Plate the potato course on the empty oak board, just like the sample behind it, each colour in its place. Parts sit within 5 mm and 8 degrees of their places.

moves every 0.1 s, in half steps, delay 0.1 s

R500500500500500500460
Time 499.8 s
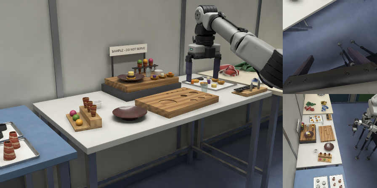C516 R558562513500600500591500542110e594537436

R493504507504494499460e503494498
R483512518512482497460e502498499
R475518527518474495500e497512499
R469522533521470495500e493528500
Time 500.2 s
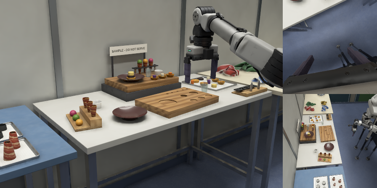C516 R555565517502600509585494553092e594537436

R469522536524468496460e493534500
R469522536524468496460e492532503
R467522534524468496460e494532502
R466522535523468494463e494534502
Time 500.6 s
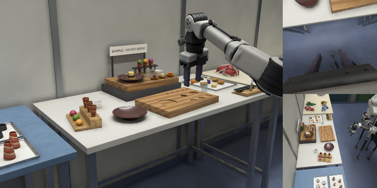C516 R548569524501597526570481569034e592544437

R466522535523468494500e496534501
R467522534524468496500
R467520534524468496500
R465520533524468496500
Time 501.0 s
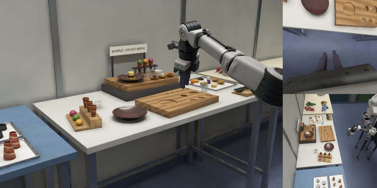C516 R542573530498592539555468578019e591551437

R465520533523468494500
R465520533523466494500
R465520533524466496500e499530503
R465520533522468497500
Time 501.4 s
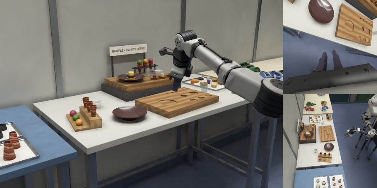C516 R535577538491585552534454582019e590558438

R465520531522468497500
R466520532524468496500
R465520533524468496500
R464518532523468494500
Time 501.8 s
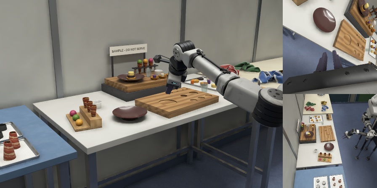C516 R527581544480576562515440579019e591566439

R464518532523468494500e502532506
R462520530524468496500e502528506
R464520529524468496500e503534508
R466518528524466496500
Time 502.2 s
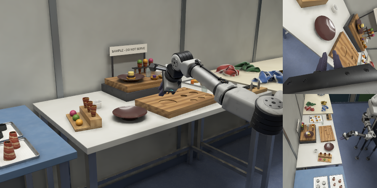C516 R520585550468566568495428569019e591572441

R469518526523466494500
R470518523521468495500
R470518520522468497500
R473518518524468496500
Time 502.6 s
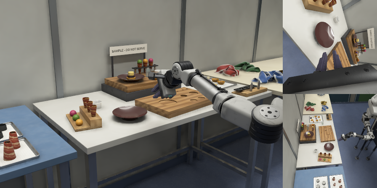C516 R514589555455557569478418554019e591580444

R475522520521470495500
R475526520517476496500e501538523
R475536520511484498500e498530523
R480546516e501526519
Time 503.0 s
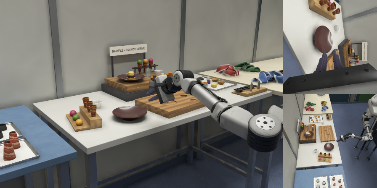C516 R508594559445550567468414539019e591588448

R486542512
hold
hold
hold
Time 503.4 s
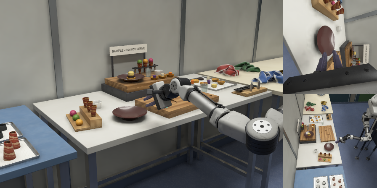C516 R507599560445550567468413538019e592591450

R500500500
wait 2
R500504500
R493524497
R487548495
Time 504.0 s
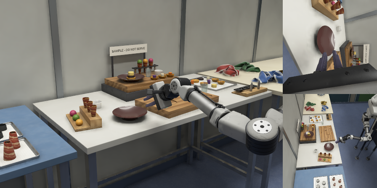C516 R506601560444550567468413538019e592592451

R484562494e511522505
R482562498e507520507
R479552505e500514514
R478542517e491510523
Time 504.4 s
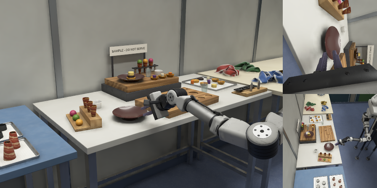C516 R502613560444550567468413538019e593596452

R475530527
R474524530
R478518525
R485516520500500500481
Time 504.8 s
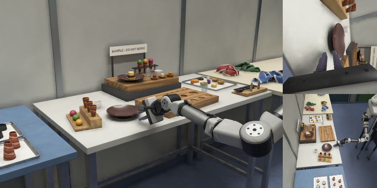C516 R497618565445550567468413538019e590596459

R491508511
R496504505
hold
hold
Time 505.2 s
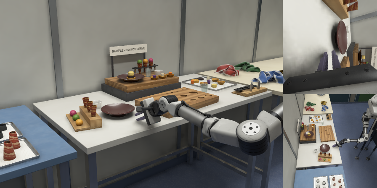C516 R496619567445550567468413538000e589597461

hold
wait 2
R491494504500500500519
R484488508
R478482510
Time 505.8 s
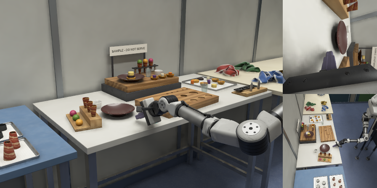C516 R495619567445550567468413538000e588596462

R478484510
R475482510e483476514
R476484511e481476515
R476490514
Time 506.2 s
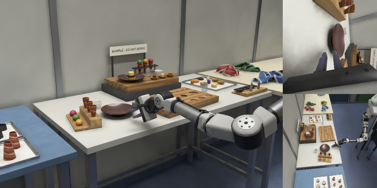C516 R490615569445550567468413538019e584591465

R476498518
R477506520
R478512522
R480516521
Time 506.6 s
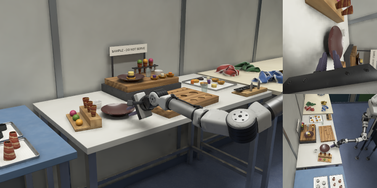C516 R486615573445550567468413538019e582590470

R481516522
R485514520
R487512516500500500481
R492508510
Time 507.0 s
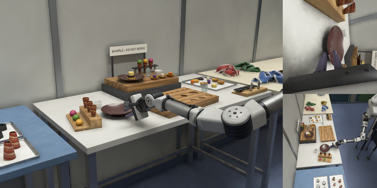C516 R482618577445550567468413538019e580590476

hold
hold
hold
hold
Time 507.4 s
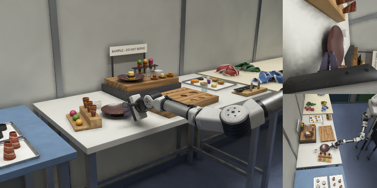C516 R481619578444549567468413538005e580590477

hold
hold
R502482499e494482494
R508458502e492474488
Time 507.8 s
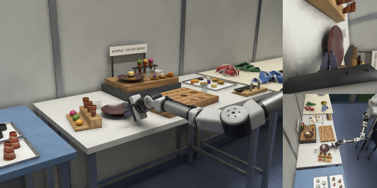C516 R481619578444549567469413537005e580589476

R529436512498500501500e495476479
R556430523502500503500e504492473
R581442530e511508473
R591458535504500502500e515522480
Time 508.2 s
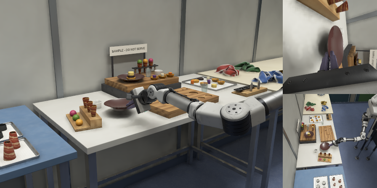C516 R489607581444550566468414539004e580586472

R598476538e520534487
R602486540e520538494
R603492539504502502500e521540498
R603494539e519540504
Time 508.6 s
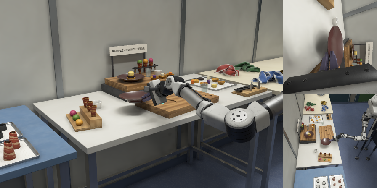C516 R509603588444550566468413538004e583593470

R604494541e517538510
R603492542e515536519
R602496540504500502500e516536520
R597500536e517536522
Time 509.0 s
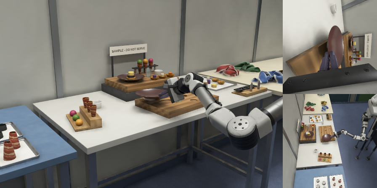C516 R530602596444549567469413537005e587600474

R581508530e516532520
R556512523501502502500e513526515
R529510512e509516506
hold
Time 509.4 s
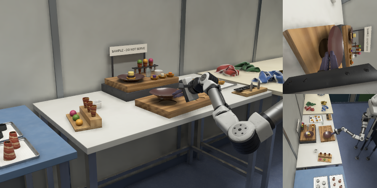C516 R544604602444548567469412537005e589605477

hold
hold
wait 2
R500498500504500502500
hold
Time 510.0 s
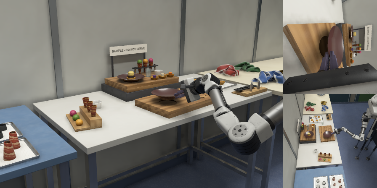C516 R545605602444547568470412536005e589605477

hold
hold
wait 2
R501506490504500502500
R502516482507500503500
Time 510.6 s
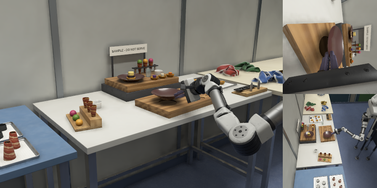C516 R545605601444547568470411536005e590606476

R502526482
R502530492e518518488
R501526497e511510495
R499520498500500500514
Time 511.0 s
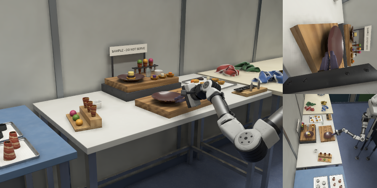C516 R545611599443545569470411534005e594610473

R500508500500500500508
hold
hold
hold
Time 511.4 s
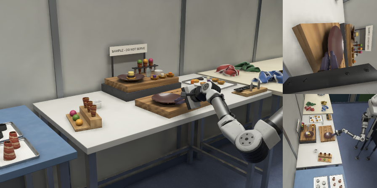C516 R545612599443545569470411534016e595611473

hold
hold
hold
R512492485
R524482472
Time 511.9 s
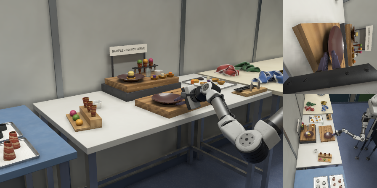C516 R547611597443545569470411534013e595611472

R532472462e509496467
R531466464495500496500
R523458477485500488500
R515452497477500480500
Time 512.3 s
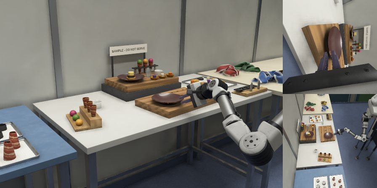C516 R552605591445550567468413537013e594608468

R517454518473500477500e426418555
R520460530473500477500e430418569
R522470533473500477500e443424577
R523480530472500476500e455432576
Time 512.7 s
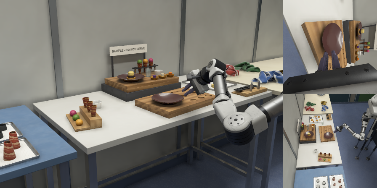C516 R556597596454569556455428553013e580592480

R524484532470500477500e464436579
R525486534469500475500e472440584
R528486539470500474500e480442588
R530486540472500476500e487444588
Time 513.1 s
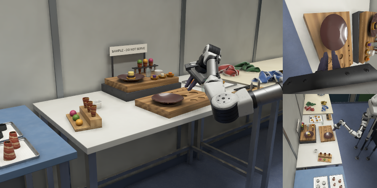C516 R562593604470588537443452567013e574580497

R532486544472500476500
R532488544470500477500
R532490544470500477500e506440592
R530490540472500476500e509430581
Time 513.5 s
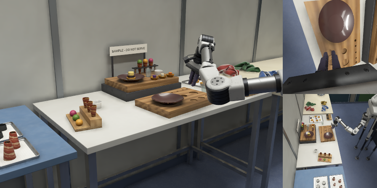C516 R567591612484597520438474574013e574569516

R525488534472500476500e513428573
R525490529473500477500e519434571
R525490534480502485500e520440559
R522490536489500491500e517452547
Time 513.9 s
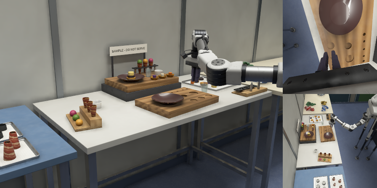C516 R573589619499600501436498577013e578555530

R514494524e512472525
hold
hold
hold
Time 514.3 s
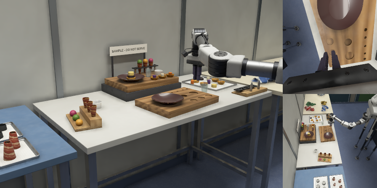C516 R574588622500600500435500576013e579551534

hold
B501499501
B506495502
B512490505
B520484508
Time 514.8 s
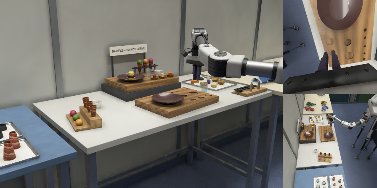C516 R574588623500600500435500576013e579551536

B526479511
B532474514
B537470516
B543466518
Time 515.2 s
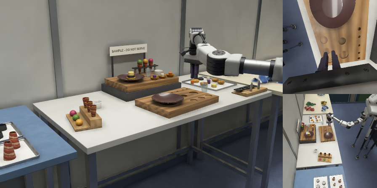C516 R571588633500600500433500574013e580551547

B547462520
R499502503 B550459522
B553458523
B555457523
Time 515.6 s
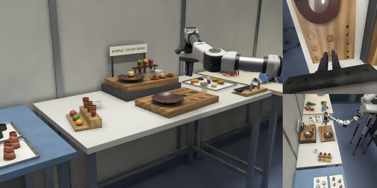C516 R566588650500600500428500570013e580551566

B556456524
B556455524
B555456524
B553458522
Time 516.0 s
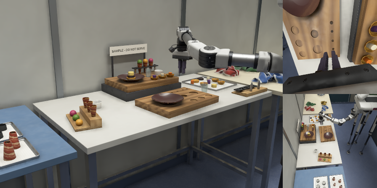C516 R559588670500600500424500565013e578551587

B550460521
B547462520
B543465519
B538469517
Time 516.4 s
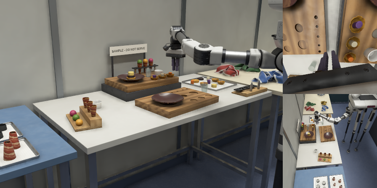C516 R551588687500600500420500560013e575551604

B533474514
B527478511
B520483509
B513489506
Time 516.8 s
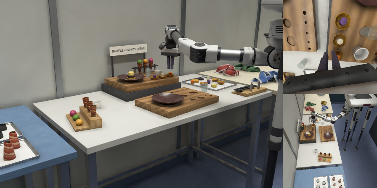C516 R546588698500600500418500557013e573551615

B507495503
hold
hold
hold
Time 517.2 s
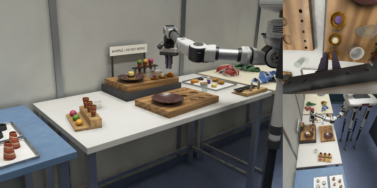C516 R544588700500600500417500556013e573551616

hold
hold
R514506514500510500540e502490506
R529510529500520500540e503482512
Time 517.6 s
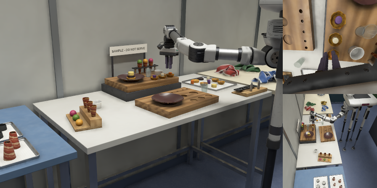C516 R545588700500600500418500557013e573551617

R546516546500530500540e507488524
R554520555500536500540
R560526561500540500540
R561524562500540500540
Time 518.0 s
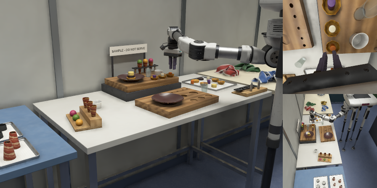C516 R556593711500600500435500576039e574550624

R560522561500540500533
R560522561500542500500e518506548
R560524561500542500500e520504547
R562524560500540500500e522506550
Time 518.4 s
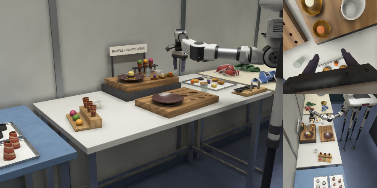C516 R566597722500600500456500590072e578552634

R563524561502540499500e524510554
R560524561502540499500e526510557
R559522562500540500500e532506558
R559522559500540500500e534504557
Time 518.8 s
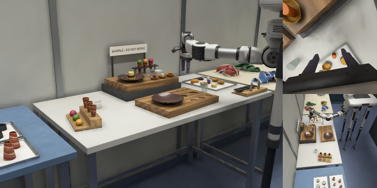C516 R579602734500600500483500599072e584554646

R557522556500540500500
R552522552500540500500
R546522546500540500500
R540522541502538499500
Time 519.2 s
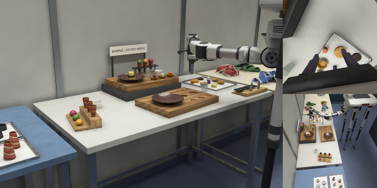C516 R590606745500600499512501599072e591555656

R535526534502524499500
R530528530
R519520518
hold
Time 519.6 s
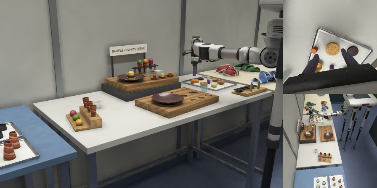C516 R597611752501600500526500597072e596558662

hold
hold
hold
hold
hold
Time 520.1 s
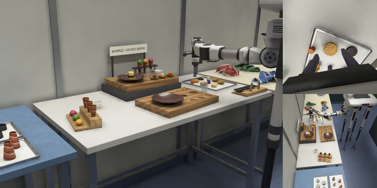C516 R597612752500600500526500597072e596558662

R498520504
R497538507
R498548504e505518504
R499540503e503512501
R500528500
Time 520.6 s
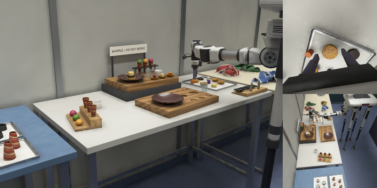C516 R597619753500600500526500597072e597561663

R500520500500500500479
R500510500
hold
hold
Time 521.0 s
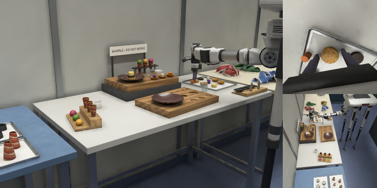C516 R597622753500600500526500597057e597562663

R500500500500500500494
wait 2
R499476498500498500500
R496450493500496500500
R487428470501494502500
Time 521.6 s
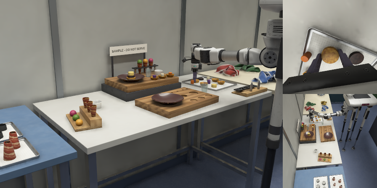C516 R597619753500600500525500597054e596560662

R475428442500492500500e450470444
R462448415500490500500e435478418
R456472399499490498500e435490407
R453490391499490498500e437500393
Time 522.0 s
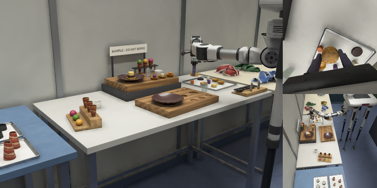C516 R591607740499600501519499598054e584556647

R452492390499490498500
R451492388497490499500
R454492389497492499500
R454494389497492499500e471504392
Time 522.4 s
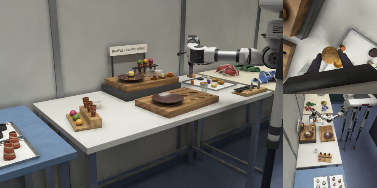C516 R582605718500600500512500599054e575558626

R452492390500492500500e477500390
R452492390500490500500e484502390
R452492390499490498500e491502393
R452492390499492498500e497498396
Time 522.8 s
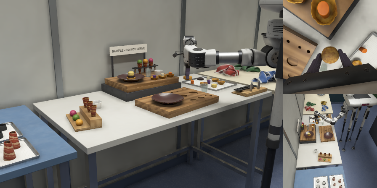C516 R572604696499600501506499600054e571558603

R452492390499492498500
R452490390500490500500
R455492390498490501500
R453492391498492501500e521482402
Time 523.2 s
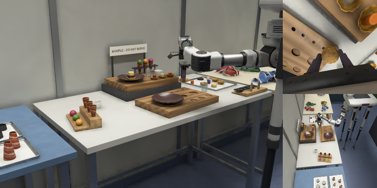C516 R563602674500600501500499600054e573559582

R453492391499492498500e525460404
R453490391499490498500e530466408
R453492391499490498500e532488416
R452490393500492500500e536496421
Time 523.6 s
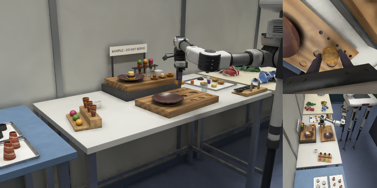C516 R553601652500600500494500600054e579554563

R452492390500492500500e538500424
R453492391498490501500e538500431
R453492391498490501500e539498440
R455498393500490500500e538500445
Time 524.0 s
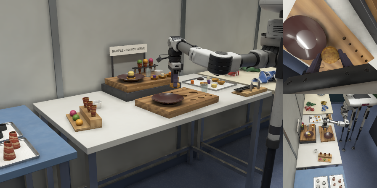C516 R542599627500600500487500599054e587554549

R458508398500490500500e537504451
R470528426
R481540457
R493532486
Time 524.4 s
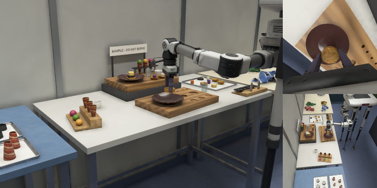C516 R536602612500600500482500598054e593556541

hold
R500502500
R500500500
hold
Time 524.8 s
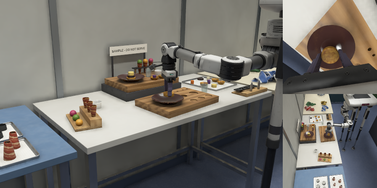C516 R535605611500600500482500598054e593557541

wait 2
R497512502
R493526504
R493536504
R498534501
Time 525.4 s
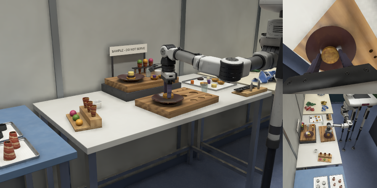C516 R534609611500600500482500598054e592560542

R500526500
R500516500500500500514
R500506500500500500511
R500502500
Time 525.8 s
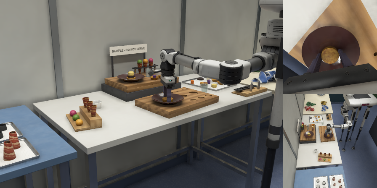C516 R534613611500600500482500598056e593562542

hold
hold
hold
hold
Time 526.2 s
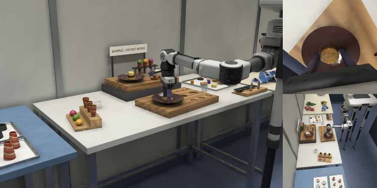C516 R534613611500600500482500598065e593562542

hold
R501476502500502500500e499478498
R504454507500504500500
R515442533500512500500
R529450565500518500500
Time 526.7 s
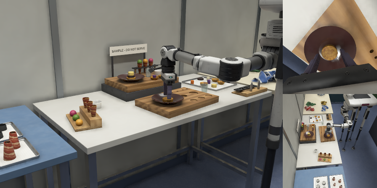C516 R536606614500600500486500599065e592557543

R540470589500520500500
R547492599500518500500e466490547
R549504602499516498500
R548506603500516500500
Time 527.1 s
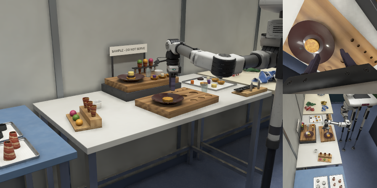C516 R545602633500600500499500600065e585555552

R548506603500518500500
R548506603502518499500e464498572
R548506603502516499500
R548506603500516500500
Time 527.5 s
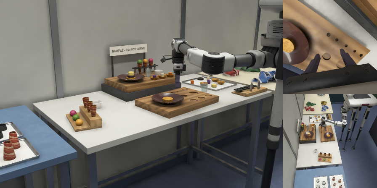C516 R554604654500600500511500599065e578555567

R548504603500518500500
R549506602500518500500e477498588
R549506602502516499500e482496587
R549506605501516502500
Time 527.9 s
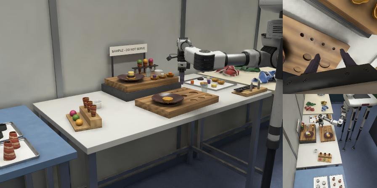C516 R564604675500600500523500597065e572555585

R548508603500516500500
R549504605500518500500
R549504602502518499500
R549504602503518501500
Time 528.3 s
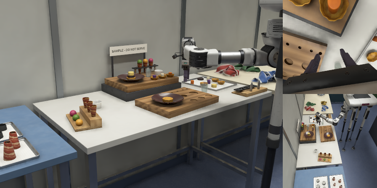C516 R574606696500600499535500594065e571556606

R548506603501516502500
R548506603501516502500
R548506603500516500500e526484603
R548504603502518499500e532480601
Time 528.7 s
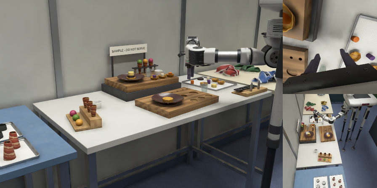C516 R584607717500600499545501589065e575556627

R548504603503518501500
R548504603503516501500
R549506605500516500500
R549506605500518500500e565496601
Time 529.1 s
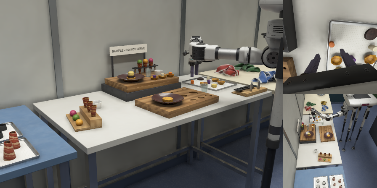C516 R594608738500600500555500583065e585555648

R549506602501518502500e572492596
R548504603503516501500
R548506603503516501500
R545510600501518502500
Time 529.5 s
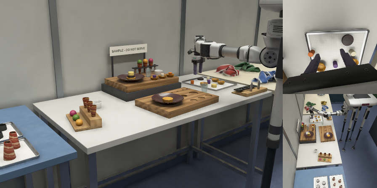C516 R604609759501600500565500576065e602554668

R538518581501514502500
R526522557500508500500
R509518528
R501508512501502502500
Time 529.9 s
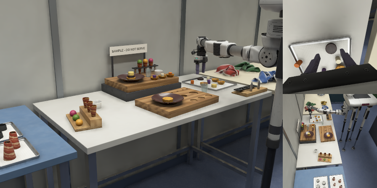C516 R610613771500600499570500571065e623555682

hold
hold
R499500498
hold
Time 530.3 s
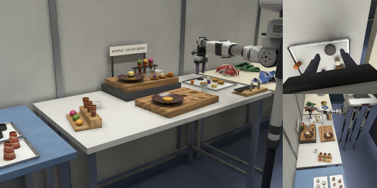C516 R610613771500600500571500571065e622555682

hold
hold
R501518502
R503536501
R502546499
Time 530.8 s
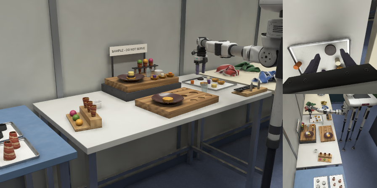C516 R610615771500600500571500571065e623557682

R499538498
R498526501
R500518500500500500476
R501510502
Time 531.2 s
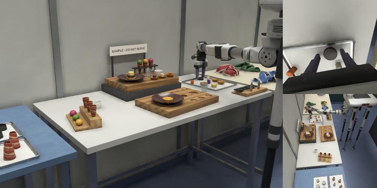C516 R610622771500600500571500571065e623560682

R500506500
hold
hold
hold
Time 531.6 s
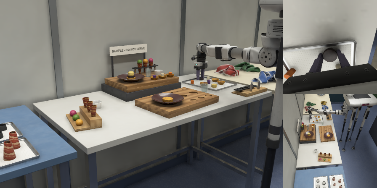C516 R610623771500600500571500571044e623560682

R496476493500496500500
R489454481500492500495e448478472
R476446454502488499500e403472445
R465456427500484500500
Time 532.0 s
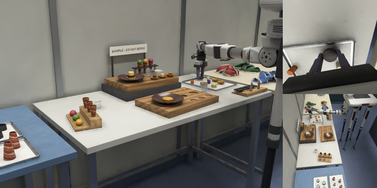C516 R609617769499600500568500573044e613557676

R455466405499480498500
R452478397499480498500e394498400
R449486392499480498500e405496395
R448490390499482498500
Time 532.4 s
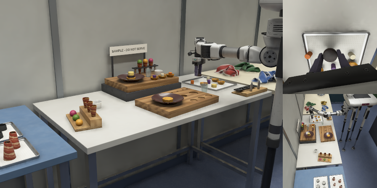C516 R600611750499600501558500582044e591555656

R450490389499482498500
R451490391499482498500
R449492392497482499500e450498394
R449492392497482499500e459496395
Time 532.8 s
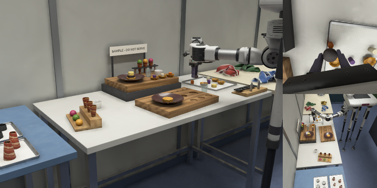C516 R590609728500600501547499588044e578556635

R449492392499482498500e466498395
R449490392499482498500e472502391
R446492392500482500500e479498394
R448492390498482501500e486498389
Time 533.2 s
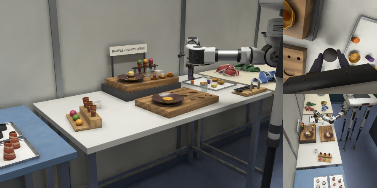C516 R579607706500600500536500593044e572556612

R449490392499482498500e493498396
R449490392499482498500e500500399
R449492392499482498500e506496397
R449492392500482500500
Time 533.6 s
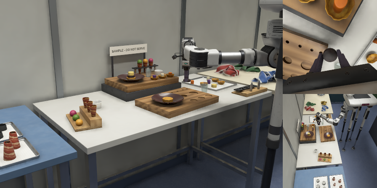C516 R569606684500600500523500597044e572555591

R449490392500482500500
R449490392498482501500
R450492394498482501500e526496413
R450492394499482498500e530494415
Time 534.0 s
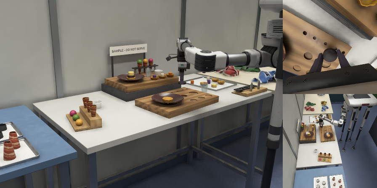C516 R559604662500600500511500599044e576556571

R449492392499482498500e533494417
R449492392500482500500e537498422
R449492392498482501500e537496429
R449490392500482500500e537494437
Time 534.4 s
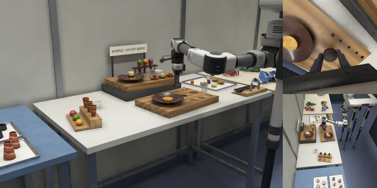C516 R548602640500600501498499600044e583555555

R450494394500482500500
R450494396500480500500
R459504410498484501500
R468512430498490501500
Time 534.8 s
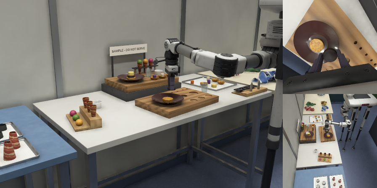C516 R538601619500600501485499599044e591556544

R482514462
R492508484
hold
hold
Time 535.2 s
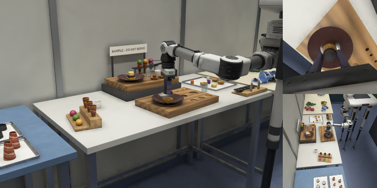C516 R535603611500600500482500598044e592557542

hold
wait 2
R501510502e500496500
R503520501
R503526501
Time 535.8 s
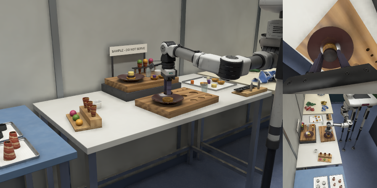C516 R535605612499600500482500598044e592557542

R500526500
R500520500
R500514500500500500515
R500506500500500500511
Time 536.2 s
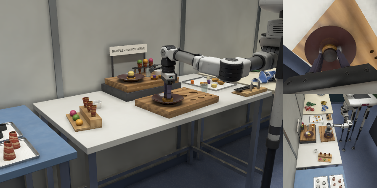C516 R535609612500600500482500598044e593559542

hold
hold
R500500500
hold
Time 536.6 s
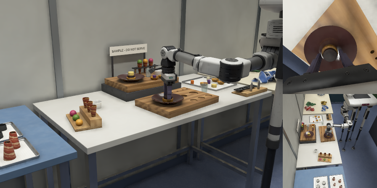C516 R535609611500600500482500598055e593559542

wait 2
R506478506
R513458515500498500500
R535458544500494500500e489478512
R558476572500494500500e483486521
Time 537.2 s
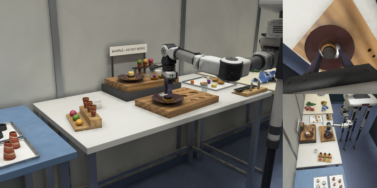C516 R537604614499600500481500598055e592557543

R572490589500494500500e477494530
R574498592500494500500e472500538
R574500592499494498500e468502546
R577500593502494499500e466498554
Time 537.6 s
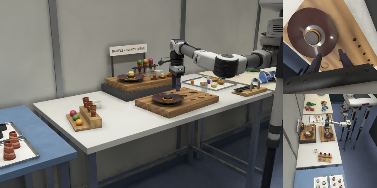C516 R551602631499600500477500597055e586556550

R577502593502494499500e465498560
R576502591500494500500e465494562
R574502592500494500500
R574500592502494499500
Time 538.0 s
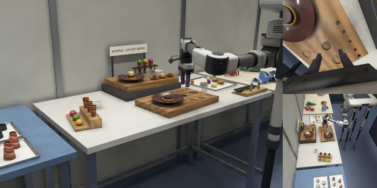C516 R567603650499600499473500596055e579555563

R575500594502494499500
R577502593500494500500e468494592
R574502592500494500500e475488599
R574500592500494500500
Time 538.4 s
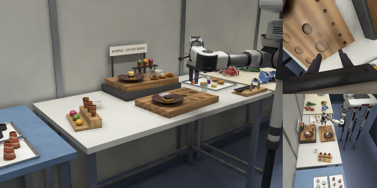C516 R582602669500600499468500595055e573554582

R574502592502494499500
R576500591502494499500
R576502591500494500500e500494608
R574502592500494500500e508492615
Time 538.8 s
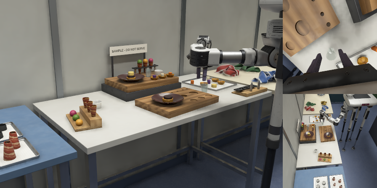C516 R597603688500600500464500593055e571553604

R575502594501494502500e515492615
R574502592503494501500
R575508590502492499500
R570518586502492499500e531504600
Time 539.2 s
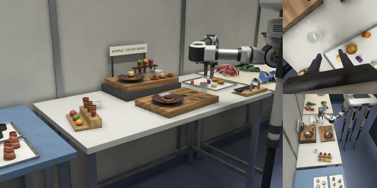C516 R613603706500600500460500592055e575553627

R551534562e525506573
R528542534
R509532513
hold
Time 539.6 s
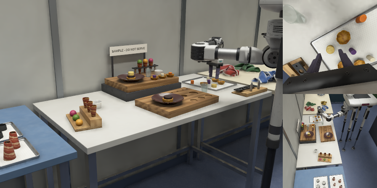C516 R622610717500600500457500590055e579555638

R500502500
hold
hold
hold
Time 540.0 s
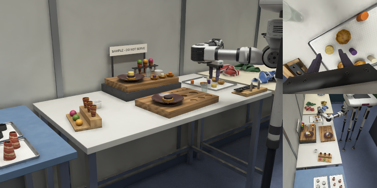C516 R622611718500600500457500590055e579555637

hold
R502520499
R501540497
R501550497
R502544499
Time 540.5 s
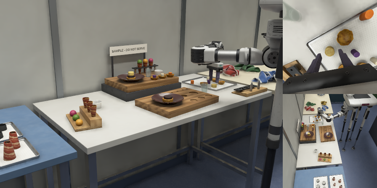C516 R622617717500600500457500590055e579559637

R502532499
R500522500500500500476
R498510501
R500504500
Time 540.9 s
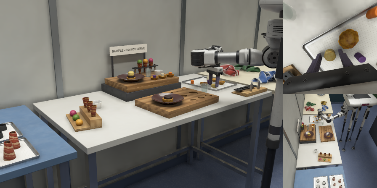C516 R622622717500600500457500590048e579562637

hold
hold
R500500500500500500494
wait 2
R499476498500508500500e499478503
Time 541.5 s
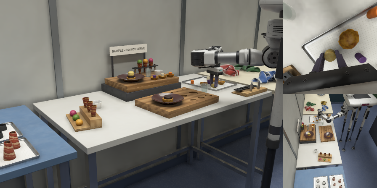C516 R622622717500600500457500590035e579562637

R497452495500518500500
R488434486500530500500
R480436477500536500500
R472444469500538500500
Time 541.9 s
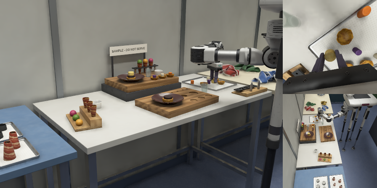C516 R620611715500600501474499597035e578556634

R469456461499540498500
R463468455497540499500e483482449
R459476450498540501500e483482442
R453482445500540500500
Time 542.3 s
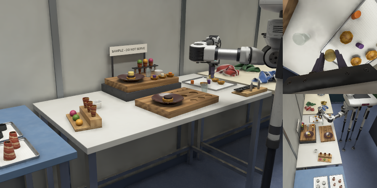C516 R613603706500600500502500600035e574552624

R449488438500540500500
R445490433499540498500
R444494431498540501500e489500416
R443496430500540500500e495498417
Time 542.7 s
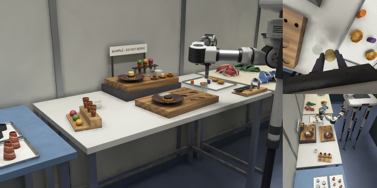C516 R602601693500600500530500595035e571553608

R442496428500540500500
R440496429499540498500
R440496429498540501500
R441496431498540501500e508500422
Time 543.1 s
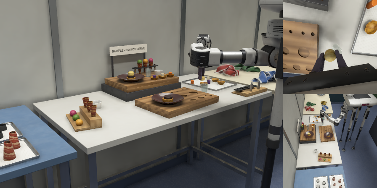C516 R590601678500600500556500583035e572554590

R443494430500540500500e514500423
R442494428500540500500e517502421
R442496428500540500500e520504429
R440496429498540501500e521504428
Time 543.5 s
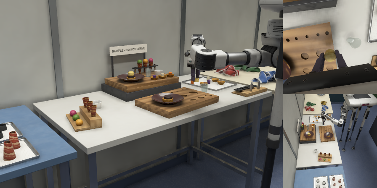C516 R578600664500600501577500564035e575555574

R440496429498540501500e523504434
R442496428500540500500e525492437
R443494430499540498500
R443494430500540500500e528470445
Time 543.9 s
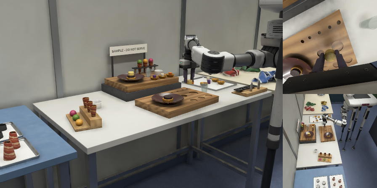C516 R566599649500600500592500540035e580554561

R440496429500542500500e530478444
R439494428500542500500e528486452
R442496428500540500500
R443494430498540501500
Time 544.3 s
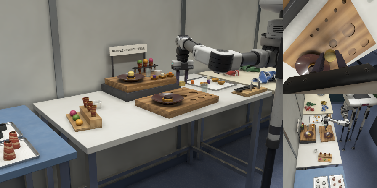C516 R554598635501600500599499512035e586552551

R443496430498540501500
R445496433500540500500e520500472
R449498438500540500500e518496476
R454500446500540500500
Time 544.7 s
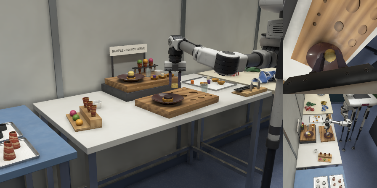C516 R542597620500600500598500481035e590552545

R462504454500538500500
R465510459500526500500
R470514462
R480512477
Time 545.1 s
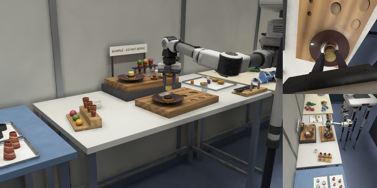C516 R535599612501600500594499466035e592554543

hold
R500500500
hold
hold
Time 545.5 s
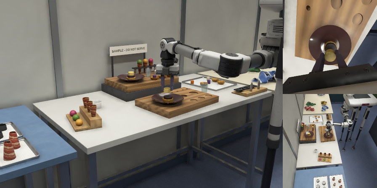C516 R535599611500600500594500466035e592554543

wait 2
R505510504
R507518507
R507526507e499508496
R504526502
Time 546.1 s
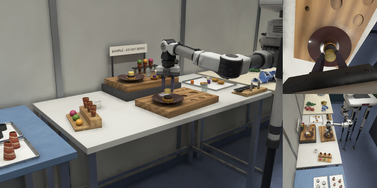C516 R536602613500600500594500466035e592555543

R502520499
R500514500501500502514
R500506500501500502511
R500502500500500500500
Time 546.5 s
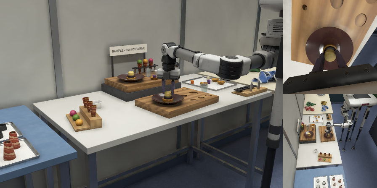C516 R536605613500600500594500466043e592557542

hold
hold
hold
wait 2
R501476502
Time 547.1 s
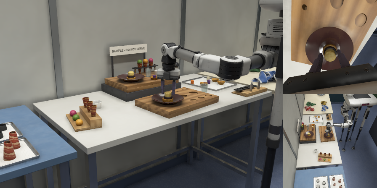C516 R536605613500600500594500466046e592557542

R507456510500504500500
R525456541500508500500e486476514
R545474574500512500522e477484527
R558492593500514500500e470492542
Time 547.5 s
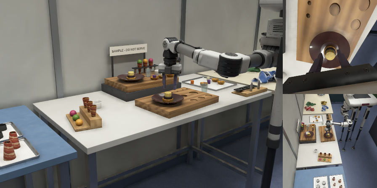C516 R541598620500600500592500462046e590553545

R561504598500514500500e468496546
R561510598500512500500
R560508600500512500500
R560510600500512500500
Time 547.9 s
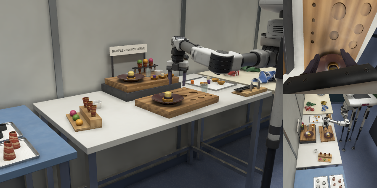C516 R554599643500600500588500452068e583553555

R561510598502512499500e465502569
R561510598502512499500e466498576
R560508600500512500500e468498582
R560510600500514500500e471502589
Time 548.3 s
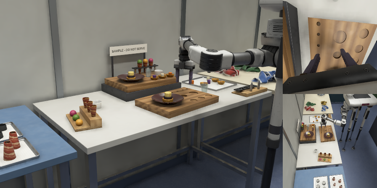C516 R567601663500600500584500445068e576553571

R560510600500514500500e475500589
R560508597502512499500e480502593
R561508598502512499500e485500597
R561508598500512500500e489502602
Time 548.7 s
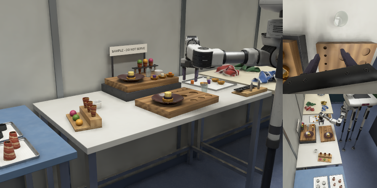C516 R578603680500600500579500439068e572553590

R560508600500512500500e495502604
R560510600500512500500e503500604
R560510600503512501500e509498603
R561508598501514502500
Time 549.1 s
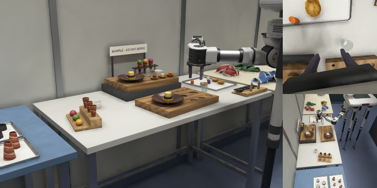C516 R592605703500600500573500431068e572553612

R560508597500514500500
R560510597500512500500
R558514593502512499500e531502597
R547520577503510501500
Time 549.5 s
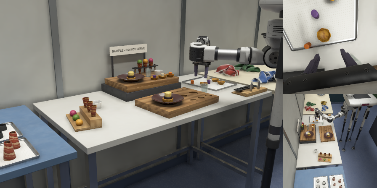C516 R603607720500600499567499426068e578554633

R531524554503506501500
R516518528
hold
R500500500500500500500
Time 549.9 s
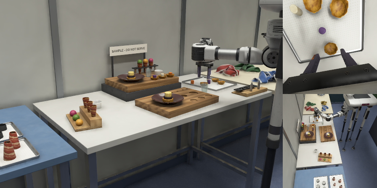C516 R607610727500600500565500424068e581555641

hold
hold
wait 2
R504520499
R509538499
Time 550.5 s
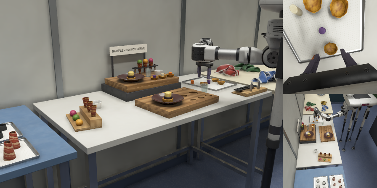C516 R607611727500600500565500424068e581556641

R509548499
R503542501
R500532500
R500522500500500500480e500502500
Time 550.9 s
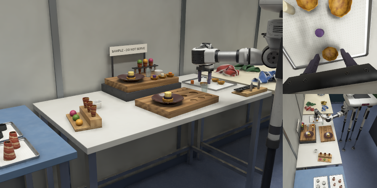C516 R608620727500600500565500424068e581561641

R500512500e500498500
hold
hold
hold
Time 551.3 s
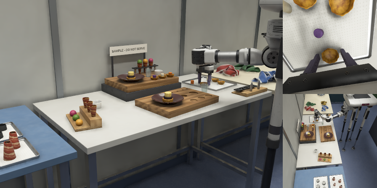C516 R608621727500600500565500424054e581561641

hold
R500500500500500500493
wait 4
R501478497
R497452492
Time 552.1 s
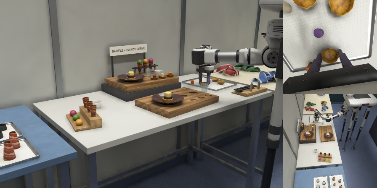C516 R608620727500600500565500424052e581560641

R489426473
R484420451e477458455
R475432427
R469454410
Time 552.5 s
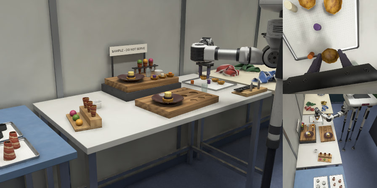C516 R605606718500600500565500424052e577553632

R465476398
R463488392e475494391
R463494392
R462498393
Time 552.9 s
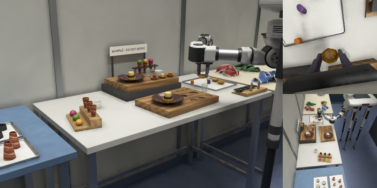C516 R597602694500600500565500424052e572552610

R463498392
R463500392e501506384
R463498392e507500382
R462498393e517500385
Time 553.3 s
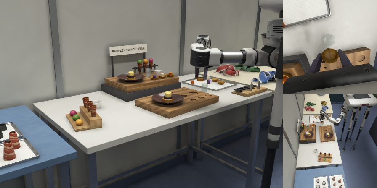C516 R590601675500600500565500424052e572553587

R463500392e527506386
R462498393e534510386
R462498393500500500500e542510387
R462498393e549504394
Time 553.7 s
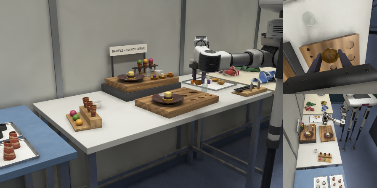C516 R582601653500600500565500424052e579555563

R465500394
R465500394
R465510394
R465518401
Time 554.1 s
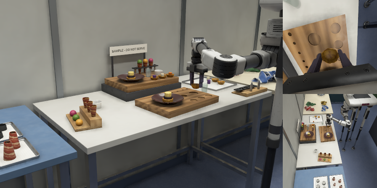C516 R574602629500600501565500424052e591557543

R475532427
R485538457e533514466
R495528482
hold
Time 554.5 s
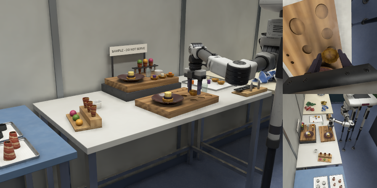C516 R571608621500600500565500424052e599561535

R500500500
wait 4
R501510497
R502520496
R503526498
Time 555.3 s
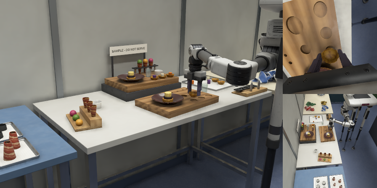C516 R571609620500600500565500424052e600562535

R502526499
R500522500
R499516498500500500514
R499508498500500500511
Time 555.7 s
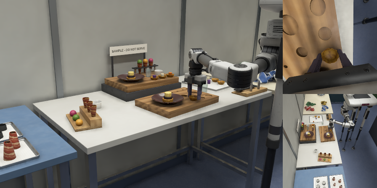C516 R572614620500600500565500424052e600564535

R500502500
hold
hold
hold
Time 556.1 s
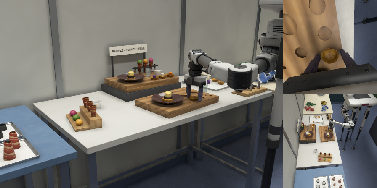C516 R572615620500600500565500424063e600565535

hold
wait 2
R501476502
R506452508
R520444537
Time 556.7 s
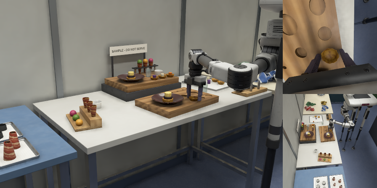C516 R572612621500600500565500424063e599563535

R537452566500498500505e452468547
R550470589e439472567
R556484597500498500500
R558496601500498500500
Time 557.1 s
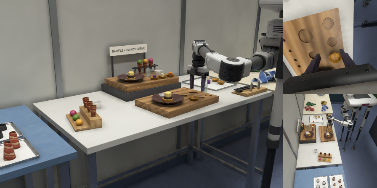C516 R580603634500600500565500424064e588557548

R558502601
R558506601500498500500e445492605
R556506602e452490614
R556504602502496499500e460490616
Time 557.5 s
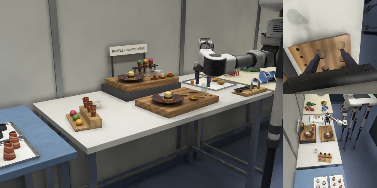C516 R592604655500600499567500425068e577556569

R558504601
R557506599
R557506599500498500500
R558504601
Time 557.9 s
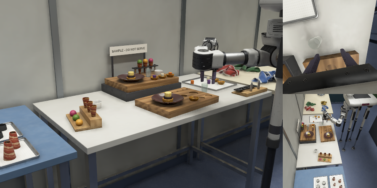C516 R603605675500600500568500426068e571556594

R558504601
R558504601503498501500e511490620
R556506602e516488617
R556504602e528490616
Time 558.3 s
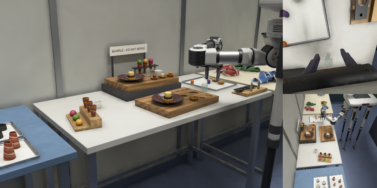C516 R617606698500600500569500428068e573554619

R557504599500498500500
R557506599
R558506601502498499500
R557506599503498501500e551498598
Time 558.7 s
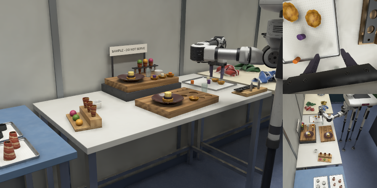C516 R627607716500600499570499428068e581555642

R555510596e556494590
R544516579501498502500
R532520558
R516516530
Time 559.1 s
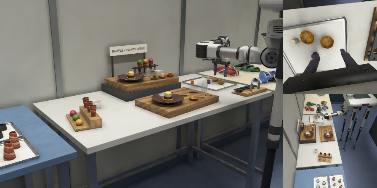C516 R638610735500600499571500430068e592555658

R505506511502500499500
R498500501
hold
hold
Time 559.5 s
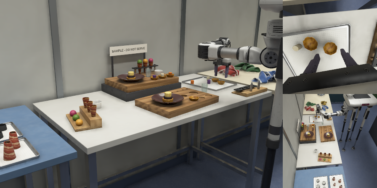C516 R639611736500600500571500430068e593555658

hold
hold
R506518501
R512538504
R511550505
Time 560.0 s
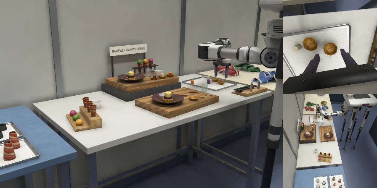C516 R640614737500600500571500430068e593557659

R505544504
R500532500
R500522500500500500480e501502502
R500512500e499498498
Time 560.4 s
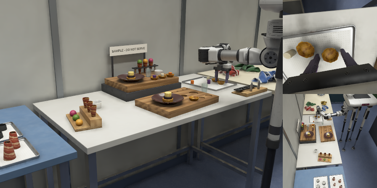C516 R640621737500600500571500430068e594561659

hold
hold
hold
hold
R496478493500500500493
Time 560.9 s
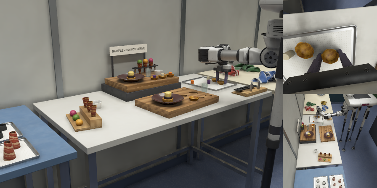C516 R640622737500600500571500430052e594561659

R490456482500502500504
R474442455
R461448425500502500500e448472434
R449460406500502500500
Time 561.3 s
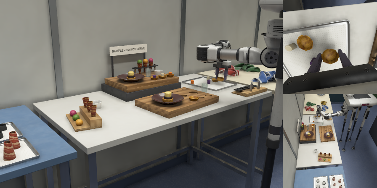C516 R636612729500600501570500429052e587556652

R446472399
R445478397497502499500
R446484394497502499500e453492394
R446486394e461492389
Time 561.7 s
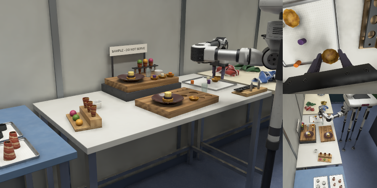C516 R625607708500600500569500428052e577555631

R446484394500502500500e469492386
R447486396499504498500e476498381
R445486397
R444486395
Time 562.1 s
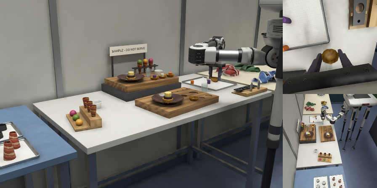C516 R614604687500600501568500426052e571554607

R444484395498502501500
R444484395e509496371
R444484395498504501500e519494371
R447484396e529500375
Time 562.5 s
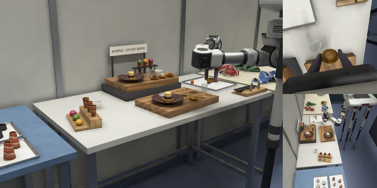C516 R602601666500600501567501425052e573554581

R447486396499502498500e539498375
R445488397499502498500e550474374
R445492397e560468378
R449510402500502500500e563496393
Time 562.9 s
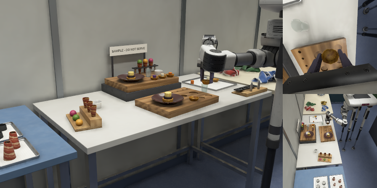C516 R591598645500600500565500424052e583551555

R454532410500502500500e561524408
R468548437
R482554466
R493534490
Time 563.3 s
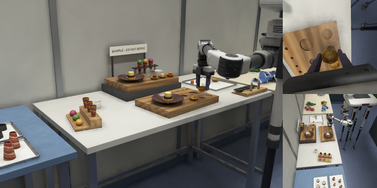C516 R584607632500600500565500424052e593556542

hold
hold
hold
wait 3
R503510501
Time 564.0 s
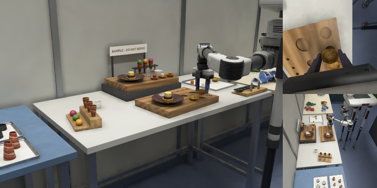C516 R584608631500600500565500424052e593557541

R504522499
R504528499
R502526499
R500520500
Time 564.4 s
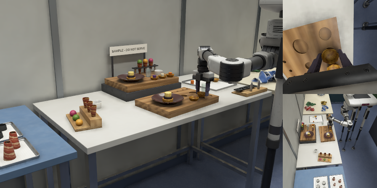C516 R585613631500600500565500424052e593560541

R500514500500500500514
R500508500500500500511
hold
hold
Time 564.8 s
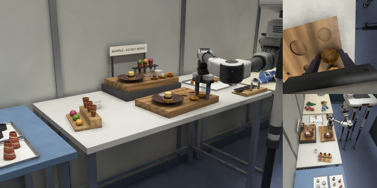C516 R585615631500600500565500424063e594561541

hold
hold
R499476503500502500500
R502452511500504500500
R514442539500508500500e468464538
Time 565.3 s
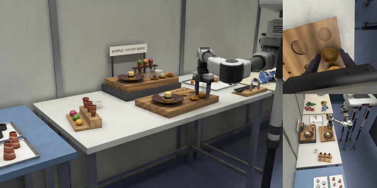C516 R585610632500600500564500423063e593559542

R528452570500514500505e446466570
R536470594500516500500e435472597
R540488603500518500500
R541494607500516500500
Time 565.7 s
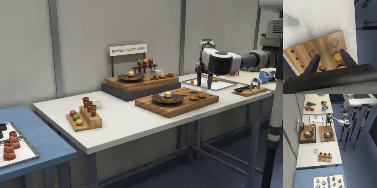C516 R591603649500600500555500417068e581553559

R542502609500516500500
R541504607500514500500
R541506607502514499500e473492624
R541506607502514499500
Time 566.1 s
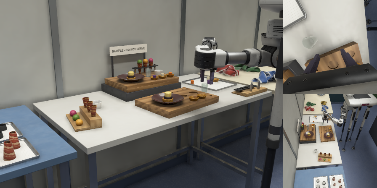C516 R600604671500600499546499411068e572552585

R541504607501514502500
R543504606501514502500
R543504606502514499500e507498618
R541504607502514499500e515496615
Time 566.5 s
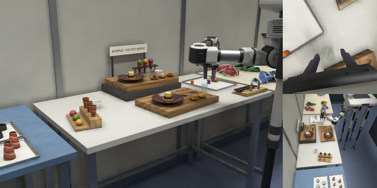C516 R610605695501600499536499407068e572552610

R541504607503514501500e522494611
R541504607501516502500
R541504607500514500500
R541504607500514500500
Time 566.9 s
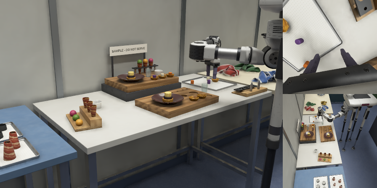C516 R617606714500600499528499404068e578552633

R540506606503514501500e548502600
R540506606503514501500e556496595
R541506607503516501500e561496594
R541510607500518500500e569506588
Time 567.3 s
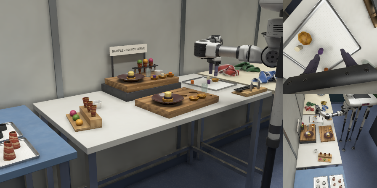C516 R626607736500600499518499402068e589552654

R536506604502518499500e572504586
R530518584e564512566
R521518560503504501500e548508547
R511518531e526508524
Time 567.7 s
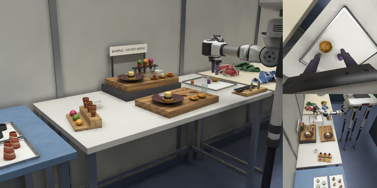C516 R633610753500600499509499400068e602553668

hold
hold
R497500499
hold
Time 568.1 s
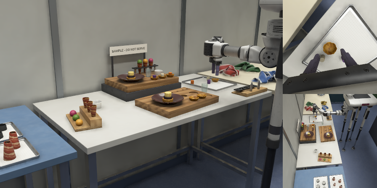C516 R633611755500600500509500400068e603554669

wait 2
R504518499
R512536499
R512546499
R506540501
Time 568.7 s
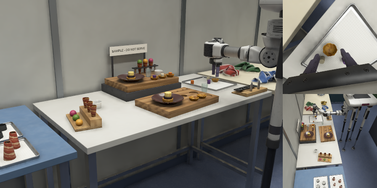C516 R634615755500600500509500400068e604557669

R502530499
R500518500500500500480
R500510500
hold
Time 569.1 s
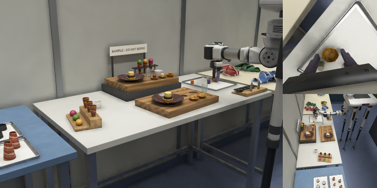C516 R635621755500600500509500400068e604559669

hold
hold
R500500500500500500493
hold
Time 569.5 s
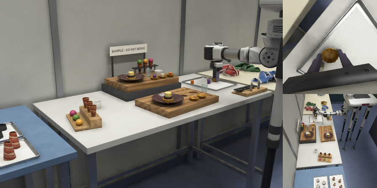C516 R635621755500600500509500400052e604559669

hold
R498476497500498500500e495484496
R497452488500494500500e488468493
R486434461500490500500
R478438431500484500500
R467450409500482500500
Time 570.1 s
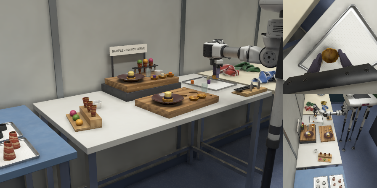C516 R633612750500600500514501401052e597553664

R466468395497480499500e431486419
R463482392497482499500e434490412
R464488389499484498500e439494406
R463492388499484498500e444494398
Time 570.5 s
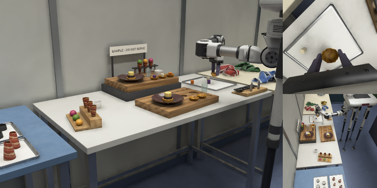C516 R626605729500600501527501404052e583551646

R463496388497484499500
R462492390497484499500
R464492389500484500500
R463492388500484500500e469498386
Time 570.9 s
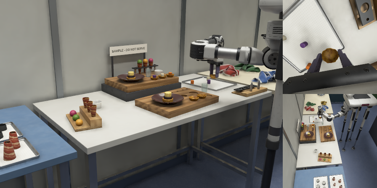C516 R619604707500600500538500407052e574551624

R463494388497484499500e478494385
R464494389497484499500
R464496389499484498500
R462490390500486500500
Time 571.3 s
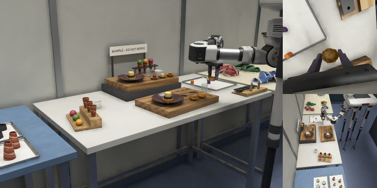C516 R611603684500600500548500412052e571551600

R461492389500486500500e513500368
R463494388497484499500
R464496389497484499500
R463504392499482498500
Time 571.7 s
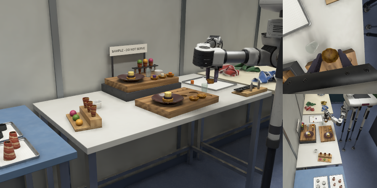C516 R604601662500600500557500418052e575552573

R465514398500482500500e552516376
R474528421
R484536451498496501500
R494526480
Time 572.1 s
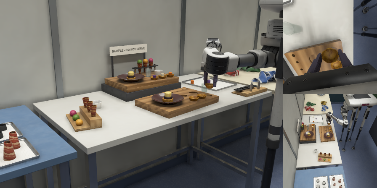C516 R598605643500600501564501424052e584556553

R498512494
hold
R500500500
hold
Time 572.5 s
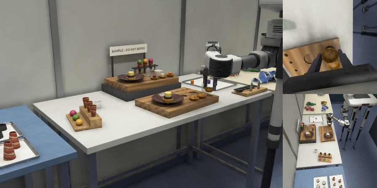C516 R597607642500600500565500424052e585557553

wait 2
R500510500
R499522498
R501528497
R501526497
R500522500
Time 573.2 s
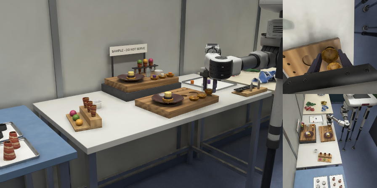C516 R597611642500600500565500424052e585560552

R500516500500500500514
R500508500500500500511
hold
hold
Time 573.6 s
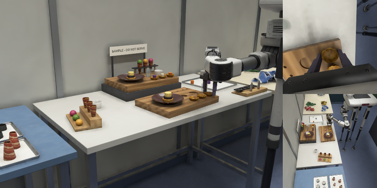C516 R597614642500600500565500424063e585561552

hold
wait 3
R499474503
R501450512e489470512
R509444545e468462556
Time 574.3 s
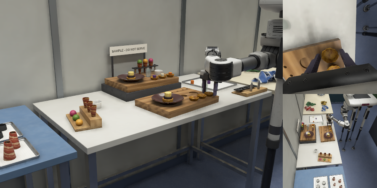C516 R597611642500600500565500424063e585558553

R519454581500500500475e449466597
R525472606e444478624
R527486615e453486631
R528498616e464490633
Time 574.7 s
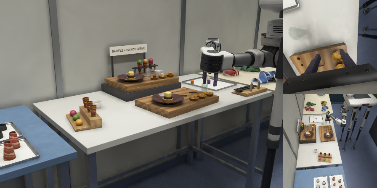C516 R601603658500600500565500424063e575553575

R526504617e476494632
R526508617e487494632
R526506617
R525504616
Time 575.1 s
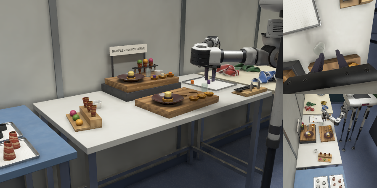C516 R606603682500600500565500424038e571552602

R525504616
R526508617e522498618
R526508617e529494615
R525506616e536498611
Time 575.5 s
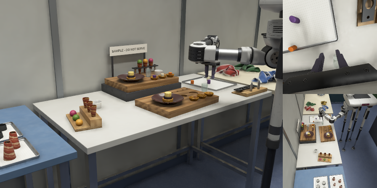C516 R612604706500600499565499424038e575551627

R525506616e541502605
R525508616e550502606
R523512613e555504600
R519518593e548508579
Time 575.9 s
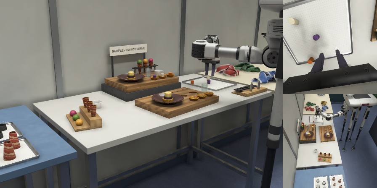C516 R617605730500600499565499424038e585551648

R513526566e537512555
R505516535
hold
hold
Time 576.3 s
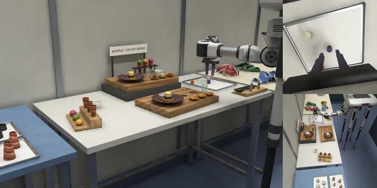C516 R620609741500600500565500424038e590553656

R497500499500500500500
hold
hold
hold
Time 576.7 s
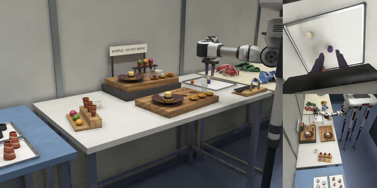C516 R620609741500600500565500424038e590553656

R500518500
R503536501
R503544501
R500538500
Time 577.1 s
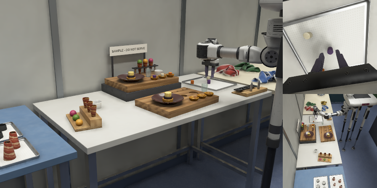C516 R620614741500600500565500424038e590556656

R499528498
R500518500500500500479
R500508500
R500504500
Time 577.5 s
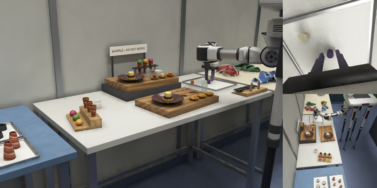C516 R620619741500600500565500424038e591558656

R500502500
hold
hold
R500500500500500500493
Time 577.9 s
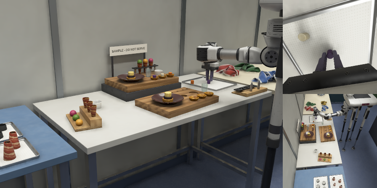C516 R620619741500600500565500424021e591559656

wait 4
R499476498e496482498
R497450492e493466493
R488426472
R480416448
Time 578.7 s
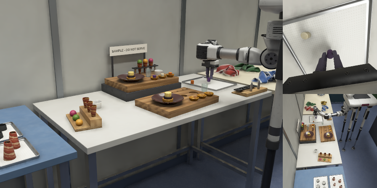C516 R619610739500600500565500424021e589553654

R470436424
R462454408e451480417
R459478395e449490399
R458490391e455496398
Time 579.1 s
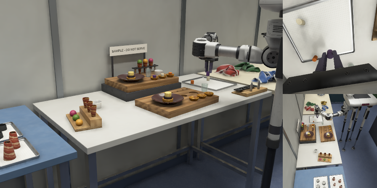C516 R611600719500600501565501424021e579549637

R458500391e461506391
R456498392e467500387
R458500391
R458500391
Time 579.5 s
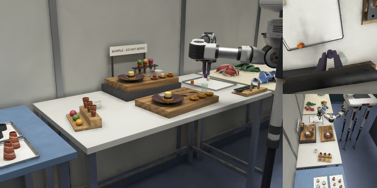C516 R604600700500600500565501424021e572549615

R458500391
R458500391e497506377
R458500391e506500376
R458500391
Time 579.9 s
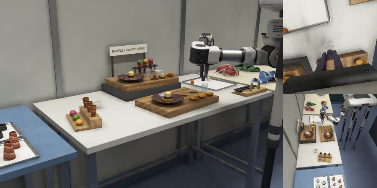C516 R595599678500600500565500424021e572551590

R456500392
R456500392
R458500391e538510385
R459500393e547506387
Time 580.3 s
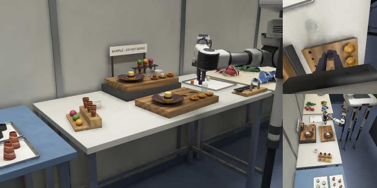C516 R586600656500600500565500424021e578554566

R457500394e553502389
R457500394
R457500394e565504403
R460504397500500500500
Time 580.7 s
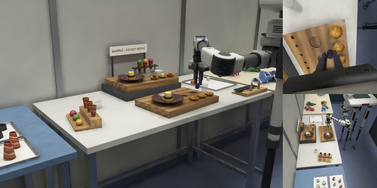C516 R576600631500600500565500424021e590555545

R466514414
R478518438
R488514467
hold
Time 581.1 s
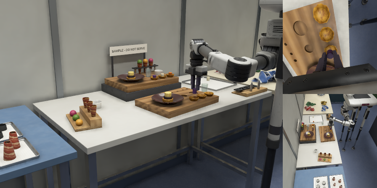C516 R572602620500600500565500424021e599558535

hold
hold
R500500500
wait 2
R498514501e501466497
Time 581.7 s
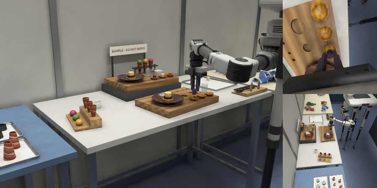C516 R572602620500600500565500424021e599558535

R496528501e502470496
R497534499
R498534501
R500524500
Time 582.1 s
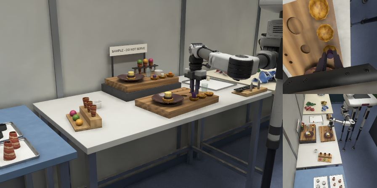C516 R572609620500600500565500424021e600556534

R500514500500500500515
R500506500500500500508
hold
hold
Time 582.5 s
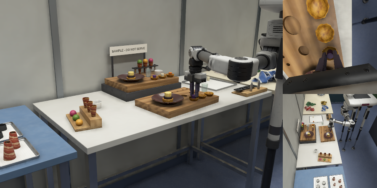C516 R572611620500600500565500424033e600557534

hold
hold
hold
hold
R502478503
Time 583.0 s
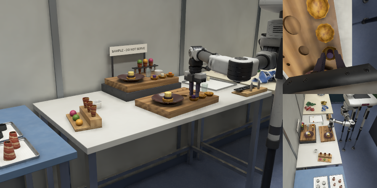C516 R572610620500600500565500424029e600557534

R506458513
R517450544
R527460576500500500509e446470560
R533474596e436472577
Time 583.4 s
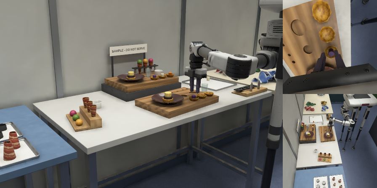C516 R574603626500600500565500424029e594552540

R536488604
R537498605
R538504607
R540506606e449492604
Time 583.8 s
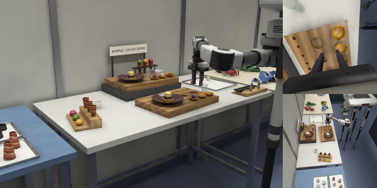C516 R581601647500600500565500424038e581550559

R540504606e457488611
R537504605e464490616
R537504605
R537506605
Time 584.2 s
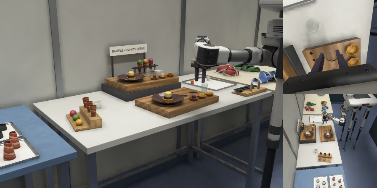C516 R589602669500600500565500424038e573548582

R540506606
R540504606e496494619
R540504606e502494614
R537504605e509498610
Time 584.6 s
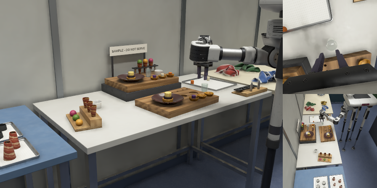C516 R598603693500600500565500424038e572547606

R537506605e516504610
R537506605e524500611
R540504606e530500605
R540504606e536504604
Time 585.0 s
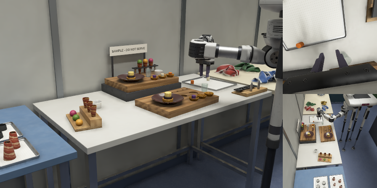C516 R605604712500600500565499424038e576548629

R538504607e544502605
R537504605e550502604
R537506605e557504599
R537506605e564504595
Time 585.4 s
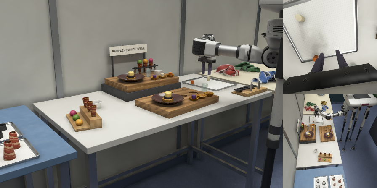C516 R613604733500600499565499424038e586548650

R537506605e571506592
R537506605e581504592
R536510601
R529516582
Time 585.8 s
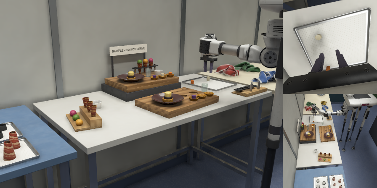C516 R621606754500600500565499424038e603550668

R520520559
R507516532501500502500
R501506512
hold
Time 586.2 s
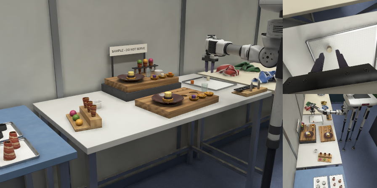C516 R625609765500600500565500424038e611552675

hold
hold
hold
hold
R500518500
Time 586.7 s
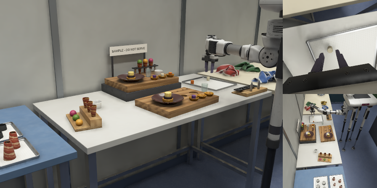C516 R624609765500600500565500424038e611551675

R498536501
R498544501
R498538501
R502528499
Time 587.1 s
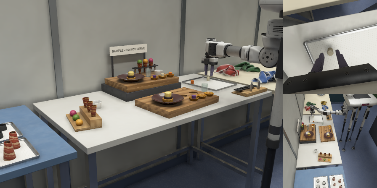C516 R624616765500600500565500424038e611556675

R502518499500500500479
R500510500
hold
R500502500
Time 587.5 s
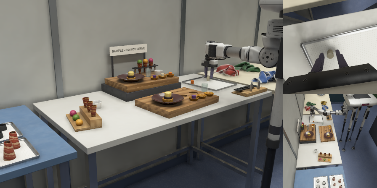C516 R624619765500600500565500424021e611557675

hold
hold
hold
R497482488500500500493e484482491
R492464474500500500504
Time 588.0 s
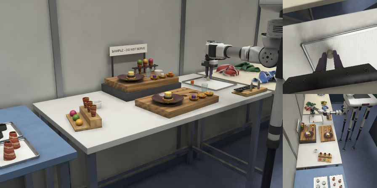C516 R624618764500600500565500424021e610556675

R481454443
R475462416
R468470399e411480415
R469474393e419480408
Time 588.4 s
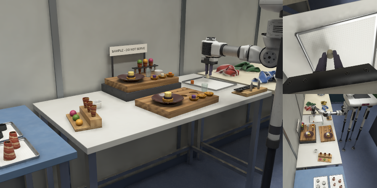C516 R620610749499600501565501424021e595551662

R468478391e427484407
R467482390e434490402
R465482391e444492405
R468482391e450490401
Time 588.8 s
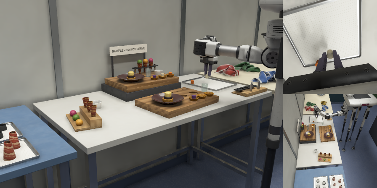C516 R613606727499600501565501424021e582549642

R468480391e457492401
R468480391e463490395
R468480391e470492395
R468482391e476494389
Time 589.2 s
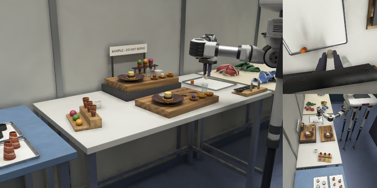C516 R606602703500600501565501424021e574547621

R466482393e483494389
R466482393e490494384
R466482393e498494386
R468482391e506494383
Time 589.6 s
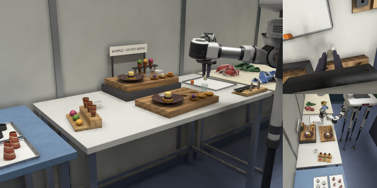C516 R600599684500600501565501424021e572546598

R468480391e512500378
R466480393e521500380
R466480393e530498383
R468484391e538506381
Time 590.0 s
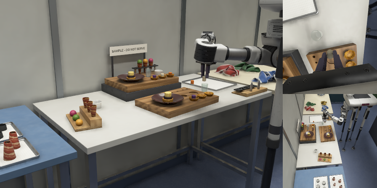C516 R593594659500600500565501424021e576546573

R468484391e547506387
R469490393e553512389
R470510398e558524396
R472530408e558534410
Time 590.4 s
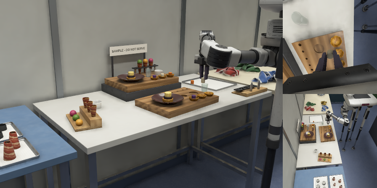C516 R587593640500600500565501424021e586549550

R482546437e542534438
R490548468e524524467
R496534491
R498514497500500500500
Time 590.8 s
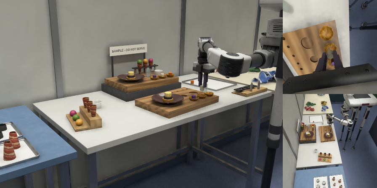C516 R584602631500600500565500424021e592554542

hold
hold
hold
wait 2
R501514502
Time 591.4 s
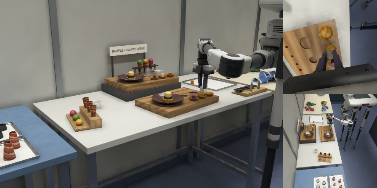C516 R584602631500600500565500424021e593554542

R501530502
R501538502
R500536500
R500526500
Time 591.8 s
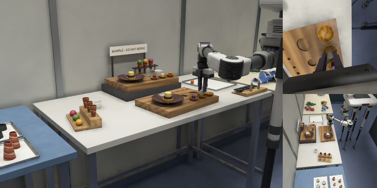C516 R584610631500600500565500424021e593558542

R500516500500500500515
R500506500500500500508
hold
hold
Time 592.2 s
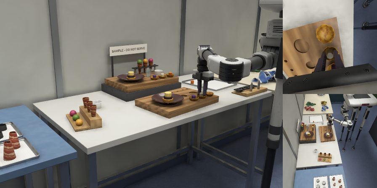C516 R584611631500600500565500424029e593559541

hold
hold
R501480504
R502460513
R501452545
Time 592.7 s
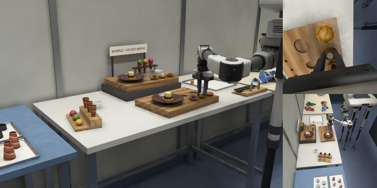C516 R585608632500600500565500424029e592557543

R504460577500500500509e444468574
R505474600e437470596
R505488608
R506500609
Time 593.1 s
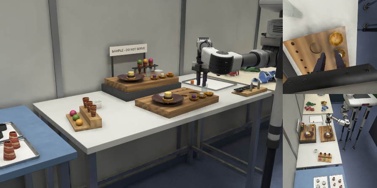C516 R585601648500600500565500424037e580552561

R507506611
R507508611
R507506611e474492612
R506506609
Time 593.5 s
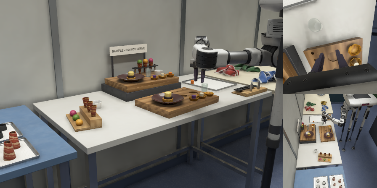C516 R587602670500600500565499424038e573552584

R504506610
R504508610
R506508609
R506506609e509498607
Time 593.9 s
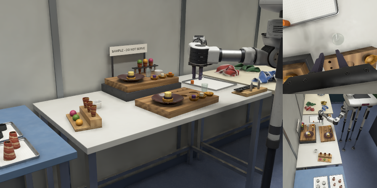C516 R588603693500600500565500424038e571552607

R506506609e517492607
R504506610e523494605
R504508610e529504604
R503508609e535502602
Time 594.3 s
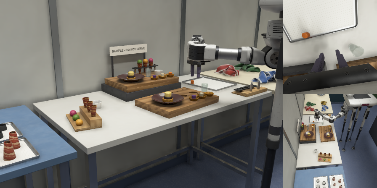C516 R589605715500600500565499424038e576551629

R504516603e539506594
R504520584e536508579
R501522559e528510556
R498514530
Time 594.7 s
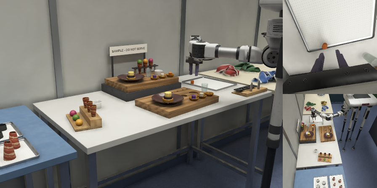C516 R591608734501600499565499424038e583552645

R498506511
R498500501
hold
hold
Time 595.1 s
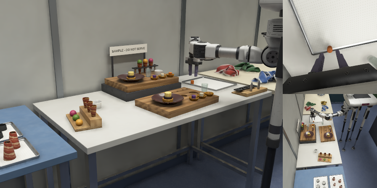C516 R590609737500600500565500424038e584553646

hold
hold
R498526501
R499550503
R499554503
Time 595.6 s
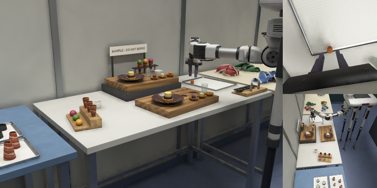C516 R590614737500600500565500424038e584556646

R500536500500500500479
R500518500
hold
R500502500
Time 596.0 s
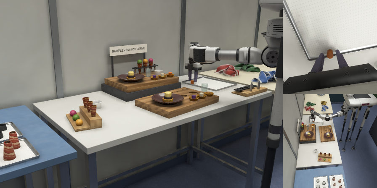C516 R590619737500600500565500424038e584559647

hold
hold
hold
hold
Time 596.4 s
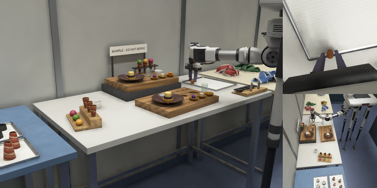C516 R590619737500600500565500424021e584559646

hold
R508482494
R520464487500500500493e493476493
R543454471500500500504e485468478
R566458455
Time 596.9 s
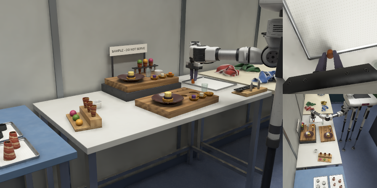C516 R593614735500600500565500424021e583555644

R581464445
R586468442
R587474439e489486476
R588476441e491482480
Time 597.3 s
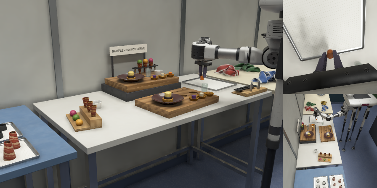C516 R609607724500600501565501424021e579552638

R588478441
R590478440
R590478440
R588476441e502486503
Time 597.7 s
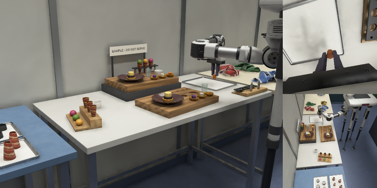C516 R627603712500600501565500424021e578550635

R588476441e507480510
R588476441
R590478440500500500500
R591476441
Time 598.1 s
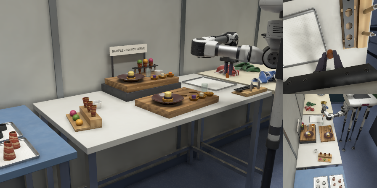C516 R645598700500600500565500424021e580547638

R589476442e519480535
R585478443e524476539
R573484451e521478534
R556490462
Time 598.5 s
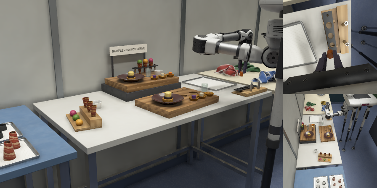C516 R662593688500600501565501424021e584542645

R532494479
hold
R502500499
hold
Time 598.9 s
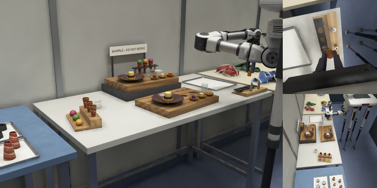C516 R668592684500600500565500424021e585541647

hold
B500501500
B500505500
B501510500
B503515500
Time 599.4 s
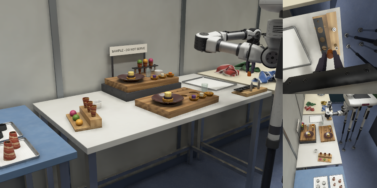C516 R667592683500600500565500424021e584541646

B504520500
B505524500
B505529499
B506533499
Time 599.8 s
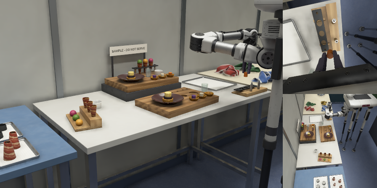C516 R658592679500600500565500424021e576541642

B507537499
B507539500
B508542500
B508544500
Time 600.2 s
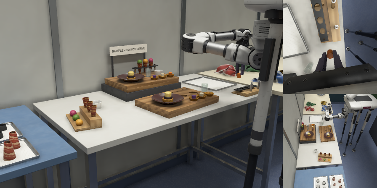C516 R645592671500600500564500424021e562541634

B509545500
B508546499
B508546499
B508546499
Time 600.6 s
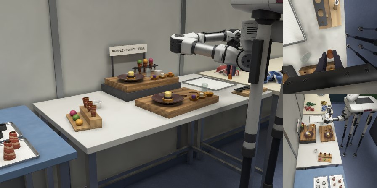C516 R629592661500600500564500423021e546541625

B509545500
B508543500
B508541500
B507538500
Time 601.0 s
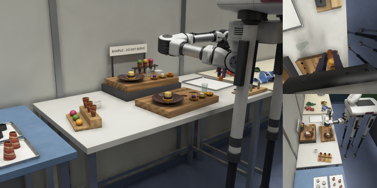C516 R611592652500600500564500423021e530541616

B506535499
B505531499
B505527500
B505522500
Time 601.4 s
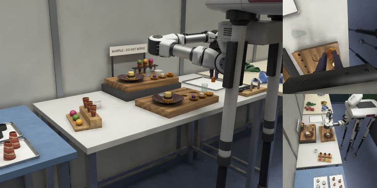C516 R601592646500600500564500423021e519541609

B504517500
B502512500
B501508500
hold
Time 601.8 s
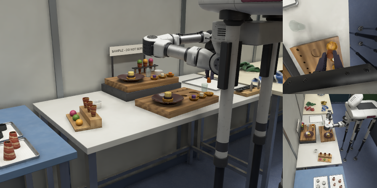C516 R596592643500600500564500423021e514541607

hold
R501500502
hold
hold
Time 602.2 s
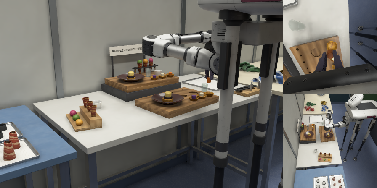C516 R597592643500600500564500423021e514541607

hold
hold
R502518496
R503538493
R503550493500498500500
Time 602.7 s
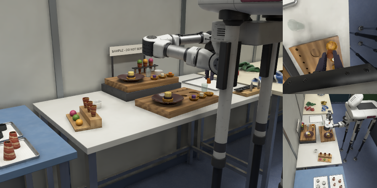C516 R597597642500600500564500423021e514543607

R501546494
R499530496
hold
hold
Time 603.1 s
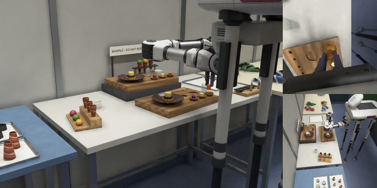C516 R597602642500600500565500424021e513547607

hold
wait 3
R503514498
R505528497
R503536498
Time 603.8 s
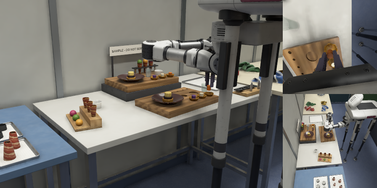C516 R597605642500600500565500424021e513548607

R500534500e501514502
R500526500e500504500
R500516500500500500514e500500500
R500506500500500500508e500502500
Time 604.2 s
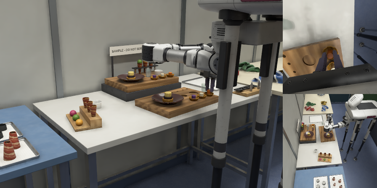C516 R597610641500600500565500424021e513550608

R500500500
hold
hold
hold
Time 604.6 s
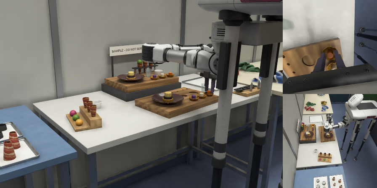C516 R597610641500600500565500424029e513550607

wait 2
R508480504
R519462511
R549458527
R578466541
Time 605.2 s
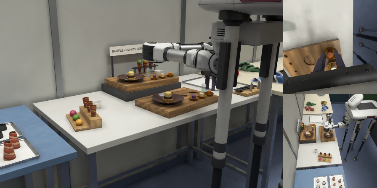C516 R600606643500600500565500424029e517547612

R598476552e584478593
R601482553
R599488554
R600490556
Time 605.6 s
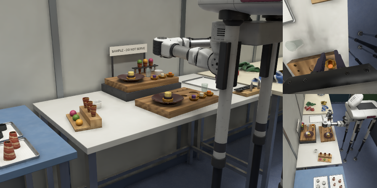C516 R619601653500600500565500424029e535544630

R600490556e597492562
R602490554e599488554
R602490554e602492547
R602490554e604494541
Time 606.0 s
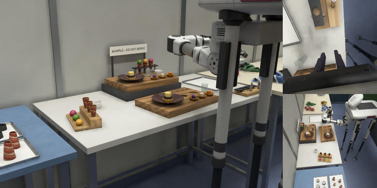C516 R640599664500600500565500424029e555543642

R600490556
R600490556
R600490556
R600492556e613494513
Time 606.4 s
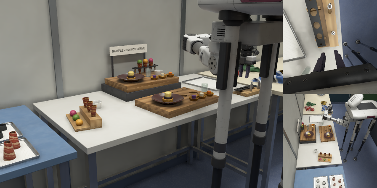C516 R660596675500600499565500424029e577543648

R600494556
R596496553
R580506543
R558514533
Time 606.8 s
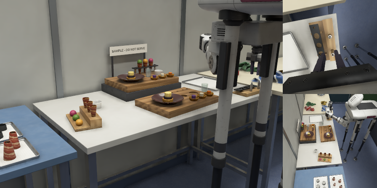C516 R682595686500600499565500424029e600543648

R529512519
R508506509
hold
hold
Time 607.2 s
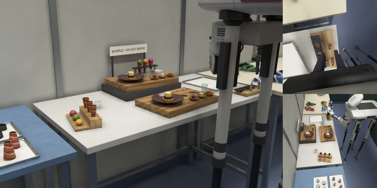C516 R686597689500600500565500424029e605545648

hold
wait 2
R503520501
R506542501e506514501
R506558501
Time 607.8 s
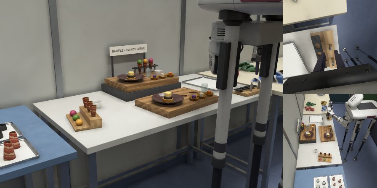C516 R686599689500600500565500424029e606546648

R503556501
R500554500
R500546500
R500534500
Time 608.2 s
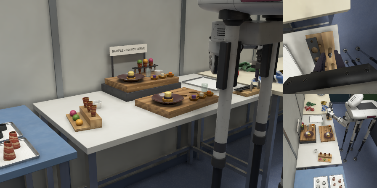C516 R687611689500600500565500424029e606552648

R500522500500500500478
R500512500
hold
R500502500
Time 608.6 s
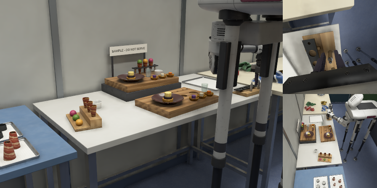C516 R687615689500600500565500424019e606553648

hold
hold
R500478500
R497454499e494470499
R486432497e484456501
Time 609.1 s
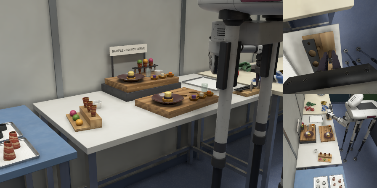C516 R687612689500600500565500424014e606551648

R467432491
R436452483
R405480477
R387494472e377494501
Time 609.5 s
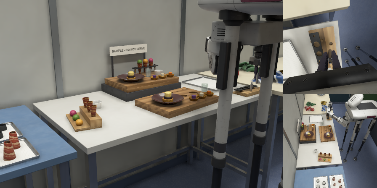C516 R678601687500600501565500424014e592546649

R384498472e376494492
R386500471e383494484
R386502471e389498478
R386502471e388498469
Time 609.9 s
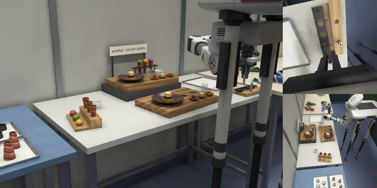C516 R652601680500600501565500424014e567544646

R384500472e391498463
R384500472e393502456
R386500471e399500450
R386500471e402502443
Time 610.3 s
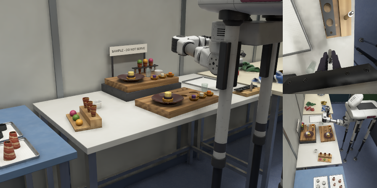C516 R632601675500600501565500424014e546544637

R386500471e404504437
R386500471e410500430
R386502471
R386500471
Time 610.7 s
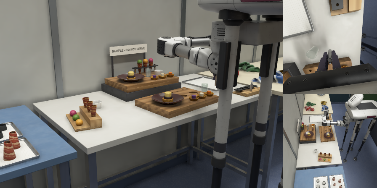C516 R606601668500600500565500424014e527545623

R386500471
R386500471e430504410
R387500472e439500409
R387500472e447498408
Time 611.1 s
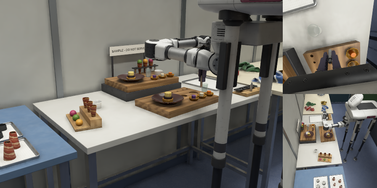C516 R585601663500600500565500424014e512546605

R389502471e454504406
R386500471e460504404
R386500471e464506404
R387500472e471506406
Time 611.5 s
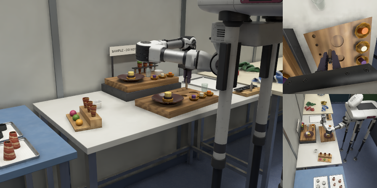C516 R562601657500600500565500424014e503547585

R393504473e480510420
R412514477e486514437
R438518484e493508457
R469516490
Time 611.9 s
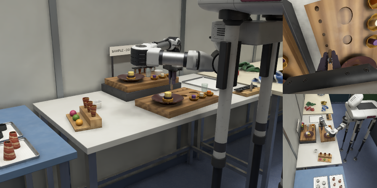C516 R542603652500600500565500424014e500550571

hold
R498498501
hold
hold
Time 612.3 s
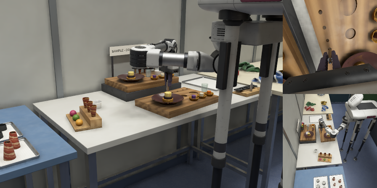C516 R540604652500600500565500424014e500550570

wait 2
R500502500
R500508500
R500512500
R501512502
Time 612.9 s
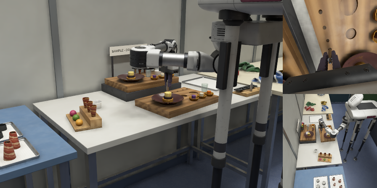C516 R540606652500600500565500424014e500551570

R501512502
R500512500
R500512500
R500510500
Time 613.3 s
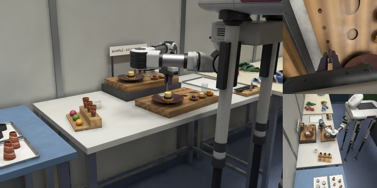C516 R540608652500600500565500424014e500552571

R500512500
R500512500
R500512500
R500512500
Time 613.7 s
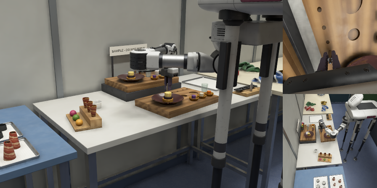C516 R540611652500600500565500424014e500553571

R500512500
hold
hold
R500502500500500500514
R500502500500500500511
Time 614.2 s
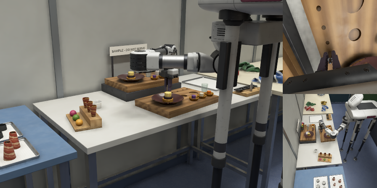C516 R540612652500600500565500424014e500554571

hold
hold
hold
R500500500
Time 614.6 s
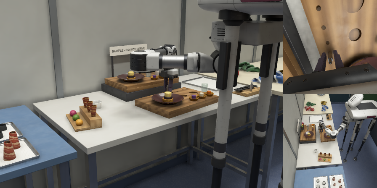C516 R540612652500600500565500424025e500554571

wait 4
R500476500
R503452501
R511426502e503460512
R529418507e506454523
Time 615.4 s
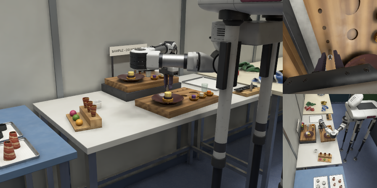C516 R541604652500600500565500424025e500550571

R561430512e511458545
R589458517499500498508e516470564
R605480521e521478578
R610492520e527482583
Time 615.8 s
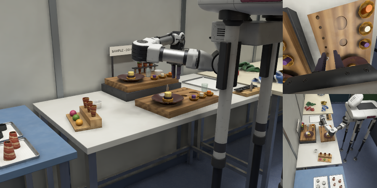C516 R556594655500600500565500424027e503543583

R611496522
R609500523
R609500523
R610502520e550488589
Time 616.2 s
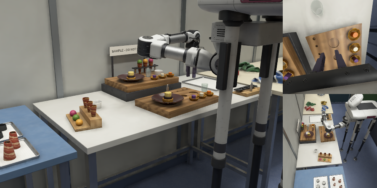C516 R579593660500600500565500424033e510541601

R610502520e556488587
R609502523e562488586
R609502523
R609500523
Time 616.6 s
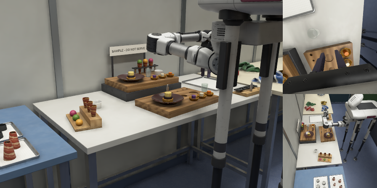C516 R604594664500600499565499424033e523539618

R610500520
R610500520e586494570
R610500520e588492563
R609500523e595492559
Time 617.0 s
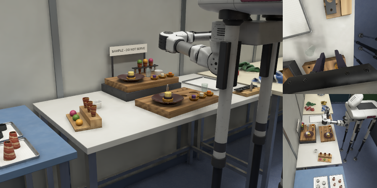C516 R624594668500600499565499424033e540538633

R609502523e599496554
R609502523
R610500520
R608500521
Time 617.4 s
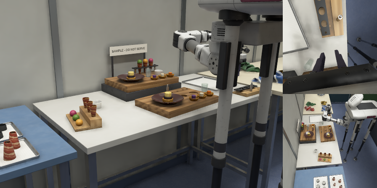C516 R649594673500600499565499424033e560538643

R608504521e606500528
R605508521
R586514517
R561518512
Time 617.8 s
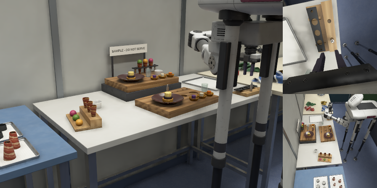C516 R667595676500600499565499424033e581539648

R531514506
hold
R498500501501500502500
R498500501
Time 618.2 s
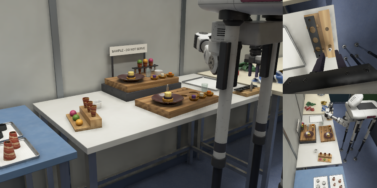C516 R671597677500600500565500424033e585541648

hold
hold
hold
R499528498
R499556498e494522502
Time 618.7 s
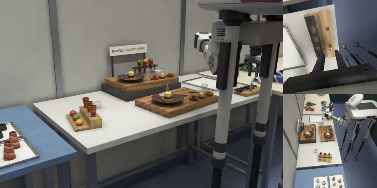C516 R671597677500600500565500424033e585541648

R499574498e498530504
R498570501e497530502
R500554500
R500536500502500499474
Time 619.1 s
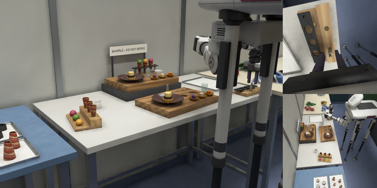C516 R670611677499600500565500424033e585547649

R501516502
R500508500
hold
hold
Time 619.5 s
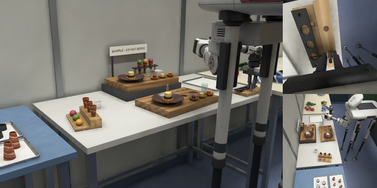C516 R670615677500600500565500424014e584549649

hold
R500478500
R497454499
R488432501
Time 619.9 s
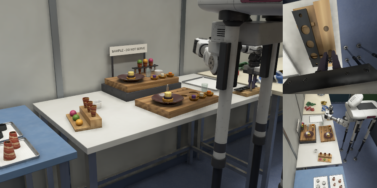C516 R670610677500600500565500424013e584547649

R474428501e477458494
R442438503
R410456503
R390476502
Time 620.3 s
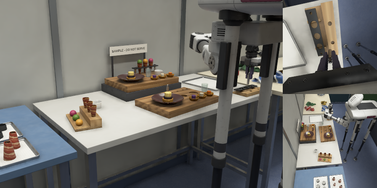C516 R660598677500600501565501424013e574540647

R386490502e400490473
R386496502e401494468
R384498503498500501500e405496463
R384500503e410502459
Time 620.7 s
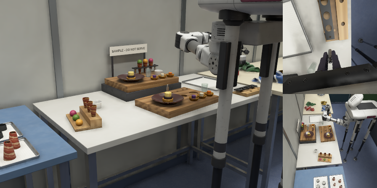C516 R636597678500600501565500424013e553539641

R386500502e411504454
R386500502e415500449
R386500502e420502445
R386500502e426502444
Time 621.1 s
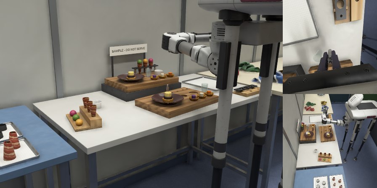C516 R613597679500600500565500424013e536540630

R386500502e428506440
R386500502e435504440
R386502502e439508438
R386510502e448506441
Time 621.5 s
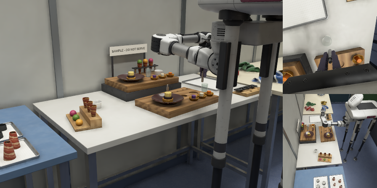C516 R590597679500600500565500424013e522541618

R393520502
R422534502
R452538501
R479528502
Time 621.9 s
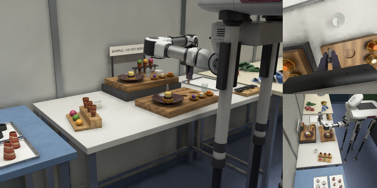C516 R573603679500600500565500424013e515545610

R493510500500500500500
hold
hold
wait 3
R500502500
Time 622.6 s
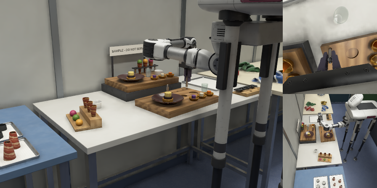C516 R572604679500600500565500424013e515546609

R502508499
R502512499
R503512501
R501510502
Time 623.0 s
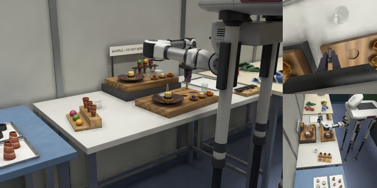C516 R572606679500600500565500424013e515547609

R500510500
R500512500
R500512500
R500512500
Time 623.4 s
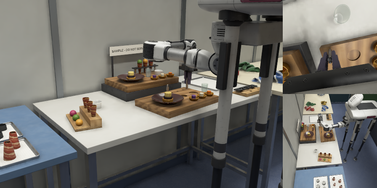C516 R572609679500600500565500424013e515548609

R500512500e500498500
R500512500
R500510500
R500510500
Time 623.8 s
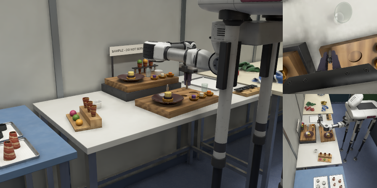C516 R572611679500600500565500424013e515548609

R500508500
hold
hold
R500500500
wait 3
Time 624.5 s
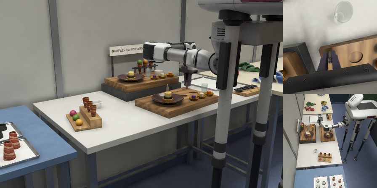C516 R572612679500600500565500424013e515549609

R500500500500500500515
R500500500500500500511
hold
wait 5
R500478500
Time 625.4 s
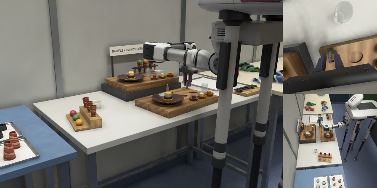C516 R572612679500600500565500424024e515549609

R502452499
R506418501
R517404503500502500500e513448508
R547420509e529452529
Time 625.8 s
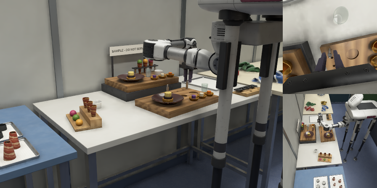C516 R573600680500600500565500424024e516542610

R579454514500502500530e543472550
R604490519500502500500e556490566
R612512519e560502568
R613522518500502500500e567504568
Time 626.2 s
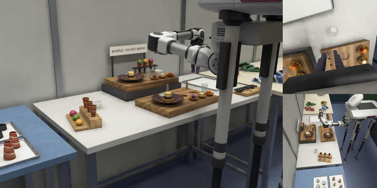C516 R590592682500600500563500423038e526539621

R613522521
R614522519500502500500
R613522518500502500500
R612520519e585510554
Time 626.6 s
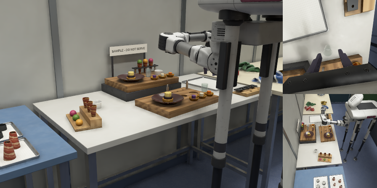C516 R613597686500600500563500422054e542541635

R612520519502502499500e588508549
R614522519e596510546
R614522519500504500500e599512540
R613522521e606512535
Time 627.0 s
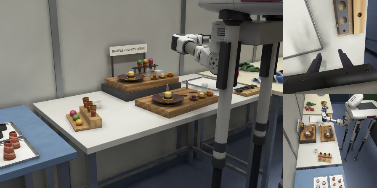C516 R636601690500600500562500421054e561543644

R612522519e606512528
R612522519502502499500
R606524518
R587528514
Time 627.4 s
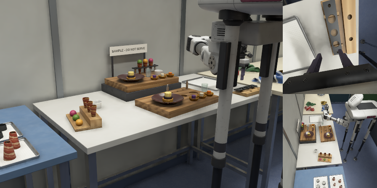C516 R658605694500600499560500420054e583546649

R560530510
R529520507
hold
R500502500
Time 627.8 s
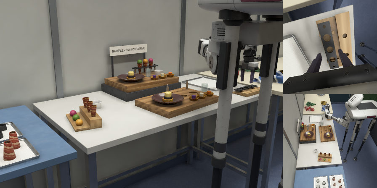C516 R669610696500600500560500420054e592549649

R500500500
hold
hold
hold
R500518500
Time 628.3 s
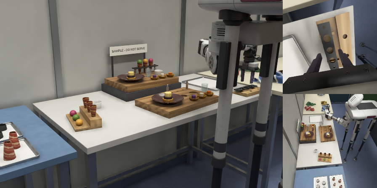C516 R669610696500600500560500420054e591549649

R500536500e500510500
R500546500
R500538500
R500528500
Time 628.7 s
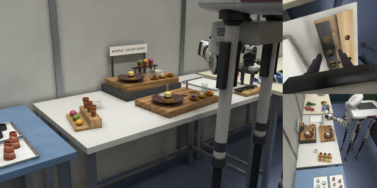C516 R669618696500600500560500420054e592552649

R500520500500502500474
R500510500
R500506500
hold
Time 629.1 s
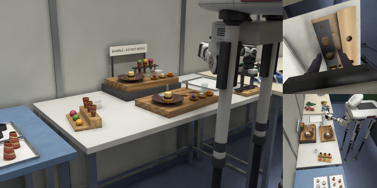C516 R669621696500600500559500419040e592554649

hold
hold
R491480497
R477460491500498500500
R447450482e436470498
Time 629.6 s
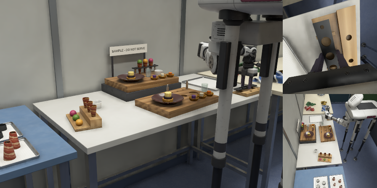C516 R667617695500600500560500420039e589552649

R418458471500498500500e405466492
R397468465
R391476463498498501500
R389478461e388482469
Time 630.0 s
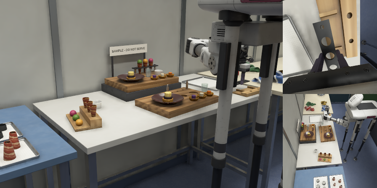C516 R649610689500600501561501420039e568547647

R389480461497498499500e391482463
R389482461e393486456
R388482462500498500500e399488450
R388484462e400488442
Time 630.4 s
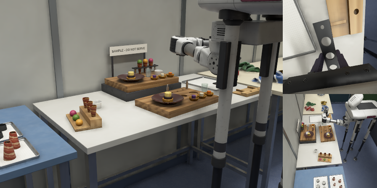C516 R626606681500600500561500421039e546544638

R389482461498498501500e407486437
R391482463e410488430
R391482463498498501500e413490424
R389482461500498500500e418492418
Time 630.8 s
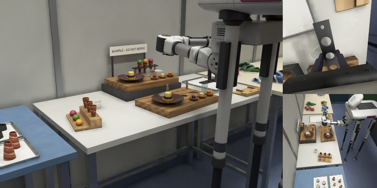C516 R604603673500600500562500422039e528542624

R389480461500498500500e425490413
R391482463498498501500e431494412
R391482463498498501500e440496410
R391486463498498501500e445498407
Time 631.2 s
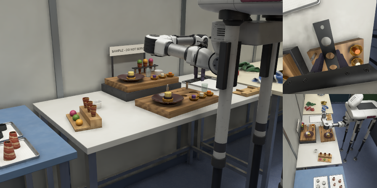C516 R582599665500600500563500423039e513540606

R393488463500496500500e454496406
R414498469
R437508478
R465508487
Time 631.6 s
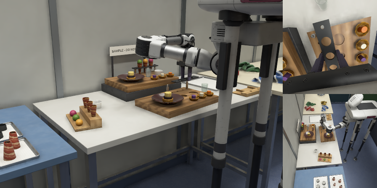C516 R564598659501600501565500424039e505541589

R487504495498500501500
R500500500
R501500502
hold
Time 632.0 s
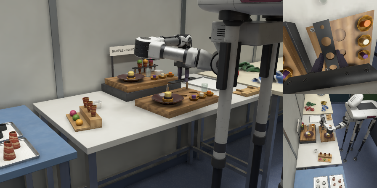C516 R562599659500600500565500424039e505542588

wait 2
R491502511
R481502525
R474504532
R475506531
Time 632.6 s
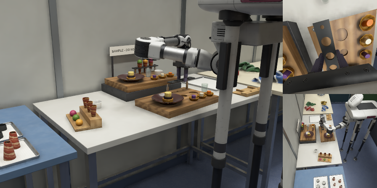C516 R559599663500600500565500424039e505542590

R481510522
R489512512
R496510505
hold
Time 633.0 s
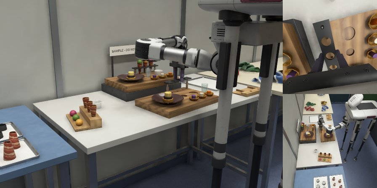C516 R556601666500600500565500424039e505544591

R500500500
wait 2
R500502500e501496502
R500506500e500496500
R500510500
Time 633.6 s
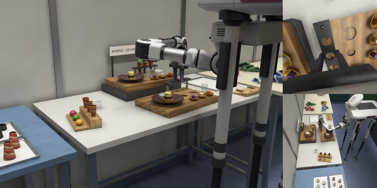C516 R556602666500600500565500424039e505544591

R500512500
R500512500
R500512500
R502512499
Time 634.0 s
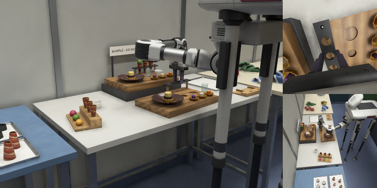C516 R556604666500600500565500424039e505545591

R500512500
R500510500
hold
hold
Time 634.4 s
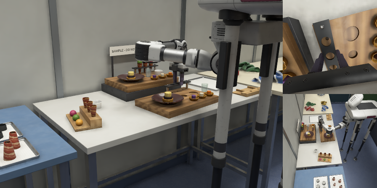C516 R556606666500600500565500424039e505546591

R500502500500502500514
R500502500500502500511
hold
hold
hold
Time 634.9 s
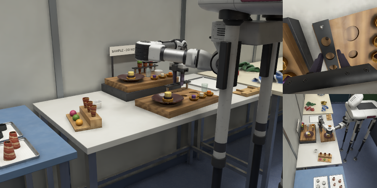C516 R556606666500600500564500423053e505546591

hold
hold
hold
R497478499
R489456495
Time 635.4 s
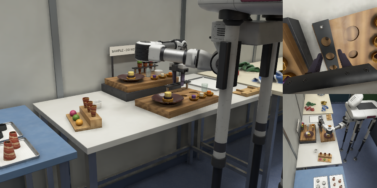C516 R556605666500600500564500423050e505546591

R462448482e491474465
R431456469500498500524e484478441
R408472460e480486420
R401486456e481500419
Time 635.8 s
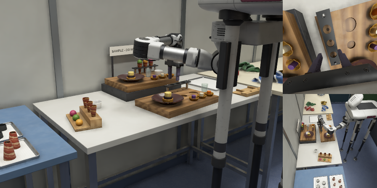C516 R544596660500600500565500424054e502541580

R398498456e484508419
R398502456e488508421
R398506456e492508428
R398506456e496508433
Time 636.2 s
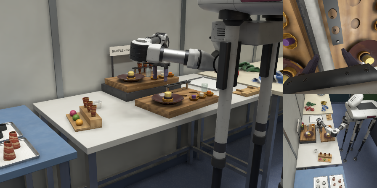C516 R523596651500600500565500424074e500543564

R399506457e498508436
R399506454e501506444
R398506456500500500500e502508446
R398506456e503506455
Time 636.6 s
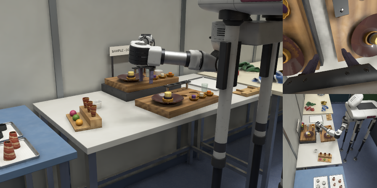C516 R502597642500600500565500424074e500545552

R399506457
R399506457
R398506456e504504473
R398504456
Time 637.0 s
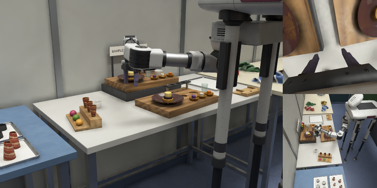C516 R482599634500600500565500424074e500546545

R398504456
R399504457e499504496
R401508456e498502501
R401510456e499502503
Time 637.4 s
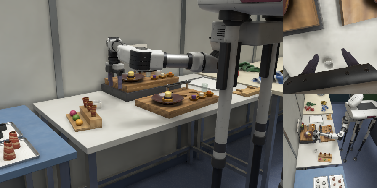C516 R461600625500600500565500424074e501547543

R402518458e498510511
R408526460e497514517
R433538473e497520517
R460540484e498520511
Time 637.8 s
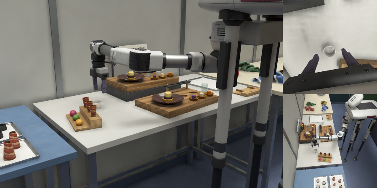C516 R443605617500600500565500424074e500550546

R482528495e497510509
R494512499e500504500
R500500500500500500500
hold
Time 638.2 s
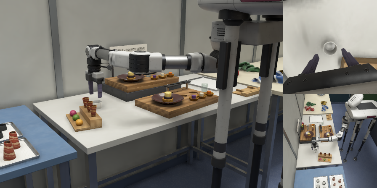C516 R441608616500600500565500424074e500552547

hold
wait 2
R505522504
R510544508
R509558506
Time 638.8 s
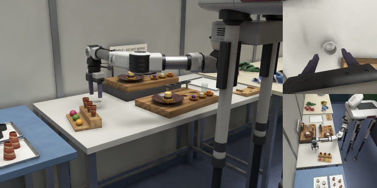C516 R442612617500600500565500424074e500554547

R505552504
R501540502
R500526500500500500475
R500514500
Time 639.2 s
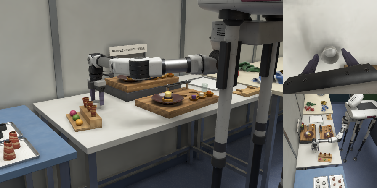C516 R442620617500600500565500424074e500559547

hold
R500502500
hold
hold
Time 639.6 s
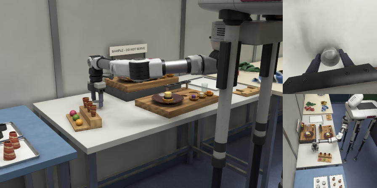C516 R442622617500600500565500424054e500559547

R500500500500500500493
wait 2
R512480504e502486492
R527462508e502472484
R557450517
R583456523
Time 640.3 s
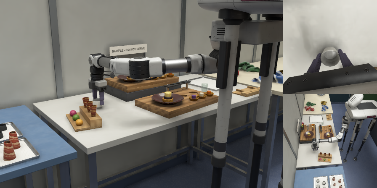C516 R446617618500600500565500424053e500555544

R599458530
R607466529e504482481
R608470531e502482489
R608472531e501484497
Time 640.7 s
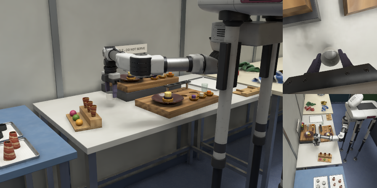C516 R469608625500600500565500424053e501552540

R609474530e500490500
R609474530500500500500e500486507
R609474533e498482516
R609474533
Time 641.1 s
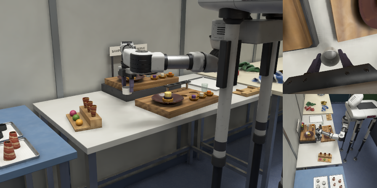C516 R488604630499600500565501424053e501549541

R609470533
R609472530
R608472531e495482542
R606474532e497472553
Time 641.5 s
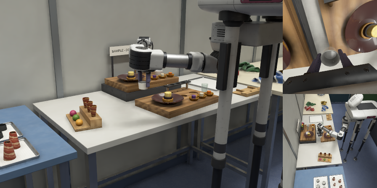C516 R510598636500600500565500424053e500546547

R609474533
R608474531
R608472531
R608472531e506472573
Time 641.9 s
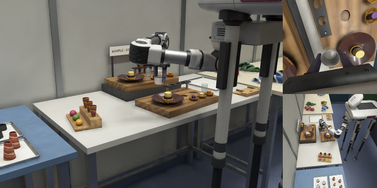C516 R532593643500600500565500424053e500541560

R609474533e511468581
R609474533e515472586
R608476531e521472589
R607482529
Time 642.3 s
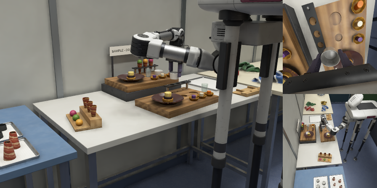C516 R554588649500600500565500424053e503535577

R604504529
R597530529
R571566522e522520569
R542588513e513530544
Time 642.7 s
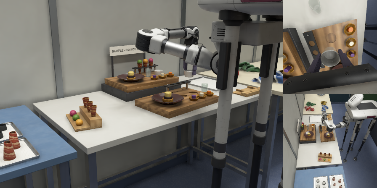C516 R575590655500600500565500424053e509535595

R518586505
R507568500
R500536500
hold
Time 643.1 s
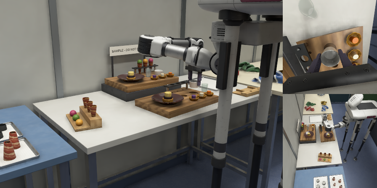C516 R579606656500600500565499424053e509541598

hold
R500500500
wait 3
R500510500
R500520500
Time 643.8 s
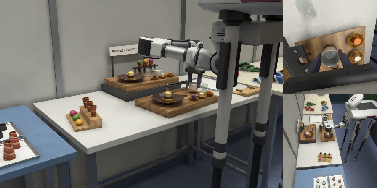C516 R578607656500600500565500424053e509542598

R500526500
R501524502
R502520499
R500516500
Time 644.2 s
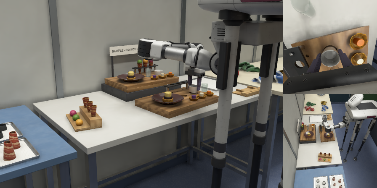C516 R579612656500600500565500424053e509545599

R500512500
R500508500500500500514
R500506500500500500511
R500502500
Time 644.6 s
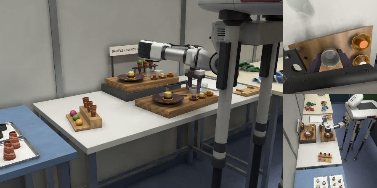C516 R579614656500600500565500424053e509546599

hold
hold
hold
hold
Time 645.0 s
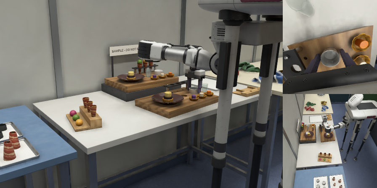C516 R579614656500600500565500424064e509546599

hold
R500478500e501480497
R502454503
R517434525
R535436549
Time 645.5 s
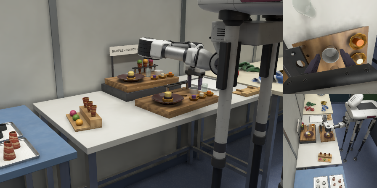C516 R580606658500600500565500424064e510541600

R552452574e547478574
R560472585e560484585
R563490590e569492588
R561500587
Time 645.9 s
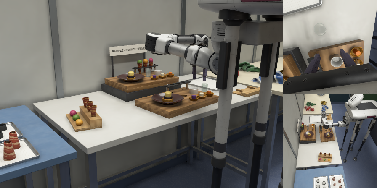C516 R591599674500600500565499424064e521538616

R550510570
R536516550
R519514528
hold
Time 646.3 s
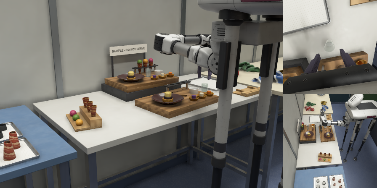C516 R599602685500600499565499424064e530541626

hold
hold
hold
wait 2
R507524503
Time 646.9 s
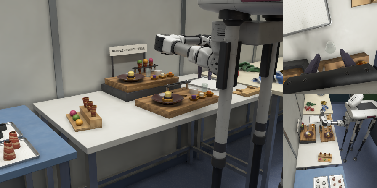C516 R599602685500600500565500424064e530541626

R512550504e511518512
R509564503
R504560502
R502546499
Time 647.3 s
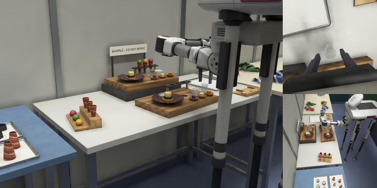C516 R601613686500600500565500424064e531546628

R500530500500500500472
R500516500
hold
hold
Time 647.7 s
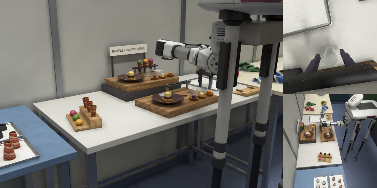C516 R601617686500600500565500424064e531548628

hold
hold
hold
hold
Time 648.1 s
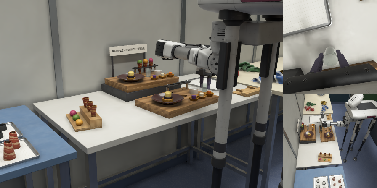C516 R601617686500600500565500424042e531548628

hold
R500478500500500500490
R498454497
R492426491e491456487
R482414481e482450476
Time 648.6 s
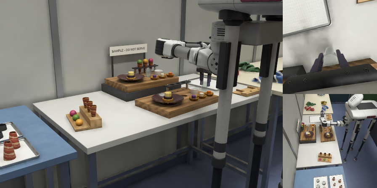C516 R600607684500600500565500424041e530544627

R463424460e465456459
R446448438e448472441
R433472425e438484426
R429486420e437488417
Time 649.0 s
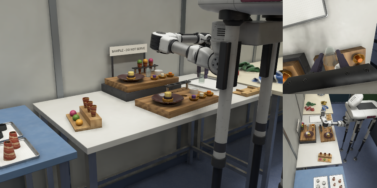C516 R590597674500600500565500424041e521537615

R428494418
R428496418
R428496418e447502400
R428496418e453500394
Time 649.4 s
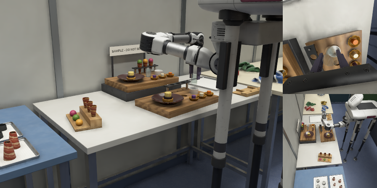C516 R576596657500600500565500424041e509537596

R429502420e461502391
R436514427e468512399
R455530448
R477540472
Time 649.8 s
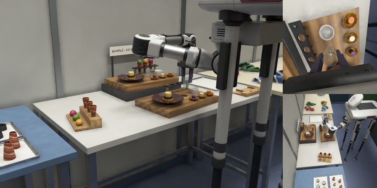C516 R563598643500600500565500424041e502539576

R491530490
hold
hold
hold
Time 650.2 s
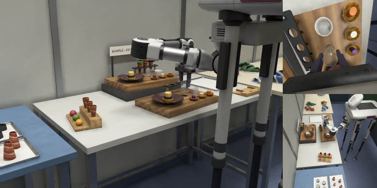C516 R562602642500600500565500424041e501541575

R501500502
hold
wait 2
R500510500
R501520502
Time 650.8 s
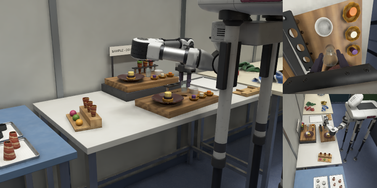C516 R562603642500600500565500424041e501541575

R501528502
R501526502
R500522500
R500516500
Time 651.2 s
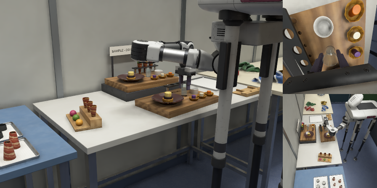C516 R562608642500600500565500424041e501544576

R500514500
R500514500500500500514
R500510500500500500511
hold
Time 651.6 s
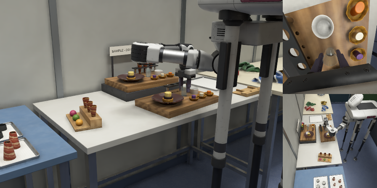C516 R562611642500600500565500424041e501546576

hold
hold
hold
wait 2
R500474500e501482497
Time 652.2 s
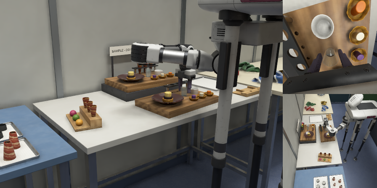C516 R562611642500600500565500424052e501546576

R496448498e502468492
R480424492e500460471
R459422482500502500493e498462446
R430442468
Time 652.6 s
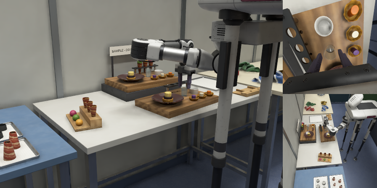C516 R560600641500600500565500424052e501539570

R406470457
R394492451500502500504
R392496450e505518396
R393498452e510512404
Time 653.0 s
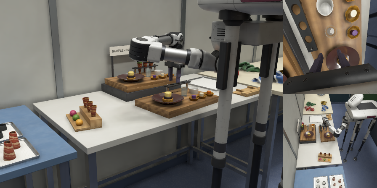C516 R541594633500600500563500423045e500541549

R393498452e514512413
R393498452e517510421
R393496452498502501500e518508430
R393496449e519506439
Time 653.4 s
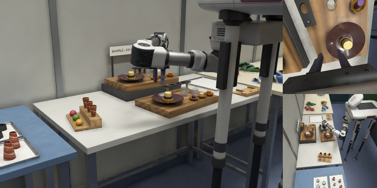C516 R519593623500600500563500422046e504543532

R393498449500502500500e518512444
R393498452e516512453
R393498452e514508464
R393496452e513502472
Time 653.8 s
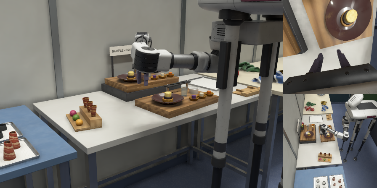C516 R495593612501600500562500422046e507546522

R393496452498502501500e510498479
R393496452e505502489
R393496452e503502493
R393498452501502502500e500498500
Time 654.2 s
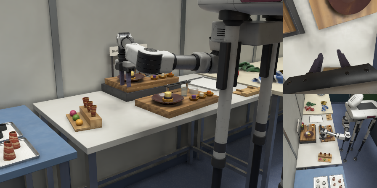C516 R475592603501600500561499421046e508546520

R396498452
R394498453
R394496453
R393498452e487492531
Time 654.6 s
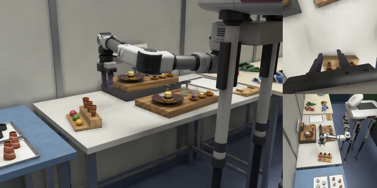C516 R454591593501600500561500420046e507546522

R397500454498502501500e485490539
R415510463e487500535
R441518477e488506529
R469516490
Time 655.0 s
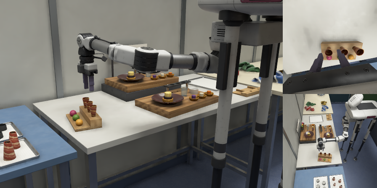C516 R435592584501600500560499420046e505546529

hold
hold
R500500500501500502500
R500500500
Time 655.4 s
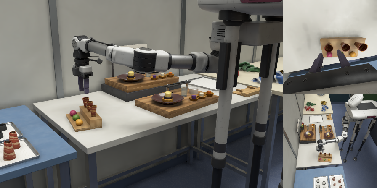C516 R432594583500600500560499420046e504546530

hold
hold
hold
R506520508500508500500
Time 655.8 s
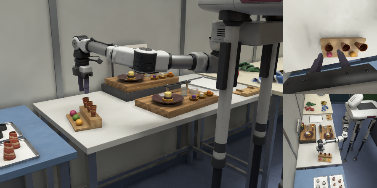C516 R432594583500600500560500420046e504546529

R513542515500516500500
R512558514
R506556506
R500544500
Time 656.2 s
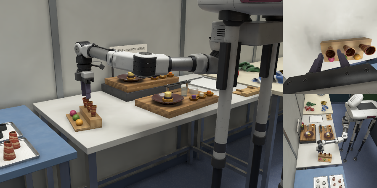C516 R434603586500600500554500416046e504552529

R500528500
R500514500
R500506500e499496498
hold
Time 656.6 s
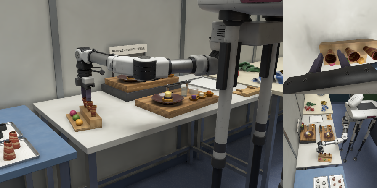C516 R434607586500600500554500416046e504554528

hold
hold
R500500500500500500487
hold
hold
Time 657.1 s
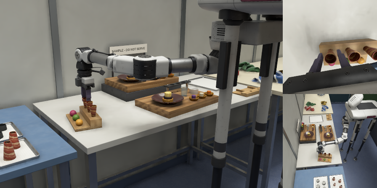C516 R434607585500600500554500416043e504553528

hold
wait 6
R500478500
R500452500
R500430500
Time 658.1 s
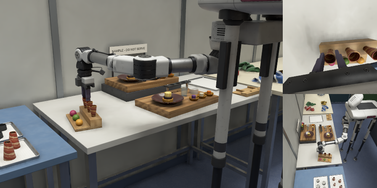C516 R434605585500600500554500416034e504551528

R505426504
R527432518e503462498
R554444534500498500500e507466488
R580466550e508482483
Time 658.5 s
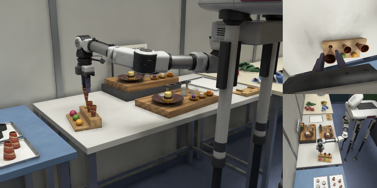C516 R438591588500600500554500416034e505544528

R593482560499496498500e507490486
R598494564499496498500e503498493
R598494564e502498496
R600494566502496499500e497498507
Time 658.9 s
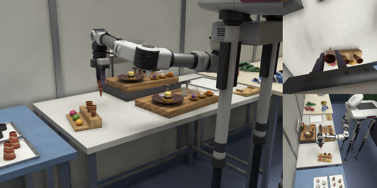C516 R456587600500600499556500417034e506543525

R600494566e496492512
R601496567502496499500
R600494566
R600494566499496498500e489492534
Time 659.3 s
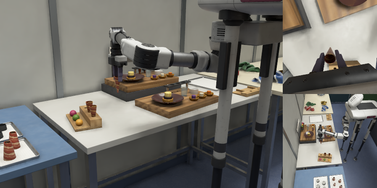C516 R476586613499600500558500419034e505542529

R600494566e489484541
R600494566500496500500e488486547
R600494566e488488554
R598494564502498499500e489486558
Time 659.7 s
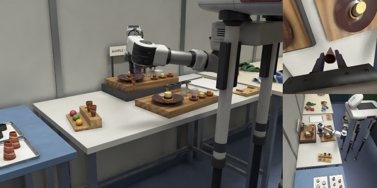C516 R497585626499600500560500420034e503539538

R598494564502498499500e490486564
R598494564500496500500e491486573
R600494566500496500500e494484581
R600494566e499480585
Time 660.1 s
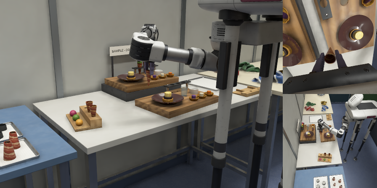C516 R517583639499600500562500422034e501536553

R598494564501496497500e504480589
R598494564e508484591
R595496562500496500500e512486593
R578508551e513490576
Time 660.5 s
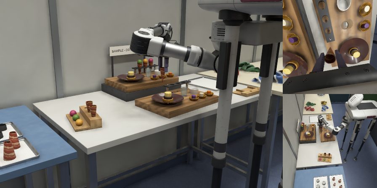C516 R537582652500600500564500423034e503532571

R556516537
R528514520
hold
hold
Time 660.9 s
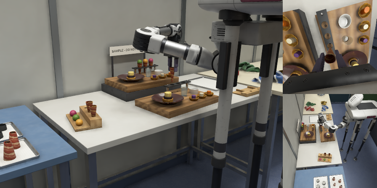C516 R547584659500600500565500424034e504532579

R499500498
hold
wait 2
R499514498
R501528497
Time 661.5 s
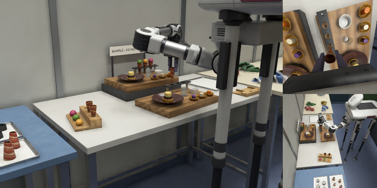C516 R547584658500600500565500424034e504532579

R501540497
R500544500
R500546500
R500544500e496516498
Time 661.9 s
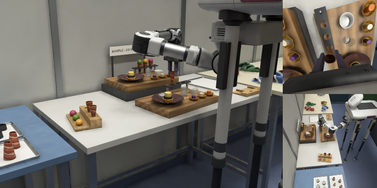C516 R547593658500600500565500424034e503537579

R500540500
R500536500
R500526500
R500516500500500500509
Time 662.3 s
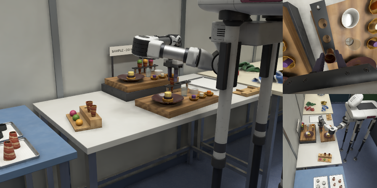C516 R547601658500600500565500424034e502540579

hold
hold
hold
hold
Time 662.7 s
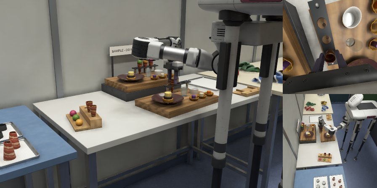C516 R547602658500600500565500424043e502541579

hold
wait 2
R500476500
R495452496
R469444475e495472457
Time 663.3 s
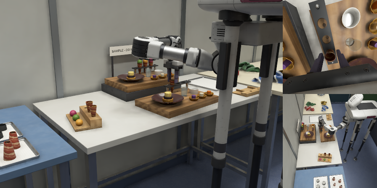C516 R547597658500600500565500424043e503539579

R438456448500498500500e490478420
R417472430e487492395
R411486425500498500500e492506395
R408496424499498498500e497512396
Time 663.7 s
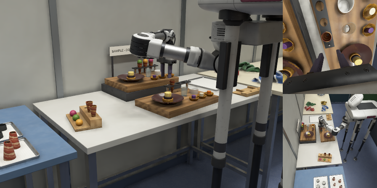C516 R532591645500600500565500424043e501537560

R408500424e504510398
R408500424500498500500e510508404
R408500424
R408500424498498501500
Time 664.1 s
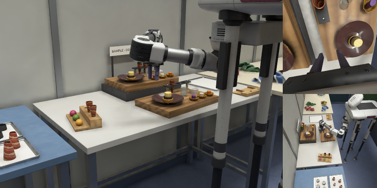C516 R513590630500600500566500425043e502539540

R410502423e519510424
R409500426500498500500e521508428
R408500424500498500500e523506434
R408500424e521512445
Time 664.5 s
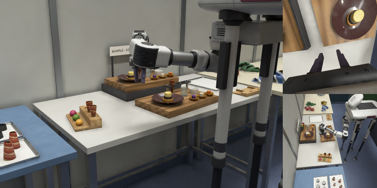C516 R494591615500600500567500426043e506542525

R410500423498498501500e521508452
R409500426e520504458
R408500424500498500500e519502463
R408500424500498500500e514506471
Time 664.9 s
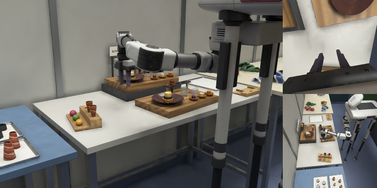C516 R476591600501600500568500427043e510543517

R410500423e512506478
R408500424498498501500e509504484
R409502426e504504492
R409504426501498502500e501504497
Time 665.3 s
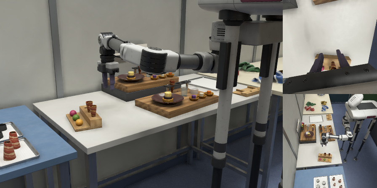C516 R457591584501600500569499427043e512544513

R413506428501498502500e500504500
R428512440e496508505
R447518456e492506510
R471514478
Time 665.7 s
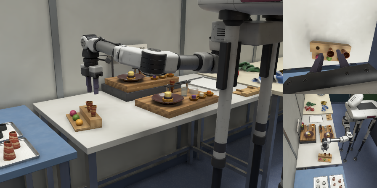C516 R442593571501600500569500428043e511545514

R488506493
hold
hold
hold
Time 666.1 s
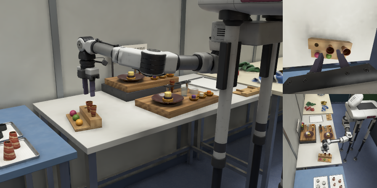C516 R441594571500600500569500428043e511546514

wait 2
R500522500
R500544500500498500500
R500558500
R500552500
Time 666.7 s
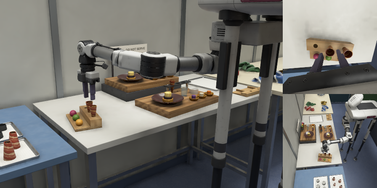C516 R441601571500600500570500429043e511550514

R502538499
R500524500
R500512500
R500506500
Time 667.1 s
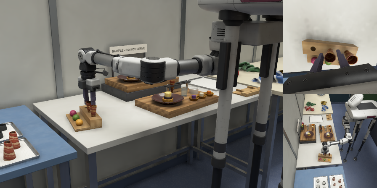C516 R441607571500600500570500429043e511553514

hold
hold
R500500500500500500490
hold
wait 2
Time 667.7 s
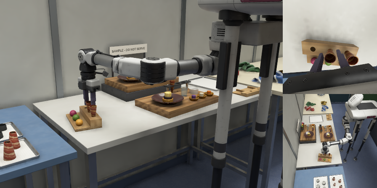C516 R441607571500600500570500429033e511553514

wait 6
R500478500e500482500
R500454500e498468504
R499432498
R504432502
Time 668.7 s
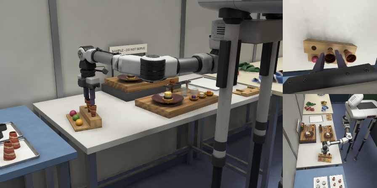C516 R441601570500600500570500429033e511549514

R525430522
R551444543500502500500e505472497
R571458558e503476498
R582472568499502498500e505482497
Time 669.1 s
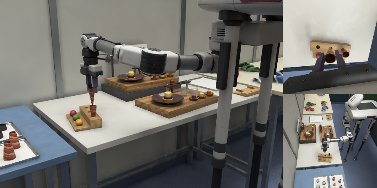C516 R447588576499600500569501428033e512543513

R587482572e501488502
R588486573e497488509
R589488575500502500500e495488513
R589488575e490490521
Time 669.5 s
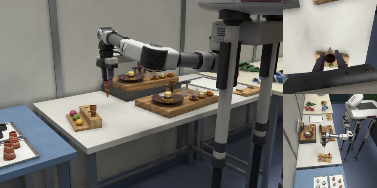C516 R465584590500600500569500428033e512540515

R589488575502502499500e488490525
R588488573e487486531
R588488573e484484540
R591488574499502498500e482482546
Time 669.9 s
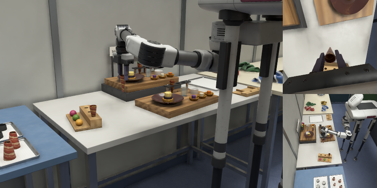C516 R483582606500600500568500427033e509537521

R589488575e481482554
R589488575500502500500e481482558
R588488573502502499500e483480564
R588488573
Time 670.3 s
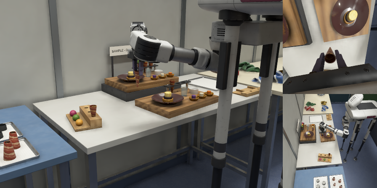C516 R501580621499600500567500426033e505533533

R588488573500502500500
R591488574e489478584
R589488575e494474588
R588486573502502499500e499476592
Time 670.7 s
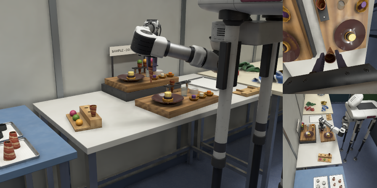C516 R520577636499600499567500425033e503528550

R588488573e504476592
R588488573e509478595
R589490575500502500500e515480601
R588496573e519484600
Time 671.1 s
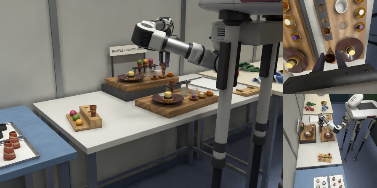C516 R540574652500600500566500424033e505524569

R583514570e521494596
R576534562e520506588
R553550544502502499500e512518562
R527552523e502522532
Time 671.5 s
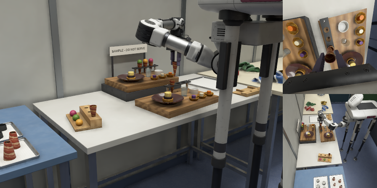C516 R554579664500600499565500424033e509524587

R507534507
hold
R500502500
hold
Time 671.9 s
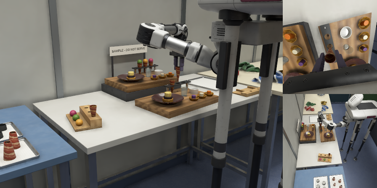C516 R556584666500600500565500424033e508526589

hold
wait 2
R500514500
R500528500
R500540500
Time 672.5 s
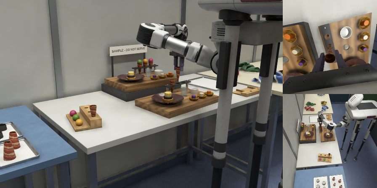C516 R556586666500600500565500424033e508528589

R500544500
R500546500e498514504
R500544500
R500540500
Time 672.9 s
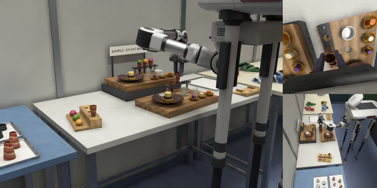C516 R556595666500600500565500424033e507531589

R500536500
R500526500
R500514500500500500509
R500506500
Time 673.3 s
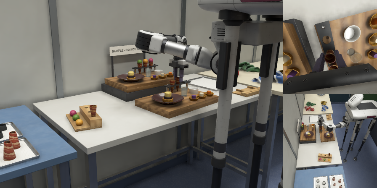C516 R556602666500600500565500424033e507534590

hold
hold
hold
hold
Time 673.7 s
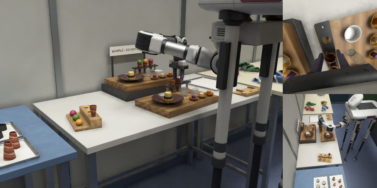C516 R556602666500600500565500424042e507535590

hold
hold
R500476500
R497454495
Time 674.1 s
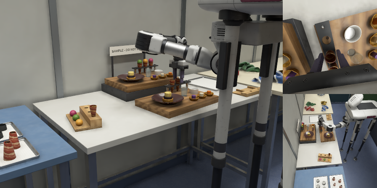C516 R556602666500600500565500424042e507534590

R475444473e495468460
R448454448500498500500
R428470428
R422486420e481496392
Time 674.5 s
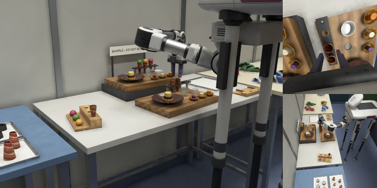C516 R549592659500600501565500424042e504530577

R421496418500498500500
R421498418
R421500418e498512393
R421500418497498499500e505508396
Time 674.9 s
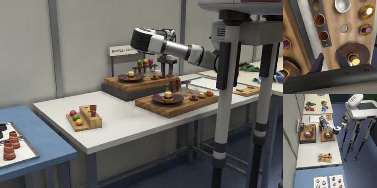C516 R533591642500600501566501425042e502531554

R421500418e511508398
R421500418e516510402
R419502419e520514405
R419500419500498500500e525514411
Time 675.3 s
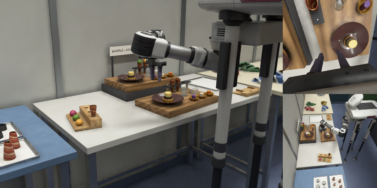C516 R517591626500600500567500425042e505533534

R419500419e528514416
R421500418e529514425
R421500418498498501500e529514432
R421500418e531510438
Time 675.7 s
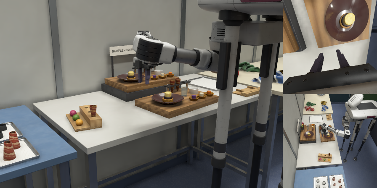C516 R500591609500600500567500426042e511537517

R419500419e529510447
R419500419500498500500e528510452
R421500418e527508458
R421502418e524508464
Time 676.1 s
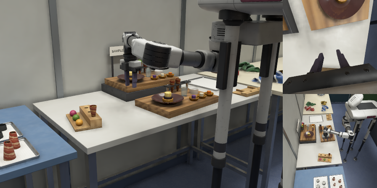C516 R484591593501600500568500427042e517539507

R421500418e518510473
R419500419498498501500e516508477
R419500419e514506481
R421502418500498500500e508502490
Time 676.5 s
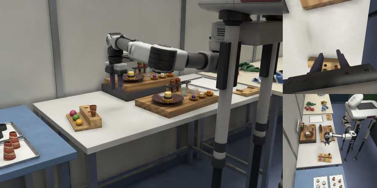C516 R468591576500600500569500427042e520541502

R421504418500498500500
R423506422
R437512439499498503500
R455518455e495506503
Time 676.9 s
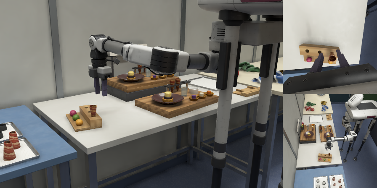C516 R452592560501600500570499428042e520543502

R476514475
hold
R498500501
hold
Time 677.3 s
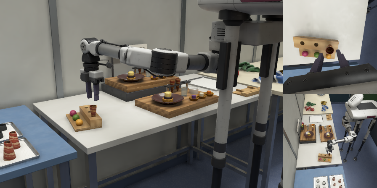C516 R448594555500600500570500429042e520543502

hold
hold
hold
R501522502
R501544502
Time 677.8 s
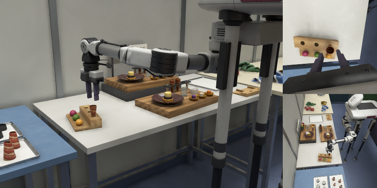C516 R447595556500600500570500429042e520544502

R500556500
R500552500
R500538500
R500526500e498506501
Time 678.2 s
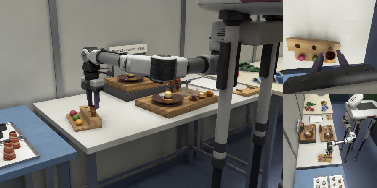C516 R448605556500600500570500429042e520550501

R500512500
R500506500
hold
R500500500500500500490
R500500500
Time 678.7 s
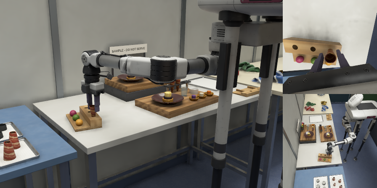C516 R447607556500600500570500429042e520549501

hold
hold
hold
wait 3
R500476500
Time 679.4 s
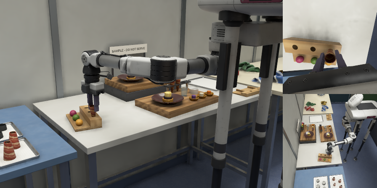C516 R448607556500600500570500429033e520549501

R500452500
R500432500
R505428504e501460504
R524432525
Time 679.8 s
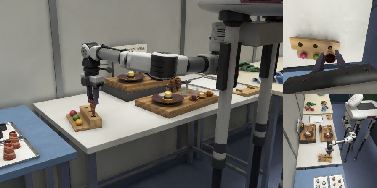C516 R448595556500600500570500429033e520544502

R550444549
R570464568500502500500e503480501
R578476580e501480504
R583484584e497480509
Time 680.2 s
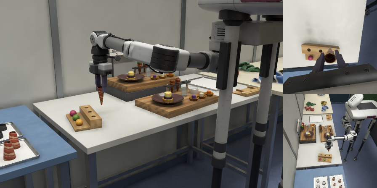C516 R460586568499600500569500428033e521539502

R584488586501502497500e491484516
R583488584
R583488584
R584488586500502500500e481482532
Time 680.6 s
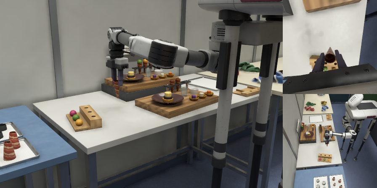C516 R477584585500600500569500427033e519536506

R584488586e478480539
R583490584e475480546
R583490584e473484549
R583488584502502499500e473478559
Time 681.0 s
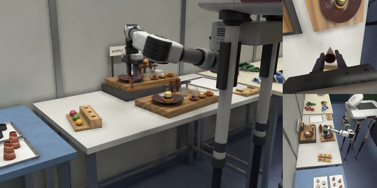C516 R494582603500600500568500427033e514532515

R583488584e474474566
R583488584500502500500e473478574
R583490584e474478580
R583490584e478476585
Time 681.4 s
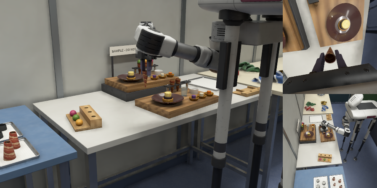C516 R511579620500600500567500426033e508527530

R583488584502502499500e483474593
R584488586e487476598
R583488584e485498607
R583490584500502500500e485512611
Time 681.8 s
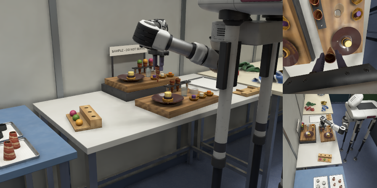C516 R531577639500600500567500425033e505523549

R583490584e495506614
R583488584e508488613
R583488584502502499500e519482610
R583492584e523490610
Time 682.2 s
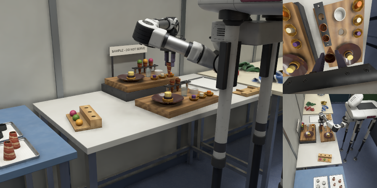C516 R545575654500600500566500425033e506522573

R583498584502502499500e523520617
R581514581
R572534572500502500500
R550550549
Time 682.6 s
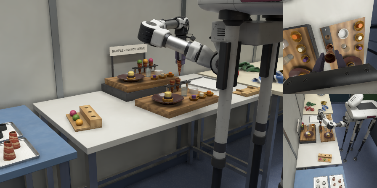C516 R562577670500600499565499424033e511525595

R525554527
R507536510
R501514502
hold
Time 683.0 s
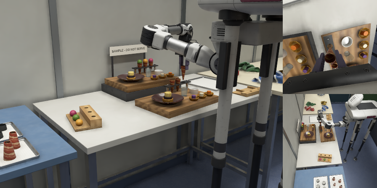C516 R565585673500600500565500424033e513529600

hold
hold
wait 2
R500514500
R500530500e497508499
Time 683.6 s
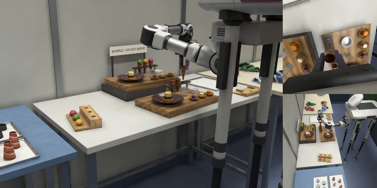C516 R565585673500600500565500424033e512530600

R500542500e496514501
R500542500e496516501
R500544500e497518502
R500544500
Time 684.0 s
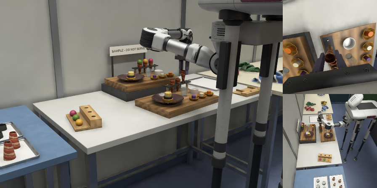C516 R565594673500600500565500424033e512533600

R500540500
R500536500
R500526500
R500516500500500500509
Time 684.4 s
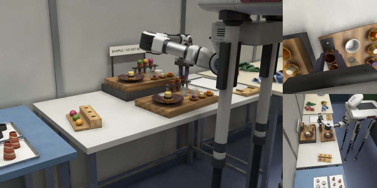C516 R565601673500600500565500424033e511537601

R500506500
hold
hold
hold
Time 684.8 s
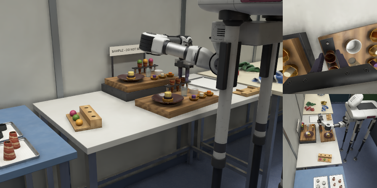C516 R565602673500600500565500424042e511537601

hold
hold
hold
hold
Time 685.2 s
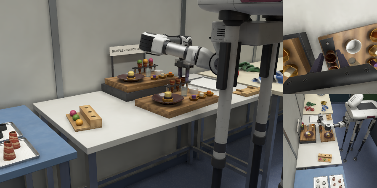C516 R565602673500600500565500424042e511537601

R500476500
R495454496
R470448477e487472463
R442460453500500500506e474478433
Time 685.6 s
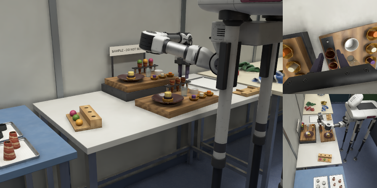C516 R563595672500600500565500424042e510534598

R419478437e465490408
R413494431e465500398
R411504429e470508398
R411506429e476510396
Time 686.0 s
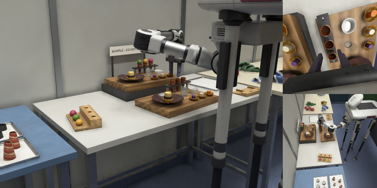C516 R546592658500600500565500424048e503533578

R411508429e483510400
R411510429e488510397
R411510429e495512402
R410508430e499514402
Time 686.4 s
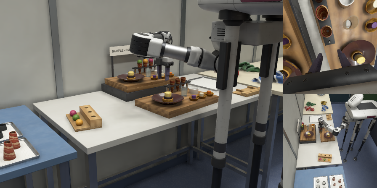C516 R528594644500600500565500424048e501536557

R410508430e504514406
R411508429e509512410
R410508428e513512419
R410508428e516510424
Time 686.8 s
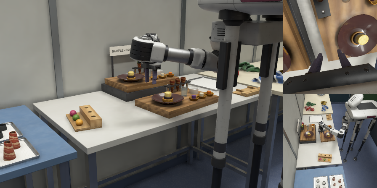C516 R509596630500600500565500424048e503538539

R411510429e518510430
R413510431500500500500e518512437
R410508430e518514444
R410508430e519510449
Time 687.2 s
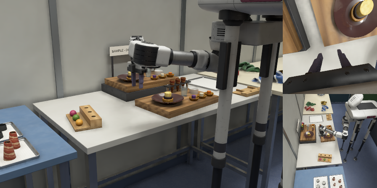C516 R489598614500600500565500424048e506541526

R411508429e517510457
R411508429e516510463
R411508429e513512469
R411508429e512508475
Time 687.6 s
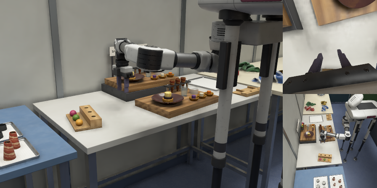C516 R473599601500600500565500424048e509544518

R411508429e508510483
R411510429e507508486
R410508430e503508493
R410508430e498510501
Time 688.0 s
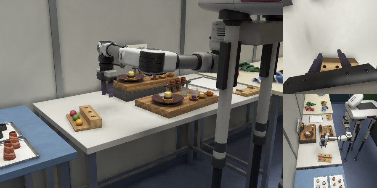C516 R455601587500600500565500424048e511545515

R411510429e494506509
R411510429e493506512
R413510431e489508519
R416514436e485514527
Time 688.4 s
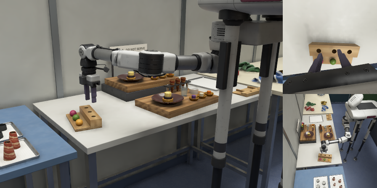C516 R437603572500600500565500424048e509547518

R431520448e482512531
R448522463
R472516480
hold
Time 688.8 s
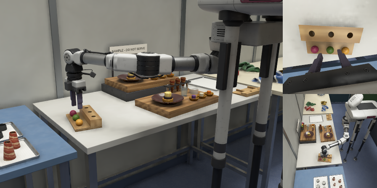C516 R426607564500600500565500424048e507550523

R500500500500500500500
hold
hold
hold
hold
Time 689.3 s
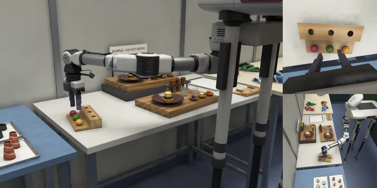C516 R426607564500600500565500424048e507550523

R498522501
R498544501
R501556502
R501550502
R500538500
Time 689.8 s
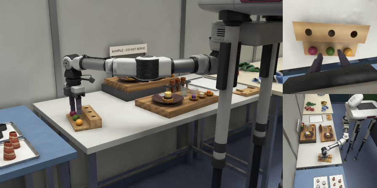C516 R426615564500600500565500424048e506555523

R500526500500500500480
R500512500
R500506500e503496498
hold
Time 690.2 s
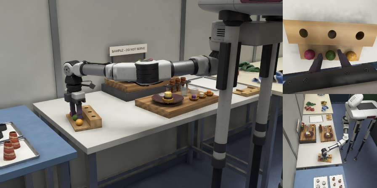C516 R426620564500600500565500424048e506557523

hold
hold
R500500500500500500494
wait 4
R500476500
R500448500
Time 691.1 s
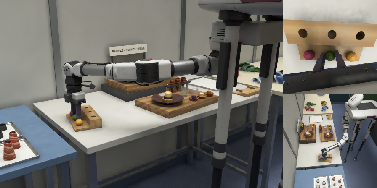C516 R426619564500600500565500424032e507556523

R505418504
R512404511e506450494
R530404523e510448486
R550420539e514454481
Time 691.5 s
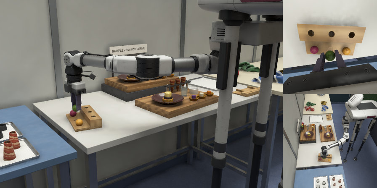C516 R427603565500600500565500424032e507546521

R571452556e518472473
R582476565e515482476
R589490571e513490479
R591494571e508492487
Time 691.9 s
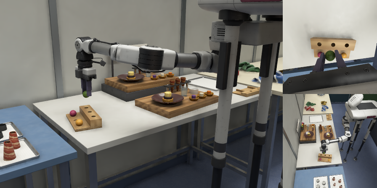C516 R442594576500600500565500424032e510542517

R591494571e506494491
R590494570e502494499
R591494571e497494507
R591494574e495492513
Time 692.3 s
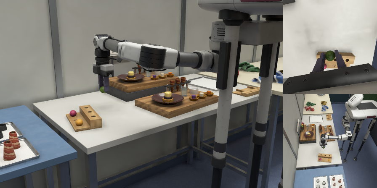C516 R460593590500600500565500424032e511540516

R590494572e492490517
R590494570e490490524
R590494570e487490531
R590494570500500500500e486488536
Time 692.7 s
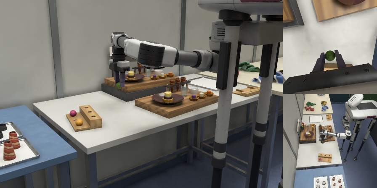C516 R479591605500600500565500424032e509538521

R590494572e484484544
R590492572e483484550
R589492571e482488556
R589492571e482488563
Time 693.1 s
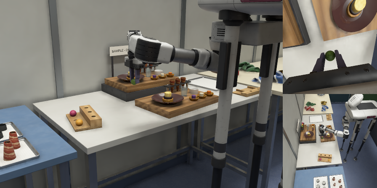C516 R497590619500600500565500424032e506535531

R590494570e484486569
R590494570e486484577
R590494570e489486580
R589492571e492486585
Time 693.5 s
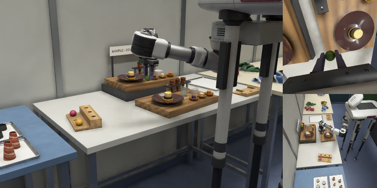C516 R518588635500600500565500424032e503532546

R589492571e496484587
R589494571e502484595
R590494570e507484596
R586496567e512488596
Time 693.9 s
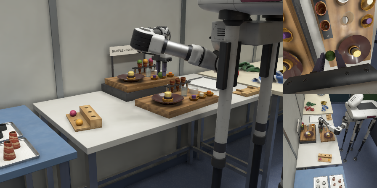C516 R534587648500600500565500424032e503528565

R570506554
R550516539
R525514519
hold
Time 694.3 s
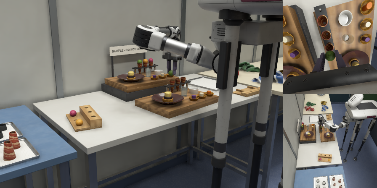C516 R547589658500600500565500424032e505529578

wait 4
R500500500
hold
hold
R500512500
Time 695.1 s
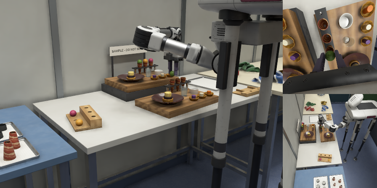C516 R547589658500600500565500424032e505529578

R501524502
R501530502
R501528502e499506503
R500520500
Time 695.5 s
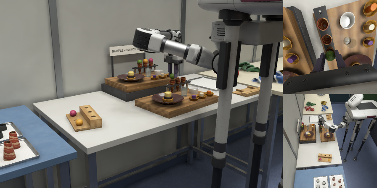C516 R547594658500600500565500424032e504531578

R499512498500500500514
R500506500500500500508
hold
hold
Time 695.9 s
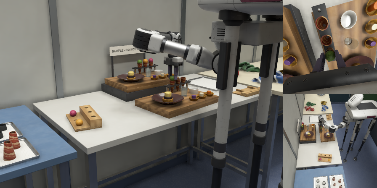C516 R547596658500600500565500424041e504531579

hold
hold
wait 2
R500476500
R494454494
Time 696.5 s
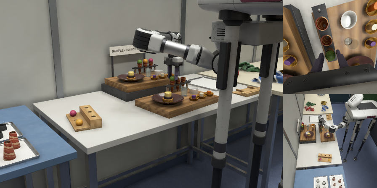C516 R547595658500600500565499424040e504531578

R468450471
R440466444500500500508e490490420
R423486424e490496399
R418500420e492506392
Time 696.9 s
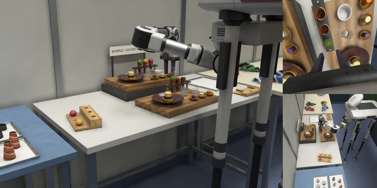C516 R537587649500600500565500424040e503528565

R416510419e497516391
R416512419e503520397
R416514419e508522401
R416514419e513522405
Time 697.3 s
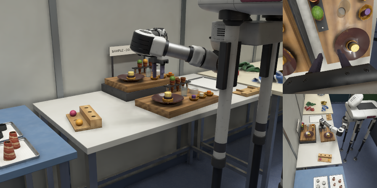C516 R520589632500600500565500424048e503532543

R415514420e518520408
R415514420e522518415
R418514420e525514423
R418514420e525518430
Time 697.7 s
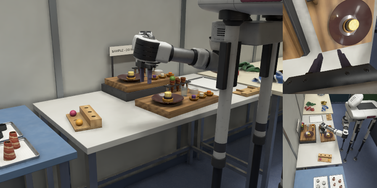C516 R501593614500600500565500424048e507536525

R415514420e527516433
R416516419e527516441
R416514419e526516449
R416514419e523516458
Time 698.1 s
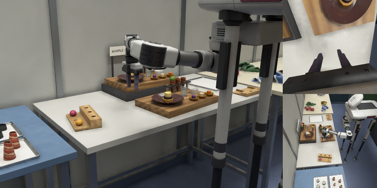C516 R486595600500600500564500424048e513540513

R415514420e522514461
R416514422e519512468
R416514422e515514476
R418514420e510512483
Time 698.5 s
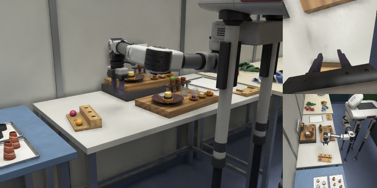C516 R466598581500600500564500424048e517543507

R416514419e507514488
R416514419e504510492
R415514420e501512497
R416514422e493510507
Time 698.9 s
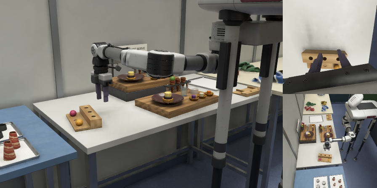C516 R451601567500600500565500424048e517546505

R416516422500500500500e490510514
R421520425e485510520
R434522438
R452524457
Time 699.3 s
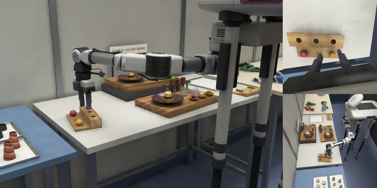C516 R436605552501600500565500424048e515548508

R475518478
R490508492
hold
hold
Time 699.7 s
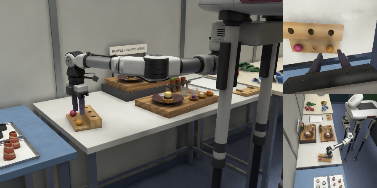C516 R432607549500600500565500424048e514550510

hold
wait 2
R501522502
R501544502
R501556502
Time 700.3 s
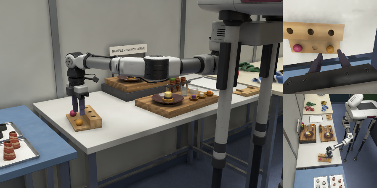C516 R432613549500600500565500424048e514552509

R500550500
R500536500e500510500
R500524500500500500481
R500510500
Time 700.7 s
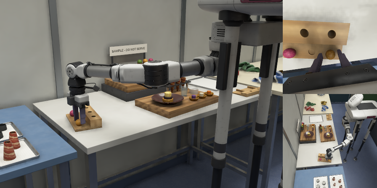C516 R432619549500600500565500424048e514555510

R500506500
hold
hold
hold
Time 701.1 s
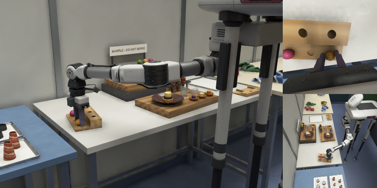C516 R432620549500600500565500424032e514556510

R500476500
R501448502500500500495
R503418505
R511402509
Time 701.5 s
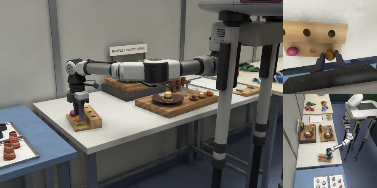C516 R433611549500600500565500424032e514552509

R528402527e510450491
R546416544e514448488
R565446560e516464484
R577474571e513484487
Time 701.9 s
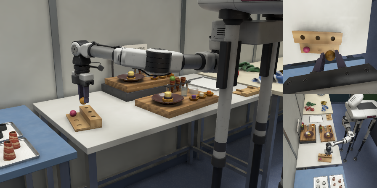C516 R441594557500600500565500424032e516542507

R582486580e509490489
R584490578e506490494
R582488580e503490498
R582488580e499486506
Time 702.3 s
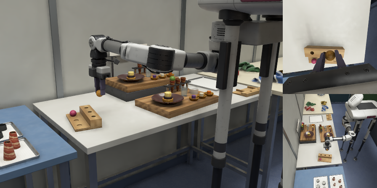C516 R458591573500600500565500424032e518540505

R582488580e495488511
R582488580e491488516
R582488580e485490524
R582488580500500500500e483488528
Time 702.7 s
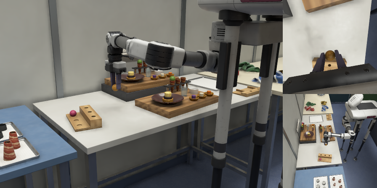C516 R475589589500600500565500424032e516537509

R582488580e480486535
R582488580e479482541
R582488580e478480546
R584488578e476480554
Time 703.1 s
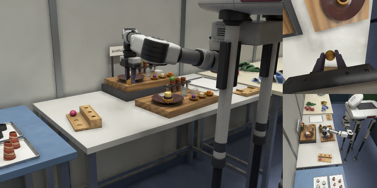C516 R492586605500600500565500424032e512534517

R581488578e477478559
R581488578e477480566
R581488578e477482573
R582488580e479480579
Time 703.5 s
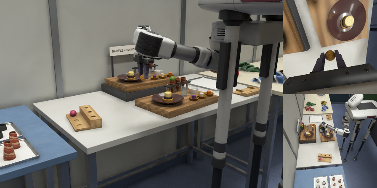C516 R509584621500600500565500424032e507529530

R582488580e483478586
R581488578e488478590
R583488577e492478592
R582486580e497476596
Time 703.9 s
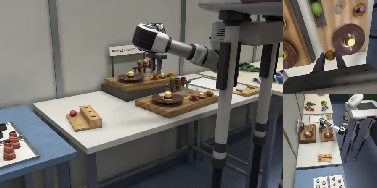C516 R525582637500600500565500424032e505525549

R582486580e500486601
R582488580e498514608
R581488578e503518609
R581492578e514504606
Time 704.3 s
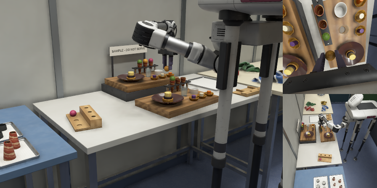C516 R542579653500600500565499424032e505525571

R576514570e520500598
R565538560e519512586
R540556538e510520554
R518554519
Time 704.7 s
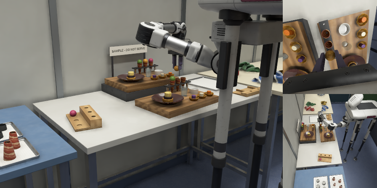C516 R555585665500600499565499424032e508526588

R505534504
R502514499
hold
hold
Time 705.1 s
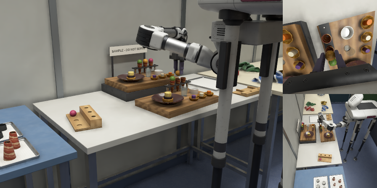C516 R556589665501600500565500424032e508528588

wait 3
R498510501
R498520501
R501526502
R501526502
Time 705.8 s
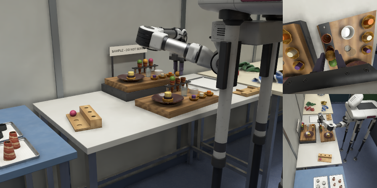C516 R556593666501600500565499424032e507530589

R500520500
R499514498501500502515
R499506498501500502508
R500502500500500500500
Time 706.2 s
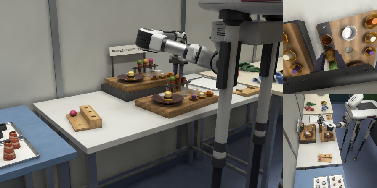C516 R556596666500600500565500424032e507532589

hold
hold
hold
hold
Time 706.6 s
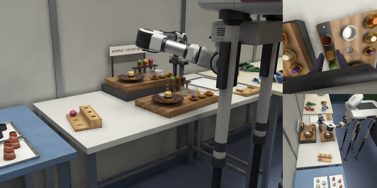C516 R556596666500600500565500424040e507532589

hold
R500476500
R495454496e505472489
R469446480
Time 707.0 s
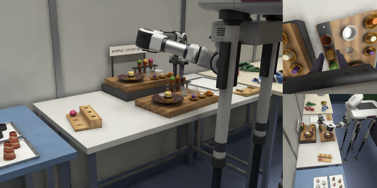C516 R556593666500600500565500424040e507530588

R440458461500500500508
R417480448e477500416
R408500442e479506408
R405510438e482512406
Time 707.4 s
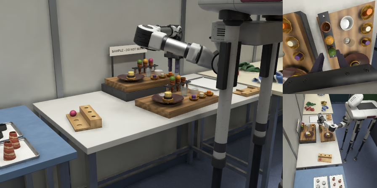C516 R543586657500600500565500424040e504528573

R404510437e487516410
R403510438e491516412
R403510438e496516416
R404512437e501518422
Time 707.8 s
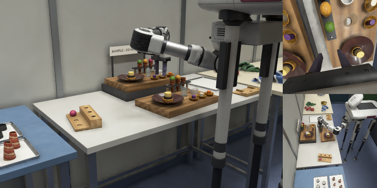C516 R523588645500600500565500424048e502532554

R405510438e504516427
R404510439e506518431
R404510439e509512438
R403512438e510514443
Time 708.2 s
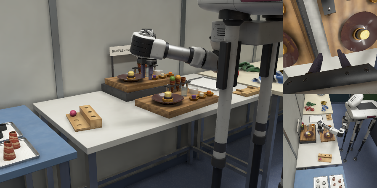C516 R504590632500600500564500424048e503535540

R403510438e510514450
R404510439e510514457
R405510438e510510462
R405510438e509510467
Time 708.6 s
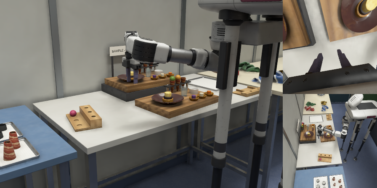C516 R482593618500600500564500424048e505538531

R403510438e507514474
R404512439e505514479
R404512439e502512489
R404510439e501508494
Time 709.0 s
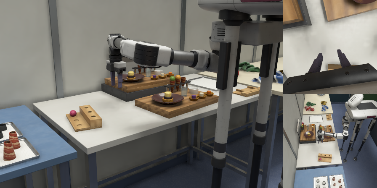C516 R465595607500600500564500424048e506541527

R404510439e498510501
R404510439500500500500e496512508
R404510439e492510517
R404510439
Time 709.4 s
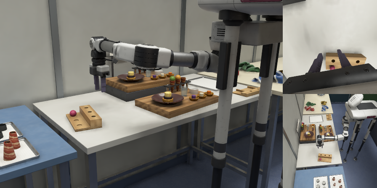C516 R445597595501600500565500424048e505543528

R405512438
R407518440
R413528445
R438540465e487518545
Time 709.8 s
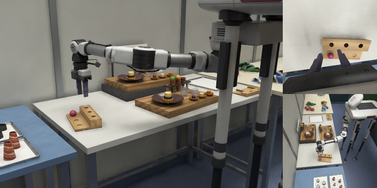C516 R426600582501600500564500424048e502547537

R466546482
R487532495
hold
hold
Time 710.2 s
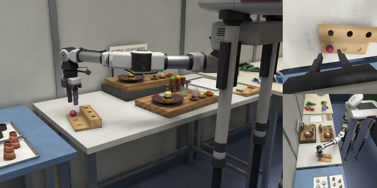C516 R419607578500600500564500424048e501550540

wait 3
R500500500
hold
hold
R500522500
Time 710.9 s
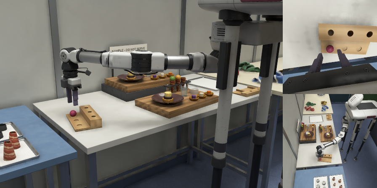C516 R419607578500600500565500424048e501550540

R501544502
R501558502
R500552500
R500538500
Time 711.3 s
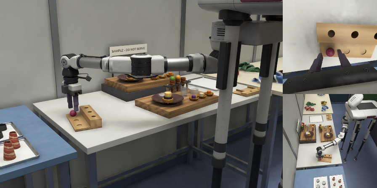C516 R419616578500600500565500424048e501555540

R500526500500500500481
R500512500
R500506500
R500502500
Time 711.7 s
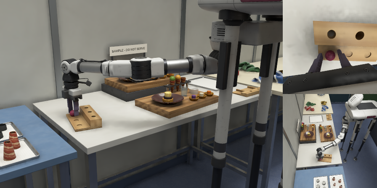C516 R419620578500600500565500424048e501557540

hold
hold
R500500500500500500495
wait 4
R500476500
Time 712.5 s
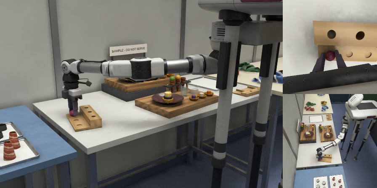C516 R419620578500600500565500424032e501557540

R501448502e501468494
R505414504e503450493
R513398508e507446488
R534402523e510450476
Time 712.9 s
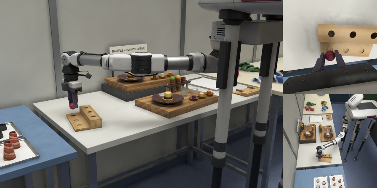C516 R421603580500600500565500424032e501549539

R556418537e514456464
R578448551e517470457
R590472558e517482457
R597488562e512486468
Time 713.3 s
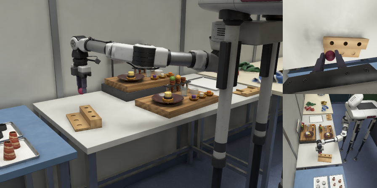C516 R434593588499600500564500424032e504542531

R598490564e510488476
R600488566e507488486
R598488567e506488491
R598488567e503488498
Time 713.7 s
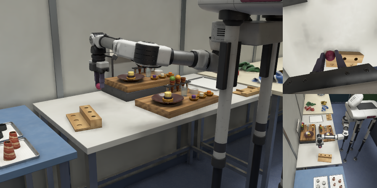C516 R457591603500600500565500424032e506539527

R598490564e498490508
R598488564e497488514
R598488567e495490521
R598486567e493486529
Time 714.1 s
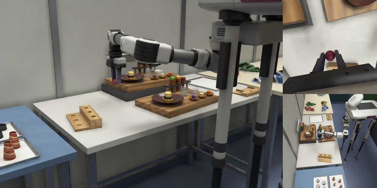C516 R477588616500600500565500424032e506536529

R597488565e492484534
R598488564500500500500e492482539
R597488562e491486547
R598488564e491484552
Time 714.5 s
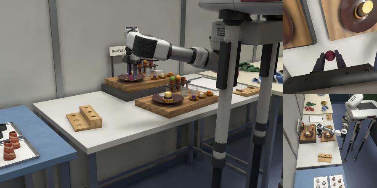C516 R494586627499600500565500424032e504533537

R597488565e491484559
R596486563e493484565
R596486563e496482570
R597488565e499480573
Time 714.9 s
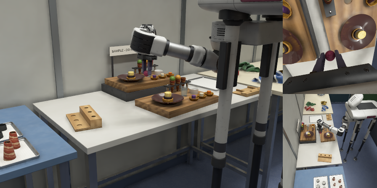C516 R516583642500600500565500424032e503529550

R597488565e503480583
R597488562e506482585
R597488562e510484587
R597486562e517482590
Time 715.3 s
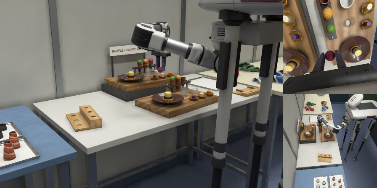C516 R534581653500600500565500424032e504525567

R597486565e522482594
R597488565e528484595
R596492563e527504598
R590512558e522532594
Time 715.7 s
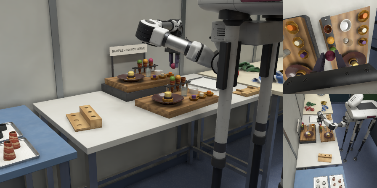C516 R553578666500600500565500424032e509523587

R577538550
R548554533
R523554516
R507536503
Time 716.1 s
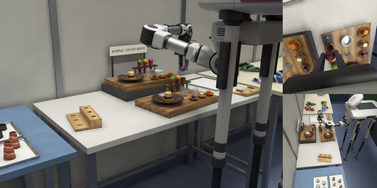C516 R565589673500600500565500424032e512530599

hold
hold
hold
R498500501
hold
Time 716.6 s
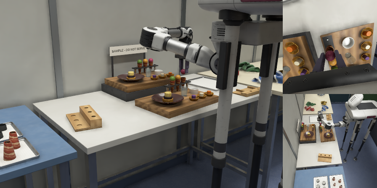C516 R565589673500600500565500424032e512531599

hold
hold
R499510498
R499522498
R499528498e498508501
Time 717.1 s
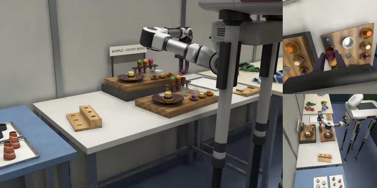C516 R565591673500600500565500424032e511532599

R500526500e500502500
R500520500e500502500
R500514500500500500515e498508501
R500506500500500500508
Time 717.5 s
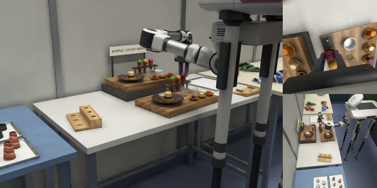C516 R565595673500600500565500424032e511533600

hold
hold
hold
hold
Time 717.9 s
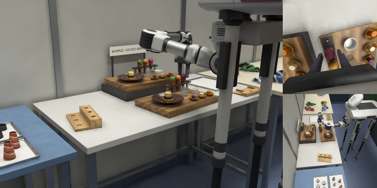C516 R565596673500600500565500424040e511534600

hold
hold
hold
hold
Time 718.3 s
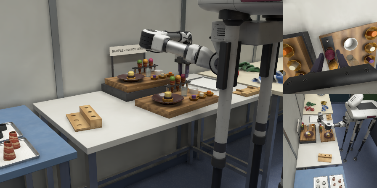C516 R565596673500600500565500424040e511534600

R500480500
R498456497
R490434482
R480428460e491460455
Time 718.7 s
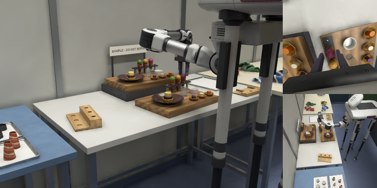C516 R564588672500600500565500424040e511531598

R470436438
R462448422500500500540
R456462414500500500540
R453470409500500500540e477492397
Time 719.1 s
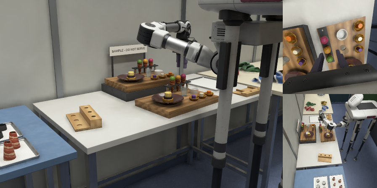C516 R558578659500600500565500424040e507526582

R455474408498500501540e480496395
R454476406497500499540e486500394
R455478408497500499540e491508393
R456480409499500498540e497512396
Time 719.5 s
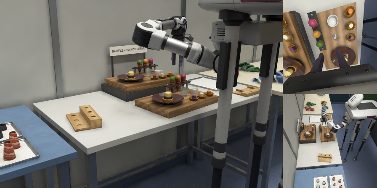C516 R548573641500600500565500424040e504526560

R465484422500500500540e501514412
R471488440498500501540e504510430
R483494468498500501538
R492498488
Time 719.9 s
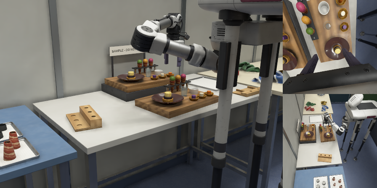C516 R542569626500600500565501424094e504528545

hold
hold
hold
hold
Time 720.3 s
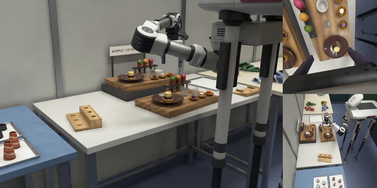C516 R541569626500600500565500424110e504528545

hold
hold
hold
hold
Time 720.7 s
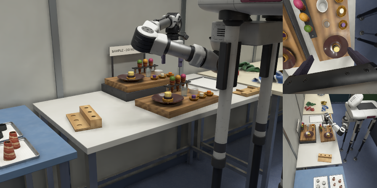C516 R541569626500600500565500424110e504528545

hold
hold
hold
hold
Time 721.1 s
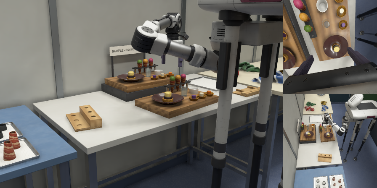C516 R541569626500600500565500424110e504528545

done
